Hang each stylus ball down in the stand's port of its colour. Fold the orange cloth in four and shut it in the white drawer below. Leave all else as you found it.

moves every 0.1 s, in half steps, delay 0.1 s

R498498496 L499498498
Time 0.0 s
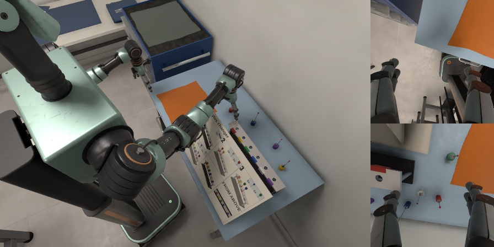C558 R544703396500600500435500576126t500425646i512574647m488574647e492654336 L429712453500600500565500424126t500575645i512426647m488426647e364669410

R498492496 L499492498
R501480497e503480501 L500480496e504484500
R501464497e504462500 L500462496e504468498
R500450496e503452501 L498450496e503456501
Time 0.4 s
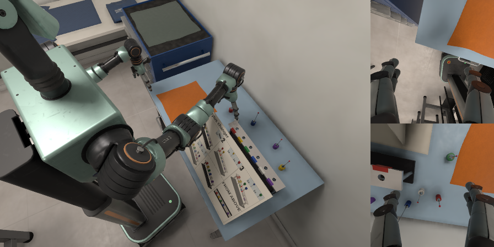C558 R544701396500600499435500576126t500425646i512574647m488574647e492653336 L429710454500600500565500424126t500575645i512426647m488426647e364668411

R497444495e503452501 L498444496e502454504
R498448496e503452503 L499448498e503456503
R499456498e503454501 L499456498e506460499
R499458498e503454501 L499456498e504460500
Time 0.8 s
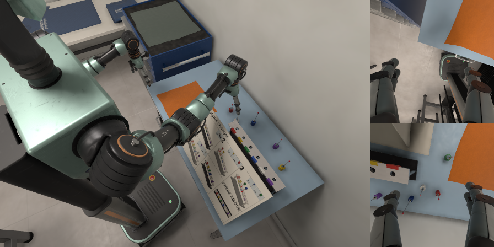C558 R543690396500600500435500576126t500425646i512574647m488574647e492643336 L429699453500600500565500424126t500575645i512426647m488426647e364658411

R501460497e503456501 L499460498e504462498
R500470496e504458498 L498468496e506466493
R500482496e504472498 Le506478493
R498496496 L500496496
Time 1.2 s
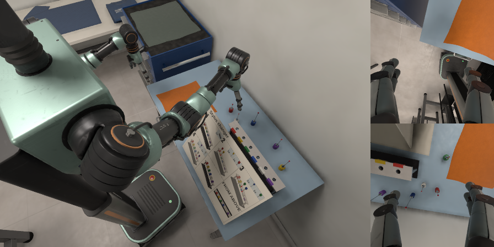C558 R544683396500600499435500576126t500425646i512574647m488574647e493634336 L429692454500600500565500424126t500575645i512426647m488426647e364650411

hold
hold
hold
R491486504509508509500t500504500i500496500m500496500 L518486487498510490500t500496500i500504500m500504500
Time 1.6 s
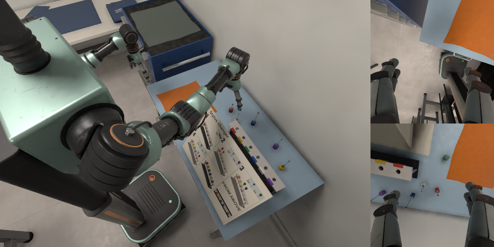C558 R544683396500600499435500576126t500425646i512574647m488574647e493633336 L429692453500600500565500424126t500575645i512426647m488426647e364649410

R480476514517518518500t500512500i500488500m500488500 L539476475495522480500t500488500i500512500m500512500
R473464522525528526500 L557468465491532471500t500488500i500512500m500512500
R467458524529534533500t500510499i500490499m500490499 L568460456489538466500t500490500i500511500m500511500
R464452523528534538500t500507499i500490499m500490499 L569454453489540463500t500493500i500511500m500511500
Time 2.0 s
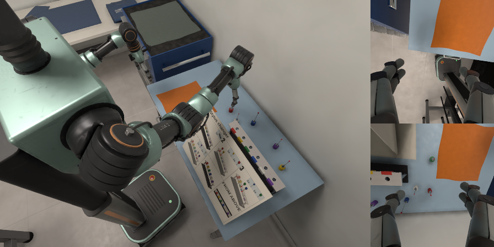C558 R539678401487598514449481584109t500436646i512562647m488562647e494634334 L439687448515599494550487414109t500563646i512438647m488438647e364649411

R464448517528534542500t500506500i500489500m500489500 L569452448490540460500t500495500i500511500m500511500
R464446508525534544500t500506500i500488500m500488500 L563452446490540459500t500495500i500511500m500511500
R465444501523532545500t500506500i500487500m500487500 L560450444490540459500t500494500i500511500m500511500
R464446493522532547500t500507500i500488500m500488500 L555446444490538459500t500492500i500511500m500511500
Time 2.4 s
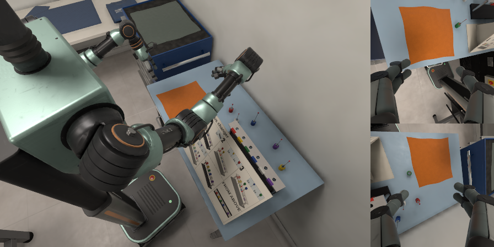C558 R531667405465586537481454587088t500444646i512549647m488549647e496637330 L454677438539590479516471406089t500556646i512451647m488451647e365649411

R464448484520530548500t500508500i500488500m500488500 L553446443489536457500t500492500i500511500m500511500
R465450472516528550500t500509500i500488500m500488500 L548444442489534457500t500491500i500512500m500512500
R464450464513526551500t500509500i500488500m500488500 L545442444491534456500t500491500i500512500m500512500
R462452456512524554500t500509500i500495500m500495500 L542440443490532454500t500491500i500511500m500511500
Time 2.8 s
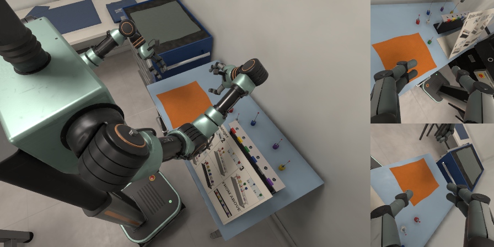C558 R523655402449565557518444581064t500454646i512535647m488535647e497644320 L465665426556573460481465408066t500547646i512464647m488464647e367649411

R461454450510524555500t500510500i500495500m500495500 L539438442489530452500t500491500i500506500m500506500
R460456442506520557500t500512500i500496500m500496500 L533436443488528450500t500489500i500504500m500504500
R457456436503518558500t500508500i500499500m500499500 L527434444490526450500t500488500
R457456432501516559500t500506499i500493499m500493499 L521434446490524450500t500494498i500506498m500506498
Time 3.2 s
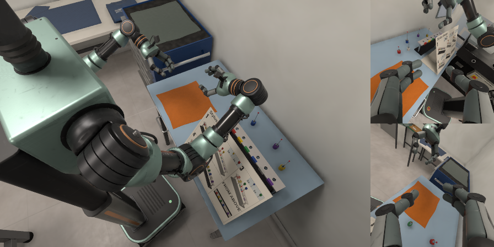C558 R514645391439539569552454572045t500466646i512528647m488528647e495652305 L474652414567547442450472418046t500535646i512472647m488472647e371651409

R457456432501512559500t500503500i500499500m500499500 L520434449489524448500t500497500i500501500m500501500
R459454431499510560500t500507499i500495499m500495499 L515434451487522449500t500498500i500499500m500499500
R463456435497508556500t500515497i500490498m500490498 L509436454488518450500
R472464449498504547500t500501500i500502500m500502500 L505446463490514459500
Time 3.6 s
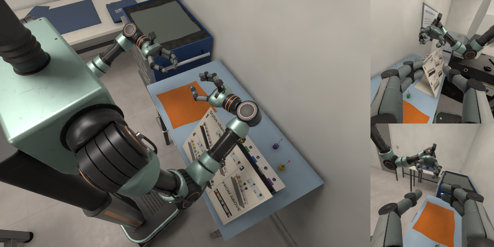C558 R507636379435516574571479567037t500471645i512525646m488525646e491657285 L478639404568520430431487429038t500530646i512474646m488474646e375655404

R481472465499502536500 L501462473493510470500
R492484482500502520500 L500480487497504484500
Rt500497501i500503501m500503501
R498498501500500500500
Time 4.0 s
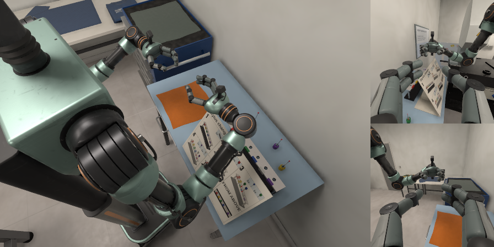C558 R503630370435500576576500565036t500473645i512526646m488526646e489657273 L479630398566501424424501434038t500528646i512473647m488473647e379657400

hold
hold
L497498497
hold
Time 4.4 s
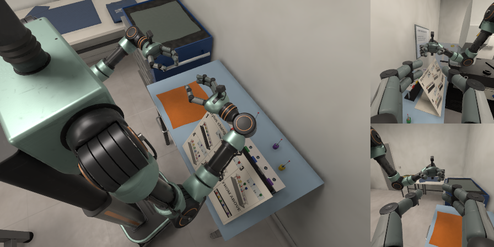C558 R503630371435500576576500565038t500472646i512527647m488527647e489657273 L479630398566500425424500434038t500528646i512473647m488473647e379657399

R496498495
hold
hold
hold
B503499502
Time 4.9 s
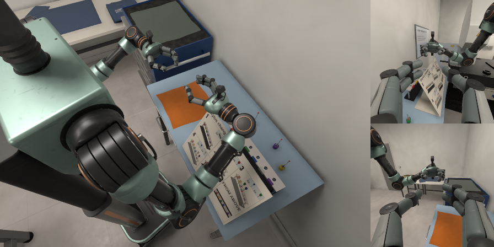C558 R502630370435500576576500565038t500472646i512527647m488527647e488657272 L479630398566501425425500434038t500528646i512473647m488473647e379657399

B514497507
B528494513
B541492519
B550490524
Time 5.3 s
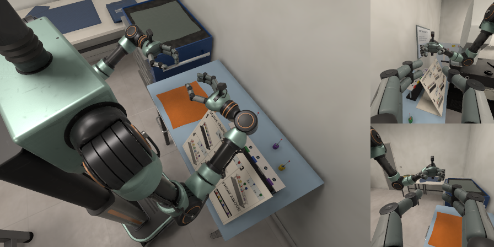C558 R504629374433500575575499567038t500472646i512527647m488527647e494657277 L480629401567500426426501433038t500528646i512473647m488473647e383657402

B554489527
B552490526
B545491522
B534493517
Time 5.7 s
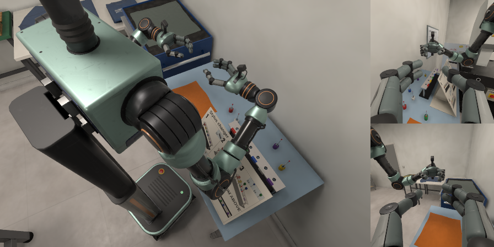C558 R522630394428500569569500572038t500472646i512527647m488527647e516657294 L496630419572501431431500428038t500528646i512473647m488473647e396657410

B520496510
hold
hold
hold
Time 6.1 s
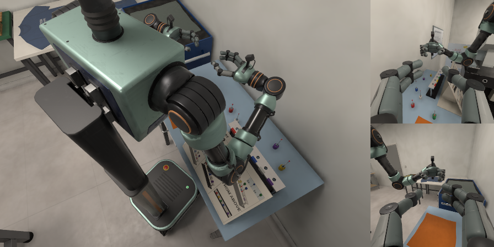C558 R528630402426500567567500574038t500472646i512527647m488527647e526657302 L501630426575501433433500425038t500528646i512473647m488473647e400657415

hold
hold
hold
hold
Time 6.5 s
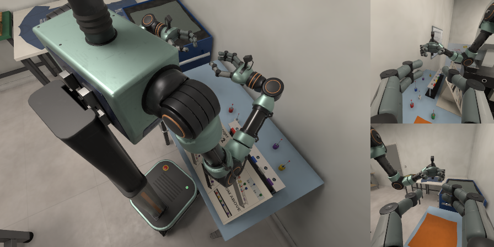C558 R526629401426500567567500574038t500472646i512527647m488527647e525657302 L500630425575501433433501425038t500528646i512473647m488473647e401657415

hold
hold
hold
R514520485492502494500
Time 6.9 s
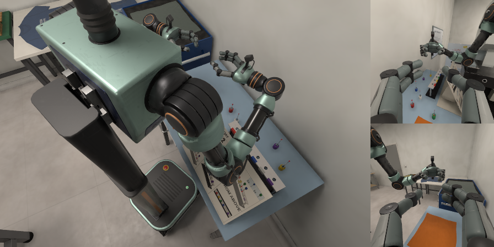C558 R527630401426500567567500574038t500472646i512527647m488527647e525657302 L500630426575501433433500425038t500528646i512473647m488473647e401657415

R536546474483504486500
R554568460477506480500
R566578450474508477500
R570582444472510477500
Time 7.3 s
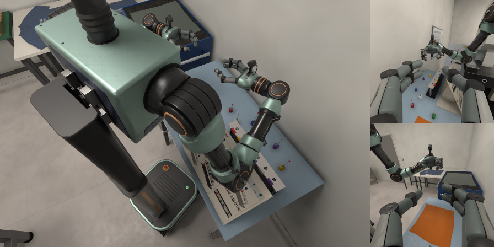C558 R534639397428513568569501573038t500472646i512527647m488527647e531654295 L500630426575501433433500425038t500528646i512473647m488473647e401657415

R570578444472508477500
R572576444472508477500
R575574445472510477500
R576572442472510479500
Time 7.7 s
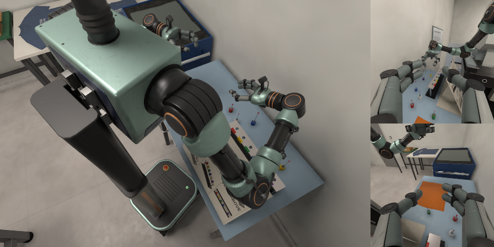C558 R550657385437539567574504567038t500472646i512527647m488527647e540645282 L500630425575501433433500425038t500528646i512473647m488473647e401657415

R577570440473508481500
R576566436473508481500
R576562434475510481500
R576562430475510481500
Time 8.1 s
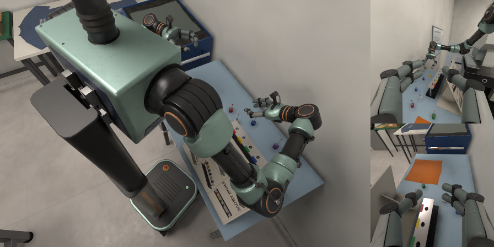C558 R567673372448560561579506562038t500472646i512527647m488527647e545639276 L500630426575501433433500425038t500528646i512473647m488473647e401657415

R578560427475510481500
R574556428476510483500
R573556425476512483500
R571556419475510481500
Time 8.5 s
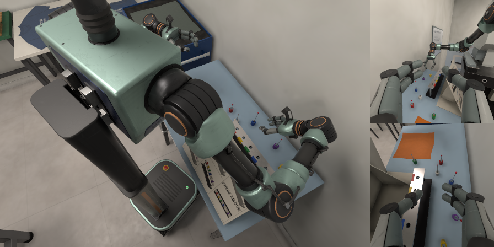C558 R585686357461576552584505555038t500472646i512527647m488527647e548634273 L500630426575501433433500425038t500528646i512473647m488473647e401657415

R568552418475510481500
R568550416475510481500
R564546417476510483500
R553536429481508485500
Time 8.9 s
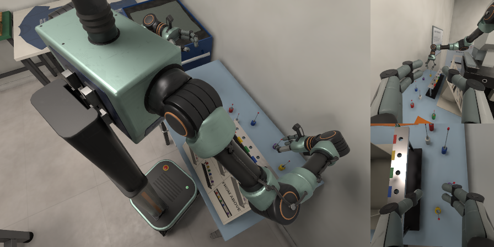C558 R601698339475588540588503547038t500472646i512527647m488527647e550632272 L500630426575501433433500425038t500528646i512473647m488473647e401657415

R536524449486504488500
R517512474491502492500
R504502492
hold
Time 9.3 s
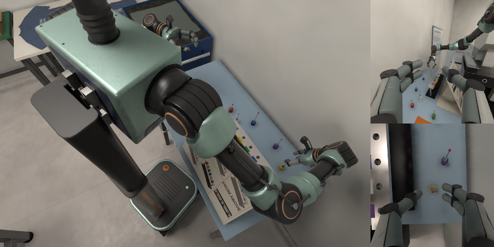C558 R610705328484594531590500544038t500472646i512527647m488527647e551631272 L500630426575501433433500425038t500528646i512473647m488473647e401657415

hold
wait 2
R496496501
R495496504
hold
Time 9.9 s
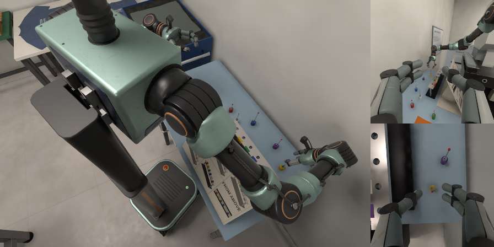C558 R610705328485594531590500544038t500472646i512527647m488527647e551631272 L500630426575501433433500425038t500528646i512473647m488473647e401657415

hold
hold
R498522494
R496548489
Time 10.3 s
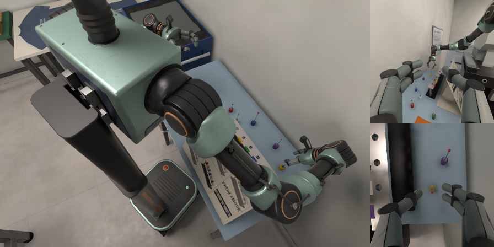C558 R610705328485594531590500544038t500472646i512527647m488527647e551631272 L500630426575501433433500425038t500528646i512473647m488473647e401657415

R497572490
R499584496
R498582501
R498566501
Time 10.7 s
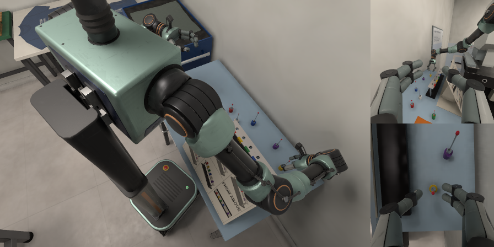C558 R610719327484594531590500544038t500472646i512527647m488527647e549637280 L500630425575501433433500425038t500528646i512473647m488473647e401657415

R497550499
R497534499
R497518499
hold
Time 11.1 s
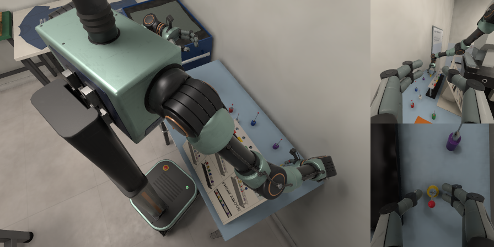C558 R610731327484594531590500544038t500472646i512527647m488527647e550641289 L500630426575501433433500425038t500528646i512473647m488473647e401657415

hold
R497496499
hold
hold
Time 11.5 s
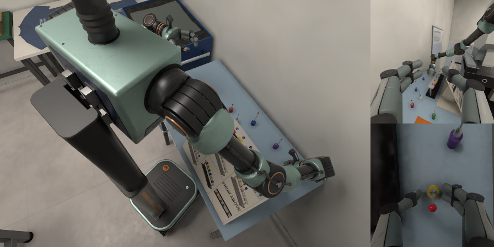C558 R610732327485594531590500544038t500472646i512527647m488527647e550641290 L500630426575501433433500425038t500528646i512473647m488473647e401657415

R496496501t500504500i500495500m500495500
Rt500512500i500488500m500488500
Rt500507500i500494500m500494500
Rt500505499i500496499m500496499
Rt500508497i500493498m500493498
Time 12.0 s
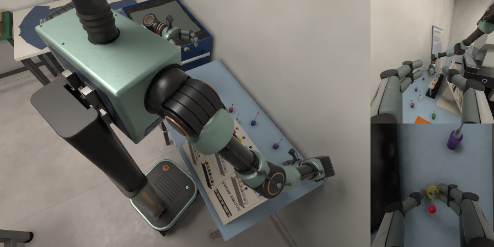C558 R610732327485594531590500544022t500480646i512519647m488519647e550641290 L500630426575501433433500425038t500528646i512473647m488473647e401657415

Rt500511496i500490497m500490497
Rt500508497i500492498m500493498
hold
Rt500508498
hold
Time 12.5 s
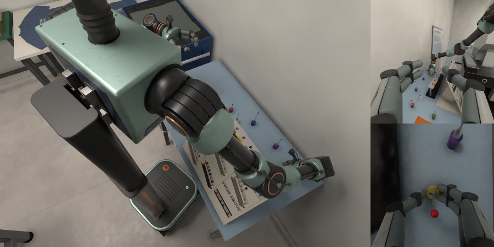C558 R610732327485594531590500544017t500483644i512517646m488516646e550641290 L500630426575501433433500425038t500528646i512473647m488473647e401657415

hold
R496466501t500508497i500493498 L497498499t500497500i500502500m500502500
R492434509503502501500m500494498 L499498496498500501500t500489497i500507498m500507498
R471418534507506508500t500510496i500491497m500493498 L498498494t500496499i500503500m500503500
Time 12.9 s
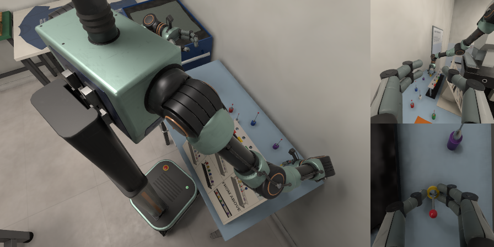C558 R609731327485594531590500544017t500483645i512517646m488516646e549641288 L500630426575501433433500425038t500528646i512473647m488473647e401657415

R448422562514510517500 L498498494497500503500t500489497i500509498m500509498
R435430579517512522500 L499500496t500503501i500499501m500499501
R428436590519512526500 L501500496497500503500
R424442591517512526500 L501500496t500506502
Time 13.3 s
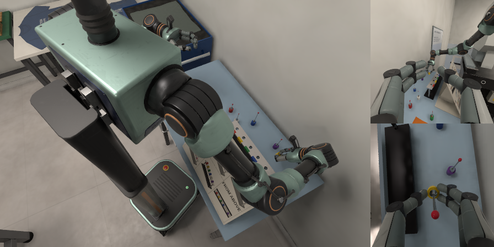C558 R601713339478589539592506538016t500483645i512517646m488516646e547639278 L501630424575500433433498425022t500518644i512480645m488480645e402657414

R423444587516512524500 L501498496497502503500
R418442585517512526500 L501498496
R415440582519510526500 L500498494497500503500
R416438579517510526500 L498498494
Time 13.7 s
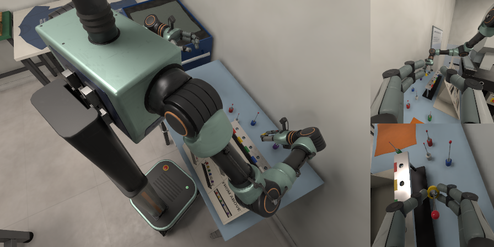C558 R584701358467579551593519531016t500483645i512517646m488516646e543641277 L502630424574501433433495426031t500524645i512477647m488477647e404658413

R415438577517510528500 L498498494496500501500
R415434575517510528500 L501498496496500501500
R415434571515510529500 L501500496497500503500
R415432569516512531500 L500498494
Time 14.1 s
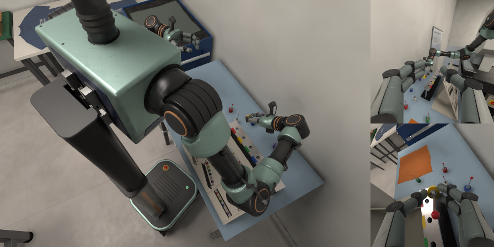C558 R566688375457565563590534527016t500483645i512517646m488516646e538645279 L502630423574500433433492426031t500524646i512477647m488477647e404658411

R416430565517512533500 L500498494499502503500
R414424561517510534500 L500498494497502503500
R418422558517510534500 L501498496497500503500
R419420555518510538500 L501498496
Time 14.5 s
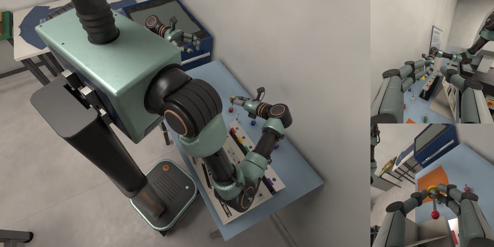C558 R547673389450546573582552524016t500483645i512517646m488516646e529651283 L503630422574500432433489427031t500524646i512477647m488477647e406659411

R418414553520510542500 L500498494496500501500
R421408548522510543500 L500498494497500503500
R427406542521508546500 L500498494497500503500
R430402539522508550500
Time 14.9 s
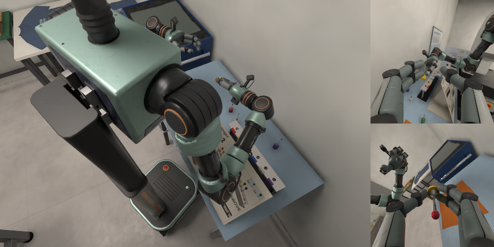C558 R531654401446520582566570527016t500483645i512517646m488516646e516658290 L504630421574500432433486427031t500524646i512477647m488477647e407659409

R437402533523508552500 L501498496
R455422523518506543500
R471442513512504532500
R485470505507502517500
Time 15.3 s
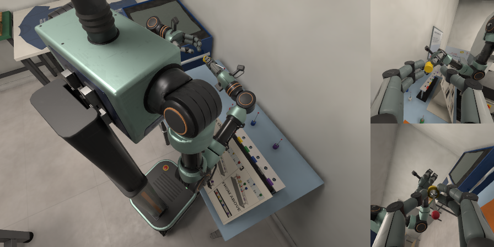C558 R518634408449489585540585535016t500483645i512517646m488516646e498661299 L504630420574500432433485427031t500524646i512477647m488477647e408659409

R496490499
hold
hold
hold
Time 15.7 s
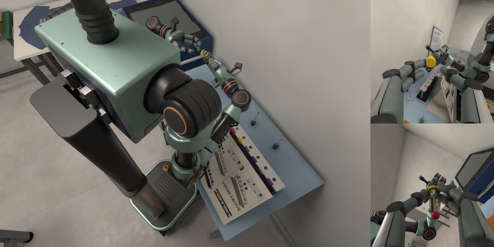C558 R516630409451483586534586537016t500483645i512517646m488516646e493661302 L504630420574500432433485427031t500524646i512477647m488477647e408659409

hold
L495498497
R499500496
L497498497
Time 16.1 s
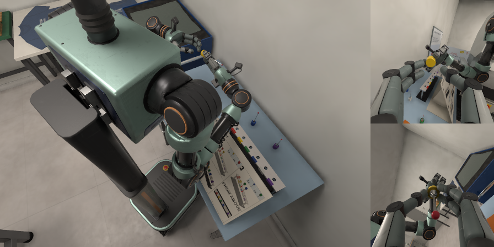C558 R516630409451483585534586537016t500483645i512517646m488516646e494661302 L504630420574500432433485427031t500524646i512477647m488477647e407659409

R499498496
hold
hold
B500500498
B500500493
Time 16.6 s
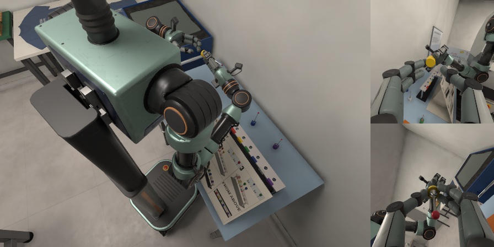C558 R516630409451483585534586537016t500483645i512517646m488516646e494661301 L504630420574500432433485427031t500524646i512477647m488477647e407659409

B499500485
B498500477
B497499469
B496499461
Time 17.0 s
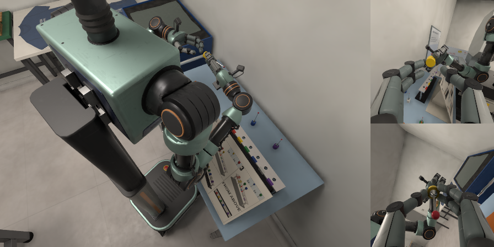C558 R519631406454483587536586535016t500483645i512517646m488516646e492661299 L507630418571500429430485430031t500524646i512477647m488477647e410659410

B495499454
B495500447
B495499441
B494499435
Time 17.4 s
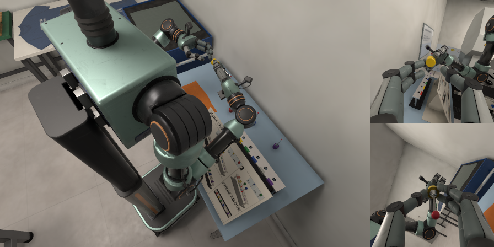C558 R526630393466483593540586531016t500483645i512517646m488516646e486661291 L516630407561500421422485440031t500524646i512477647m488477647e419659412

L499498498 B493499430
B493500426
B493500422
B493499420
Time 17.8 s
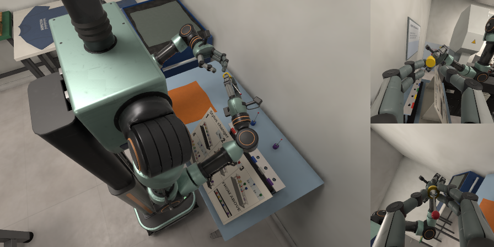C558 R535631373486483598545586522016t500483645i512517646m488516646e474661282 L527630388543500410411485457031t500524646i512477647m488477647e433659413

B492499417
B492499416
B492499416
B493499416
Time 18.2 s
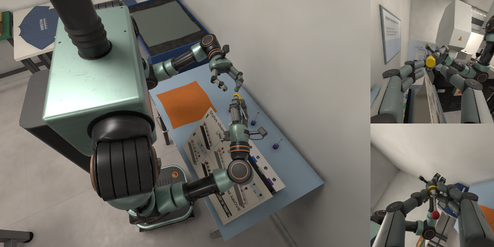C558 R539631347510483598549586510016t500483645i512517646m488516646e458661273 L536630364520500402403485480031t500524646i512477647m488477647e450659411

B492500414
B492500417
B493499422
B493499423
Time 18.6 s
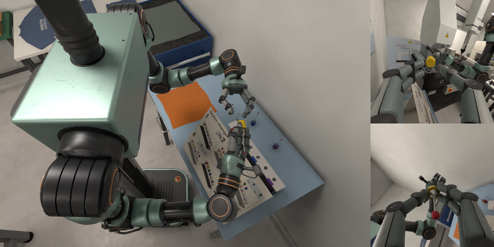C558 R537631321534483593550586498016t500483645i512517646m488516646e440661269 L538630338496500400401485504031t500524646i512477647m488477647e466659404

B493499427
B494499433
B495499437
B495500443
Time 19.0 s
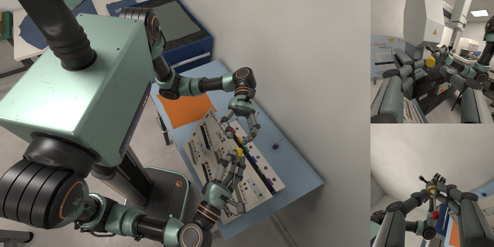C558 R529630298553483583549586487016t500483645i512517646m488516646e424661269 L534630315474500403405485526031t500524646i512477647m488477647e479659395

B495500450
B496500456
B497499464
B497499471
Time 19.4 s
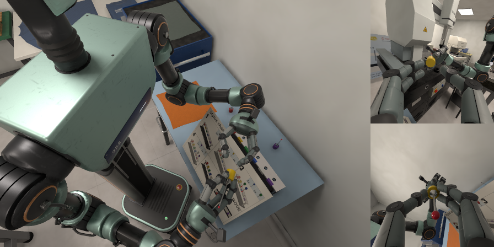C558 R522630284565483574546586479016t500483645i512517646m488516646e413661271 L529630300460500409410485540031t500524646i512477647m488477647e487659388

B498499479
B499500488
hold
hold
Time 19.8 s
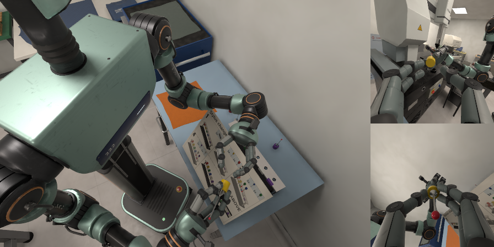C558 R517630278570483569545586476016t500483645i512517646m488516646e408661272 L525630293454500411412485546031t500524646i512477647m488477647e490659384

hold
hold
hold
L496498498
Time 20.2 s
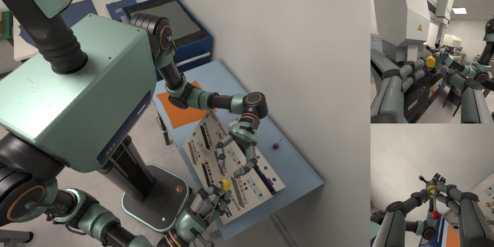C558 R518630278570483569544586476016t500483645i512517646m488516646e408661273 L526630294454500411412485546031t500524646i512477647m488477647e490659384

L491500484502502498500
L487500473504506498500
L482500465504504498500
L480500465504502498500
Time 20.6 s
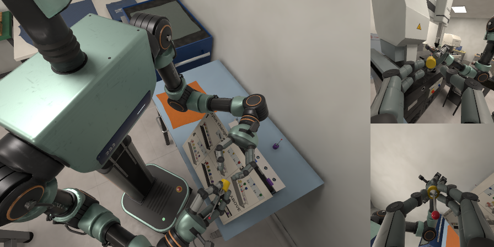C558 R517630279570483569544586476016t500483645i512517646m488516646e408661273 L524630291452501412413485547031t500524646i512477647m488477647e489660379

L483500473
L485498483
L492498492
hold
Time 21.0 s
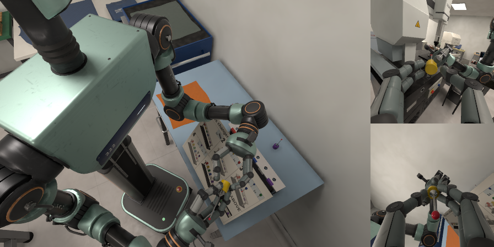C558 R517630278570483569545586476016t500483645i512517646m488516646e408661273 L521630284451503413414485548031t500524646i512477647m488477647e485660369

hold
Lt500496500i500504500m500504500
Lt500495500i500505500m500505500
Lt500495500i500505500m500505500
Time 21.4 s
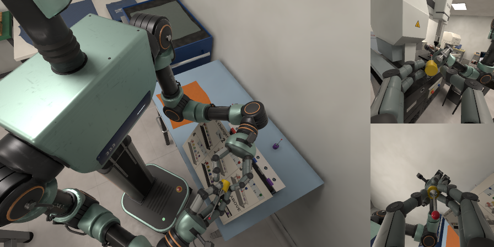C558 R518630278570483569544586476016t500483645i512517646m488516646e408661273 L521630284451503413414485548030t500524646i512477647m488477647e485660369

Lt500495500i500505500m500501500
Lt500495500i500505500m500499500
Lt500497499i500502499m500504499
Lt500495497i500504498m500507498
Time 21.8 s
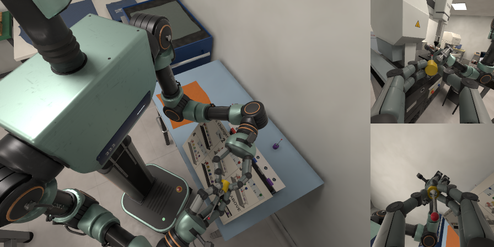C558 R517630278570483569544586476016t500483645i512517646m488516646e408661272 L521630284451503413413485548021t500518646i512482647m488479647e485660369

Lt500495497
Lt500493497i500507498m500508498
Lt500493498m500505499
Li500507498
Rt500507498i500493498m500495499
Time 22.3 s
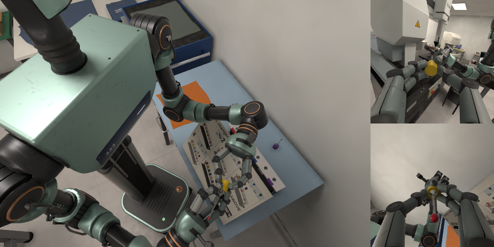C558 R517630278570483569544586476016t500483645i512517646m488516646e408661273 L521630284451503413413485548017t500517645i512483646m488484646e485660369

Rt500502499i500498499m500498499
Rt500499500i500501500m500501500
Rt500498500i500502500m500502500
Rt500497500i500503500m500503500
Rt500496500i500504500m500504500
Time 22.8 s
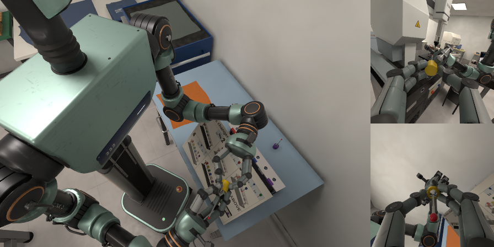C558 R517630278570483569544586476019t500481645i512519646m488517646e408661273 L521630284451503413413485548017t500517645i512483646m488484646e485660369

Ri500504500m500504500
Rt500497500i500502500
Ri500501500m500502500
Rt500498500m500502500
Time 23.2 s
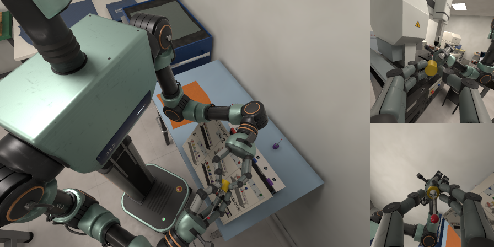C558 R517630278570483569544586476028t500477645i512523646m488522646e408661273 L521630284451503413414485548017t500517645i512483646m488484646e485660369

R496498498 L500498506
R489498486i500501500 L511498528
R481500471 L528498551502500498500
R472500455 L545502568510498496500
R468502447 L559506573520494493500
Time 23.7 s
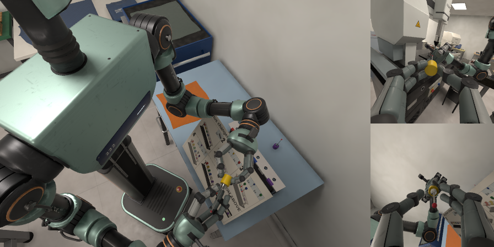C558 R516630275570483570544586476030t500476645i512523646m488523646e405661267 L524630289451504413413485548017t500517645i512483646m488484646e489660376

R472502453 L561512559531486487500
R476500465 L560518541541482482500
R485500483 L558518533543478480500t500492498i500508498m500505499
R494498494 L558516537545476480500t500493498i500507498m500504499
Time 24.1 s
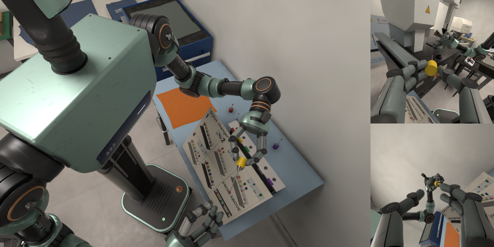C558 R510631265570483570544586476031t500476645i512524646m488523646e395656249 L537634302460527412409483537017t500517645i512483646m488484646e502653395

R498498500 L556518543543474480500
L554520550541472478500
L551524556541472480500
L545530558541472482500
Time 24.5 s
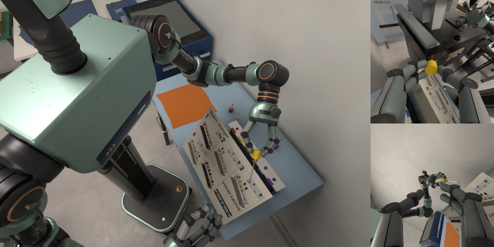C558 R510631264570483569544586476031t500476645i512524646m488523646e394656248 L551639311483559421402489514017t500517645i512483647m488484646e510646402

L537540562543470486500
L529550569543468488500
R498498500 L522562577544468492500t500492497i500508497m500505498
L512570582544468496500t500493497
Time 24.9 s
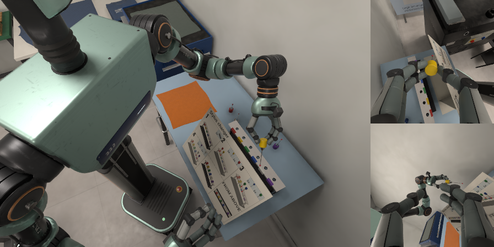C558 R510631264570483569545586476031t500476645i512524646m488523646e394656248 L560648325505581442400499490017t500517645i512483647m488484646e510643408

L500574584542470500500t500492497
L490576585540472502500t500490496i500509497m500506498
L482574585538474504500
L476570581536476504500
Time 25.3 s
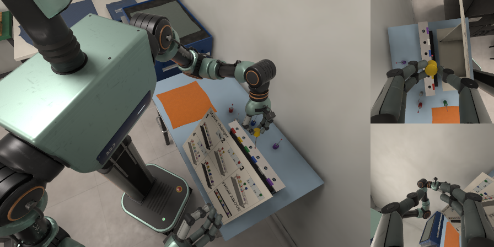C558 R510631264570483569545586476031t500476645i512524646m488523646e395656248 L561665344515595471405506469016t500517645i512483646m488484646e503645412

L475556567530482505500t500492497i500508497m500505498
L478538549522488503500t500491497m500506498
L487520527512492501500t500492497m500505498
Lt500493498i500506498m500504499
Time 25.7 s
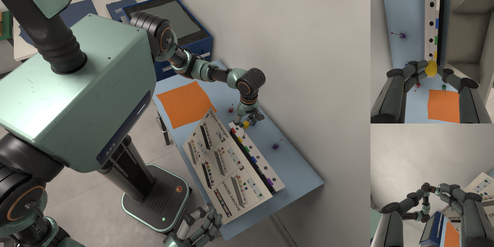C558 R510631264570483569545586476031t500476645i512524646m488523646e395656248 L557677358514599494410510458016t500517645i512483646m488484646e496647414

hold
hold
hold
hold
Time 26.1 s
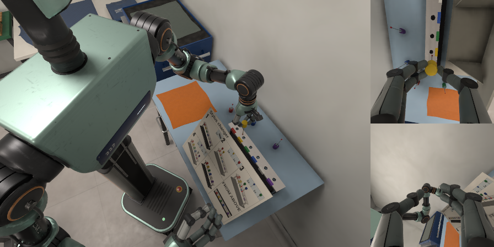C558 R510631264570483569545586476031t500476645i512524646m488523646e395656248 L556678359514599497411511456017t500517645i512483646m488484646e495647414

R496498500
hold
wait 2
L504508496
R496498500 L510522492502500502500
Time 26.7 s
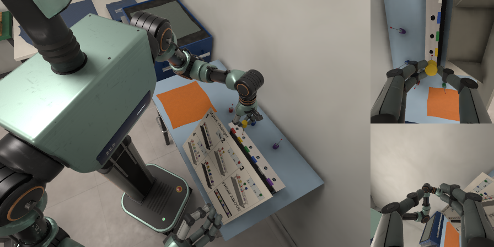C558 R510631264570483569545586476031t500476645i512524646m488523646e395656248 L556678359514599496411511457017t500517645i512483646m488484646e495647414

L514536491502500506500
L514546493502500508500
L512552495502500510500
L510554498505500512500
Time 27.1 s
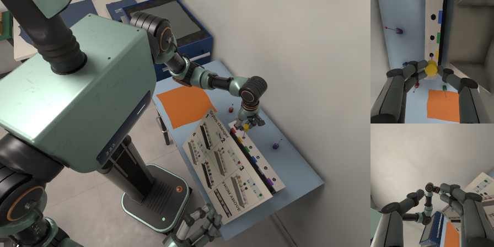C558 R510631264570483569545586476031t500476645i512524646m488523646e394656248 L559685358510599498410508457017t500517645i512483646m488484646e494652406

L510552498505500512500
L510548498502500510500
L506536498502500506500
L500524500
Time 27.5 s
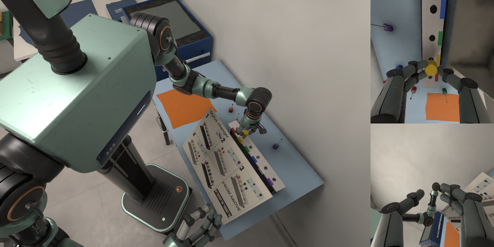C558 R510631264570483569544586476031t500476645i512524646m488523646e394656248 L561697357501600500410501457017t500517645i512483646m488484646e494655398

L498518502
L496516502
L496512500
L498508500
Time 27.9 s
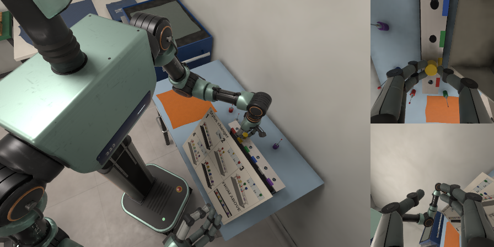C558 R510631264570483569545586476031t500476645i512524646m488523646e394656248 L562702357500600501410500457017t500517645i512483646m488484646e494656396

hold
L498500500
hold
hold
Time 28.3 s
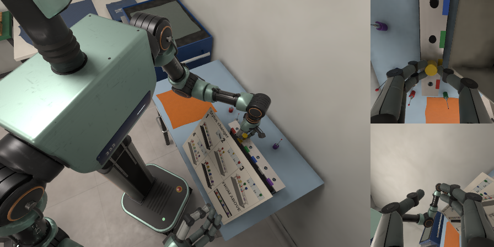C558 R510631264570483569544586476031t500476645i512524646m488523646e394656248 L562703357500600501410501457017t500517645i512483646m488484646e493656396

Lt500497499i500503499m500502499
Lt500501500i500501500m500501500
Lt500502500i500499500m500498500
Lt500503500i500497500m500497500
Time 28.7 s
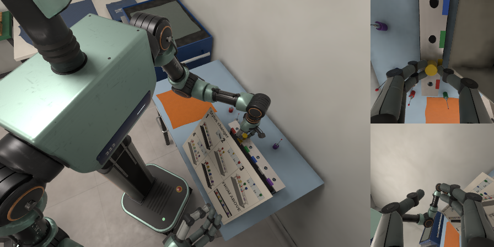C558 R510631264570483569545586476031t500476645i512524646m488523646e394656248 L562703357500600501410501457018t500518646i512482646m488484646e493656396

Lt500503500i500496500m500496500
hold
Lt500503500m500498500
L498498502t500502500
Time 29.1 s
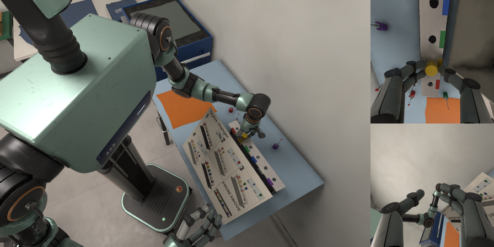C558 R510631264570483569545586476031t500476645i512524646m488523646e394656248 L562703357500600501410501457025t500521646i512479647m488480646e493656395

L500484502498498500500t500506500i500495500m500494500
L504458500i500495500
L530448493496488494500
L565458485489472488500
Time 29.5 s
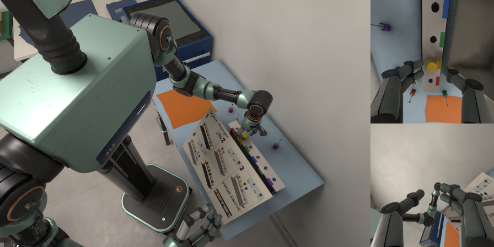C558 R510631264570483569545586476031t500476645i512524646m488523646e394656248 L563698357501600500410501455035t500527646i512475647m488475646e495655397

L589482486485460487500i500499500m500499500
L594506496485456485500
L590524508487454483500
L587538520487452483500
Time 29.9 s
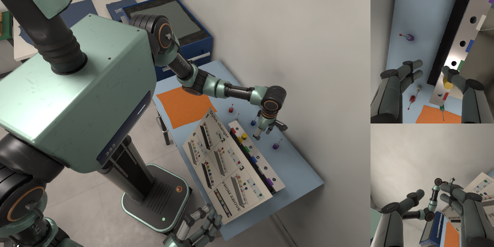C558 R510631264570483569544586476031t500476645i512524646m488523646e394656248 L582696355512599492427503431037t500528646i512473647m488474646e504652395

L585542522487452483500
L587542516485452483500
L580534504485458485500
L566520495487468487500
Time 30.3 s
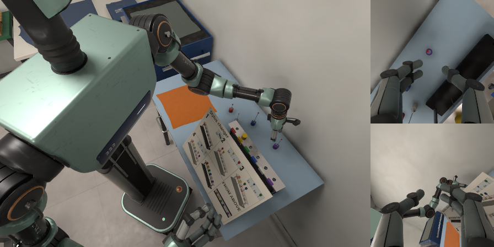C558 R509631264570483569545586476031t500476645i512524646m488523646e394656248 L601705359526596489456502410037t500528646i512473647m488474646e510649393

L544508492492480490500
L516502497
L500500500500498498500
L496498502
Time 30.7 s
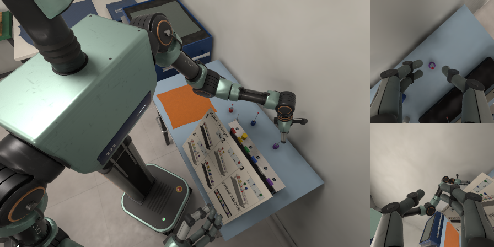C558 R510631264570483569544586476031t500476645i512524646m488523646e394656248 L609707357532594488467499406037t500528646i512473647m488474646e515648389

hold
L496510500
L494532496
L494556496
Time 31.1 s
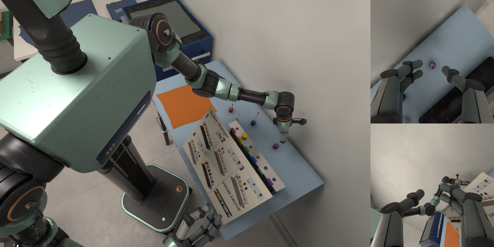C558 R510631264570483569545586476031t500476645i512524646m488523646e394656248 L609709358532594488467500405037t500528646i512473647m488474646e514648388

L496574498
L496578500
L496568500
L498550502
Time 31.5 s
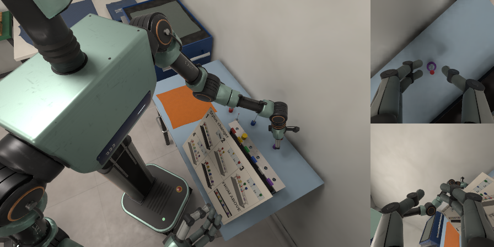C558 R510631264570483569545586476031t500476645i512524646m488523646e394656248 L608724357532594488467499406037t500528646i512473647m488474646e515648384

L498538500
L498522500
hold
hold
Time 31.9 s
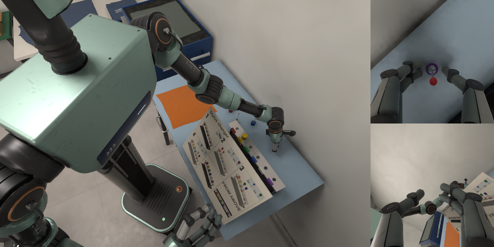C558 R510631264570483569544586476031t500476645i512524646m488523646e394656248 L608732357532594488467499406037t500528646i512473647m488474646e517647380

Lt500495500i500504500m500503500
Lt500488500i500512500m500511500
Li500512500m500511500
Lt500497499i500502499m500501500
L498498500t500494498i500504499m500503499
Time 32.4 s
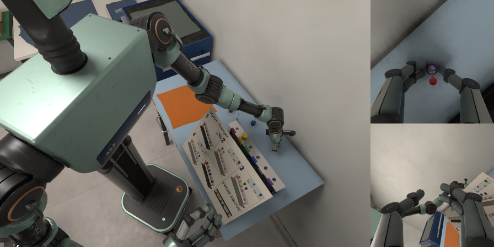C558 R510631264570483569545586476031t500476645i512524646m488523646e394656248 L608732357532594488467500406024t500521646i512480647m488479646e517647380

Lt500490496i500507497m500505498
Lt500489496i500509497m500508498
Li500510497
Lt500493498i500508498m500505499
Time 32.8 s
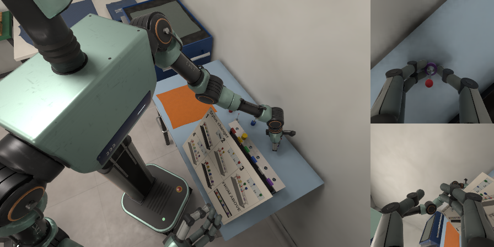C558 R510631264570483569545586476031t500476645i512524646m488523646e394656248 L608732357532594488467500405018t500516645i512481646m488482646e517647380

Lt500495498i500507498m500504499
hold
L498492500t500494498
R498498502496498498500 L498466500
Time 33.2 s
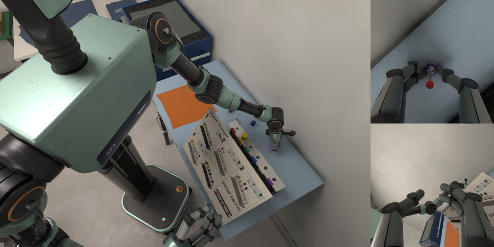C558 R510631264570483569545586476031t500476645i512524646m488523646e394656248 L608732357532594488467500405017t500517645i512482646m488483646e517647380

R500498504494498494500 L496436498496500500500
R502496504490496492500 L487412479484500501500
R502496506488494491500 L478400457470500501500t500493498i500507498
R502496506488494491500 L469402439464502502500t500492497i500508497m500505498
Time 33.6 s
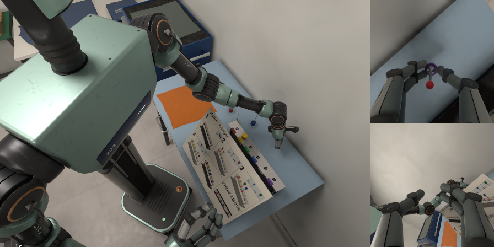C558 R510631265568484571548584473031t500476645i512524646m488523646e396656248 L608720355532593484467495406017t500517645i512482646m488483646e513649385

R502498504488494491500 L465408428462506502500t500491497i500509497m500506498
R502498504487494489500 L460410422462508502500
R502498504487494489500 L456412420464510502500t500490497m500507498
R502496506486494491500 L450414422466512502500
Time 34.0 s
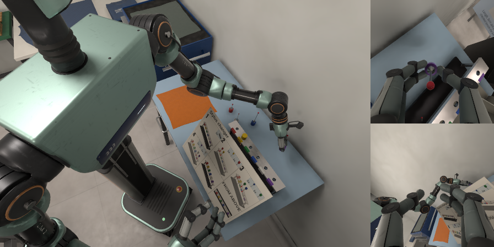C558 R511631266564486576555577468031t500476645i512524646m488523646e401657247 L601700340531586459465471411017t500517645i512482646m488483646e508650393

R502496506486494491500 L446416424466512502500
R502498506488494491500 L443420427466512502500
R502498504487494489500 L437422427468512503500
R502496504487494489500 L433424429468512503500
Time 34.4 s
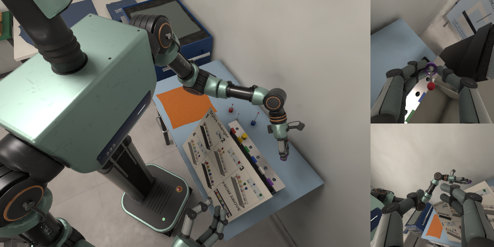C558 R512630267559489580562569464031t500476645i512524646m488523646e405658247 L590683323526574438458450424017t500516645i512482646m488484646e504652395

R502496504488494491500 L429422431468514505500t500492497i500508498m500505498
R502498504488494491500 L425426435468514505500m500506498
R502498506488494491500 L419428440468514507500t500491496i500509497
R502496506487494489500 L415432444468514509500m500507498
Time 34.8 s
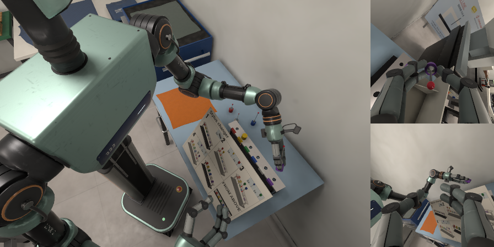C558 R513630268555491583569561461031t500476645i512524646m488523646e410658247 L575666308518558421454434441017t500516645i512482647m488483646e499654394

R502496506487494489500 L413432448466514510500
R502498504488494491500 L410434452466514512500
R502498504488494491500 L406434456467514514500
R502498504488494491500 L402436460465514518500
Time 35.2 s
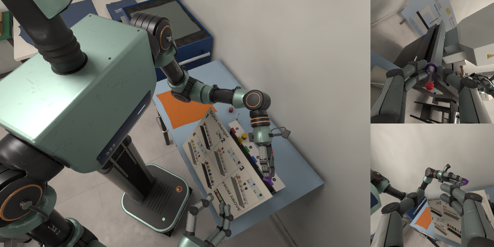C558 R514630269550495586575552459031t500476645i512524646m488523646e415659247 L557652295506538408454419463017t500516645i512482646m488484646e491658390

R502496504487494489500 L398436465461516520500
R500496504490494490500 L399440473461516524500t500492497m500506498
R500498502492496494500 L399442479459514526500t500491496
L415452486465510524500
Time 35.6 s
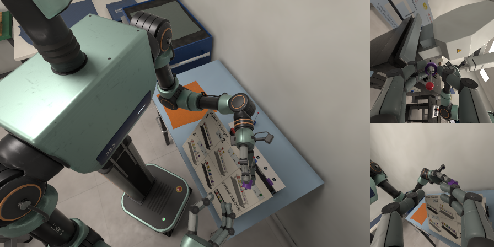C558 R515630270546499589581542459031t500476645i512524646m488523646e419659247 L536638287493512401464407491017t500516645i512482646m488484646e477661383

R498498502 L440466493473508517500m500507497
L468482499486504509500t500491497
L490494502496502504500t500494498i500507498m500504498
hold
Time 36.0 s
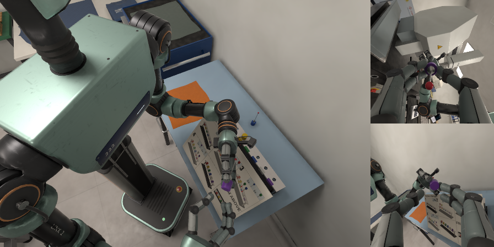C558 R515630270546500589581541458031t500476645i512524646m488523646e420659247 L522630285487491401476404511016t500516645i512482646m488484646e463661376

Lt500494498i500506498m500504499
hold
hold
hold
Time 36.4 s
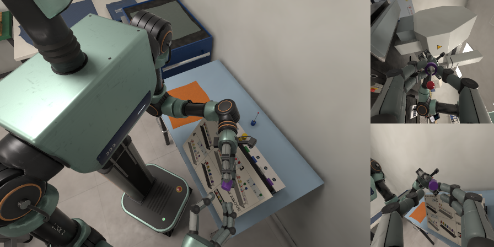C558 R515630270546500589581541458031t500476645i512524646m488523646e420659247 L523630285487491401477403512017t500517645i512482646m488483646e463661376

L496500502
hold
hold
hold
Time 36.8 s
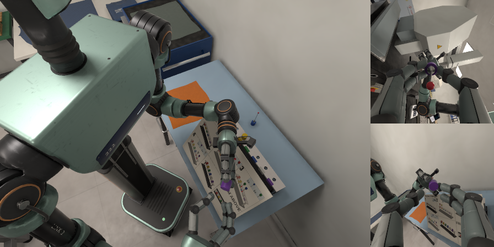C558 R515630270546500589581541458031t500476645i512524646m488523646e420659247 L522630285487491401477403512017t500517645i512482646m488483646e463661377

B500503504
B500510515
B499520532
L504498512498500500500 B498530547
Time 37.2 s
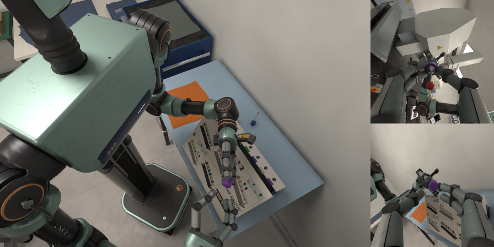C558 R517630273543499590583541461031t500476645i512524646m488523646e422659248 L524630289490492401476403511017t500517645i512482646m488483646e463661379

B497538559
B496544566
B496546570
B496544569
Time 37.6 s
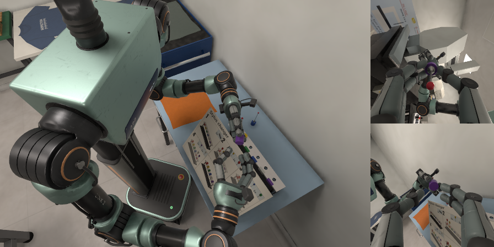C558 R531630302529500596587541474031t500476645i512524646m488523646e441659263 L535630319505491401475403508017t500517645i512482646m488483646e460661399

B496539562
B497532551
B498522535
B499512519
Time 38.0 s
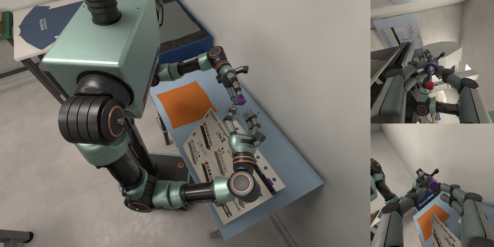C558 R540630341509500600591541491031t500476645i512524646m488523646e459659282 L541630358524490403474403503017t500517645i512482646m488483646e453661418

hold
hold
L497498490
hold
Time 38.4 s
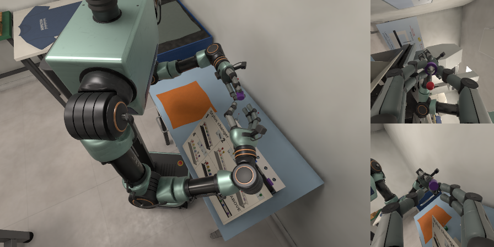C558 R540630343508500600591541493031t500476645i512524646m488523646e462659285 L541630360526491404474403502017t500517645i512482646m488483646e451661421

hold
R498498512
R501498520498496499500
R504498529497494501500
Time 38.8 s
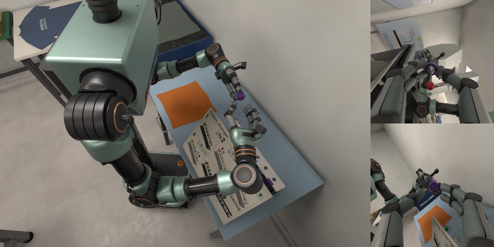C558 R540630344507500600591541493031t500476645i512524646m488523646e462659286 L541630361526491404474403502017t500517645i512482646m488483646e451661422

R504498536497494501500
R501500537
R499498532
R498498523
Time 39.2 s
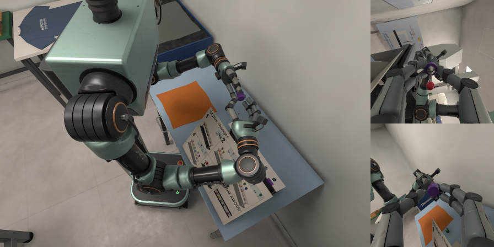C558 R542630351504501600591541496031t500476645i512524646m488523646e466660296 L541630360526491404474403502017t500517645i512482646m488483646e451661422

R498498512
hold
hold
Rt500503500i500496500m500496500
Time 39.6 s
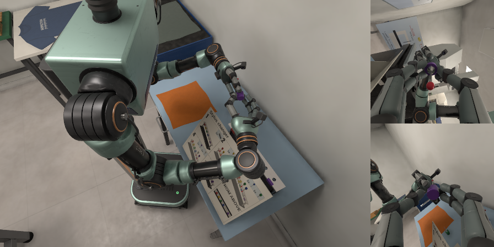C558 R542630354504502600591541496031t500476645i512524646m488523646e466660300 L541630360526491404474403502017t500517645i512482646m488483646e451661422

Rt500504500i500495500
Rt500504500m500496500
Rt500504500i500495500m500495500
Rt500504500i500495500m500495500
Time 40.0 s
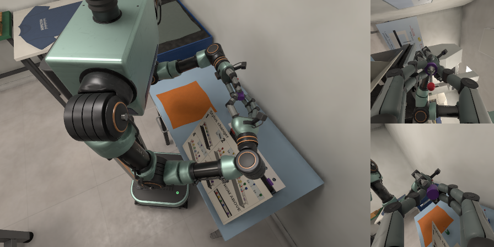C558 R542630353504502600591541496024t500479645i512520646m488521647e466660300 L541630360526491404474403502017t500517645i512482646m488484646e451661422

Rt500504500m500495500
Rt500500501i500499500m500499499
Rt500503499i500498499m500496499 Lm500505498
Rt500507497i500495498m500493498 Lt500493498m500506498
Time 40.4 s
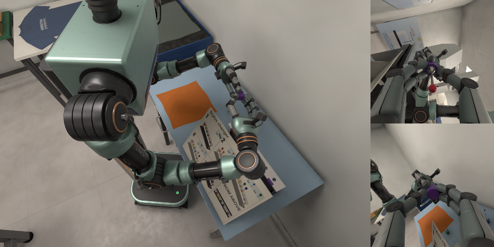C558 R542630353504502600591541496019t500481646i512516647m488520647e466660300 L541630361526491404474403502017t500517645i512483646m488484646e451661422

Rt500511495i500493497m500492497
Rm500492497 Lt500494498i500505499m500505498
Ri500492497m500491497 Lt500493498
Rt500509497
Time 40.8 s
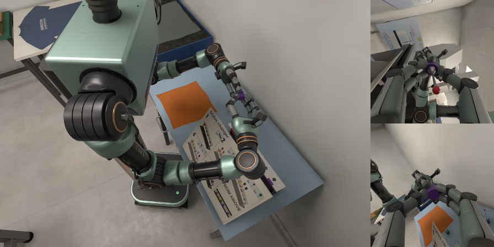C558 R542630353504502600591541495016t500483644i512515646m488518646e466660300 L541630360526491404474403502017t500518646i512484646m488485645e451661422

Lm500504499
hold
Rm500492498 Lt500494498i500503500m500503499
Lt500498500i500501500m500501500
Lt500501500i500499500m500499500
Lt500502500i500498500m500498500
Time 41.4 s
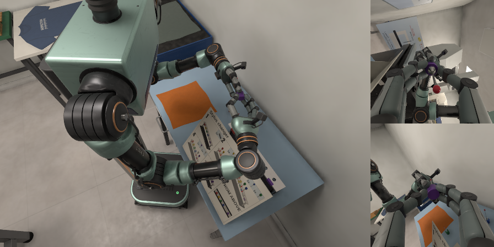C558 R542630353504502600591541495016t500483645i512515646m488518646e466660300 L541630361526491404474403502017t500518646i512483646m488484646e451661422

Lt500503500i500496500m500497500
Lt500504500i500495501m500496500
Rt500506498i500494498m500494498 Lt500505499i500492501m500494500
Li500491501
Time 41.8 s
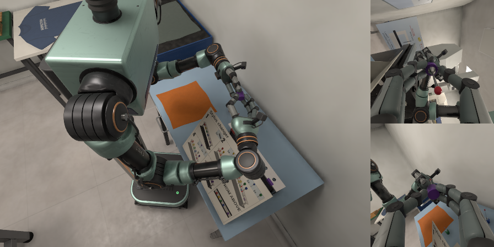C558 R542630353504502600591541496016t500483645i512515646m488518646e466660300 L541630361526491404474403502023t500521646i512482645m488481646e451661422

Rt500507498m500493498 Li500490502m500497501
Rt500506498m500495498 Li500494501
R497498497m500495499 L498498506i500501500
R496498471 L500498530i500503500
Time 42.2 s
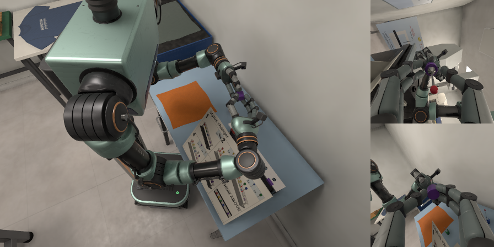C558 R542630354504502600591541496016t500483645i512515646m488518646e466660300 L541630360526491404474403502033t500525645i512473647m488476646e451661422

R497502444498500499500 L502504558503500499500t500503500i500499500m500497500
R510518427487500495500 L506524570512502491500i500498500
R525538426476500491500 L511546564521504482500m500497500
R543558441462500488500 L515566542532508476500
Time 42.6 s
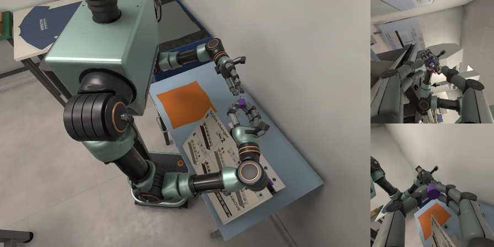C558 R542631345504503600591541495016t500483645i512515646m488518647e466658287 L542631368525493404473404500035t500526645i512474647m488475647e453659442

R557572459454500487500 L518580520540510472500
R564576466448498485500 L520588509543512469500
R562576463445498486500 L519588511546512468500
R561570461445498488500 L516586514545514470500
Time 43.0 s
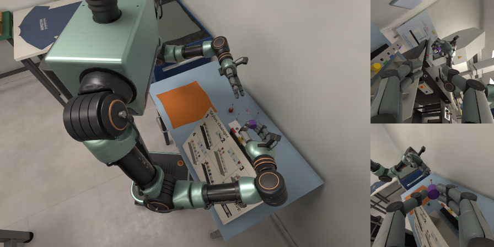C558 R554647333505535593595527484016t500483645i512515646m488518647e476654283 L546649376519516403453415477038t500528645i512473647m488473647e459658449

R557564459446498491500 L517584519544516472500
R553558460445496493500t500508497i500493498m500494498 L518582521544518472500
R554558458445496493500t500509497m500493498 L519582524544520472500
R551552459444494495500i500492498 L521580525543522475500
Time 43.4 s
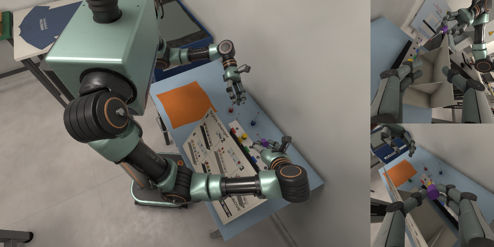C558 R567662324507568573597513479016t500483645i512515646m488518647e489650288 L550668380515543411433438459038t500528645i512473647m488473647e464659444

R547548458444492496500t500510496 L521578525545522476500
R542540460445492499500i500492497m500492497 L523574525544524478500
R538534461446490502500m500492498 L522570527544526478500
R533526461446488502500 L522566527544528480500
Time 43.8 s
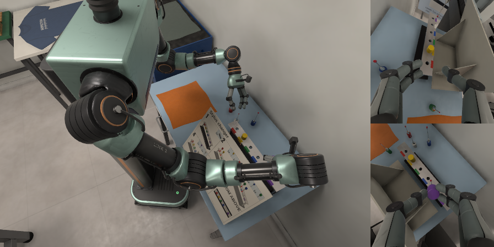C558 R578674314505591541598502482016t500483645i512515646m488517646e499645297 L555686386510567427417466457038t500528645i512473647m488473647e470660437

R531522462448488502500 L521568529545528482500
R522514470456490503500 L522562527544530484500
R514506480467490503500 L521556525543530486500
R506500489t500508497i500493498m500494498 L516542521536526488500
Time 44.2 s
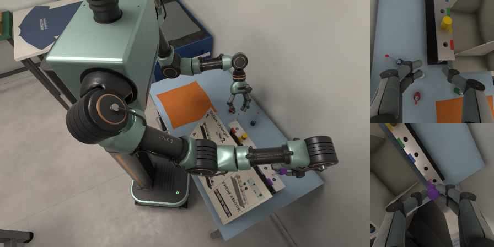C558 R585679306501600508600500490015t500483645i512515646m488517647e506639305 L560701393507586449406489468038t500528645i512473647m488473647e477660429

R499498496t500507498i500494498m500495498 L510528514526518493500
R496498499498500499500t500506498 L504512508515510495500
hold
hold
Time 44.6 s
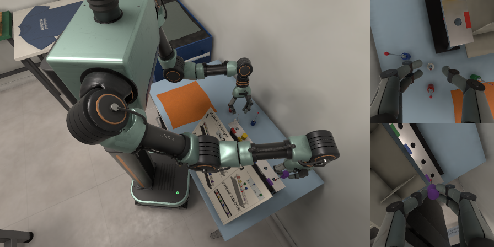C558 R586680304500600500600500493016t500483645i512515646m488517647e507637307 L563709396506594466402500482038t500528645i512473647m488473647e480659423

hold
hold
hold
L501498498
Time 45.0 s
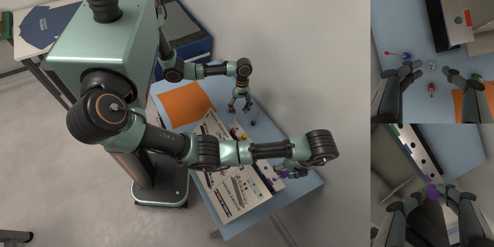C558 R586680304500600500600500493016t500483645i512515646m488517647e507637307 L563709397506594466402500482038t500528645i512473647m488473647e480659423

hold
hold
hold
R497508508500502494500 L497508503
R497520514500502489500 L498518506
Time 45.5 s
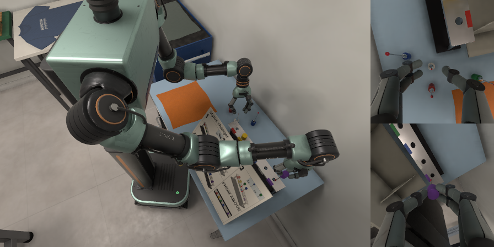C558 R586680304500600500600500493016t500483645i512515646m488517647e507637307 L563709396506594466402500482038t500528645i512473647m488473647e480659422

R495534513 L497528508
R497540508499500496500 L497534508
R499546502 L497538503
R498548499501500498500 L497538501
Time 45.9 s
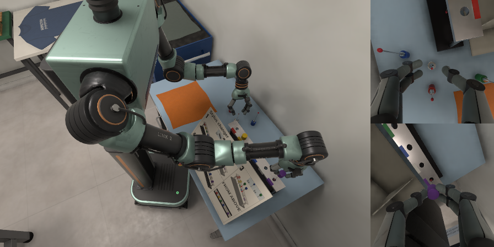C558 R586686307505600500600495492016t500483645i512515646m488517647e504641309 L563714398506594466402500482038t500528645i512473647m488473647e480659424

R496550499 L498538499
R496546499 L498536499
R497534501 L498536499
R497522501 L497536501
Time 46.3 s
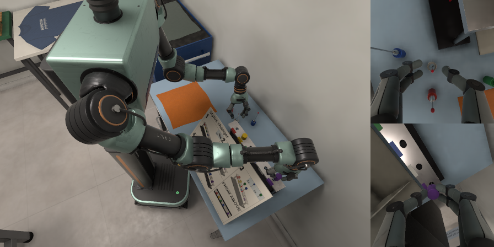C558 R586697307506600500600494492016t500483645i512515646m488517647e503642309 L563723398506594466402500482038t500528645i512473647m488473647e480659423

R497516501 L497530501
R498516499 L497526501
R498512499 L498518499
R498506499 L498512499
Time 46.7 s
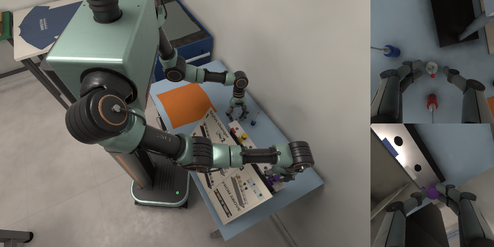C558 R586702307506600500600494492016t500483645i512515646m488517647e503642309 L563729398506594466402500482038t500528645i512473647m488473647e481659423

R496504499 L498506499
R496502499
Rt500509497i500493498
Rt500510496i500492497m500494498 Lt500496500i500504500m500504500
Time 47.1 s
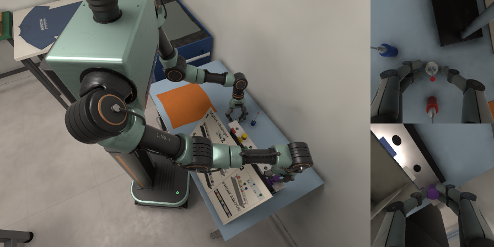C558 R586703307506600500600494492016t500483645i512515646m488517646e503642308 L563732398506594466402500482038t500528645i512473647m488473647e482659423

Rm500493498 Lt500488500i500512500m500512500
Li500512500m500512500
Lt500498499i500502499m500502499
Lt500495498i500504498m500504498
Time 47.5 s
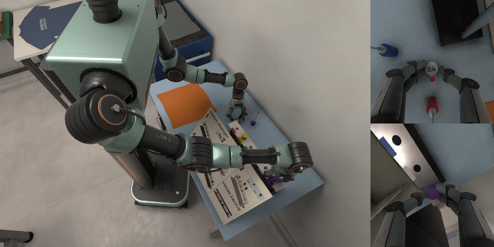C558 R586703307506600500600494492015t500483645i512515646m488517646e503642308 L563732398506594466402500482019t500519646i512482647m488483647e482659423

Lt500491497i500507498m500506498
Lt500489497i500509498m500508498
Lt500493498i500507498m500505499
Lt500495498i500506498m500504499
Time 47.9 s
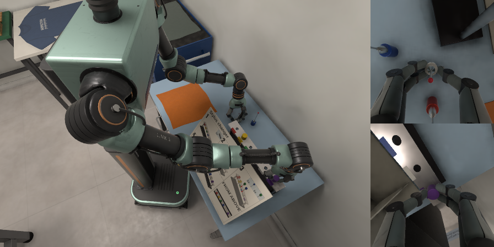C558 R586703307506600500600494492015t500483645i512515646m488517646e503642308 L563732398506594466402500482017t500517645i512482646m488484646e482659423

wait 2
Rt500505498i500496498m500497499
Rt500501500i500499500m500499500
Rt500499500i500501500m500502500
Rt500497500i500503500m500503500
Rt500496500i500504500m500504500
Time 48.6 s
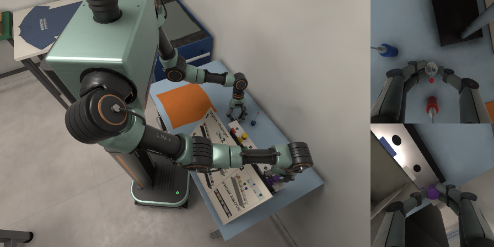C558 R586703307506600500600494492018t500482645i512516646m488519647e503642308 L563732398506594466402500482017t500517645i512482646m488484646e482659423

hold
Ri500503500m500501500
Rt500499500i500503500
R497482501t500497500i500504500m500502500 L498482499
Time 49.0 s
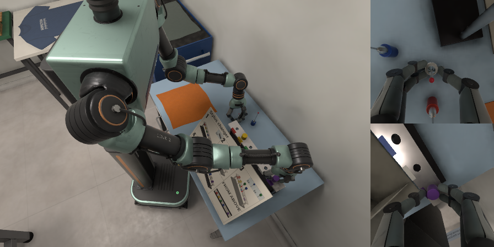C558 R586703307506600500600494492025t500478645i512520646m488522647e502642308 L563732398506594466402500482017t500518645i512482646m488484646e482659423

R497454503503500499500 L498454499
R495436513515496495500 L497422497491498501500
R492436529533492486500 L492400493477498500500
R486442538543488482500 L487392483462498499500t500493498
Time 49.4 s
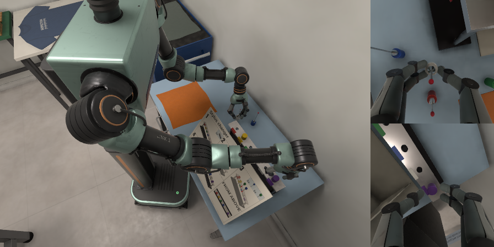C558 R586696308508600504599493493030t500476645i512523646m488523647e502643308 L563723398507593464402500481017t500518645i512482646m488484646e480659424

R481442540546486479500 L481392470451500499500t500492497i500507498m500505498
R476442542546484479500 L479396458447502500500t500491497i500508498m500506498
R470442542546484479500 L476398449447502500500
R463440542546482479500 L476402444448502502500t500491497
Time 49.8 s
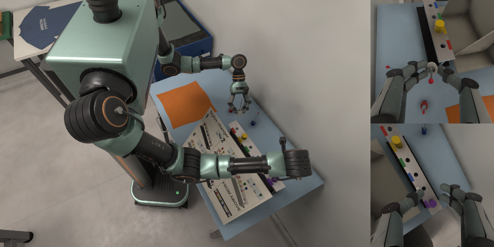C558 R582682319521589540597478499031t500475645i512523646m488523647e494649302 L560698390508575434402494482017t500517645i512483646m488485646e476659434

R454436543547480477500 L473402441448504502500i500509497
R447430545547480477500 L472402443448504502500
R439426544548480479500 L469402444447502504500
R436426542547480481500 L468404448449502507500
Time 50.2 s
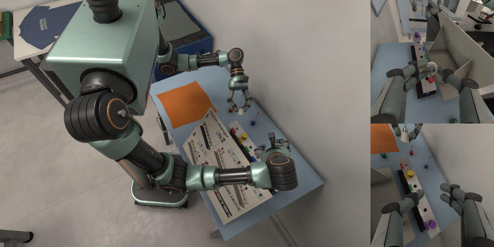C558 R572667329526566570592462502031t500475645i512523646m488523647e483654295 L554677377505545411402487487016t500517645i512483646m488485646e473660436

R430426540545480480500 L469404450449502507500
R426422539547480483500 L468402452449502507500
R426422535546480485500 L468400459449502507500
R426420528544480484500 L468400465446502508500
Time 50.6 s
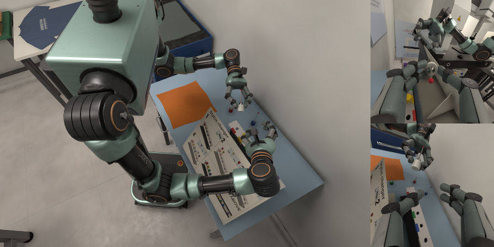C558 R557650338521537591587450500031t500475645i512523646m488523647e472657288 L548655366503510401402480495016t500517645i512483646m488485646e468661433

R423418525544480484500 L468398471446502508500
R431428520541482487500 L472410479453502506500
R446444512532488493500 L479430488462502505500t500494498i500506498m500504499
R468464507521492495500 L487456495475502504500
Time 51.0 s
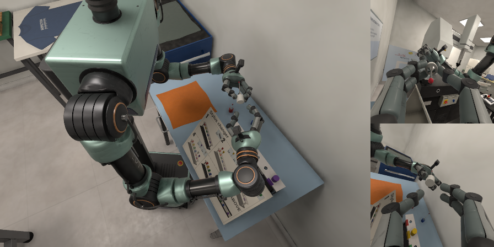C558 R543635342511509599582442496031t500475645i512523646m488523647e463658285 L542636361502477403403475504016t500517645i512483646m488485646e463662424

R486484503
L497496501
hold
hold
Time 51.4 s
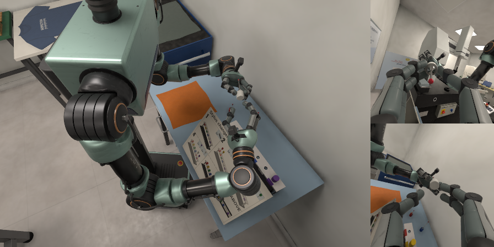C558 R539631343508500600581441493031t500475645i512523646m488523647e460659285 L541630360502467406404474507017t500517645i512483646m488484646e461662421

hold
hold
L496498501
hold
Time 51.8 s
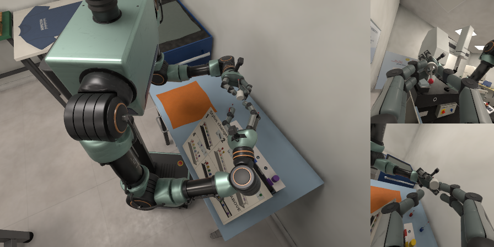C558 R539631343508500600581441493031t500475645i512523646m488523647e460659285 L541630360502467406404474507017t500517645i512483646m488484646e461662421

hold
R502494518497500501500
R503492533496500501500
R505492540496500501500 L497498503
R503496539496500501500
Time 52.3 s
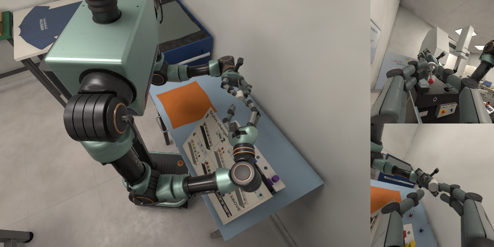C558 R540630345508501600581442494031t500475645i512523646m488523647e462659289 L541630360502467406404474507017t500517645i512483646m488484646e461662421

R501498532
R499498521
R498498510
hold
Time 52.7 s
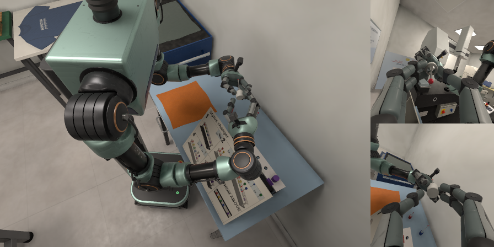C558 R541630353508503600581442495031t500475645i512523646m488523647e463660298 L541630360502467406404474507017t500517645i512483646m488484646e461662421

hold
Rt500504500i500496500m500496500
Rm500495500
Rt500504500i500496500m500495500
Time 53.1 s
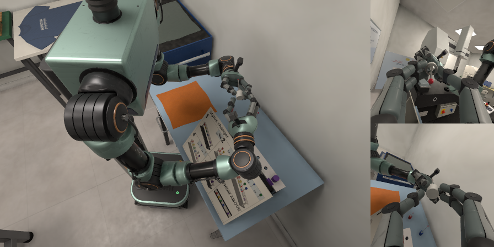C558 R541630353508503600581442495027t500477645i512522646m488522647e464660299 L541630360502467406404474507017t500517645i512483646m488484646e461662421

Rt500504500i500496500m500495500
Rt500504500i500496500m500495500
Rt500499500i500496500
Rt500501500i500499500m500498499
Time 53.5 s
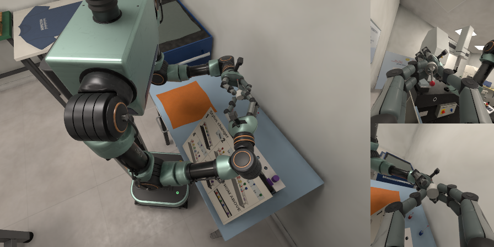C558 R541630353508503600581442495020t500481645i512517646m488518647e464660299 L541630360502467406404474507017t500517645i512483646m488484646e461662421

Rt500506498i500497499m500495498
Rt500510497i500495498m500493497
Rt500505498i500497499m500496499
Rt500506498i500495498m500496499
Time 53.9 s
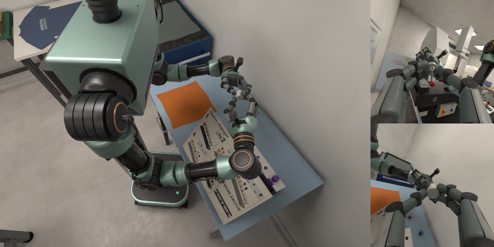C558 R541630353508503600581442495017t500482645i512517646m488516646e464660299 L541630360502467406404474507017t500517645i512483646m488485646e461662421

Rt500506498i500494498m500496499
hold
Rt500507498
hold
Lt500495498i500504498m500503499
Lt500498500i500502500m500501500
Lt500501500i500499500m500499500
Lt500502500i500498500m500498500
Lt500503500i500497500m500496500
Lt500504500i500496500m500495500
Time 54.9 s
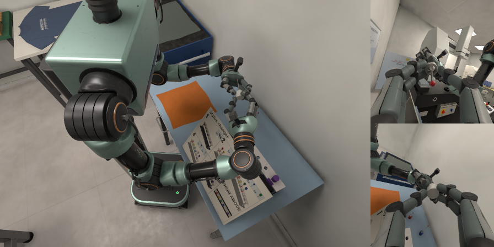C558 R541630353508503600581442495016t500482645i512516646m488516646e464660299 L541630360502467406404474507020t500519645i512481646m488483646e461662421

hold
Lt500503500m500497500
Lm500498500
Li500499500m500498500
R497498497 L498498506t500501500
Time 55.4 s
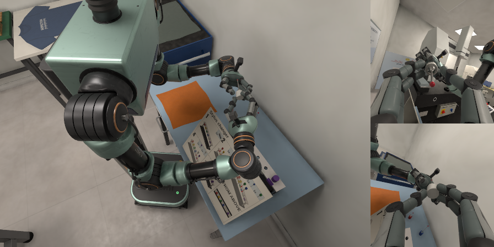C558 R541630353508503600581442495016t500482645i512516646m488516646e464660299 L541630360502467406404474507029t500523645i512477646m488478646e461662421

R493498472 L501500532
R495500445498500499500 L506506560503500499500t500504500i500496500m500496500
R510520431486502497500 L523532564517498500500
R528544434474502497500 L543562552534494500500
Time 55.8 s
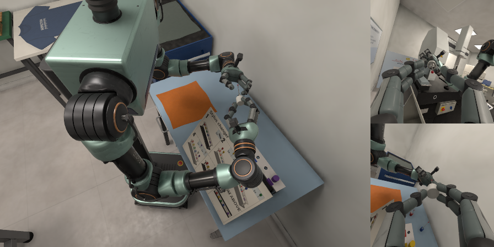C558 R541630345508505600581441496016t500482645i512516646m488516646e463660291 L542632368502469405404474507034t500526645i512475646m488475646e462662430

R549566452460504498500 L557586531548492498500
R564578470451506499500 L564596517556492499500
R570580479447508500500 L565600513559492500500
R568576476444508501500 L563598519560492499500
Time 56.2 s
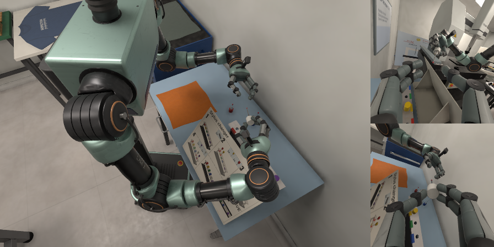C558 R552646336512534593580441512016t500482645i512516646m488516646e470656283 L555651374507504400404474492038t500528645i512473646m488473646e471659441

R565568475446510502500 L559594524560490499500
R563562472445510503500t500508497i500493498m500495499 L558592528559490500500
R557556472447510506500t500509496i500492497m500494498 L555586529559490502500
R556556469444510507500t500510496 L557584531561488503500
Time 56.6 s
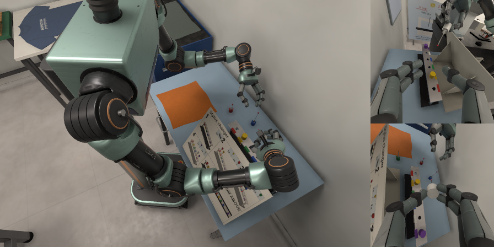C558 R567661330516567572582450528016t500482645i512516646m488516646e483654292 L568673380512545412405480477038t500528645i512473646m488473646e481658438

R548554467445510510500i500491497m500493498 L556578533561488503500
R541552464445510512500 L553578534562488506500
R528550459448508513500 L548570532560488505500
R519548454448504513500 L542566530558490504500
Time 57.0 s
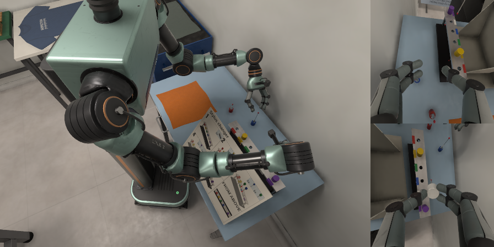C558 R577674322513591540587470538016t500483645i512516646m488515646e494649303 L580691388516578440408490462038t500528645i512473646m488473646e490655429

R509536458457502512500 L530552522549494505500
R503522469469502508500 L519534513535496502500
R498512482482502504500t500508497i500492497m500495498 L508516507521498501500
Rt500506498i500494498m500496499
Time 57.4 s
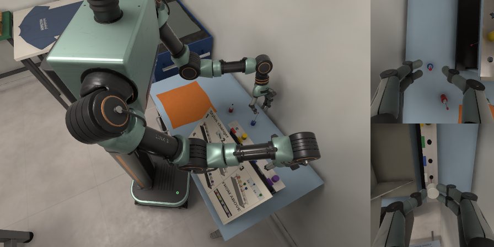C558 R579682314506599514590488543016t500483645i512516646m488515646e499645309 L587702393515593467410499457038t500528645i512473646m488473646e498652419

hold
hold
R497508508502500494500 L497510503
R495520513501500492500 L496524505
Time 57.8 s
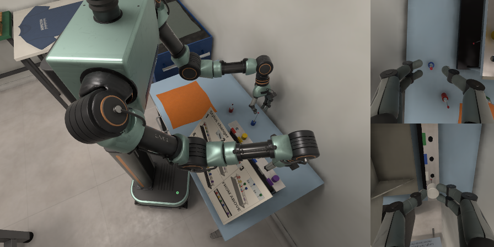C558 R579682314506599513590489543016t500482645i512516646m488516647e499645310 L587702393515594469410500457038t500528645i512473646m488473646e498652418

R495530515496500494500 L495538507
R498536516492500497500 L493544506
R501542515491500501500 L496548505
R502544511488502504500 L497548503
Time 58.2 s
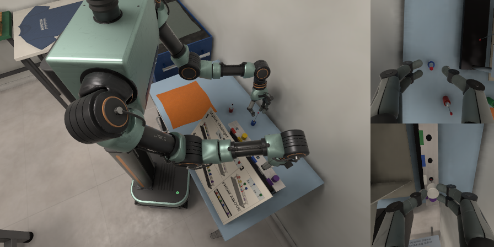C558 R579689317510599510589487543016t500482645i512516646m488516647e495647313 L586711394514594469410499457038t500528645i512473646m488473646e498652419

R505542510487502506500 L500548500
R503540510488500504500 L498550499
R500530506493500502500 L498546499
R497522503 L496546499
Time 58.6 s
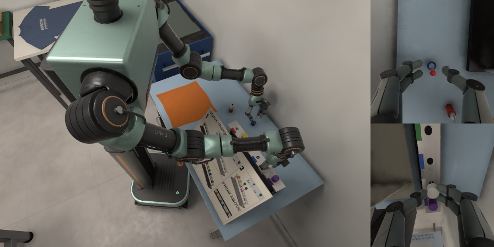C558 R580698319506600501590494544016t500482645i512516646m488516647e497646317 L586722395514594469410499457038t500528645i512473646m488473646e499651419

R498516499 L498538499
R496516499 L496532499
R498512499 L497524501
R498508499 L497516501
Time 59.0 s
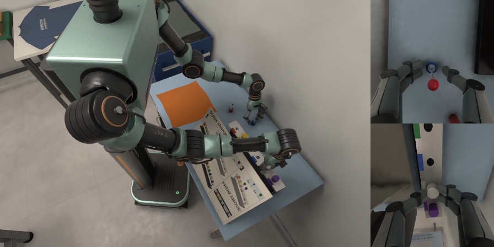C558 R580702319506600501590494543016t500482645i512516646m488516647e497646317 L586729395514594469410499457038t500528645i512473646m488473646e502650419

L497508501
Rt500508498i500493498 L498502499
Rt500509497i500492497m500495498
Rt500510497i500491497m500494498 Lt500496500i500504500m500504500
Lt500488500i500512500m500511500
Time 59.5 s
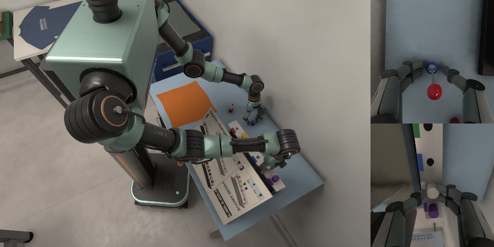C558 R580703319506600501590494543016t500482645i512516646m488515646e497646317 L586732395515594469410500457038t500528645i512473646m488473646e503649419

Lt500488500m500511500
Lt500498500i500502500m500502500
Lt500495498i500504499m500504499
Lt500491496i500507497m500506498
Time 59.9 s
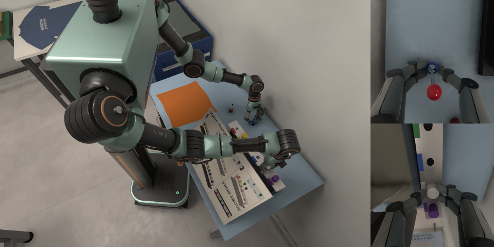C558 R580703319506600501590494543016t500483645i512516646m488515646e497646317 L586732395515594469410500457020t500519646i512481647m488482646e503649419

Lt500490496i500509497m500507498
Lt500491497i500510497m500506498
hold
Lt500493498i500508498m500503499
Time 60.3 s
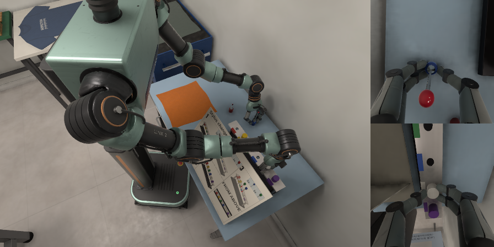C558 R580703319506600501590494543016t500483645i512516646m488515646e497646317 L586732395515594469410500457016t500517644i512481646m488485645e503649419

Lt500495499i500507498m500501500
hold
hold
L500498500t500494498
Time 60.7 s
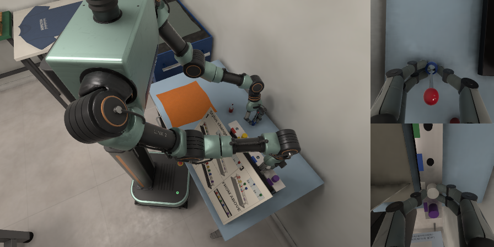C558 R580703319506600501590494543016t500483645i512516646m488515646e497646317 L586732395515594469410500457017t500517645i512482647m488485646e503649419

hold
L500496500
hold
hold
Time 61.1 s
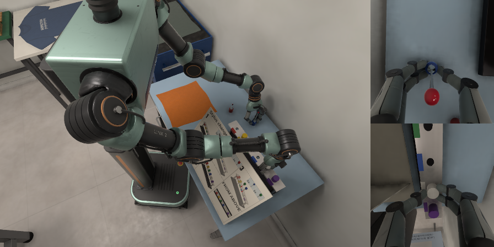C558 R580703319506600501590494543016t500483645i512516646m488515646e497646317 L586732395515594469410500457017t500517645i512481647m488485646e503649419

hold
R498498499
hold
L498498499
L498498499
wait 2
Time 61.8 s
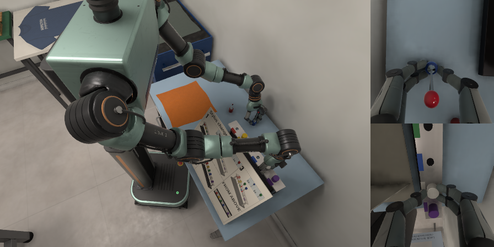C558 R580703319506600501590494543016t500483645i512516646m488515646e497646317 L587732395515594469410500457017t500517645i512481647m488485646e503649419

R498498499
hold
Rt500507498i500494498m500496499
Rt500502499i500498499m500499499
Rt500499500i500501500m500501500
Rt500498500i500502500m500502500
Rt500497500i500503500m500503500
Rt500497500i500503500m500504500
hold
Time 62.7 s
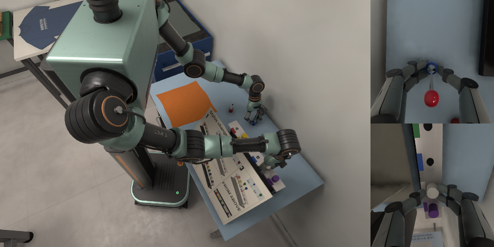C558 R580703319506600501590494543021t500480645i512518646m488517646e497646317 L587732395515594469410500457017t500517645i512481647m488485646e503649419

Ri500502500m500503500
R496492501t500497500i500503500m500504500 L496490499
R497468503504500499500 L496464499
R497444509511502498500 L494434493494498500500
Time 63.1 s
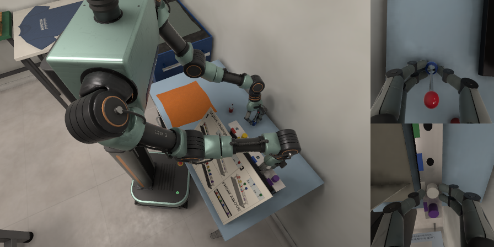C558 R580702319506600501590494543026t500477645i512521646m488521647e496646317 L587731395515594469410500457017t500517645i512481647m488485646e503649419

R494436523529506496500 L482412479478496501500
R489438536547508494500 L469404463462496499500t500493497i500508497m500503499
R483438541556508493500 L460402451449496499500t500492497i500509497m500504499
R477434539557506491500 L453404447442496500500t500491497i500510497
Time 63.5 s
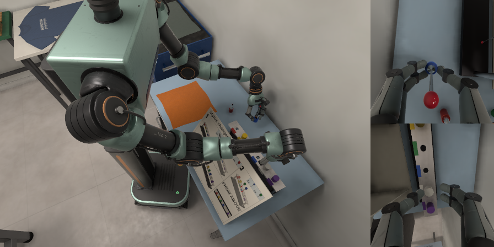C558 R580692323508599515591486539030t500475645i512523646m488523647e495647314 L585718391516590460411496455017t500517645i512481647m488485646e495654421

R471428534558504492500 L449402447442498500500
R462426533558500492500 L446402448442500500500i500511497m500505499
R453424530558498493500 L446402450446502502500
R444420526559498496500 L443400452448502502500
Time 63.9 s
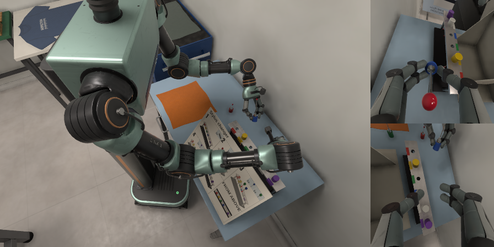C558 R574676332516581556591465524031t500475645i512523646m488523647e489652305 L574694378518565426411478459016t500516645i512482647m488486646e484658427

R433414525560498499500 L440398455448504502500
R427412524559496500500 L440400459448504502500
R422412522559494502500 L441400464449504505500
R420410520560494505500 L440398465451506506500
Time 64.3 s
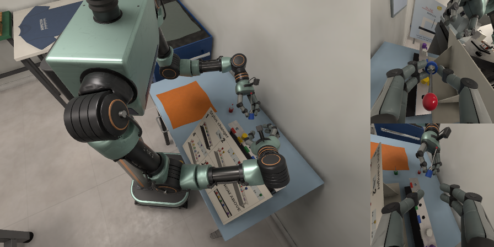C558 R561658338516551584590457509031t500475645i512523646m488523647e478656294 L562673368516534407411464472016t500517645i512482647m488486646e474660429

R420406515559494507500 L441394470451506506500
R425410513554492509500 L442394477449504505500
R440428508543492509500 L443394481449504507500
R460448505533496508500 L447398489451506506500
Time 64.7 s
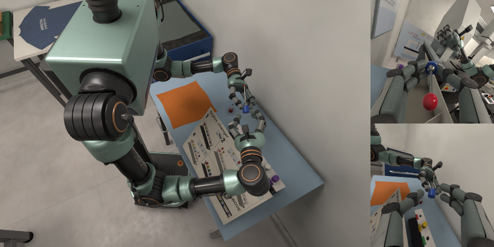C558 R545638342510515598592460497031t500475645i512523646m488523647e465658286 L550650361512500401412454489016t500517645i512482647m488486646e464662427

R480470503519498505500 L457416495460504505500
L470440500471502504500
R497498501 L485470501485502501500t500492497i500509497m500503498
L496490501t500494498i500508498m500502499
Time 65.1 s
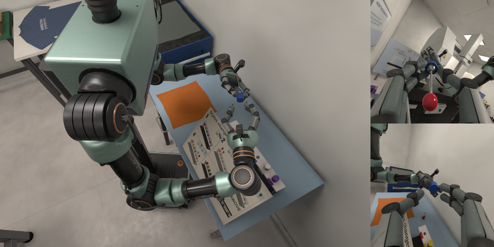C558 R539630343508500600593465493031t500475645i512523646m488523647e461658284 L541632360510472404413450505016t500517645i512482647m488486646e457662422

hold
Li500508497
hold
R497498501
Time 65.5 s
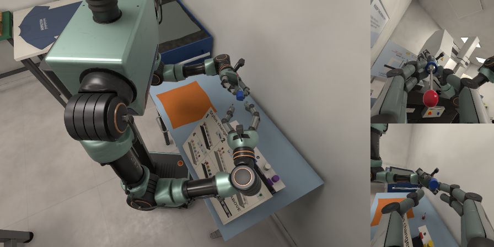C558 R539630343508500600593465493031t500475645i512523646m488523647e460658284 L540630360509470405413451507016t500517645i512482647m488486646e457662421

L495500502
R499498504
hold
R497498501
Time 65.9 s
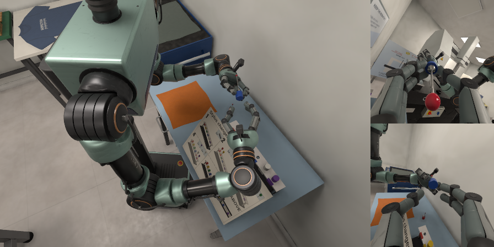C558 R539630343508500600593465493031t500475645i512523646m488523647e461659285 L540631360509470405413451507016t500517645i512482647m488486646e456662421

hold
hold
B496497506
B488490519
L494496500500500500500 B477480537
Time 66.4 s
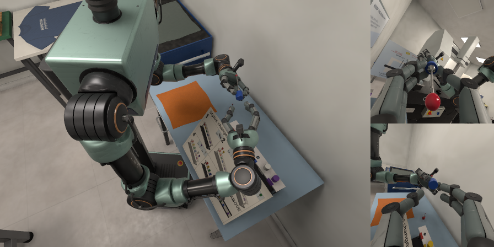C558 R539631343507500600593465493031t500475645i512523646m488523647e460659284 L540631360510470405413450507016t500517645i512482647m488486646e455662421

B467472552
L484494491 B462468560
B462467560
B466470555
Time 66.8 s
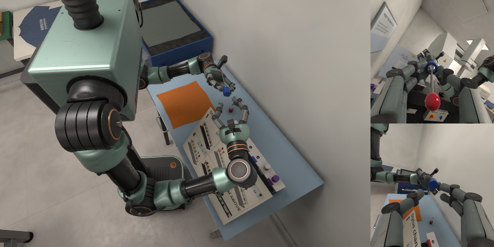C558 R528630348493500600593464506031t500475645i512523646m488523647e458659278 L526630365523470407413450495016t500517645i512482647m488486646e434662413

B474478542
B486488524
hold
hold
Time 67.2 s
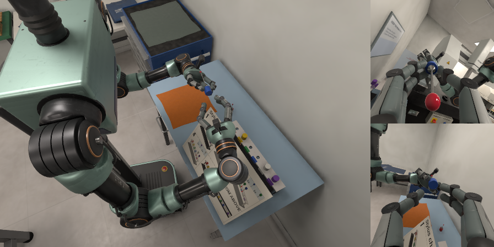C558 R516630349481500598592464518031t500475645i512523646m488523647e457659273 L512630365534471411415451483016t500517645i512482647m488486646e417662403

hold
hold
hold
hold
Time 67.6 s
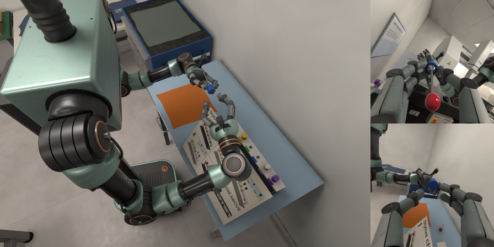C558 R519631351481500598592465518031t500475645i512523646m488523647e458659273 L515631368534470411415450484016t500517645i512482647m488486646e417662404

hold
hold
hold
hold
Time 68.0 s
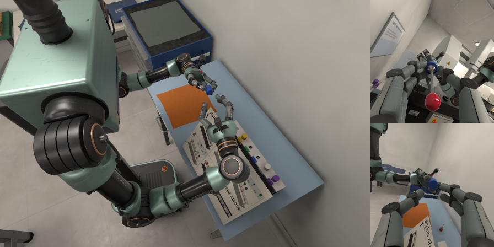C558 R518630350481500598592464518031t500475645i512523646m488523647e457659273 L514630366534470411415450484016t500517645i512482647m488486646e417662403

R494496515
R488496531
R488496538
R490498537500500500500
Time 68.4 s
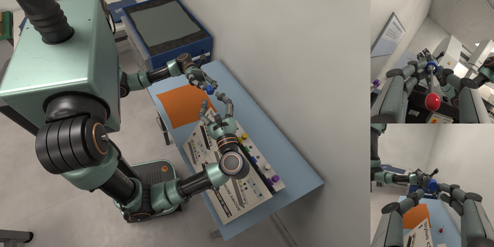C558 R517630353481500598592464518031t500475645i512523646m488523647e457660278 L514631367534470411415450484016t500517645i512482647m488486646e417662403

R492498531
R494498523
R495498511
hold
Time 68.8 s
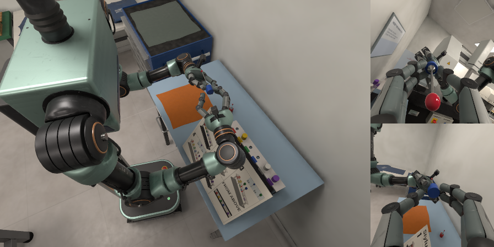C558 R516630360481500598592465518031t500475645i512523646m488523647e455661287 L514631367534470411415450484016t500517645i512482647m488486646e417662403

hold
Rt500504500i500497500m500496500
Rt500505500i500496500m500495500
Rt500505500i500496500
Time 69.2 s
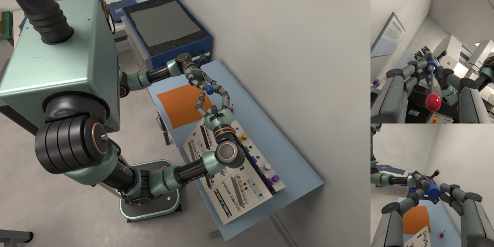C558 R516630360481500598592465518030t500476645i512523646m488523647e455661288 L514631367534470411415450484016t500517645i512482646m488486646e417662403

Rt500505500i500496500m500494500
Rt500505500i500496500m500494500
Ri500496500
Rt500502499i500499500m500497499 Lt500491497m500503499
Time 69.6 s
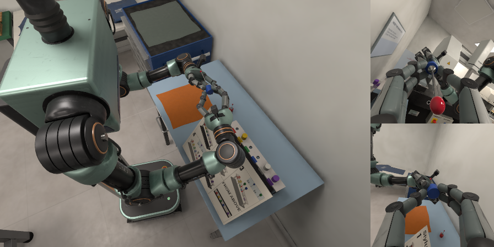C558 R516630360481500598592465518020t500482646i512518646m488520647e455661288 L514631367534470411415450484016t500517645i512483646m488486646e417662404

Rt500506497i500496498m500494497 Lt500490496i500508498m500504498
Rt500510496i500493497m500491496
Rt500510496i500492497
Ri500492497m500492498
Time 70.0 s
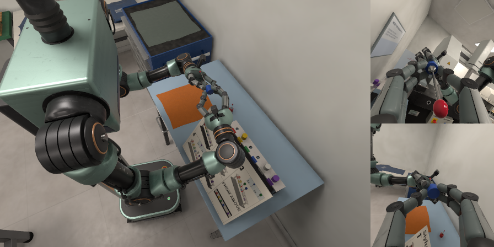C558 R516630360481500598592465518018t500483645i512518646m488519647e455661288 L514631367534470411415450484016t500517645i512483646m488487645e417662404

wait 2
Lt500495498i500504499m500502499
Ri500491497 Lt500499500i500501500m500500501
Lt500501500i500498500m500498500
Lt500502500i500497500m500497500
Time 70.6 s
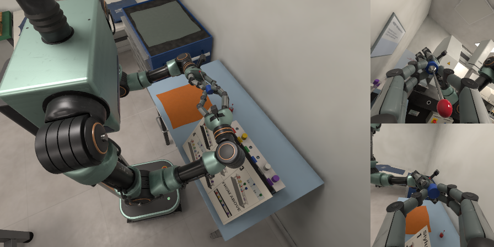C558 R516630360481500598592465518016t500484645i512518646m488518646e455661288 L514631367535470411415450483017t500518646i512483646m488487645e417662404

Lt500503500i500495501m500495500
Rm500493498 Lt500505499i500493501m500493500
Li500491502m500494501
R497498500 Li500490502m500495501
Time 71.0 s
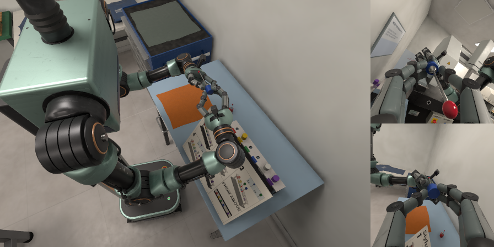C558 R516630360481500598592465518016t500484645i512518646m488518646e455661287 L514631367534470411415450484023t500522646i512482645m488482645e417662404

Lt500501500i500489502
Rt500507498i500492498m500496499 Li500499500
R502498484t500506498i500494498m500497499 L494498515i500503500
R505498455 L490498545
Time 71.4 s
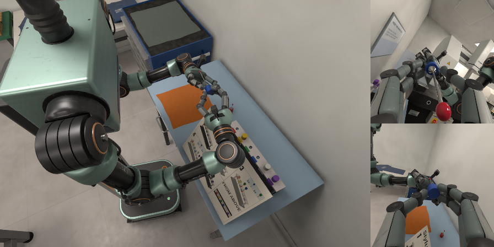C558 R516630360481500598592465518016t500484645i512518646m488517646e455661288 L514631367534470411415450484033t500525645i512473647m488477646e417662403

R516506433497500498500 L486510568506500499500t500503500i500499500m500496500
R531518422489502495500 L487528580517500497500
R551536436476504493500 L495552565531502495500t500503500
R570556467460504486500 L504574532543504491500
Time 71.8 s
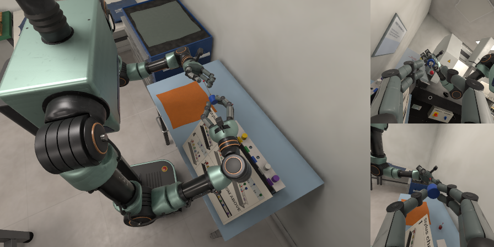C558 R519631350481502598591464519016t500484645i512518646m488517646e459658270 L512632377534473410415451482034t500526645i512475647m488476646e414660422

R583568491452504485500t500507497i500493497m500496499 L510592510550504492500
R584568496449506486500t500506498i500493498m500497500 L511598505555504492500
R582566495446508486500t500507497m500496499 L509600509556506494500
R577560491447510489500t500507498m500497499 L506594512555508492500
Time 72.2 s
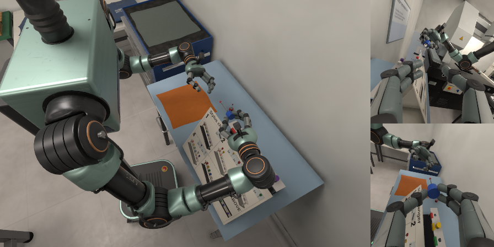C558 R537647343486537592588462528016t500484645i512517646m488517646e473654273 L514653384531507405411466469038t500528645i512473647m488473646e417658429

R575556488445510490500t500508497i500492497m500496498 L504596515556510494500
R572554485444508492500t500509497i500491497m500495499 L504596518558512495500
R568550484445508495500 L509592519556512498500
R563546484445510498500t500510497i500490497m500494499 L509592521556512498500
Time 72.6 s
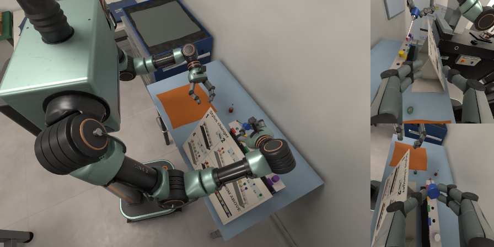C558 R554660341495570572587468537016t500484645i512517646m488517646e484649285 L515675387525543413408483465038t500528645i512473647m488473646e422659426

R554540482445508498500t500510496m500494498 L509588521556512501500
R548536481445506498500 L508586520556514504500
R541530477444506499500 L508582520556514504500
R535524476444504499500 L508578523555516505500
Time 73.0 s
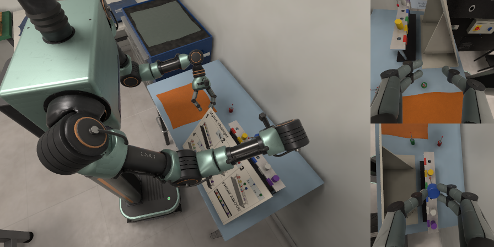C558 R567670336499592540589483542016t500484645i512517646m488517647e493642299 L517695392517573434405496470038t500528645i512473647m488473646e429661416

R526516477450502498500 L506564519550514506500
R520510480460502498500 L504546515540512506500
R510504485474500499500 L500526510525508506500
Rt500508497i500491497m500496499
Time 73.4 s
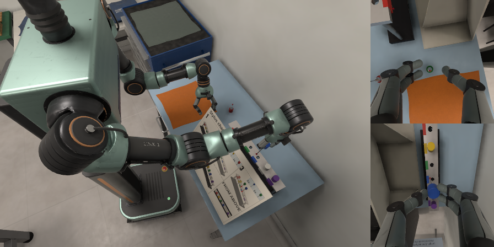C558 R574675331499600505590498544016t500484645i512517646m488517647e498635309 L519710397508592462402500480038t500528645i512473647m488473646e436660405

Rt500506498i500493497m500497499
L497498500501500498500
hold
L500498500
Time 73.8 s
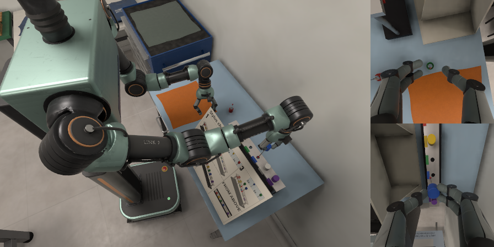C558 R574675330500600500590500544016t500484645i512517646m488517647e499634310 L519711398506594466402500481038t500528645i512473647m488473646e437660403

hold
hold
R500498500 L501498498
hold
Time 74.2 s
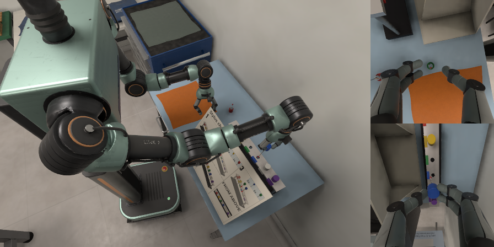C558 R574675330500600500590500544016t500484645i512517646m488517647e499634310 L519711398506594466402500481038t500528645i512473647m488473646e437660403

hold
hold
R494510501500502493500 L499506502
R492522504502502487500 L498514503
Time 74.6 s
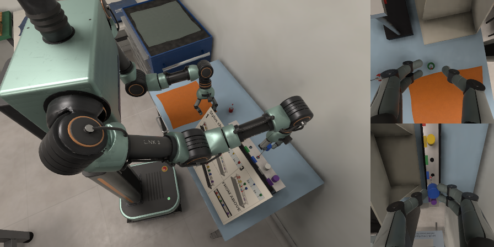C558 R575675330501600500590499544016t500484645i512517646m488517647e499634310 L520711398506594466402500481038t500528645i512473647m488473646e437660403

R491532506503500490500 L498520503
R495540504500500493500 L498524503
R497544500 L499528504
R498544499 L500528503
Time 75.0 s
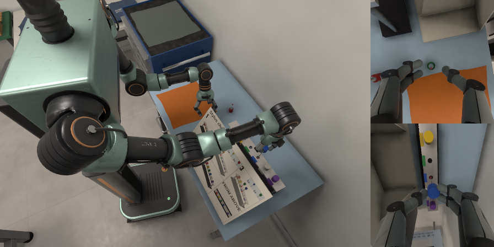C558 R574683331507600501590493543016t500484645i512517646m488517647e494639311 L520716399506594466402500481038t500528645i512473647m488473646e437660404

R498546499 L500528500
R498544499 L498526499
R498544499 L496526499
R497544498 L496528499
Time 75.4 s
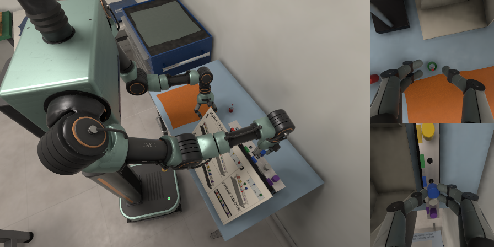C558 R574692331507600501590493543016t500484645i512517646m488517647e493640310 L520722399506594466402500481038t500528645i512473647m488473646e438660405

R496532499 L496528499
R497522500 L498526499
R497516500 L498524499
R498516499 L500520500
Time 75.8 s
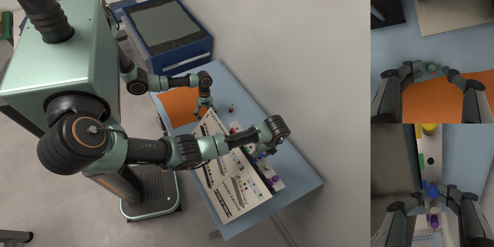C558 R574701331507600501590493543016t500484645i512517646m488517647e492641309 L520729399506594466402500481038t500528645i512473647m488473646e438660405

R498512499 L497514500
R498508499 L498508499
hold
Rt500508497i500492498
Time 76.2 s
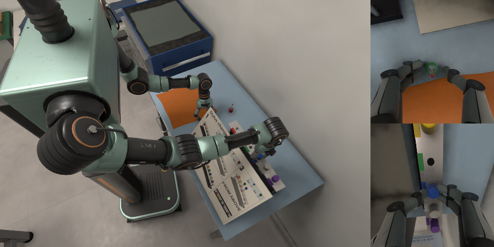C558 R574703331507600501590493543016t500484645i512517646m488517646e493640309 L519732399506594466402500481038t500528645i512473647m488473646e439659405

Rt500509496m500496499 L500498500
Rt500510496i500491497m500495499 Lt500496500i500505500m500503500
Lt500488500i500512500m500511500
Li500512500m500511500
Lt500499500i500502499m500501500
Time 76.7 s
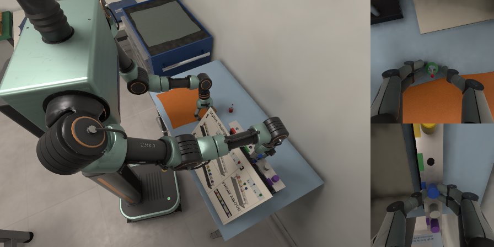C558 R574703331507600501590493543016t500484645i512517646m488517647e493640309 L520732399506594466402500481034t500526645i512475647m488475646e439659405

Lt500496498i500504498m500503499
Lt500492497i500507497m500505498
Lt500489496i500510497m500508497
Lt500491497m500506498
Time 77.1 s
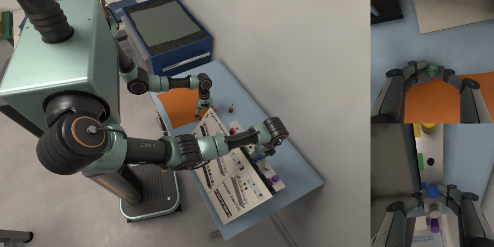C558 R574703331507600501590493543016t500484645i512517646m488516647e493640309 L520732399506594466402500481020t500519645i512482646m488482646e439659405

hold
Lm500504499
hold
Lt500495498i500507498m500501500
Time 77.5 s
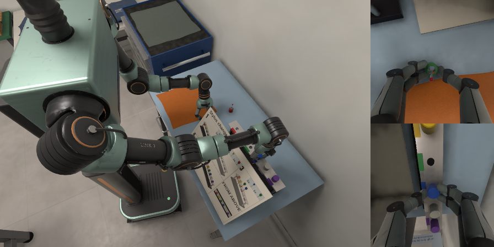C558 R574703331507600501590493543016t500484645i512517646m488516647e493640309 L520732399506594466402500481016t500517644i512483646m488485645e439659405

Lt500495499
hold
L497498498
hold
hold
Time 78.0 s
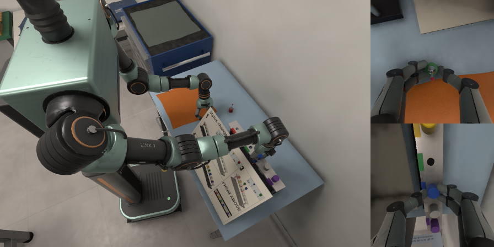C558 R574703331507600501590493543016t500484645i512517646m488516647e493640309 L519732399506594466402500481017t500518645i512483646m488484645e439659405

hold
Rt500505498i500495498m500498499
Rt500501500i500499500m500499500
Rt500499500i500501500m500502500
Rt500497500i500503500m500503500
Rt500496500i500504500m500504500
hold
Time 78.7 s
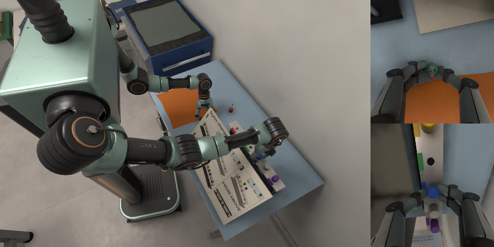C558 R574703331507600501590493543021t500481645i512520646m488519647e493640309 L519732399506594466402500481017t500518645i512483646m488484645e439659405

Rm500503500
Rt500498500i500500501
R496480502503500500500t500497500i500501501m500503500 L498482499
R497450505506500499500t500497500m500502500 L498454499
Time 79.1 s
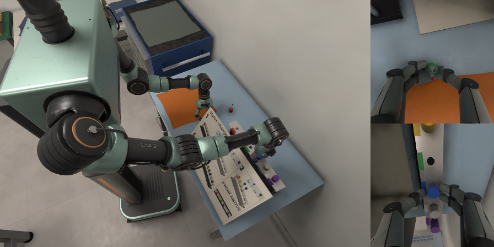C558 R574703331507600501590493543026t500478645i512522646m488522647e493641309 L519732399506594466402500481017t500518645i512483646m488484645e439659405

R494428515518498498500i500501500 L502424497490498497500
R487420535538496498500 L507402493475492494500
R480420545553496498500 L512392494463488490500t500493498i500508498m500502500
R476420544557492499500 L515388496454488489500t500492497i500509497m500503499
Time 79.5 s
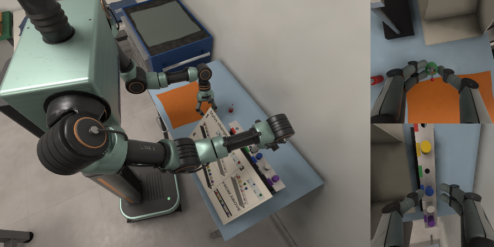C558 R573688337509597521589483542030t500476645i512523647m488523647e491643307 L521715398511589456403501477017t500518645i512483646m488484645e436660407

R466422537558490497500 L517386497450490487500t500491497i500510497m500504499
R456422530558488495500 L515386493450492487500
R443422525558486495500 L509384487451492489500i500511497m500505499
R430420522558482497500 L502384477450494491500
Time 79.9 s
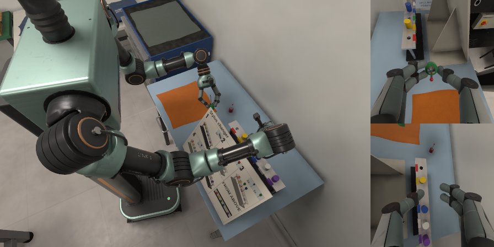C558 R565672345508580559585464538030t500476645i512523647m488523647e486648298 L525691396522568430405501470016t500517645i512483646m488485646e434659420

R420420519558482497500 L496386465449494493500
R410420516557480499500 L491390457447496494500
R405422513558480502500 L486396451446498496500
R401422511556480504500 L482400446445500498500
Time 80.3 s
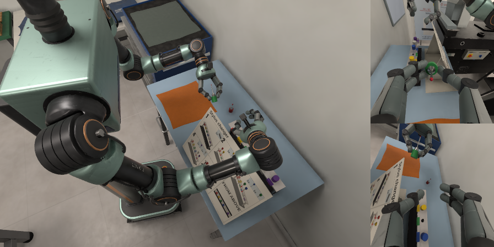C558 R547654350499551586580449531030t500476645i512523647m488523647e477654286 L524666388528538412405494468016t500517645i512483647m488485646e431658426

R402422506554482507500 L479406443444500499500
R401420501554482507500 L476410444443502501500
R414430497547484507500 L476414448444502502500
R435444495537488507500 L476416451444502502500
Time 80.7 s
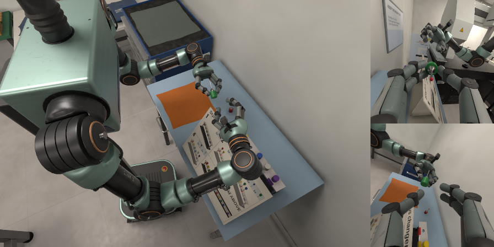C558 R526637351485515598579442520030t500476645i512523647m488523647e465657277 L520646376527499404405482473016t500517645i512483647m488485646e427660420

R461464496524492505500 L481428462451500499500
R484484498512496501500 L484446474463500500500t500492497m500504499
R494494501 L490466486476500500500t500494498i500508497m500502499
R499498502502500501500 L493484495
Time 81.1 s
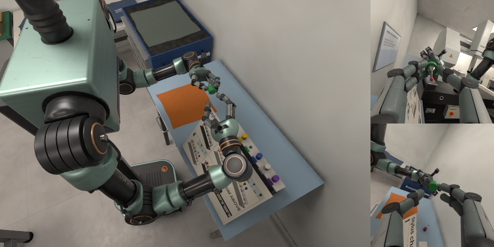C558 R519630350481500598579441516030t500476645i512523647m488523647e459658274 L516631368527470409405475480016t500517645i512483647m488485646e423662408

L497496500496502499500
L496498502
L497498500500500500500
hold
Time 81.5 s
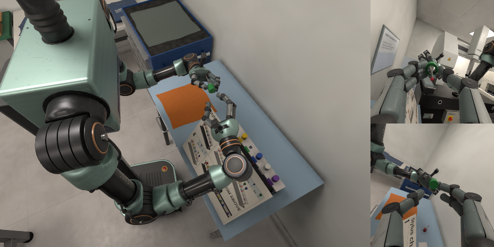C558 R520630351481500598580441515030t500476645i512523647m488523647e459659274 L516630368526466410405474482017t500518645i512483647m488485646e423662406

R496498502
R496496517496498499500
R496492534491496499500
R494492543490496497500
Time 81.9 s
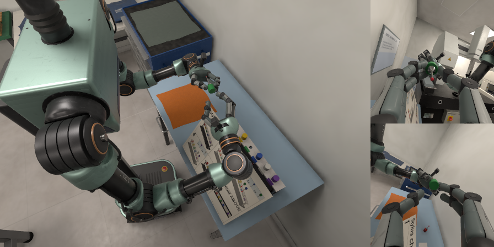C558 R519630353480501598579442517030t500476645i512523647m488523647e459659276 L516630368527467410405474481017t500518645i512483647m488485646e423662406

R491494543494496498500
R492496536
R493498524498500499500 L496498499
hold
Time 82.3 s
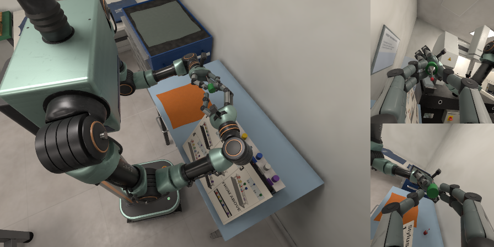C558 R518629361478505597578442521030t500476645i512523647m488523647e461660289 L516630368527467410405474481017t500518645i512483647m488485646e423662406

hold
hold
R497500500t500505500i500495500m500495500
hold
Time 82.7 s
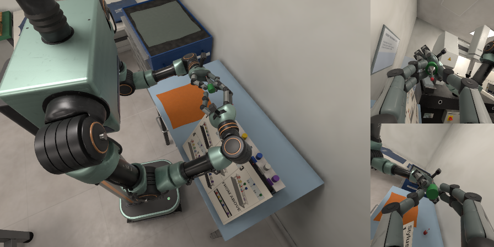C558 R518629362478506597578441521030t500476645i512523647m488523647e460660290 L516630368527467410405474481017t500518645i512483647m488485646e423662406

Rt500505500i500495500m500494500
Rt500505500i500495500m500493499 Lt500492497i500508497
Rt500499500i500496500m500493499 Lt500491497i500509497m500503499
Rt500501500i500499500m500497499 Lt500490496m500504499
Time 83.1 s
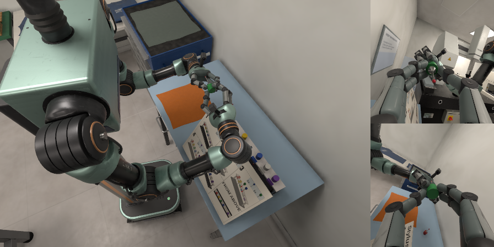C558 R518630362478506597578441521022t500480646i512517647m488522648e460660290 L516630368527467410405474481016t500518645i512484646m488485646e423662406

R497498500t500505498i500497498m500495498 Li500509497
Rt500511496i500494497m500493497
Rt500512495i500493497m500492497
Rt500510496m500493498
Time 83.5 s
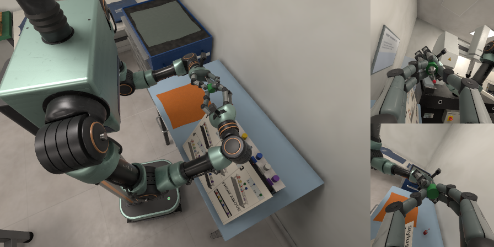C558 R518629362478506597578441521018t500482645i512516646m488519646e460660290 L516630368527467410405474481016t500518645i512484646m488485646e423662406

Ri500492498
Ri500492497
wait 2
Rm500494499 Lt500495498i500504499m500502499
Lt500500499i500501500m500501500
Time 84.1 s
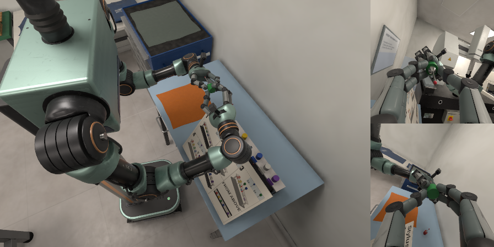C558 R518629362478506597578441521017t500483645i512516646m488518646e460660290 L516630368527467410405474481016t500518645i512484646m488485646e423662406

Lt500501500i500498500m500498500
Lt500502500i500497500m500497500
Lt500503500i500495500m500495500
Lt500504500i500493501m500494500
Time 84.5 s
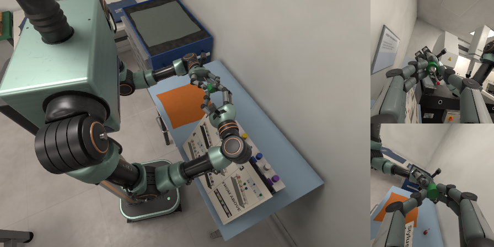C558 R518630362478506597578441521016t500483644i512516646m488517646e460660290 L516630368527467410405474481019t500520645i512484645m488484646e423662406

Lt500504500i500492502m500495501
Li500491502m500496501
Ri500491497 Lt500501500i500490503
Li500489503
R499496484 L495500514i500488503
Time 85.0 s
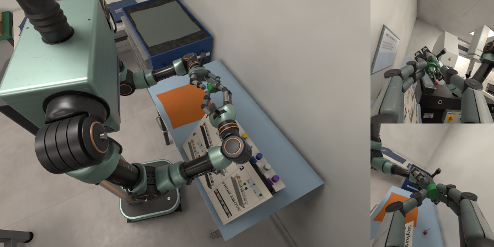C558 R518630362478506597578441521016t500483644i512516646m488517646e460660290 L516630368527467410405474482028t500525645i512481645m488478647e423662406

R505494455 L490502545i500488503
R525510441491502499500 L497520562508498506500t500503500i500494500m500496500
R551540453474506499500 L520550558522494514500i500501499
R574566472458510497500 L542576547535490520500t500503500i500503499
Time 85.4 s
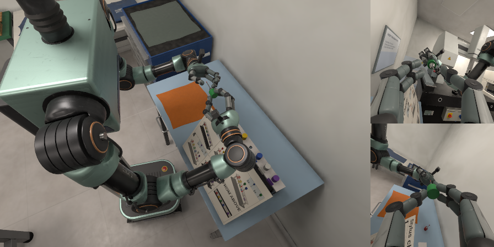C558 R521630354479508597578442522016t500483644i512516646m488517646e463658280 L515632376528469409406473480035t500525646i512470648m488476647e421661416

R585580492449512496500 L559592535540486524500
R586582500446514496500 L565598529543484526500
R584578499444516496500 L562598530545482527500
R578574494442518498500 L557594534546482525500
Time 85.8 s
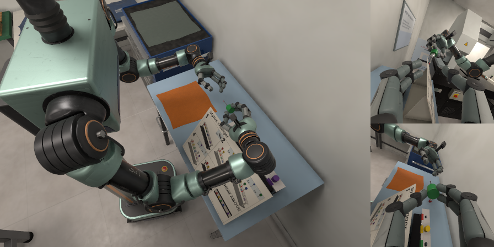C558 R538647351487541590579449535016t500483644i512516646m488517646e474655283 L527652384538500408413465464038t500528646i512472647m488473647e426659424

R571570490443518501500 L555592537546480525500
R565566488444518502500 L554592541545480527500
R560562489443516504500 L553592546546478528500
R553560488442514503500 L552592547546476528500
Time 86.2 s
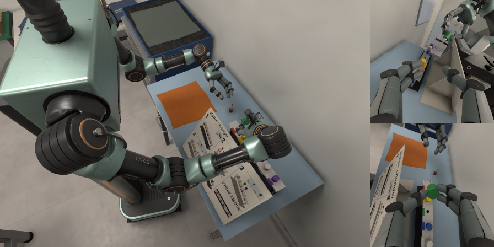C558 R555664349496574567584466542016t500483644i512516646m488517646e484649295 L540673393547537420427465442038t500528646i512473647m488473647e435658424

R544556487442514503500 L549590548546476528500
R535552486440512501500 L545584547545476530500
R528548485440510501500 L538578547548476529500
R520540485446506500500 L533576543548476529500
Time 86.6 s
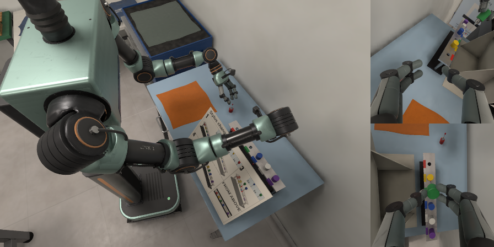C558 R565677346499595532588486545016t500483644i512516646m488517646e491642309 L551693404546569444445473421038t500528646i512473647m488473647e445656419

R513528489458504497500 L528572540549476528500
R506516492472502497500 L521560532544480524500
L514544522534486517500
L506526512525490510500
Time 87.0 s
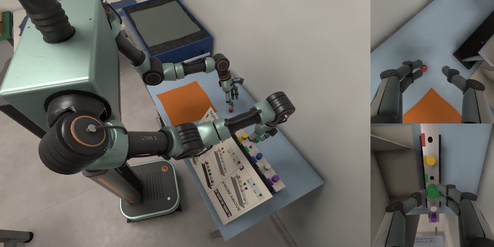C558 R569684343499600501590500544016t500483644i512516646m488517646e494636317 L557710414536591477463492408038t500528646i512473647m488473647e457652412

Rt500509497i500490496m500496499 L499508504
hold
hold
hold
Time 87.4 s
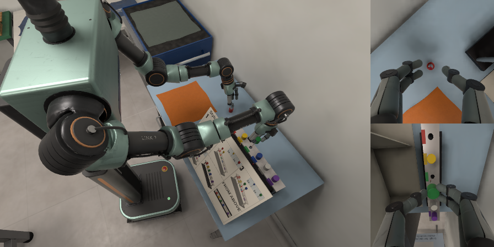C558 R569684342500600500590500544016t500483645i512516646m488517646e494636318 L558713416532594489467500406038t500528646i512473647m488473647e460651409

hold
R498500499500490497500 L498504499
R497504500502480494500 L497512500
R493506503503472492500 L496518502
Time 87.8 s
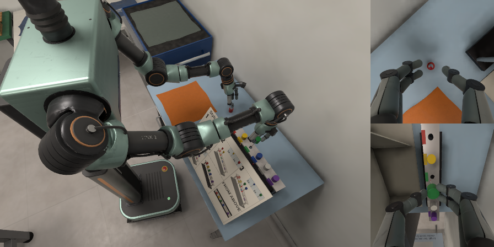C558 R569684342500600500589500546016t500483645i512516646m488517646e493636318 L558714416532594489467500406038t500528646i512473647m488473647e460650409

R492508504503466492500 L496522502
R494508505504462491500 L496522502
R495514504504464491500 L497522500
R496526502502474494500 L497524500
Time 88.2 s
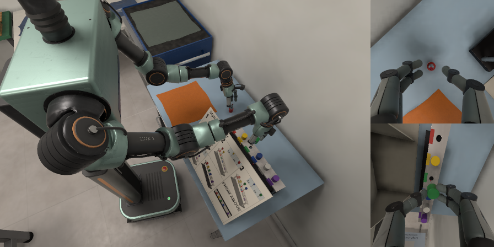C558 R568686344506600503575494566016t500483645i512516646m488517646e489640318 L558719416532594489467500406038t500528646i512473647m488473647e461650410

R496540499501486496500 L496524499
R497548498500494497500 L498522499
R497550498 L498524499
R498536499 L498524499
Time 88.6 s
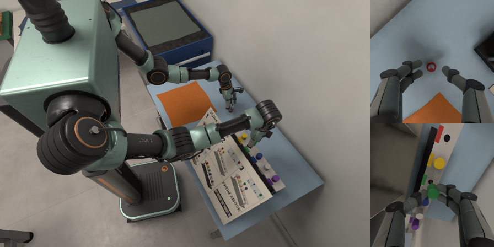C558 R568695344508600505565491575016t500483645i512516646m488517646e487642317 L558724416532594489467500406038t500528646i512473647m488473647e462649411

R498524499 L496524499
R497516500 L497518500
R497514500 L497516500
R498510499 L498510499
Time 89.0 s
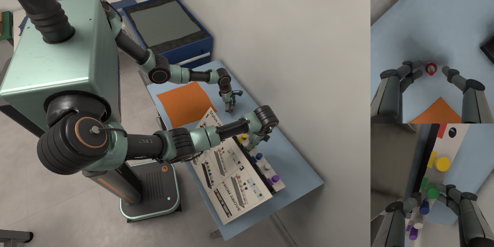C558 R568701344509600505565491575016t500483645i512516646m488517646e487642316 L558730416532594489467500406038t500528646i512473647m488473647e464648411

R498508499 L497508498
hold
hold
hold
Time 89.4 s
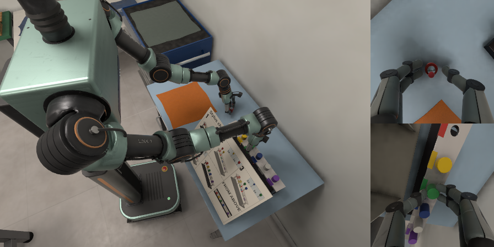C558 R568703344509600505565491575016t500483645i512516646m488517646e487642316 L558732416532594489467500406038t500528646i512473647m488473647e465647411

R498500499 Lt500491500i500509500m500508500
Lt500488500i500512500m500512500
Lt500494500i500505500m500505500
Lt500496499i500504499m500504499
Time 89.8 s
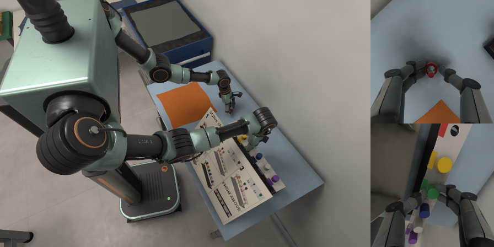C558 R568703344509599505565491575016t500483645i512516646m488517646e487642316 L558732416532594489467500406022t500520646i512481647m488481647e465647411

Lt500492497i500507498m500506498
Lt500488496i500510497m500509497
hold
hold
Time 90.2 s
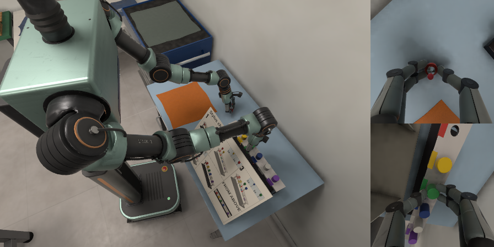C558 R568703344509599505565491575016t500483645i512516646m488517646e487642316 L558732416532594489467500406017t500517645i512483646m488483646e465647411

Rt500507498i500493498m500498500
Rt500502499i500497499m500499500 Lt500491497
Rt500499500i500501500m500501500
Rt500498500i500502500m500502500
Rt500497500i500503500m500504500
hold
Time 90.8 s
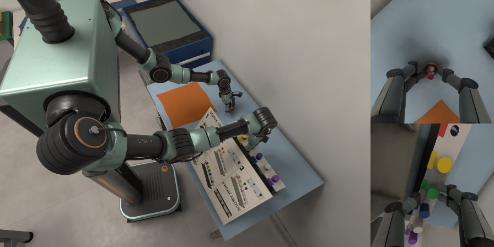C558 R568703344509600505565491575020t500481645i512517646m488518646e487642316 L558732416532594489467500406017t500517645i512483646m488483646e465647411

Ri500502500
Rt500499500i500502500
R496492499502500501500t500497500i500504500m500502500 L497492500
R496468502504502501500m500502500 L497466500
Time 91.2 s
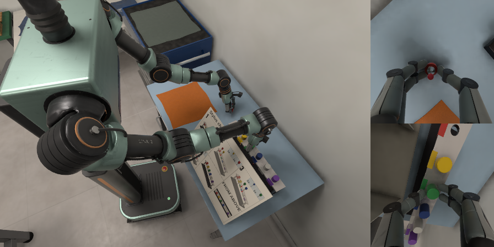C558 R568703344509600505565491575024t500479645i512520646m488521647e487642316 L558732416532594489467500406017t500517645i512483646m488483646e465647411

R498442506509504501500m500502500 L496434495496500499500
R494432518522510504500 L487412476480500493500
R490432527539516508500t500499501 L479402458462500485500
R485436531546518511500 L469402443451502479500
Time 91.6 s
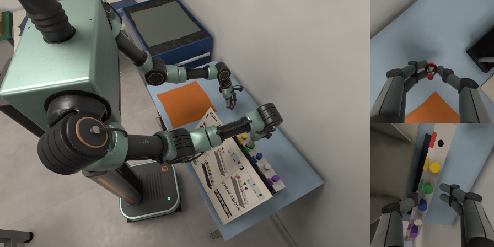C558 R568692347507598517570483570029t500476645i512523646m488523647e487643316 L557718413536591480467492406017t500517645i512483646m488483646e459651411

R482436529548518512500 L465404438446504479500
R475434524551516512500 L459402434446506479500
R469432520551514514500 L457402433448508480500
R459428513552512517500 L453400432448508480500
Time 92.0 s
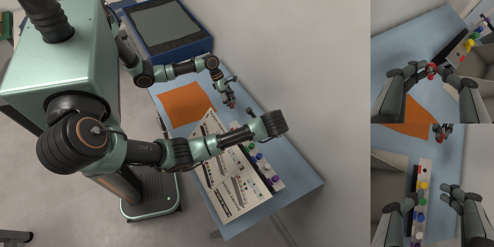C558 R563678354503587549579468552030t500475646i512523646m488523647e486645309 L550697399548571449461465415017t500517645i512483646m488483646e445657413

R449428506550508519500 L451400435450510481500
R438428500550506519500 L448400438451510482500
R429426496551504522500 L445400439453510483500
R421428493549502525500 L445400443453510486500
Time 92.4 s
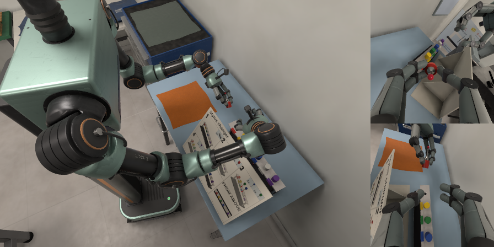C558 R552662356497564577587464534030t500475646i512523646m488523647e481651298 L540675385551542425450444434017t500517645i512483646m488483646e433660414

R418430491547500527500 L444398448453510486500
R418430488546500528500 L445398453453510486500
R416428487547498531500 L443394456453510486500
R419426486545496530500 L441394465453510486500
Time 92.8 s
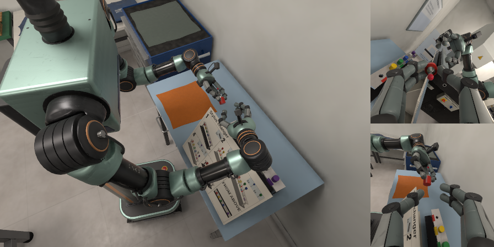C558 R535646354487534593594473522030t500475646i512523646m488523647e471656286 L528653374549510413440432458017t500517645i512483646m488483646e423662412

R426428486542496530500 L442398471455510487500
R440438487535498527500 L452414481461508489500
R460454491526498521500 L465436490471506492500
R479476495515498513500 L481466496485504494500
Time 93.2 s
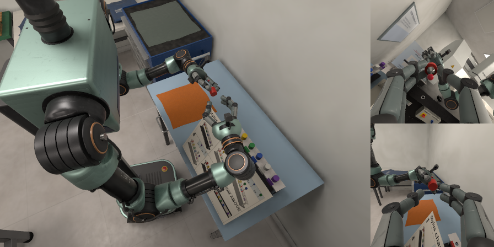C558 R522633352482507598597486519030t500475646i512523646m488523647e461658276 L518634369544483412433429481017t500517645i512483646m488483646e416662406

L493488500
hold
hold
L497498500
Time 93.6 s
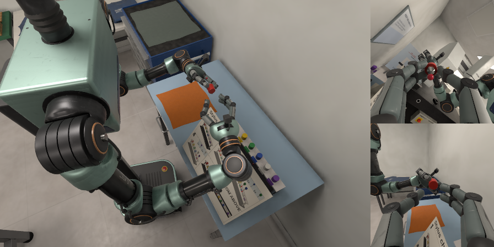C558 R520630351481500598598490519030t500475646i512523646m488523647e459659274 L516630368542476412431429486017t500517645i512483646m488483646e415662405

hold
L496498499
R496498499 L496498499
hold
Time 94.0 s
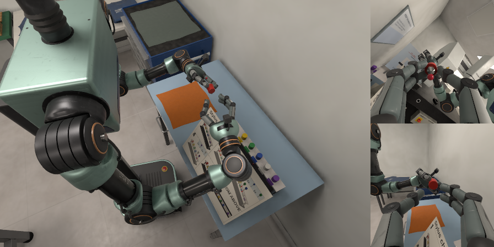C558 R519630351481499598598490519030t500475646i512523646m488523647e459659274 L515630368541476412430429486017t500517645i512483646m488483646e415662405

R497498500 L497498500
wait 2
B498504503
B491514512
B483528523
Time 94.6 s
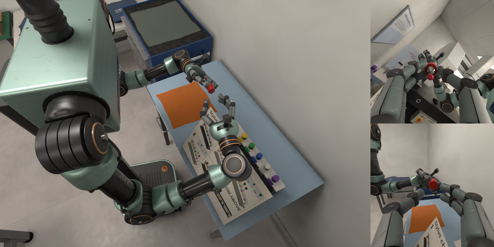C558 R519630351481499598598490519030t500475646i512523646m488523647e458659275 L515630369542476412431429486017t500517645i512483646m488483646e414662405

B476538531
B473542534
B476538531
B484527522
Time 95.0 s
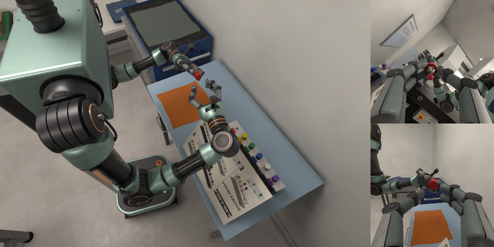C558 R509630368474499597596490526030t500475646i512523646m488523647e452659291 L504630385548476415432429481017t500517645i512483646m488483646e397662418

B493511510
hold
hold
hold
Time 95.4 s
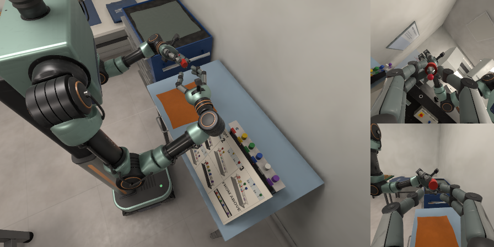C558 R498630383469500595595490531030t500475646i512523646m488523647e449658298 L492630400552476418433430478017t500517645i512483646m488483646e390662422

hold
hold
hold
hold
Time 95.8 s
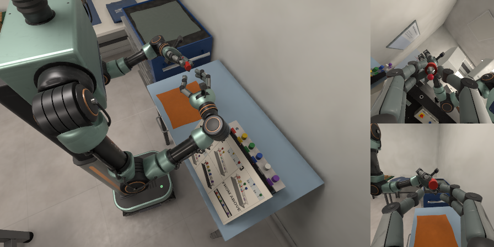C558 R500630382469500595595490531030t500475646i512523646m488523647e449659298 L494630398552476418433429478017t500517645i512483646m488483646e389662422

hold
hold
hold
R491496519
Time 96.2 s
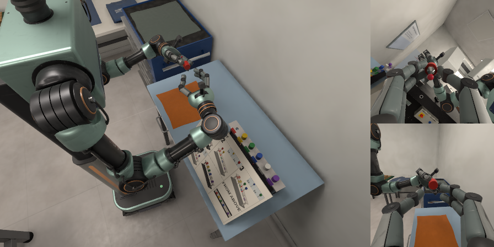C558 R500630381469499595595490531030t500475646i512523646m488523647e449659298 L494630398552476418433429478017t500517645i512483646m488483646e390662422

R483496536
R482496543
R486498539
R490498532
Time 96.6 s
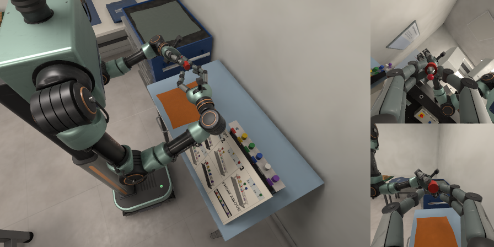C558 R498630387469499595595490531030t500475646i512523646m488523647e447660306 L494630399552476418433429478017t500517645i512483646m488483646e389662422

R492498520
R495498509
hold
hold
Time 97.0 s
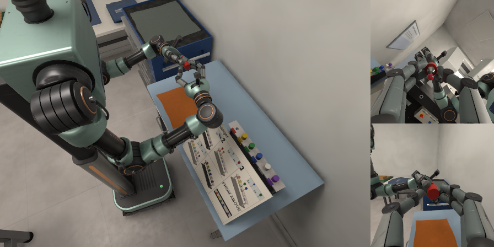C558 R497630392469499595595490531030t500475646i512523646m488523647e445660313 L494630399552476418433429478017t500517645i512483646m488483646e390662422

Rt500505500i500497501m500496500
Rt500506500i500496501m500495500
Rt500506500i500496500m500495500
Rt500506500i500494500m500495500
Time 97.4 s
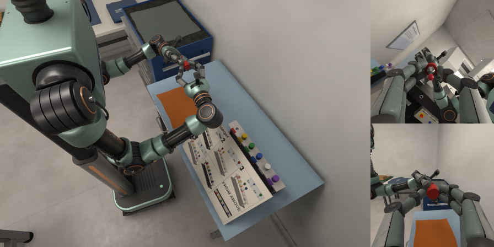C558 R496630392469500595595490531023t500480646i512521647m488521647e445660313 L494630399552476418433429478017t500517645i512483646m488483646e389662422

Ri500494500m500494500
Rt500502499i500499499m500498499
Rt500506497i500497498m500495498
Rt500510496i500494497m500492497
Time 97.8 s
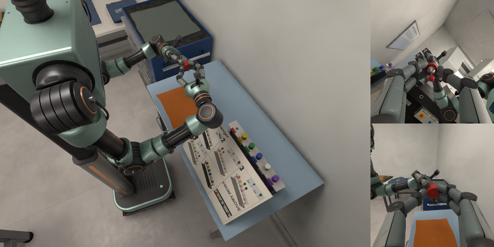C558 R496630392469500595595490531019t500482646i512517647m488519647e445660313 L494630399552476418433429478016t500517645i512483646m488484646e389662423

Rt500511495i500493497m500492497
Ri500492498m500491497
Rt500510496
hold
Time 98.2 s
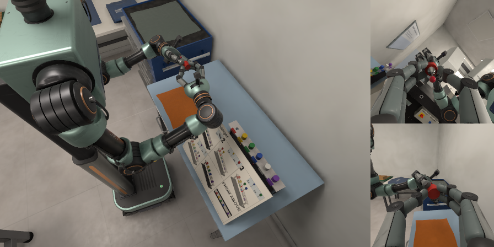C558 R496630392469500595595490531016t500484645i512517646m488518646e445660313 L494630399552476418433429478016t500517645i512484646m488484646e389662422

hold
Ri500492497
hold
R499500501
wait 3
Lt500495498i500504499m500503499
Lt500501500i500501500m500501500
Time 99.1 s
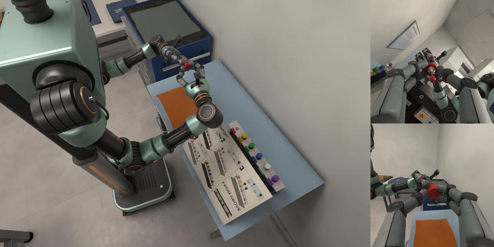C558 R497630392469500595595490531016t500484645i512516646m488518646e445660313 L494630399552476418433429478016t500517645i512484646m488484646e389662422

Lt500502500i500499500m500498500
Lt500503500i500497500m500497500
Lt500503500i500496500m500496500
Rm500493498 Lt500505500i500495500m500495500
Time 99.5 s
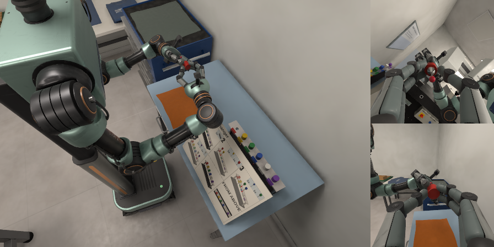C558 R497630392469500595595490531016t500484645i512516646m488517646e445660313 L494630399552476418433429478021t500519645i512482646m488482646e389662422

Rt500506498i500495498m500496499 Li500494501m500495500
Lt500503500i500494501
R502498483 L493498510i500495501m500499500
R511498456t500507498 L487498534
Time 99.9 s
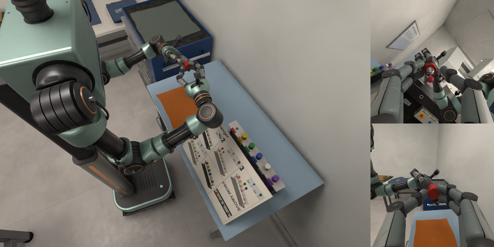C558 R497630392469499595595490531016t500484645i512517646m488518646e445660313 L494630399552476418433429478031t500524645i512476646m488476646e389662422

R533516443490502493500 L482498549i500501500
R561544461474504484500 L482500549
R581564483459506476500 L487500537i500503500
R590576496451508474500
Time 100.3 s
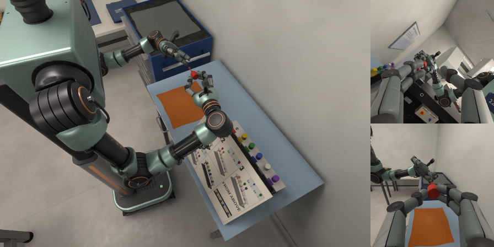C558 R506637383471514595594487531016t500484645i512517646m488518646e452658301 L490630408552476418433429478032t500524645i512475647m488476646e385660436

R592576501447508475500t500508497i500494498m500494498 L497498506
R590574496445508477500t500509496i500493497
R583570490445506480500t500510496i500492497m500493498
R580570487443506480500
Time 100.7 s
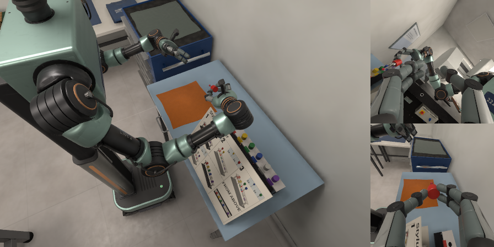C558 R524652383480548586593482532016t500484645i512516646m488518646e466654309 L490630410552476418433429478031t500524645i512477647m488476646e384660440

R577568484441506484500
R569566482441504487500
R559562478440502488500
R551560474442502490500
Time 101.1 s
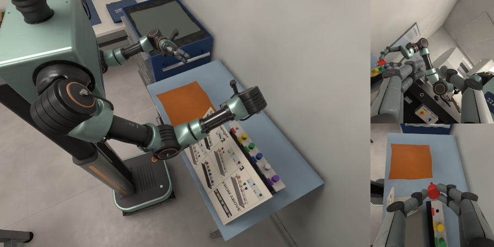C558 R543670378491583555592486537016t500484645i512516646m488518646e476647322 L490630410552476418433429478031t500524645i512477647m488476646e384660439

R544558470442500490500
R538554465442498490500
R530544465447496489500
R521532471459496492500
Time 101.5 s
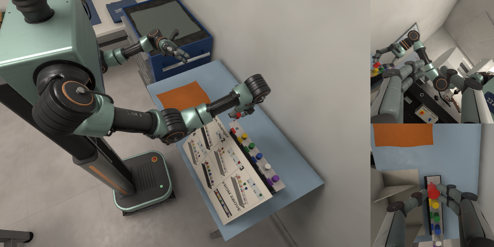C558 R553683371496599515591497542016t500484645i512516646m488518646e481640333 L490630410552476418433429478031t500524645i512477647m488476646e384660439

R513518480474496493500
Rt500508497i500494498m500494498
R498500496497500497500t500506498i500495499m500495499
hold
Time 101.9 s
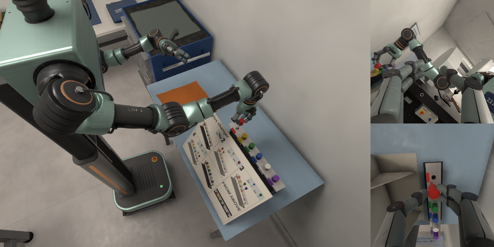C558 R556686367500600500590500544016t500484645i512516646m488518646e482637338 L490630410552476418433429478031t500524645i512477647m488476646e384660439

hold
R496508504504500496500
R495520509508500491500
R495530509508500491500
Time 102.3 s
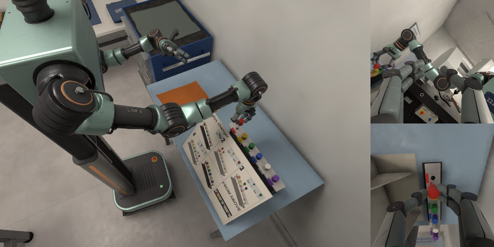C558 R556688368502600501590497544016t500484645i512517646m488518647e481638338 L490630410552476418433429478031t500524645i512477647m488476646e384660439

R496536504505500494500
R496542502
R499542499501502499500
R499534499
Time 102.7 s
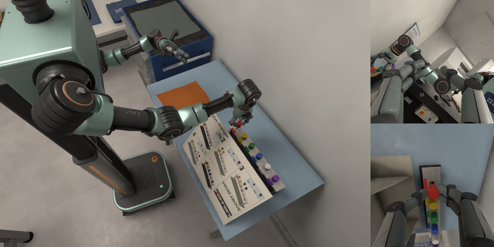C558 R555696369506600505590493544016t500484645i512517646m488518647e478641337 L490630410552476418433429478031t500524645i512477647m488476646e384660439

R499522499
R499516499
R497514497
R497512497
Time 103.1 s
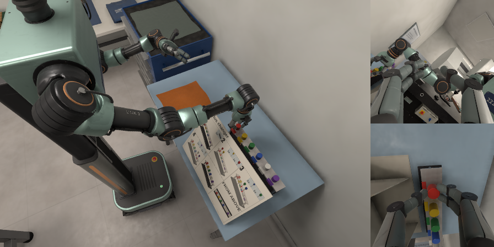C558 R555702369506600505590493543016t500484645i512517646m488518647e478641336 L490630410552476418433429478031t500524645i512477647m488476646e384660439

R497508497
R499504499
Rt500508497i500494498m500494498
Rt500509497i500493498m500493498
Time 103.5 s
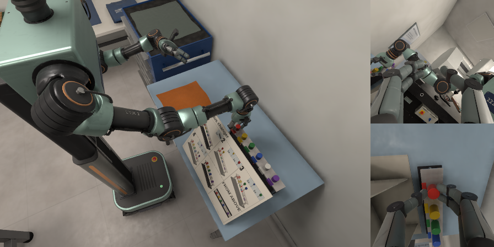C558 R555703369506600505590492543016t500484645i512517646m488518647e478641336 L490630410552476418433429478031t500524645i512477647m488476646e384660439

Rt500510496i500492497
R499498499
hold
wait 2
Rt500508497i500494498m500494498
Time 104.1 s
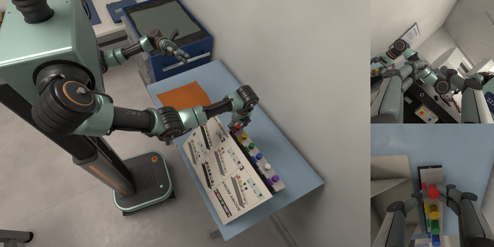C558 R555703369506600505590492543016t500484645i512516646m488518646e478641336 L490630410552476418433429478031t500524645i512477647m488476646e384660439

Rt500503499i500497499m500497499
Rt500499500i500501500m500501500
Rt500498500i500502500m500502500
Rt500497500i500503500m500503500
Rt500496500i500504500m500504500
Rt500497500
R499498499t500497500m500501500
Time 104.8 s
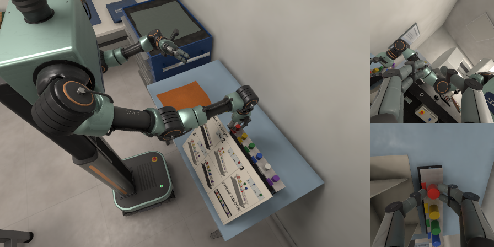C558 R555703369506600505590492543023t500480645i512520646m488521647e478641336 L490630410552476418433429478031t500524645i512477647m488476646e384660439

Rt500497500i500502500m500501500
R499484499t500493500i500506500m500506500
R497466497i500506500
R496446499t500495500
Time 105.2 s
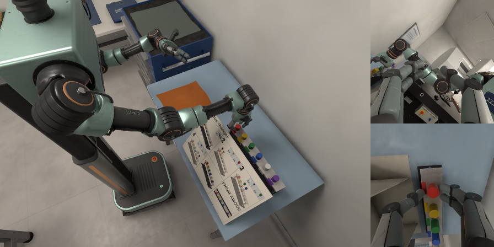C558 R555701369506600505590492543033t500474645i512524646m488525647e478641336 L490630410552476418433429478031t500524645i512477647m488476646e384660439

R496434499
R499448499
R499476499
hold
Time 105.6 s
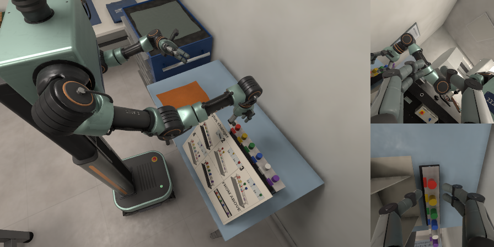C558 R555690369506600505590492543040t500471645i512527646m488528647e478641337 L490630410552476418433429478031t500524645i512477647m488476646e384660439

hold
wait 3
R500498497
hold
hold
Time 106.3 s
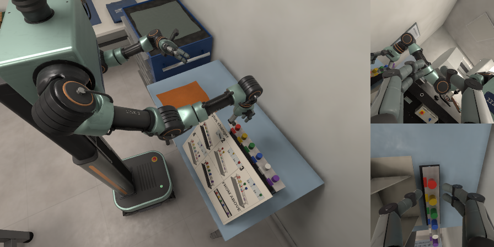C558 R555690369506600505590492543040t500471645i512528646m488528647e478641337 L490630410552476418433429478031t500524645i512477647m488476646e384660439

hold
R501480517501500501500 L511516500514502499500t500505500i500495500m500496501
R503460538502500504500 L526536502530504497500
R505442559499500507500 L541554505544508494500i500496500
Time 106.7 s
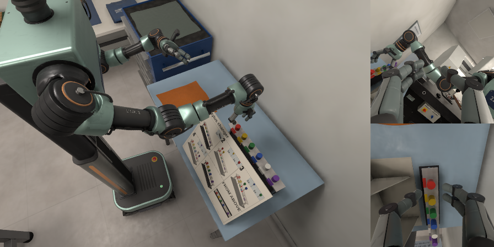C558 R556688371505600506590493543040t500471645i512528646m488528647e479640338 L492632410551481416432431474035t500527646i512475647m488475647e385660440

R506436568498500509500 L551564509552508494500m500498500
R504442558 L556566516556510495500
R500456541500500503500 L555566520559510498500
R498476517500500503500 L552560521558510499500
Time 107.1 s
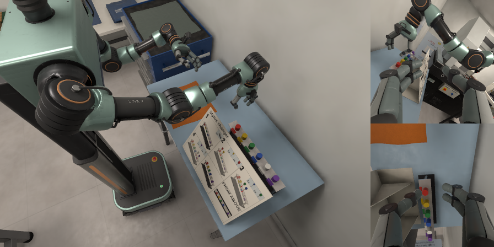C558 R557676384501600504590497543040t500471645i512528646m488528647e485629346 L503647413545512412427447456040t500529645i512472647m488472647e400659442

L552556523558512499500
R496498496 L551552528558512502500
R497498497 L552548532558512505500
L550544535558514508500
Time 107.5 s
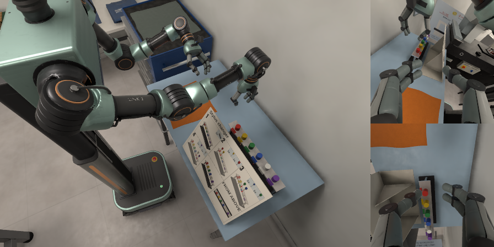C558 R557674386500600504590498543040t500471645i512528646m488528647e486626348 L514660419537548421423468444040t500529645i512472647m488472647e417656442

L545538534557516509500
L542532534556516511500
L537526531554516512500
L530520530554516515500
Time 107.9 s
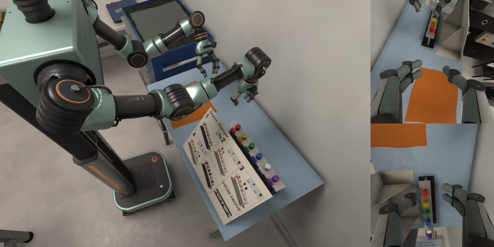C558 R557674386500600504590498543040t500471645i512528646m488528647e486627348 L524670427524578443418485445040t500529645i512472647m488472647e435649438

L528516529554516515500
L525514529554516515500
L520510529553518516500
L512504525543514512500
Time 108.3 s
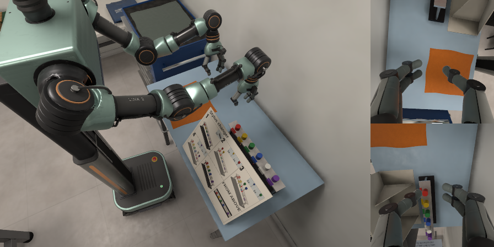C558 R557674386500600504590498543040t500471645i512528646m488528647e486627348 L530674435508596475413495452040t500529645i512472647m488472647e449639431

L508502518533510509500
L502500510519506504500
hold
L497498500
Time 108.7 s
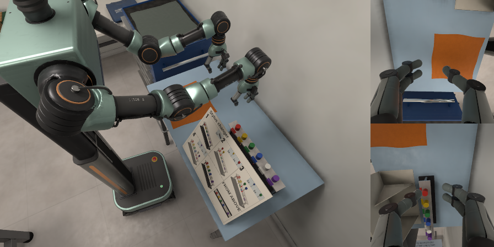C558 R557674386500600504590498543040t500471645i512528646m488528647e486627348 L532675438501600494409498458040t500529645i512472647m488472647e454634426

hold
hold
hold
L499500499
L499500499
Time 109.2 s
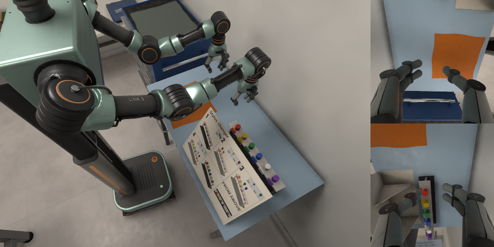C558 R557675386500600504590498543040t500471645i512528646m488528647e486627348 L532675439501600494410498457040t500529645i512472647m488472647e454634426

hold
hold
B498502500
B491508500
B480516499
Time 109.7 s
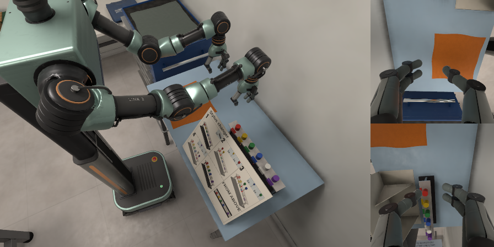C558 R557674386500600504590498543040t500471645i512528646m488528647e486627348 L532675438501600494410498457040t500529645i512472647m488472647e454634426

B469525499
B461532499
B456537499
B452541498
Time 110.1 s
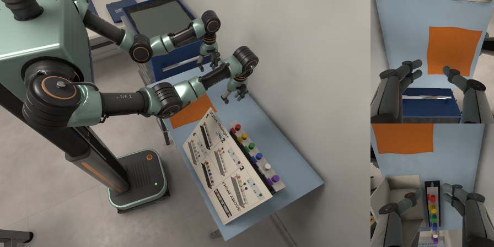C558 R544675390499600505590499543040t500471645i512528646m488528647e471627353 L519675443501600494409498458040t500529645i512472647m488472647e440635431

B451541498
B453539499
B457535499
B464530499
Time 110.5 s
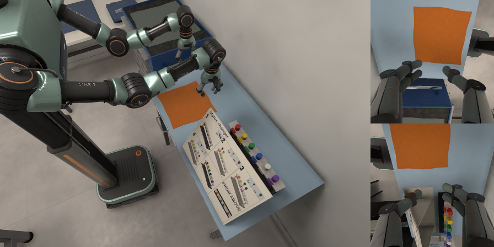C558 R518674401500600504591498542040t500471645i512528646m488528647e447627363 L493675454501600494409498458040t500529645i512472647m488472647e416634441

B471524499
B481516499
B492507500
hold
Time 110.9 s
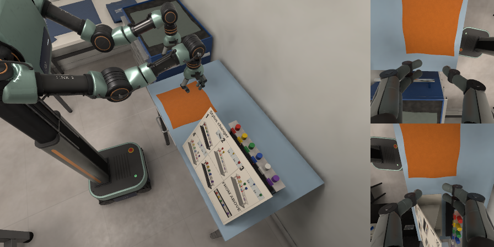C558 R502674406500600504591498542040t500471645i512528646m488528647e432626369 L477675460502600494409499458040t500529645i512472647m488472647e401634447

hold
hold
hold
hold
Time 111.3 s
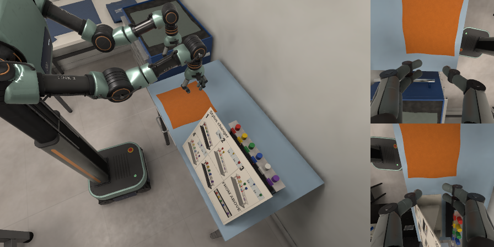C558 R504675406499600504591499542040t500471645i512528646m488528647e432626369 L479675459501600494409498458040t500529645i512472647m488472647e401634448

hold
hold
hold
hold
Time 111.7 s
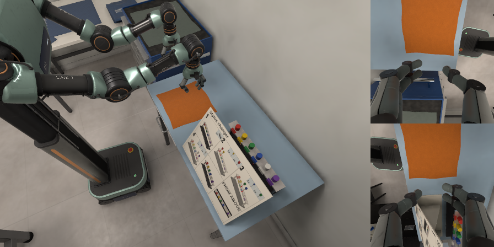C558 R502674407500600504591498542040t500471645i512528646m488528647e431627369 L477675459501600494409499458040t500529645i512472647m488472647e400634447

hold
R496500499 L496500499
R493506499e503506500 L493506499e503506503
R494518500e504516501 L496518499e503518503
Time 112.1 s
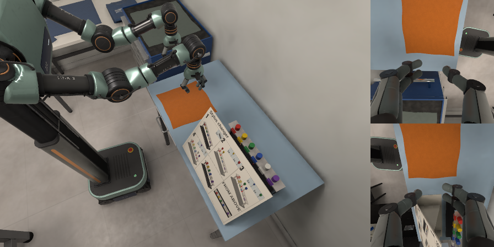C558 R503675406500600504591499542040t500471645i512528646m488528647e431627369 L478675459501600494409498458040t500529645i512472647m488472647e400634447

R497530500e506528500 L497532500e504530504
R499542499e506536500 L500542500e504538504
R499552499e504540498 L499550499e503542503
R499552499e504538498 L499550499e501540501
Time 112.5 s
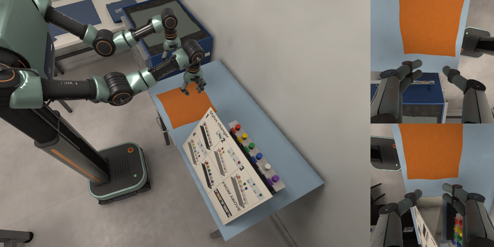C558 R502681406500600504591498542040t500471645i512528646m488528647e431633369 L478682459501600494409498458040t500529645i512472647m488472647e400641448

R496546499e504538498 L496546499e503540503
R496536499e503536500 L496538499e503538503
R496538499e503538500 L496540499e503538503
R499536499e506536500 L497538500e504536504
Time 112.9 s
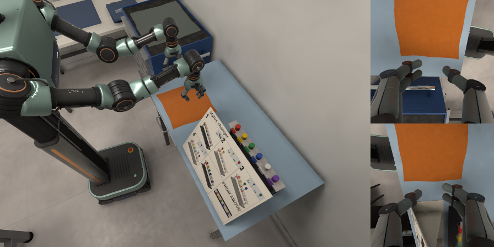C558 R503691406500600504591499542040t500471645i512528646m488528647e431643369 L478691459501600494409499458040t500529645i512472647m488472647e400650447

R499538499e506536500 L497538500e504538504
R499538499e506538500 L499538499e503538503
R496542499e503538500 L499542499e503538503
R496540499e503538500 L499540499e503538503
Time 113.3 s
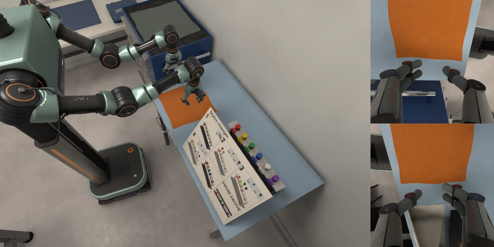C558 R503701406500600504591499542040t500471645i512528646m488528647e431652369 L478702459501600494409498458040t500529645i512472647m488472647e400659447

R496542499e503538500 L496540499e503540503
R497540500e506538500 L496540499e503540503
R497540500e506538500 L497542500e503540503
R499540499e506538500 L499540499e503538503
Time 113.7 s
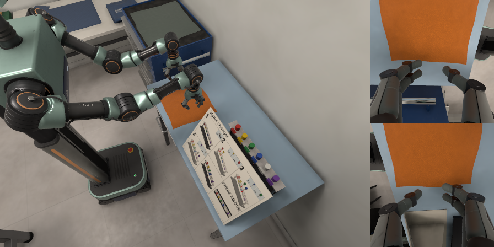C558 R502710406500600504591499542040t500471645i512528646m488528647e431661369 L478711459501600494409498458040t500529645i512472647m488472647e400668447

R497536497e504538498 L497536500e503538503
R497526497e504536501 L497526500e506536503
R497514500e504522501 L497514500e506522503
R497504500 L499504499
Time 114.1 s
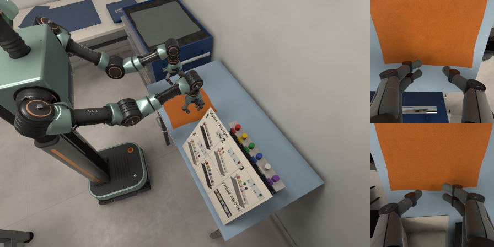C558 R502718406500600504591498542040t500471645i512528646m488528647e431670369 L478718459501600494409498458040t500529645i512472647m488472647e400677448

hold
hold
hold
hold
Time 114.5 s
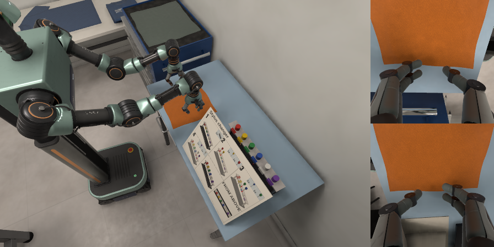C558 R502719406500600504591498542040t500471645i512528646m488528647e431671369 L478719459501600494409499458040t500529645i512472647m488472647e400679447

R500512497500502500500 L501512499501500499500
R503528497 L506526500504502498500
R504544496500504500500 L507540498507502498500
R506550497501504499500 L510546498506502497500
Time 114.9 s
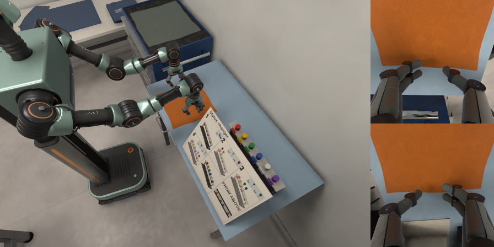C558 R503722406500600504591499541040t500471645i512528646m488528647e432671369 L478722459502600495409499459040t500529645i512472647m488472647e400679447

R503548497501504499500 L506548497
R500538497 L500538500
R499528499 L497530500501500499500
R497518500 L497520500
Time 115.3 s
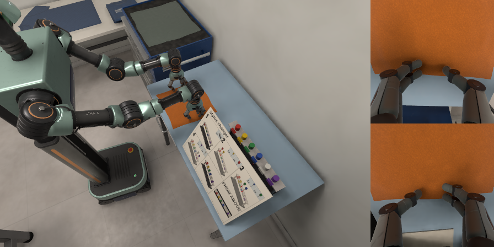C558 R504733406500600504592498539040t500471645i512528646m488528647e432671368 L480733459503600498409501459040t500529645i512472647m488472647e400679447

R497508500
R496504499
hold
hold
hold
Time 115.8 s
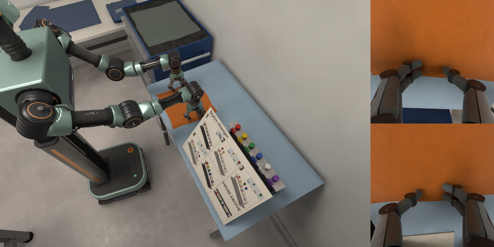C558 R504734406500600505592498539040t500471645i512528646m488528647e433670367 L480734459503600498409502460040t500529645i512472647m488472647e400679447

R496506499 L497504500
Rt500504500i500496500m500495500 Lt500496500i500505500m500505500
hold
Rt500504500i500496500m500495500 Lt500496500i500505500m500505500
Rt500504500i500496500m500495500 Lt500496500i500505500m500505500
Rt500504500i500496500m500495500 Lt500496500i500505500m500505500
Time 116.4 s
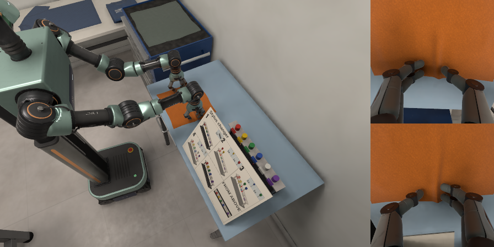C558 R504734406500600505592498539032t500474645i512524646m488524646e433670367 L480734459503600498409502460032t500526645i512477647m488476647e400679447

Rt500504500i500496500 Lt500496500i500505500m500505500
Rt500504500i500496500m500496500 Lt500496500i500505500m500505500
Rt500504500i500496500m500496500 Lt500496501i500505500m500504500
R496508499i500496500m500496500 Li500505500m500504501
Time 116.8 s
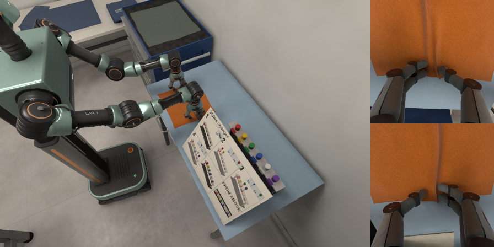C558 R504734406500600505592498539023t500479645i512519646m488519646e433670367 L480734459503600498409502460022t500521645i512483647m488482646e400679447

Rt500503501i500496501m500496501 Lt500496501i500505500m500504501
R496506499t500503501i500496501m500496501 Lt500495500i500505500m500505500
Rt500503501i500495500m500496501 Lt500495500i500506500m500506500
Rt500504500i500494499m500495500 Lt500495500i500506500m500506500
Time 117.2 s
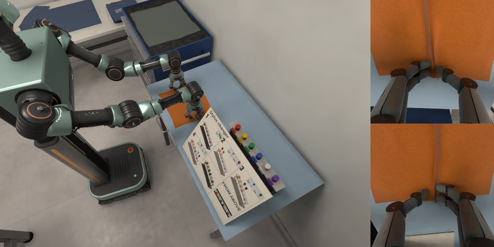C558 R504734406501600505592498539014t500483645i512515647m488514647e433670368 L480734459503600498409502460011t500516645i512488647m488487647e400679447

Rt500505500i500494499m500495500 Lt500495500i500506500m500505500
Rt500505500i500495500m500495500 Lt500495500i500506500m500505500
Rt500504500i500495500m500496500 Lt500495500i500506500m500505500
Rt500504500i500495500m500496500 Lt500495500i500506499m500505500
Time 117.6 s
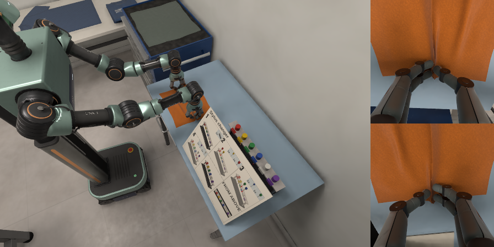C558 R504734406501600505592498539002t500489645i512508647m488508646e433670368 L480734459503600498409502460000t500510645i512495647m488493647e400679447

Rt500504501i500495500m500496501 Lt500499500i500505499m500505500
Ri500495500 Lt500498499i500503498m500502499
R497508497t500499500i500494500m500495500 Lt500494497i500506497m500504498
Rm500494499 Lt500490496i500509496m500506497
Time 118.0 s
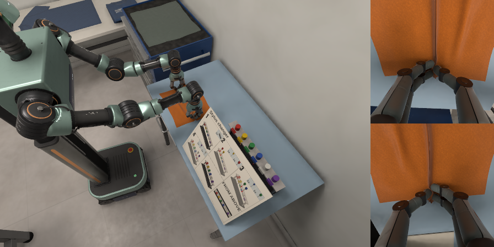C558 R504734406501600505592497539000t500490646i512505648m488506647e433670368 L480734459504600498409502460000t500510646i512496647m488495647e400679447

Rt500506498i500496498m500496499 Lt500489496i500510496m500507497
R493508496t500511496i500494496m500495497
Rt500513495i500493495m500494496 Lm500507497
Ri500492496
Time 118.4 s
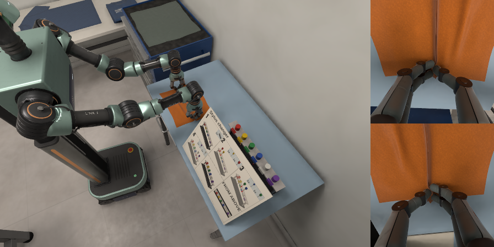C558 R504734406501600505592497539000t500490646i512504647m488505647e433670368 L480734459503600498409502459000t500509646i512496647m488495647e400679447

R497506497m500493497
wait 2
R497498497 L497496500
R497488497 L497488500
R497476497 L499476499
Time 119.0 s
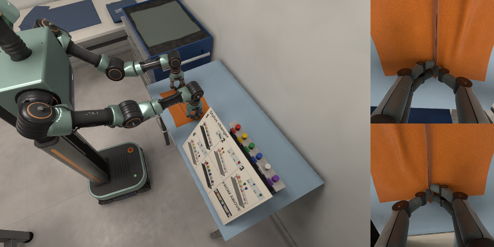C558 R504734406500600505592498539000t500491646i512504647m488505646e433671367 L480734459503600498409502459000t500509646i512496647m488495647e400679447

R496466499 L496466499
R496464499 L496462499
R496468499 L497468500
R499478499 L499478501
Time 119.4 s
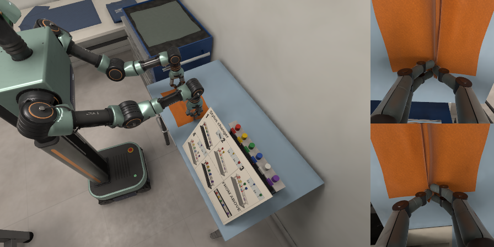C558 R504729406500600505592498539000t500491646i512504647m488504646e432671368 L480728459503600498409502459000t500509646i512496647m488495647e400679446

R499492499 L497492500
hold
hold
hold
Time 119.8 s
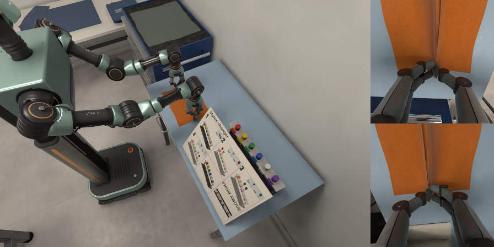C558 R504726406500600505592498539000t500491646i512504647m488504646e432671368 L480726459503600498409502459000t500509646i512496647m488495647e400679446

hold
L497498500
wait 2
R491484498506506503500 L502486504498506496500
R483470498513512506500 L506472508497514489500
R477458498519520509500 L511458512496520483500
R473452497522524512500 L512452511495524479500
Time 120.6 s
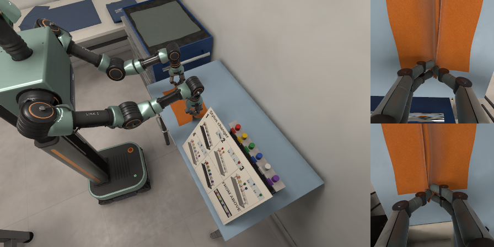C558 R503723406498600509594498535000t500491646i512504647m488504646e431673367 L481723460507600497407505464000t500509646i512496647m488495647e400679447

R472446499525526512500 L515448513495526476500
R472450499525524512500 L515452513496526478500
R473456497522526512500 L523456507496526478500
R477464495519526512500 L531462498496524478500
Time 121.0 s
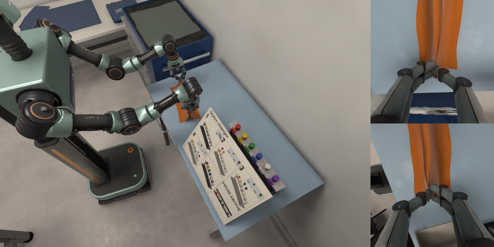C558 R497713406494596527599502517000t500491646i512504647m488504646e429678362 L485713463521597491404519481000t500509646i512497647m488495647e398681450

R481474494513530509500 L538474488500522479500
R484480494507534507500 L544482478506522478500
R485488492503536506500 L548488471510522480500
R487490491503536506500 L552490469510522480500
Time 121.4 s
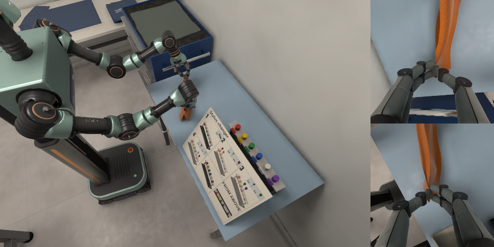C558 R494707405494593537600507498000t500491646i512504647m488504646e426683359 L492708462533594487405532496000t500509646i512497647m488495647e400679451

R487492491505536507500 L554492468509522478500
R487492491505534507500 L554492468509522478500
R488492492504534504500 L554492468509520478500
R488492492504536504500 L554492468509520478500
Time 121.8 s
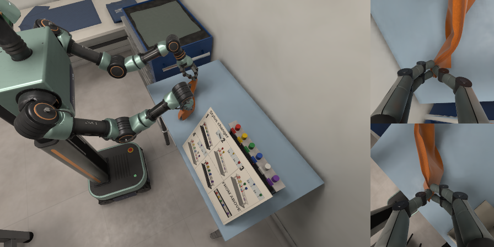C558 R491706403501591540594512469000t500492645i512504647m488504646e422687357 L506706455545588487413547516000t500509646i512497647m488495647e403675448

R485492492505536507500 L552492469509522478500
R485490492503536506500 L552492469509522478500
R486494495503536506500 L548492474509522478500
R484496499505534507500 L541494478507520480500
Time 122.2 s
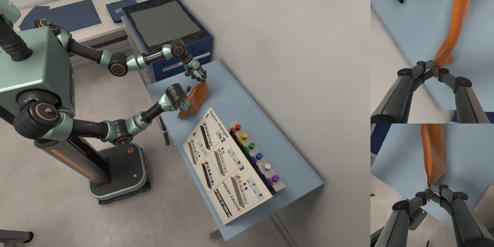C558 R489704402509590542582517446000t500492645i512504647m488504646e418690356 L518705448556581485425558532000t500509646i512497647m488495647e407670446

R481502507508524512500 L525502490508518488500
R477508514509510519500 L507508504508514500500
R470518521513500525500 L488516519509510508500
R465524530514494529500 L472524531509506514500
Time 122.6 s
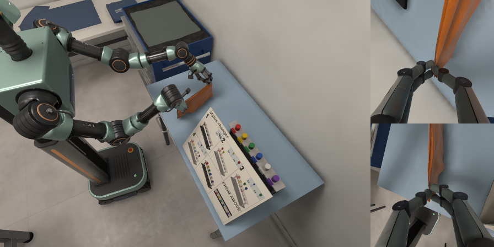C558 R485705403508589544570527433000t500492646i512504647m488504646e415692357 L525705445560578482435561546000t500509646i512497647m488495647e410664447

R462532536514488532500 L462528539506506517500
R461532537513484531500 L458528540506506517500
R459536539513482531500 L457532542505506515500
R458538540511480532500 L455536543504506517500
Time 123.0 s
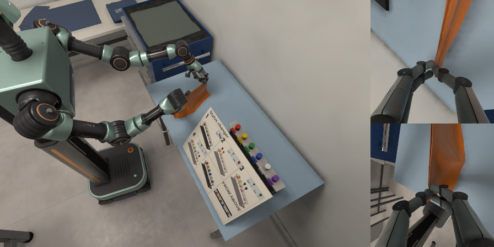C558 R479710409489585552566545440000t500491646i512504647m488504646e416692356 L519710451551584483432552551000t500509646i512497647m488495647e410665451

R460538542510480531500 L457538545504506517500
R460538542510480528500 L458540543502506515500
R458540543504476522500 L455544543502506513500
R457540542497472519500 L454544545503504511500
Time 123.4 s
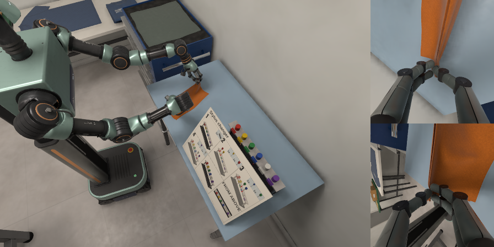C558 R469719419460574554560566454000t500492646i512504647m488504646e418689359 L509720461539590483429542556000t500509646i512497647m488495647e408667456

R458536540495472514500 L457544542502502510500
R465530536493476510500 L463536534502500507500
R472522525495482506500 L472528525502500507500
R478514515497486503500 L481518518
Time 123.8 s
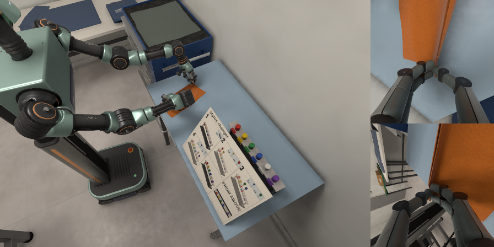C558 R461727428443570543560571463000t500492646i512504647m488504646e423681367 L501729469532593483427536558000t500509646i512497647m488495647e404672460

R487508505499492501500 L488508511
hold
hold
hold
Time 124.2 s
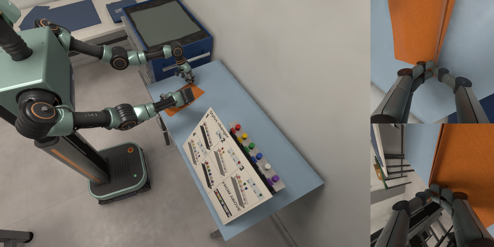C558 R459730430439570538560572465000t500492646i512504647m488504646e424678369 L498732472530594483427534559000t500509646i512497647m488495647e403673461

Rt500509497i500493497m500495498 Lt500492496i500507496m500506497
Rt500502498i500500498m500501499 Lt500498498i500500498m500499499
Rt500495499i500508499m500508500 Lt500505499i500491499m500492500
Rt500492500i500510499m500510500 Lt500507500i500489500m500490500
Rt500492501i500510500m500510501 Lt500508500i500489500m500491500
Rt500496501i500506501m500505501 Lt500504500i500494500m500495500
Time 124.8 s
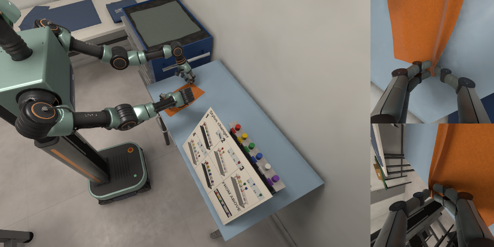C558 R458730429439570538560572465008t500486645i512512646m488512646e424679369 L499732472530594483427534559008t500514645i512489646m488488646e403673461

Ri500502500m500502500 Lt500501500i500498500
hold
R493498502504504504500t500497500i500503500m500503500 L490492505t500503500i500497500m500497500
R489498506515510513500i500503500 L478482515
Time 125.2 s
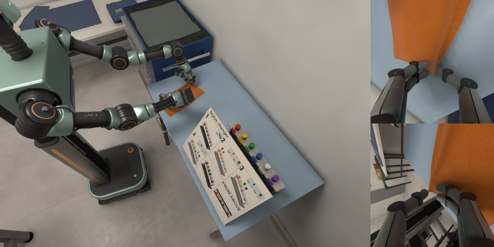C558 R458730430439569538560572466014t500484646i512515646m488515647e424679369 L498732472530594483426534559014t500516645i512485646m488485646e403673461

R485494508519514520500 L474470520
R483488509522516523500 L484456512
R485478508519514520500 L493448505
R489462503515508516500 L496444502
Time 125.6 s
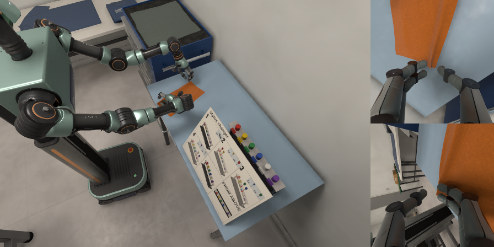C558 R455728432435554554545584471020t500481646i512518646m488518647e424681366 L495725475531594483427534558020t500519645i512482646m488482647e400676462

R493448502511504512500 L481462483491498498500t500504500i500496500m500496500
R496446502509502511500 L455494448477494490500
R504460496507498501500t500494500i500506500m500506500 L428518424467492486500
R530488484507494474500t500490500i500510500m500510500 L412518415465496488500
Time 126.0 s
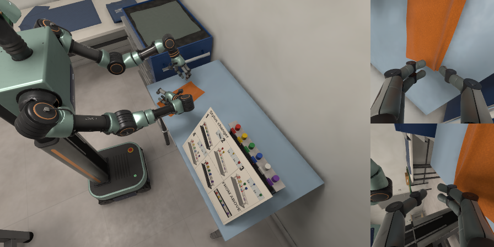C558 R455718433432544559537590476020t500481646i512518646m488518647e422683364 L489720468536590475427544552026t500522645i512479646m488479647e396682461

R551510473508488453500 L407510418466500490500
R561516466506484446500 L403508420467502492500
R558514463503480446500 L401506424469502493500
R556510462502478445500 L396504424470502494500
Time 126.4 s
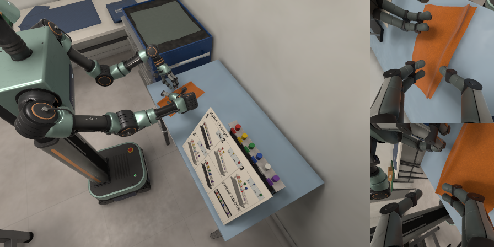C558 R464720429441558557562577484038t500472646i512527647m488527647e426681363 L472722453542580458430558541028t500523645i512478646m488478647e375698455

R549506461502476448500 L396502430473502494500
R542504460500472449500 L396506430471500496500
R539500460496470451500 L398516434471496496500
R535496461493468451500 L401534440473488497500
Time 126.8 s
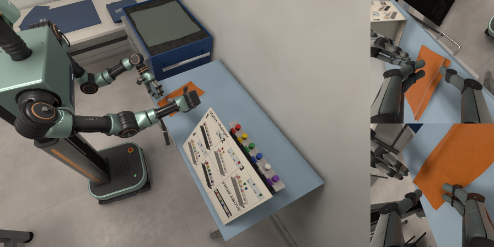C558 R477722419461579547590544502040t500471646i512528647m488528647e427681361 L448723435546566441433570526028t500523645i512478646m488478647e351706447

R529492462491466454500 L411560452479478500500
R522486464488464457500 L435588473489472503500
R518484465485466462500 L454600491497472506500
R514486472486472471500 L472586501505478507500
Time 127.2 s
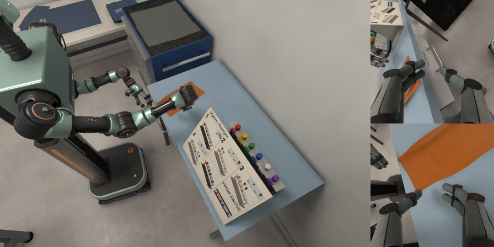C558 R484721411479592534596513524040t500471646i512528647m488528647e424683362 L432738427556559442430571506028t500523645i512478646m488478647e326705437

R510488482488482481500 L485558505507486504500
R504492493492490490500 L492528503
hold
hold
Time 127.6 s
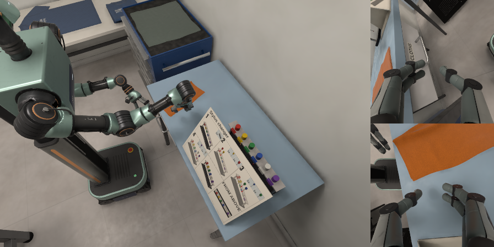C558 R486719408487596525594504535040t500471646i512528647m488528647e423683364 L429749428559562448428570502028t500523645i512478646m488478647e320703433

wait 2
R499498499
L501498499
hold
L501498499
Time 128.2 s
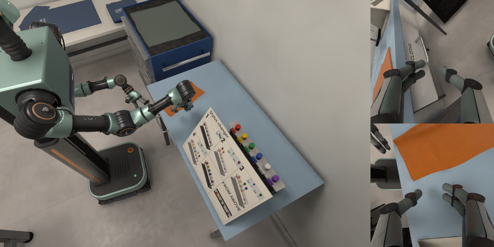C558 R486719408487596525594504535040t500471646i512528647m488528647e423683364 L430749428559562448428570502028t500523645i512478646m488478647e320703432

hold
hold
hold
B499495506
B499483518
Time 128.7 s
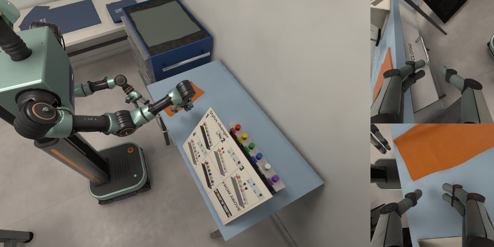C558 R486719408487596525594504535040t500471646i512528647m488528647e423683364 L430749428559562448428570502028t500523645i512478646m488478647e320703432

B499469533
B499456546
B499447555
B499439564
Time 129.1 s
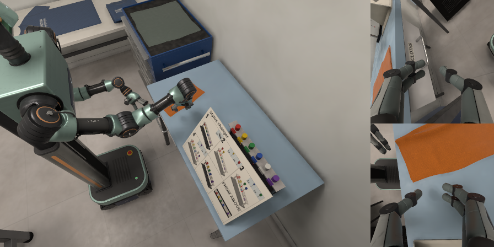C558 R487719410485596524590504543040t500471646i512528647m488528647e427683360 L429749425563562453428570496028t500523645i512478646m488478647e320703419

B500438566
B500437567
B500440564
R501500497 B499450554
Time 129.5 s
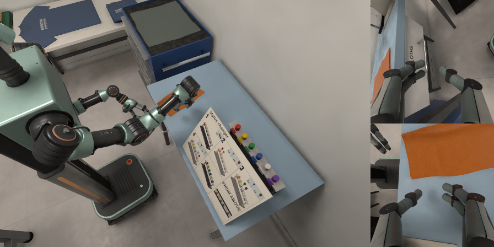C558 R488719412480596520580504560040t500471646i512528647m488528647e439683352 L428749416571562467431570482028t500523645i512478646m488478647e322703390

B499459544
B499471531
B499485517
hold
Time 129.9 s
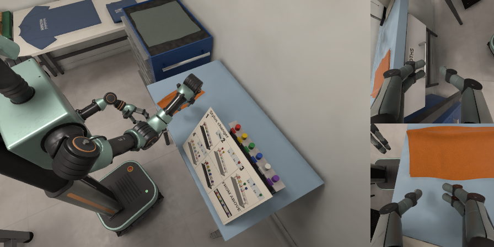C558 R489719413478596518571504570040t500471646i512528647m488528647e448683348 L429749409575562477433570473028t500523645i512478646m488478647e327703370

hold
hold
hold
hold
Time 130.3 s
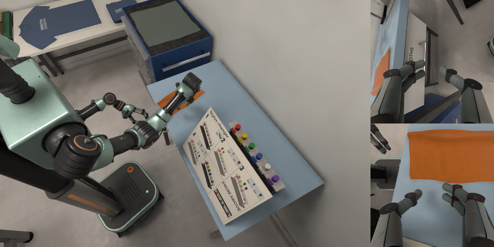C558 R488719415478596517571504570040t500471646i512528647m488528647e448683349 L428749410575562477434570472028t500523645i512478646m488478647e327703369

hold
hold
hold
L513506505500502496500
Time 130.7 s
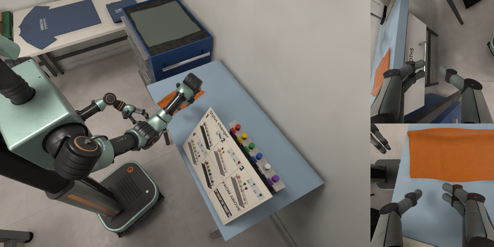C558 R488719414478596518571504570040t500471646i512528647m488528647e448683348 L429749409575562477434570472028t500523645i512478646m488478647e327703369

L528516510499502492500
L541526515497504488500
L551530517498504486500
L555532515499504487500
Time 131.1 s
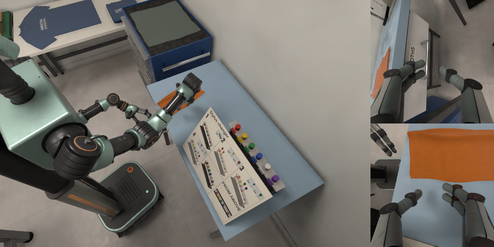C558 R488719414478596517571504570040t500471646i512528647m488528647e448683348 L434752412578558475437573473028t500523645i512478646m488478647e331704373

L554532509500504489500
L543526499499502494500
L531518491
L515508494
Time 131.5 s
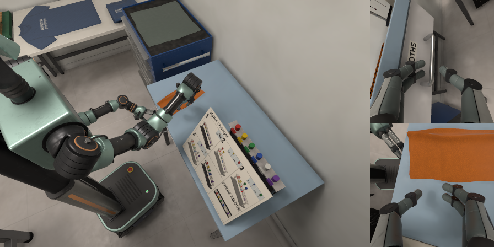C558 R488719414478596517571504570040t500471646i512528647m488528647e448683348 L444758414581552473442577474028t500523645i512478646m488478647e340706380

L503502497
hold
Lt500497500i500504500m500504500
Lt500496500i500505500m500505500
Lt500496500m500505500
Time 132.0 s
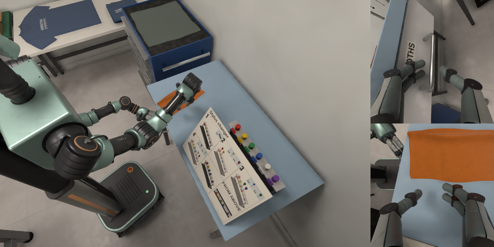C558 R488719414478596517571504570040t500471646i512528647m488528647e448683348 L447760413581551473442577473027t500523645i512479646m488479647e342706379

Lt500496500i500505500m500505500
Lt500496500i500505500m500505500
Lt500496500i500505500m500505500
Lt500496500i500505500m500505500
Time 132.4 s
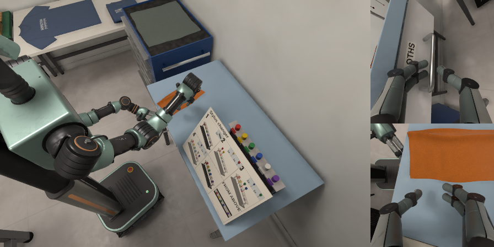C558 R488719414478596517571504570040t500471646i512528647m488528647e448683348 L447760413581552473442577473016t500517645i512485647m488485647e342706379

Lt500496500i500505500m500505500
Lt500496500i500500499m500505500
Lt500496501i500499500m500505500
Lt500496501m500505500
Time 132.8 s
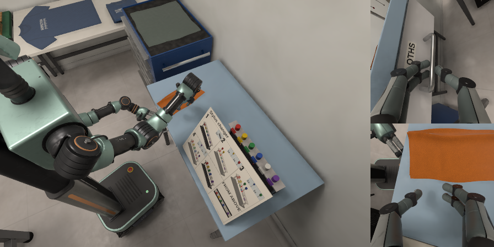C558 R488719414478596517571504570040t500471646i512528647m488528647e448683348 L447760413581551473442577473007t500513645i512488647m488491647e342706379

Lt500495500
Lt500498499i500502499m500501499
Lt500494497i500506498m500504498
Lt500490495i500509497m500507497
Lt500489494i500510496m500507496
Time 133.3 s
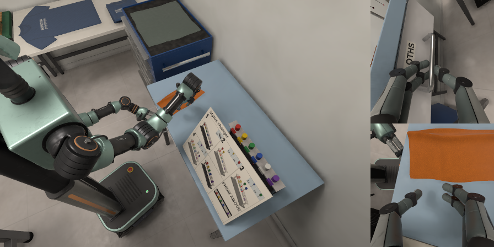C558 R488719414478596517571504570040t500471646i512528647m488528647e448683348 L447760413581552473442577473001t500509646i512487647m488496646e342706379

Lt500489494i500510496m500506497
Lt500489495i500511496
hold
Lt500488495
Lt500488494m500505498
Li500511496
Lt500487494m500506498
L497496499
L496496500i500512495m500506497
Lt500486493m500506497
Lt500485493i500513495m500507497
Lt500485492
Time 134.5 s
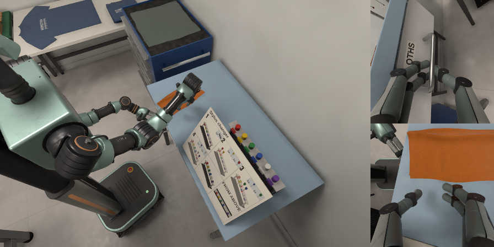C558 R488719414478596517571504570040t500471646i512528647m488528647e448683348 L447760413581552473442577473000t500508645i512488646m488499645e342706379

Lm500507496
L484494494
L462494484503498501500
L437494471503494503500
L415494461506492504500
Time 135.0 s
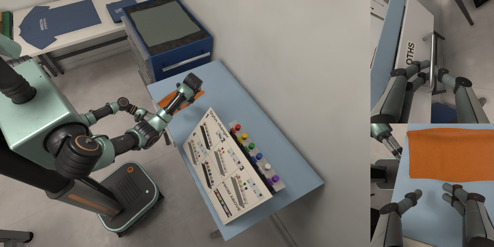C558 R489719414477596517571504570040t500471646i512528647m488528647e448683348 L443760411581552474442577473000t500508645i512488646m488499645e339706377

L402494455506492504500
L401494454506494504500
L401494454506492504500
L404494455507490506500
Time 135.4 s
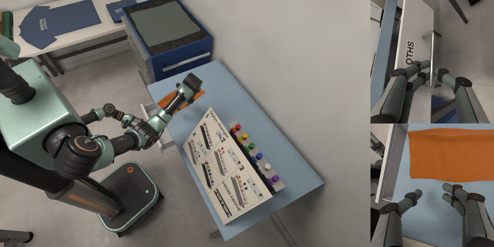C558 R488719414477596517571504570040t500471646i512528647m488528647e448683348 L426760403581556480441576473000t500508645i512488646m488499645e324701364

L401494454506490508500
L404494455506490508500
L409494457505490507500
L421494464507492506500
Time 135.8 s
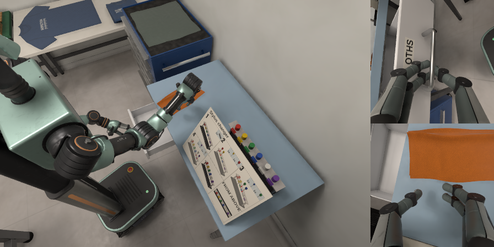C558 R488719414478596517571504570040t500471646i512528647m488528647e448683348 L404760392578561489439573471000t500508645i512489646m488498645e309690351

L438494472504494505500
L454494479503494503500
L470494487503496503500
hold
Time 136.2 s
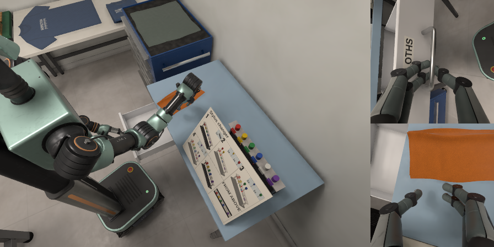C558 R488719414478596517571504570040t500471646i512528647m488528647e448683348 L393760387577564494438572470000t500508645i512489646m488498645e300681344

L495494498
hold
hold
L499498498
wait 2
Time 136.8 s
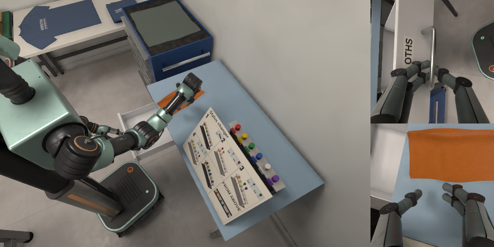C558 R488719414478596517571504570040t500471646i512528647m488528647e448683348 L392760386576564494437572470000t500508645i512489646m488498645e300679343

hold
Lt500491496i500507497m500505497
Lt500499500i500501500m500501500
Lt500501500i500499500m500499500
Lt500502500i500497500m500497500
Lt500503499i500496500m500496500
Lt500506499i500494500m500490500
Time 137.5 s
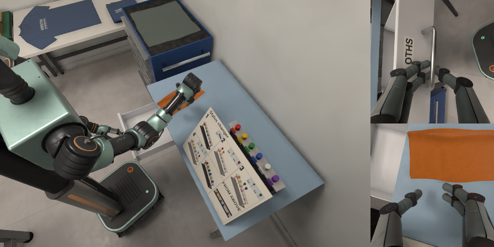C558 R488719414478596517571504570040t500471646i512528647m488528647e448683348 L392760386577564494437572471001t500510646i512488646m488497645e300679343

Lt500511500i500491501m500484501
L497500499i500495500m500487501
Lt500505500
hold
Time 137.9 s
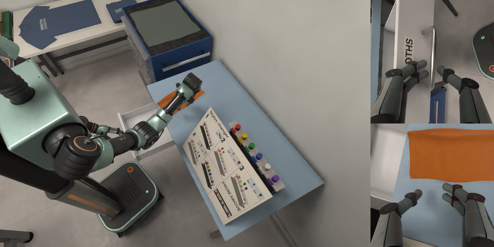C558 R488719414478596517571504570040t500471646i512528647m488528647e448683348 L392760386576564495437572471021t500520645i512480647m488484646e300679343

R502502499501502502500 L489490500t500506500i500494500m500492500
R505510502504508509500 L466470502t500508500i500492500m500491500
R501510506501512513500 L460446509498500496500
R480494513491512510500 L487420521499500487500
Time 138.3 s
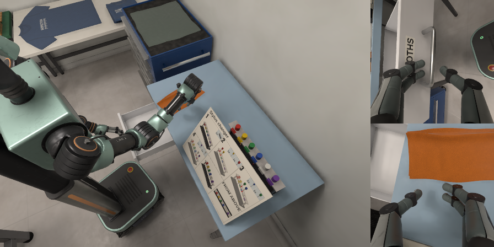C558 R489720415477596518572504570040t500471646i512528647m488528647e450683348 L391759387576564494437572470029t500524645i512478646m488478646e296677344

R468484516485508505500 L527408532498502481500
R477488512 L560408537499504477500
R493494503 L578408538498504475500
L585404535498506475500
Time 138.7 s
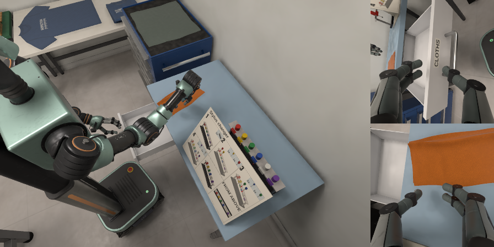C558 R484719417472595514576513563040t500471646i512528647m488528647e449680351 L393740393583555493446579470039t500529645i512473646m488472646e289676350

L581404530499508477500
L578400529500508476500
L574402531499510478500
L579402536501514482500
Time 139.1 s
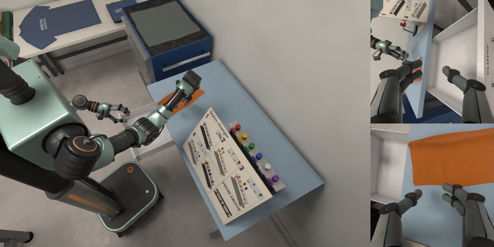C558 R485719417472595514576513564040t500471646i512528647m488528647e449680351 L411719400591540488458587472040t500529645i512472646m488472646e297686356

L584412542500514489500
L589436555499512498500
L594462570500508511500
L591494585497500523500
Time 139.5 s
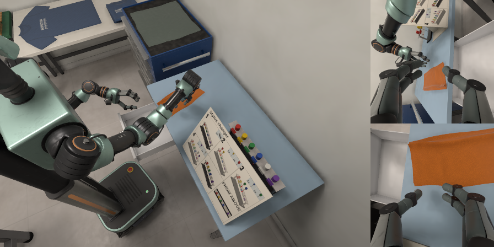C558 R485719417472595514576513564040t500471646i512528647m488528647e449680351 L426703408593532480464590475040t500529645i512472646m488472646e316701371

L587518589494492531500
L578536590494488535500
L571546589492486541500
L570554590489482546500
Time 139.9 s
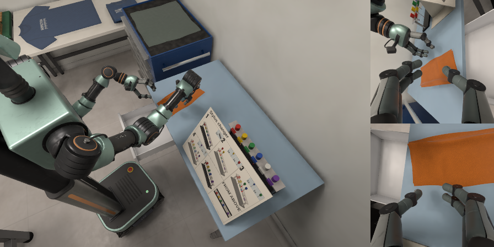C558 R485719418472595514576513564040t500471646i512528647m488528647e449680351 L445703426586547479449581472040t500529645i512472646m488472646e343706391

L567556584488478549500
L561554576490478552500
L558548562489478555500
L550538546491476554500
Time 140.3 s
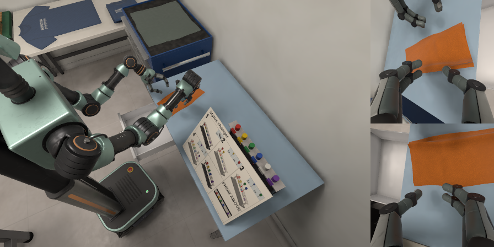C558 R485719417472595514576513564040t500471646i512528647m488528647e449680351 L459716446568572484430557457040t500529645i512472646m488472646e367699406

L544524527495478553500
L542504510498480551500
L541486495499482548500
L538470481502486540500
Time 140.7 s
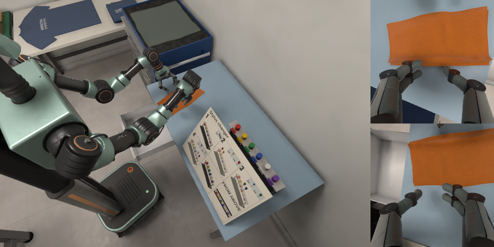C558 R485719417472595514576513564040t500471646i512528647m488528647e449680351 L470724455533593487422520441040t500529645i512472646m488472646e388684415

L531464476504490529500
L516474482505494515500
hold
hold
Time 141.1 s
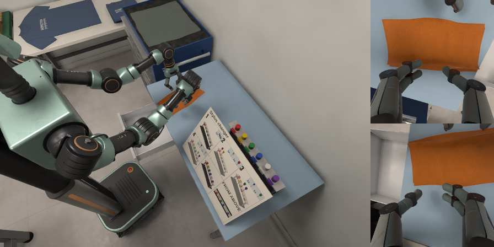C558 R485719417472595514576513564040t500471646i512528647m488528647e448680351 L477718452513599490424503435040t500529645i512472646m488472646e401669416

hold
hold
hold
L499500498
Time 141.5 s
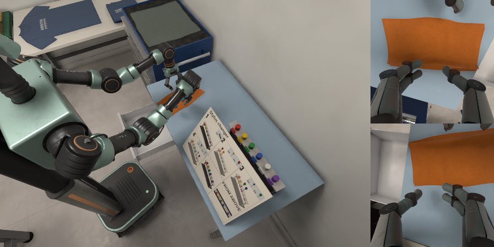C558 R485719417472595514576513564040t500471646i512528647m488528647e449680351 L477719452512599490424503435040t500529645i512472646m488472646e401669416

hold
hold
hold
L497510499500494500500
L497526499503488501500
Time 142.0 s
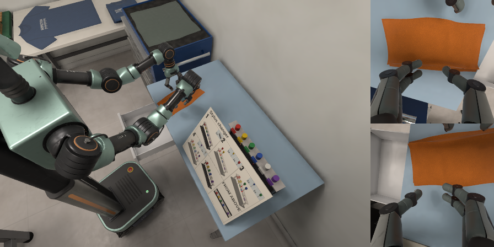C558 R485719417472595514576513564040t500471646i512528647m488528647e449680351 L477719452512599490424503435040t500529645i512472646m488472646e401669416

L496542502503486501500
L496546502503486501500
L496544502503490501500
L497538499
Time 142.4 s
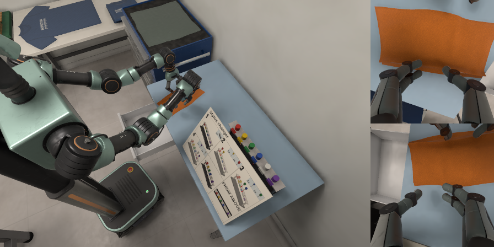C558 R485719417472595514576513564040t500471646i512528647m488528647e449680351 L477727452512599493431503428040t500529645i512472646m488472646e400670416

L497526499
L497518499
hold
L497500497
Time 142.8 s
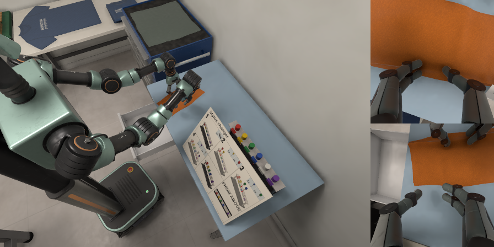C558 R485719417472595514576513564040t500471646i512528647m488528647e449680351 L477734452512599493432503427040t500529645i512472646m488472646e400670417

hold
hold
L497500499t500501501
L497502499
Lt500496500i500504500m500504500
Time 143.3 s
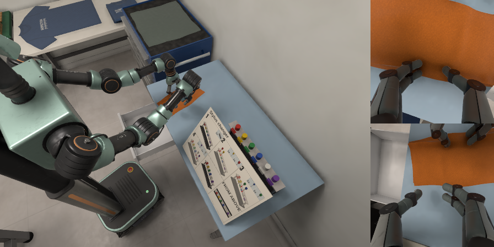C558 R485719417472595514576513564040t500471646i512528647m488528647e449680351 L477734452512599493432503427040t500529645i512472646m488472646e400670417

hold
L497504499t500495500i500504500m500504500
Lt500496500i500504500m500504500
Lt500496500i500504500m500504500
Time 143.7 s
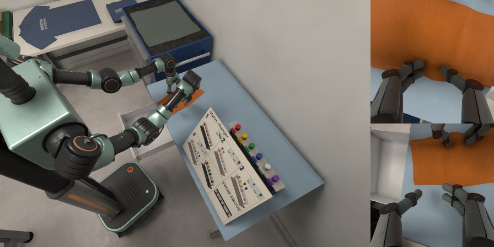C558 R485719417472595514576513564040t500471646i512528647m488528647e449680351 L477734452512599493432503427032t500525645i512476646m488476646e400670417

Lt500496500i500504500m500504500
Li500504500m500504500
Lt500496500i500504500m500504500
L497504497i500504500m500504500
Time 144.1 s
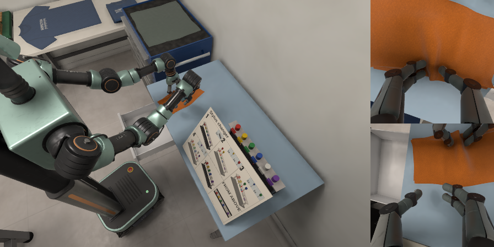C558 R485719417472595514576513564040t500471646i512528647m488528647e449680351 L477734452512599493432504427023t500521645i512481646m488480646e400670417

Lt500497501i500504501m500504501
Lt500497501i500504501m500504501
Lt500497500i500505500m500504500
Lt500496500i500506499m500505500
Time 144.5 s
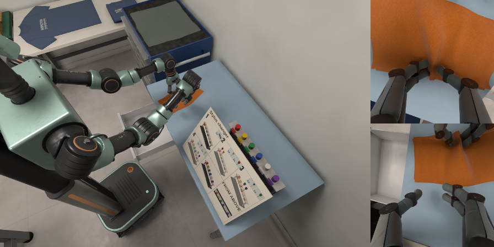C558 R485719417472595514576513564040t500471646i512528647m488528647e449680351 L477734452512599494432504427015t500517645i512485647m488484647e400670417

Lt500496500i500506499m500505500
Lt500496501i500505500
Lt500496500i500505500m500504500
Lt500496500i500505500m500504500
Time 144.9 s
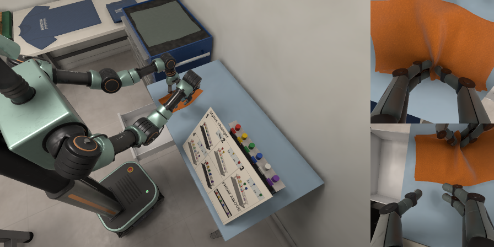C558 R485719417472595514576513564040t500471646i512528647m488528647e449680351 L477734452512599494432504427005t500512645i512491647m488489646e400670417

Lt500495500i500505500m500504500
Li500506499m500504500
L495504498t500500499i500507499m500505500
Lt500500499i500504499
Lt500500499m500506499
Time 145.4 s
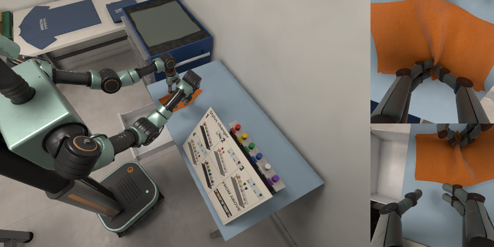C558 R485719417472595514576513564040t500471646i512528647m488528647e449680351 L477734452513599494432504427001t500512646i512494648m488492647e400670417

Li500502499m500506500
Li500503499m500501500
Lt500495498i500506497m500503498
Lt500491496i500508496m500505497
L497504497t500489496i500510496m500507497
hold
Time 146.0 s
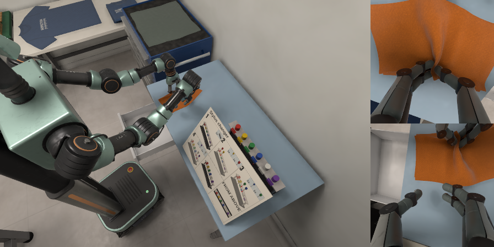C558 R485719417472595514576513564040t500471646i512528647m488528647e449680351 L477734453512599494432504427000t500512645i512496647m488495646e400670417

hold
hold
L495502498492502491500
R499500503 L493500499480504480500
R503506516500500496500 L492498501476506475500
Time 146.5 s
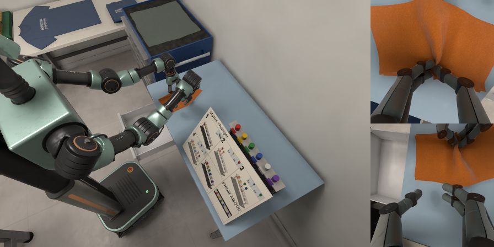C558 R485719417472595514576513564040t500471646i512528647m488528647e449680351 L477734452515599492432504427000t500512646i512496648m488496646e399671417

R507510532500502491500 L494498501477508473500
R512516547503504486500 L494496501477508473500
R517522558503504481500 L496496500477508473500
R516526563502504480500 L496496500475508474500
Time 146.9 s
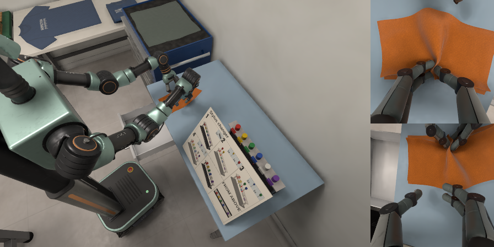C558 R486721422476596514577510563040t500471646i512528647m488528647e449677355 L477733453530593477429505430000t500512646i512496648m488496646e393677421

R515528559503506481500 L496494500479506476500
R510534539503504486500 L496494500487504486500
R505538522502502490500 L499496498495502493500
R502534506
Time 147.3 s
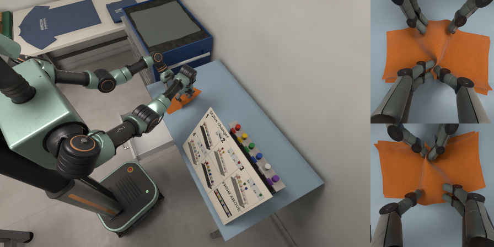C558 R490728436490598516580498561040t500471646i512528647m488528647e450669361 L476732453544581461427507432000t500511646i512496648m488496646e388678425

R501524497 L498496496
R500512496
hold
hold
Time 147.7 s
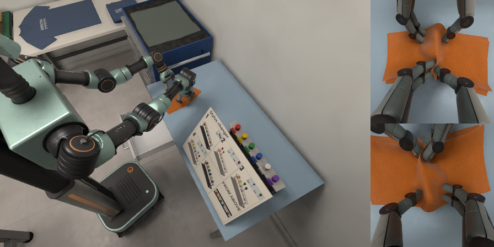C558 R491734437492598517580496560039t500471646i512528647m488527647e451667361 L477732453544581461427508432000t500511646i512496648m488496646e388678425

Rm500501500
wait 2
Rt500505499i500496500m500497500
R497504497t500506500i500495500m500496500
hold
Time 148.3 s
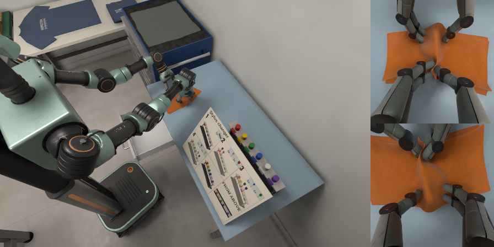C558 R491734437492598517580496560039t500471646i512528647m488527646e451667361 L476732453544581461427508432000t500511646i512496648m488496646e388678426

R496504495t500505500i500495500m500496500
Rt500505500i500495500m500496500
R498506494t500505500i500495500
Rt500505500i500495500m500496500
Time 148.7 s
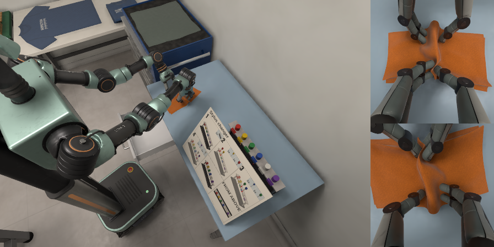C558 R491734438492598517580496560028t500478645i512522646m488524646e451667361 L476732453544581461427508432000t500511646i512496648m488496646e388678426

Rt500505500i500495500
R495506493t500504500i500495500m500497501
Rt500504500i500495500m500497501
Rt500504500i500495500m500497501
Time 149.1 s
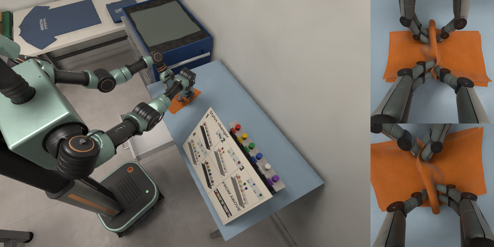C558 R491734438493598517580495560016t500484645i512516647m488520646e451667361 L476732453544581461427508432000t500511646i512496648m488496646e388678426

Rt500504500i500495500m500496500
Rt500504500i500495500m500496500
Rt500504500i500495500m500496500
Rt500504500i500495500
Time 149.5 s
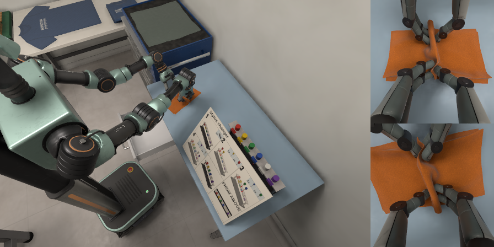C558 R491734438493598517580495560007t500489645i512510647m488517646e451667361 L476732453544581461427508432000t500511646i512496648m488496646e388678426

Rt500505500i500494500m500497501
Rt500505500i500493499m500497501
R496508495t500500499i500492499m500497501
Rt500499499i500492498m500496500
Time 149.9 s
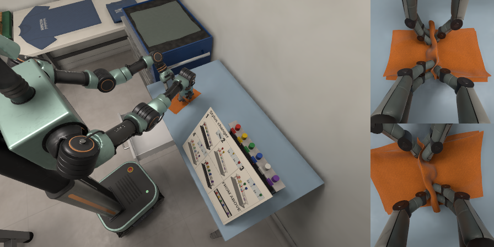C558 R491734438493598517580495560002t500491646i512508648m488514646e451667361 L476732453544581461427508432000t500511646i512496648m488496646e388678426

R495508493m500496500
R494506492m500496500
Rt500501500m500496501
hold
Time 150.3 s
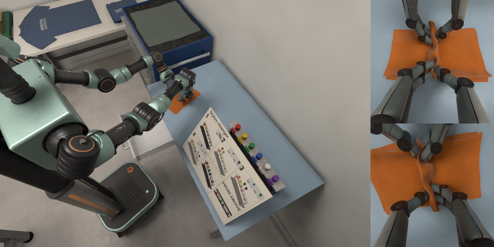C558 R491734438493598518580495560002t500489646i512505648m488510646e451667361 L476732453544581461427508432000t500511646i512496648m488496646e388678426

R495508493i500496498m500501500
R495508493t500505498i500493497m500499499
Rt500509496i500491496m500496498
Rt500511495i500489495m500494498
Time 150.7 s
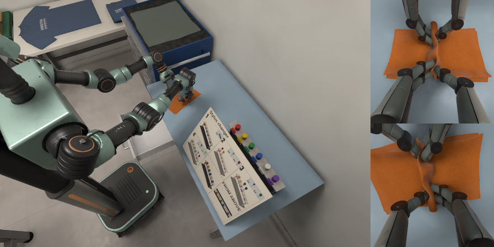C558 R491734438493598517580495560001t500489646i512504648m488509646e451667361 L476732452544581461427508432000t500511646i512496648m488496646e388678426

Rt500510496
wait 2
R497496493 L499490498
R497488493 L499482498
R498476494 L499472498
R496468495 L497466497
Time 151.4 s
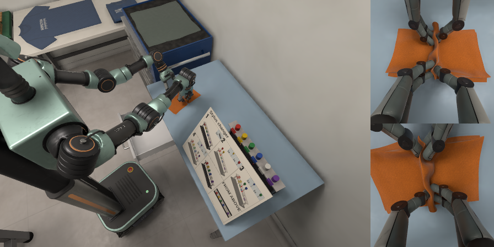C558 R491733437492598517580496560000t500489645i512504648m488508645e451668361 L477731453544581461427508432000t500511646i512496648m488496646e388678425

R497464497 L497464497
R498466496 L497468497
R498478496 L497480497
R498492496 L499492498
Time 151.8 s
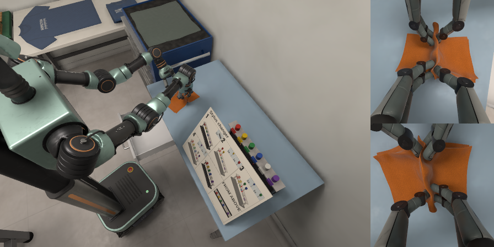C558 R491727437492598517580496560000t500489645i512504648m488508645e450668361 L476724453544581461427508432000t500511646i512496648m488496646e388678425

hold
hold
hold
R497474493506496504500 L494476496505500496500
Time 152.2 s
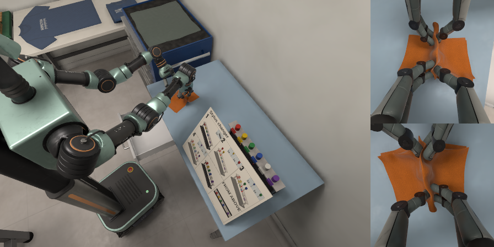C558 R491726437492598517580496560000t500489645i512504648m488508645e450668361 L477723453544581461427508432000t500511646i512496648m488496646e388678425

R495448489510490509500 L491454495512500493500
R494430485515486513500 L487436490519500489500
R492420482519484518500 L484428487522500486500
R485432476520484522500 L478440484517502488500
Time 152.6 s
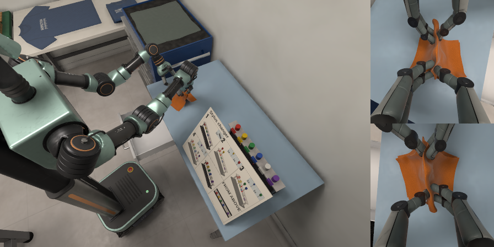C558 R490717436485596523576496565000t500489645i512504648m488507645e450670359 L475715452548581468427517433000t500511646i512496648m488496646e386683421

R478452468521486524500 L472458480511506491500
R468480462522490525500 L466482471504508494500
R462502453522494525500 L460504463497510497500
R455520446518500521500 L455520456493514499500
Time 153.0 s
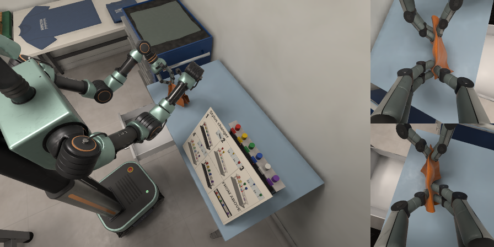C558 R485707431468588535570498571000t500490645i512505649m488507645e452676353 L470706448554580474427528437000t500511646i512496648m488496646e382689415

R450532441511504515500 L453532453492516497500
R449542437507506512500 L451542447491516495500
R448548435505506511500 L452550445491516495500
R450550435504506509500 L454552444491516495500
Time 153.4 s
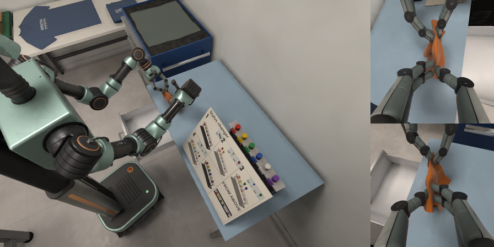C558 R475713419459580544572499569000t500490645i512505649m488507645e444691341 L461712437553577464422527444000t500511646i512496648m488496646e374696409

R448554431502508510500 L453556442491518495500
R447556434501508508500 L454556444491518495500
R446556436503508507500 L453556446493516494500
R446558441506510504500 L452560449494514496500
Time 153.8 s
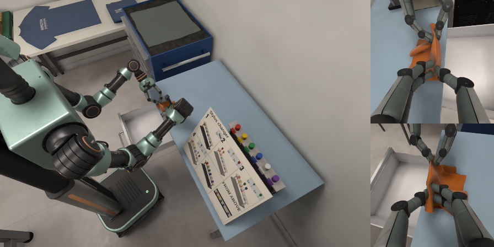C558 R465722407457576548575502566000t500490645i512505649m488507645e432701327 L453722426551573455417527451000t500511646i512496648m488496646e365701400

R444562441508512499500 L451562452497514499500
R444566446509512496500 L450564454497514499500
R444566452508512499500 L449566459499512498500
R443568459504508505500 L447568464502506504500
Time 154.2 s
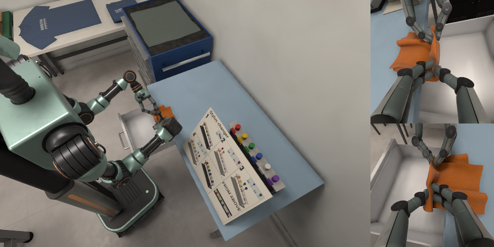C558 R453736394461573556581498559000t500490645i512505649m488507645e416706311 L442736414548570447413528459000t500511646i512496648m488496646e356705392

R443568464502504510500 L445566469504500509500
R447560469498502516500 L447558473503498512500
R451550473494500520500 L450550476499500518500
R455538476488498523500 L454540479493500525500
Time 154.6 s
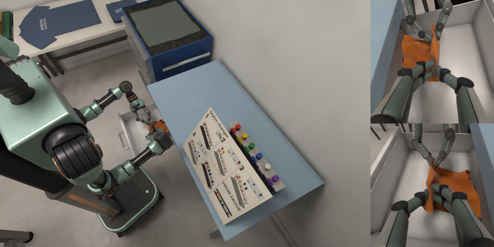C558 R443748388459570559583501556000t500490645i512505649m488507645e406706301 L433748408544573447411525461000t500511646i512496648m488496646e347706385

R460530478484496524500 L458528483487502530500
R467522484484496522500 L466520487486504528500
R472516486485496520500 L471514489489504524500
R479510487489498514500 L478510490493502518500
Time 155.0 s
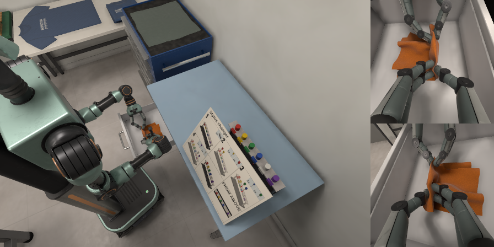C558 R433756383446567551580521556000t500490645i512505649m488507645e405705301 L423756403529576441408505461000t500511646i512496648m488497646e347706384

R485506491493498509500 L484506494495500513500
R491502493 L489504496497500508500
R497500497499500503500
hold
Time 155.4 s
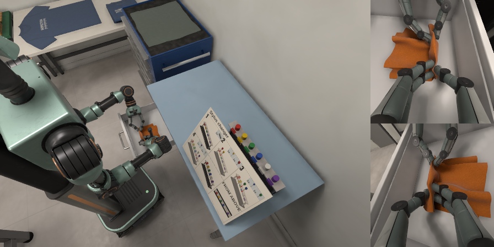C558 R429758381440566546577530556000t500490645i512505649m488507645e406706302 L419757401521576438408494461000t500512646i512496648m488497646e348706385

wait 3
Rt500506497i500493496m500499499 Lt500494497i500505497m500501499
Rt500499499i500503497m500504500 Lt500500499i500496498m500494500
Rt500495500i500509498m500507501 Lt500504500i500490499m500489501
Rt500494500i500509498m500507501 Lt500505500i500489499m500489501
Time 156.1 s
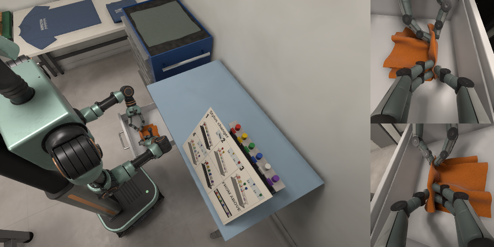C558 R429758381440566546577531556001t500489645i512507648m488508645e406706302 L419758401521576438408494461000t500512645i512495647m488495646e348706385

Ri500508500
Ri500503500m500502501 Li500496500m500497500
hold
R497498497t500497500i500503500m500503500 L499498498499500503500t500503500i500497500m500497500
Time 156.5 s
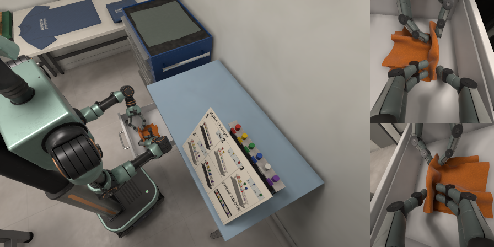C558 R429758381440566546577531556014t500484645i512515646m488515646e406706302 L419758401521576438408493461014t500516646i512485646m488485647e348706385

R483490492506494504500m500503500 L495498498491494510500
R472478486514488507500 L491498495485490520500
R475464487512492508500 L487498495483486525500
R486454493507500506500 L487496495481486526500
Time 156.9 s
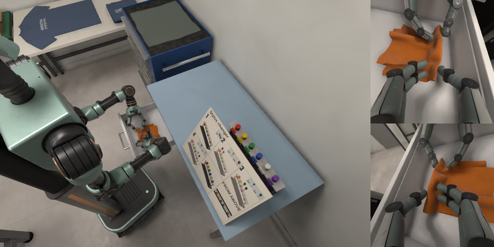C558 R426755379436561546573530561019t500481645i512518646m488518647e405705301 L418758401516573433411481458020t500519646i512482646m488482647e349706387

R494448496505506507500 L487490495481484526500
R500444496505506502500t500495500i500505500m500505500 L487484495481484521500
R528432490508506483500t500490500i500510500m500510500 L489470494488486507500
R557420486511508465500 L489454496497488493500
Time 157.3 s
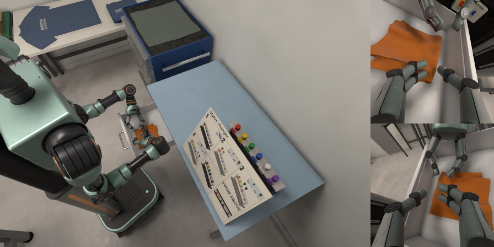C558 R425745379436558550574530560021t500480645i512519646m488519647e402705297 L416756400513566426420463453020t500519646i512482646m488482647e349706391

R564412487510508452500 L491444495502488484500
R557412491509508450500 L493444494503490477500t500497500i500503500m500503500
R543426494507508462500 L497450493508498464500t500496499i500502499m500503499
R531444497505506472500 L500456489514504452500t500498500i500503500m500502500
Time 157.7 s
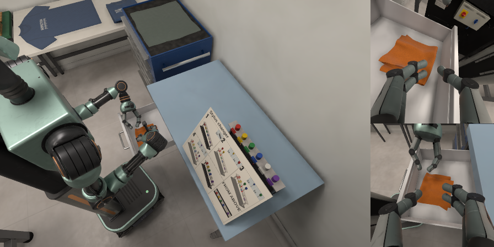C558 R438728377459570558582501557039t500471645i512528646m488527647e403705293 L414745399525564428421470446019t500519646i512482646m488483647e340706388

R514470498504502485500 L494464481519506448500t500497499m500502499
R504488498 L482468473523504447500t500500501m500501500
L464478461523502447500t500497499m500502499
L447488453526500449500t500501500m500500501
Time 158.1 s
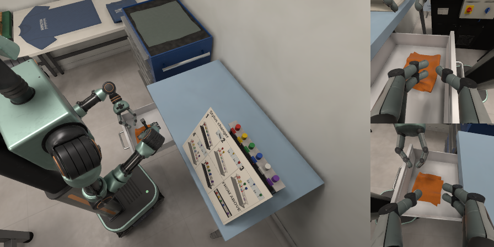C558 R443721376470573561583489555039t500471645i512528646m488528647e403705292 L413736395549560437416514448013t500515645i512485646m488485646e327705381

L428506449528496455500t500501500
L413520446532492458500
L407536456537486464500
L406550473543478473500
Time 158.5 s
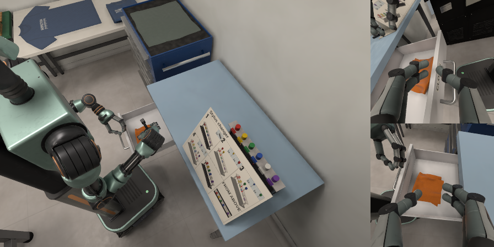C558 R442721376470573561583489555039t500471645i512528646m488528647e403705292 L397739384569553452428551452014t500516645i512485646m488485647e300693367

L423556503547474482500
L441558530552472488500
R503500501 L465554559551472493500
L480552579550470496500
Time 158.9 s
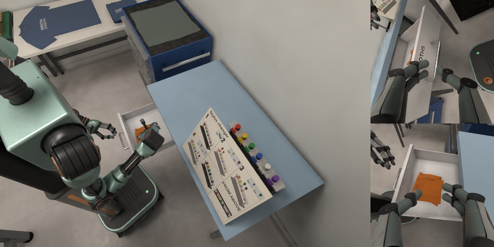C558 R442721376470573561583489555039t500471645i512528646m488528647e403705292 L382750387582555485444574463014t500516645i512485646m488485647e283674357

L494540577541474500500
L502528565531480502500
L506514539520488500500
hold
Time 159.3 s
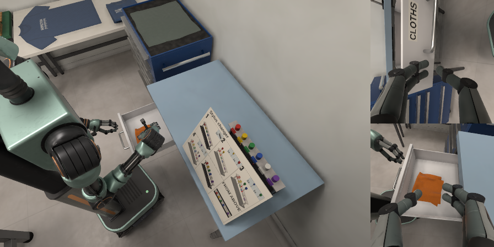C558 R442721376470573561583489555039t500471645i512528646m488528647e403705292 L381758403582555513449582475014t500516645i512485646m488485647e284675356

hold
hold
hold
hold
R501500502 L503498501
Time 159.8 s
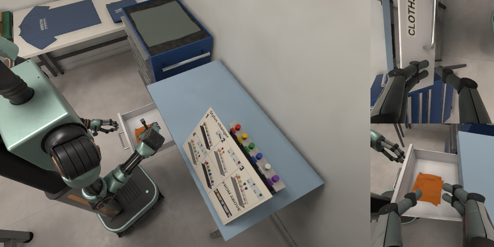C558 R442721376470573561583489555039t500471645i512528646m488528647e403705292 L381758404582555516450583476014t500516645i512485646m488485647e285676356

hold
L503500501
R502500499
hold
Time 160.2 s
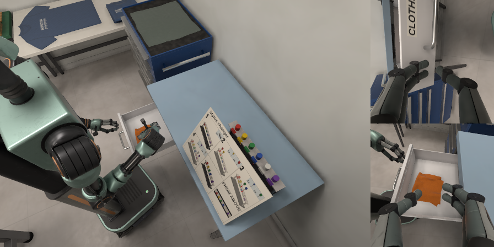C558 R442721377470573561583489555039t500471645i512528646m488528647e403705293 L382758404582555516450583476014t500516645i512485646m488485647e285676356

L502498499
L516498506
L532498514
L552500523499500498500
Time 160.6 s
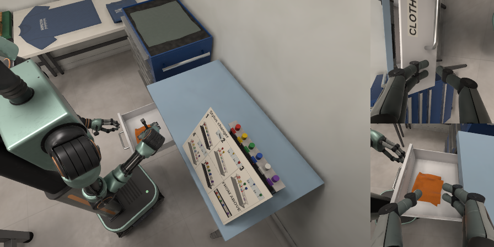C558 R443721377470573561583489555039t500471645i512528646m488528647e403705293 L383758404582555516450583476014t500516645i512485646m488485647e286677356

L566500530
L582498538501500497500
L593498543m500496501
L601500546501500497500m500494501
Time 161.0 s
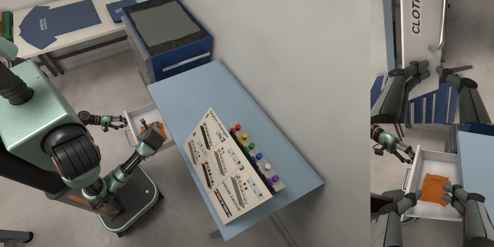C558 R442721376470573561583488555039t500471645i512528646m488528647e403705293 L395758410583553516451584476012t500516645i512485646m488489646e296686357

L601500546500500496500m500493502
L598500545502502495500m500492502
L595498544503502492500m500492503
L589498540503500492500m500491503
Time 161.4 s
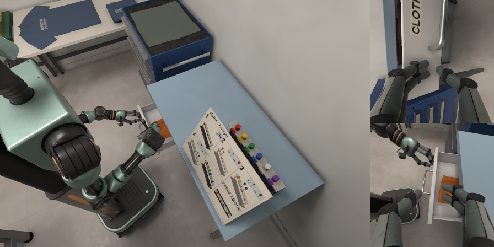C558 R443721377470573561583489555039t500471645i512528646m488528647e403705293 L418758421585550516454586478012t500516645i512485646m488489645e313697362

L579498536503500492500
L566498530504502494500m500491503
L552498525504502494500m500491503
L541498519
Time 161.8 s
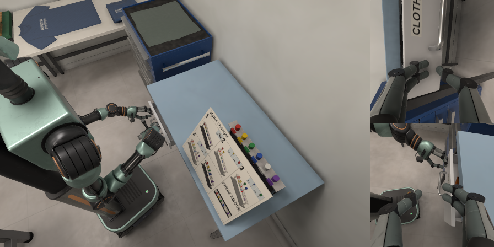C558 R443721377470573561583489555039t500471645i512528646m488528647e403705293 L434758429588545517459589480013t500516645i512485646m488486646e326703369

L528500514501500497500m500492503
L517498508501500497500
hold
hold
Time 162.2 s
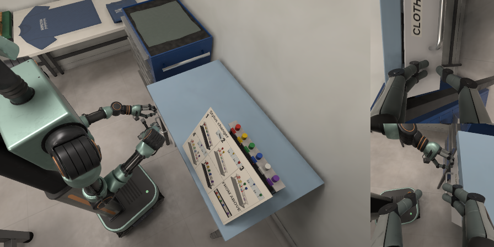C558 R443721377470573561583489555039t500471645i512528646m488528647e403705293 L439758431589542517461590481015t500516645i512485646m488483647e332704372

Lm500495501
L504500500
L508500503m500496501
L511500504m500497501
L511498506m500498501
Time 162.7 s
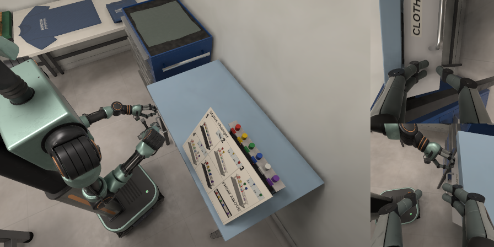C558 R443721377470573561583489555039t500471645i512528646m488528647e403705293 L440758432589542517461590481015t500516645i512485646m488482647e333705373

L511498506
L497500499m500498501
hold
hold
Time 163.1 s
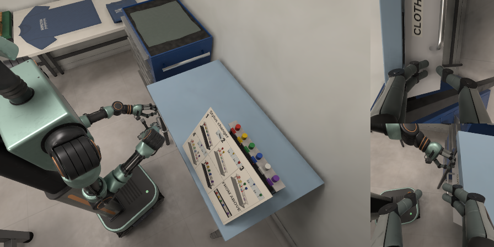C558 R443721377470573561583489555039t500471645i512528646m488528647e403705293 L441758432589542517461590481015t500516645i512485646m488483647e333705373

Lm500501499
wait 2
Rt500495500i500505500m500505500 L488494492t500506500i500494500m500496500
Rt500486500i500514500m500514500 L475486487t500514500i500486500m500487500
Rt500481500i500519500m500519500 L462480482t500521500i500478500m500479500
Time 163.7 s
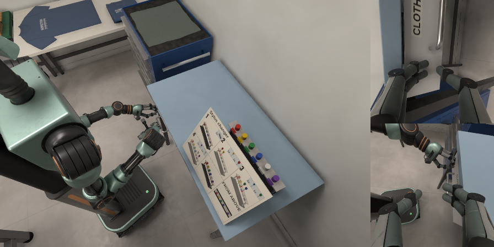C558 R443721377470573561583489555041t500470645i512529646m488529647e403705293 L440758432589543517461590481016t500517645i512484646m488483647e332705373

L454476479t500525500i500474500m500474500
L450476476t500520500i500479500m500479500
L453476477
L462480482
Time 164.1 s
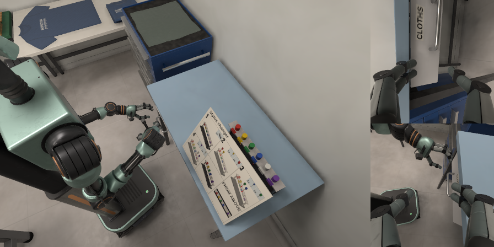C558 R443721377470573561583489555077t500452645i512546647m488546647e403705293 L431754427589543517460590481068t500543646i512458647m488458647e324702367

L472486486
L486492493
hold
L500498500
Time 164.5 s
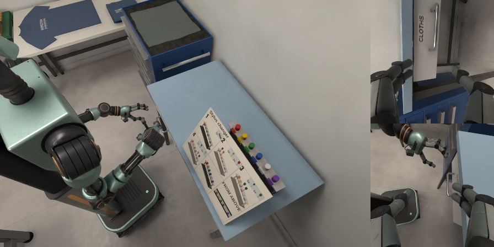C558 R443721377470573561583489555078t500451645i512547647m488547647e403705293 L425751424589543517460590481079t500548646i512453647m488453647e318700364

hold
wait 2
L497498499
R497498499
L497500499
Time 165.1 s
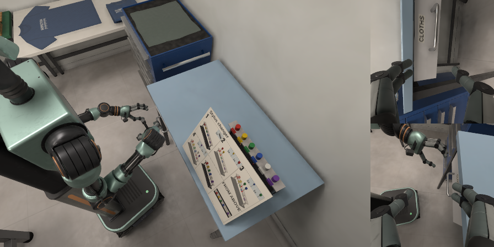C558 R443721377470573561583489555078t500451645i512547647m488547647e403705293 L425751424589543517461590481079t500548646i512453647m488453647e318700364

hold
hold
hold
hold
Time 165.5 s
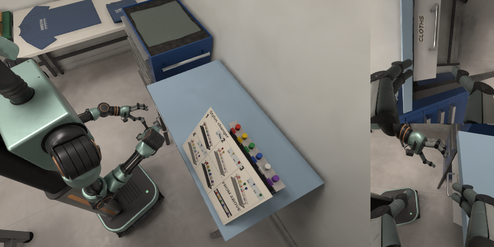C558 R443721377470573561583489555078t500451645i512547647m488547647e403705293 L425751424589542517461590481079t500548646i512453647m488453647e318699364

hold
hold
hold
hold
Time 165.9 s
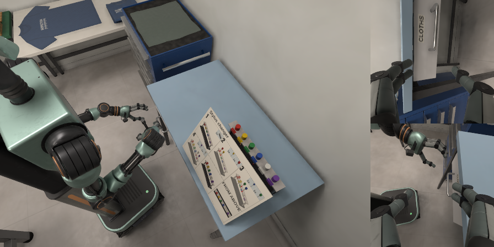C558 R443721377470573561583489555078t500451645i512547647m488547647e403705293 L425751424589543517461590481079t500548646i512453647m488453647e318699364

done
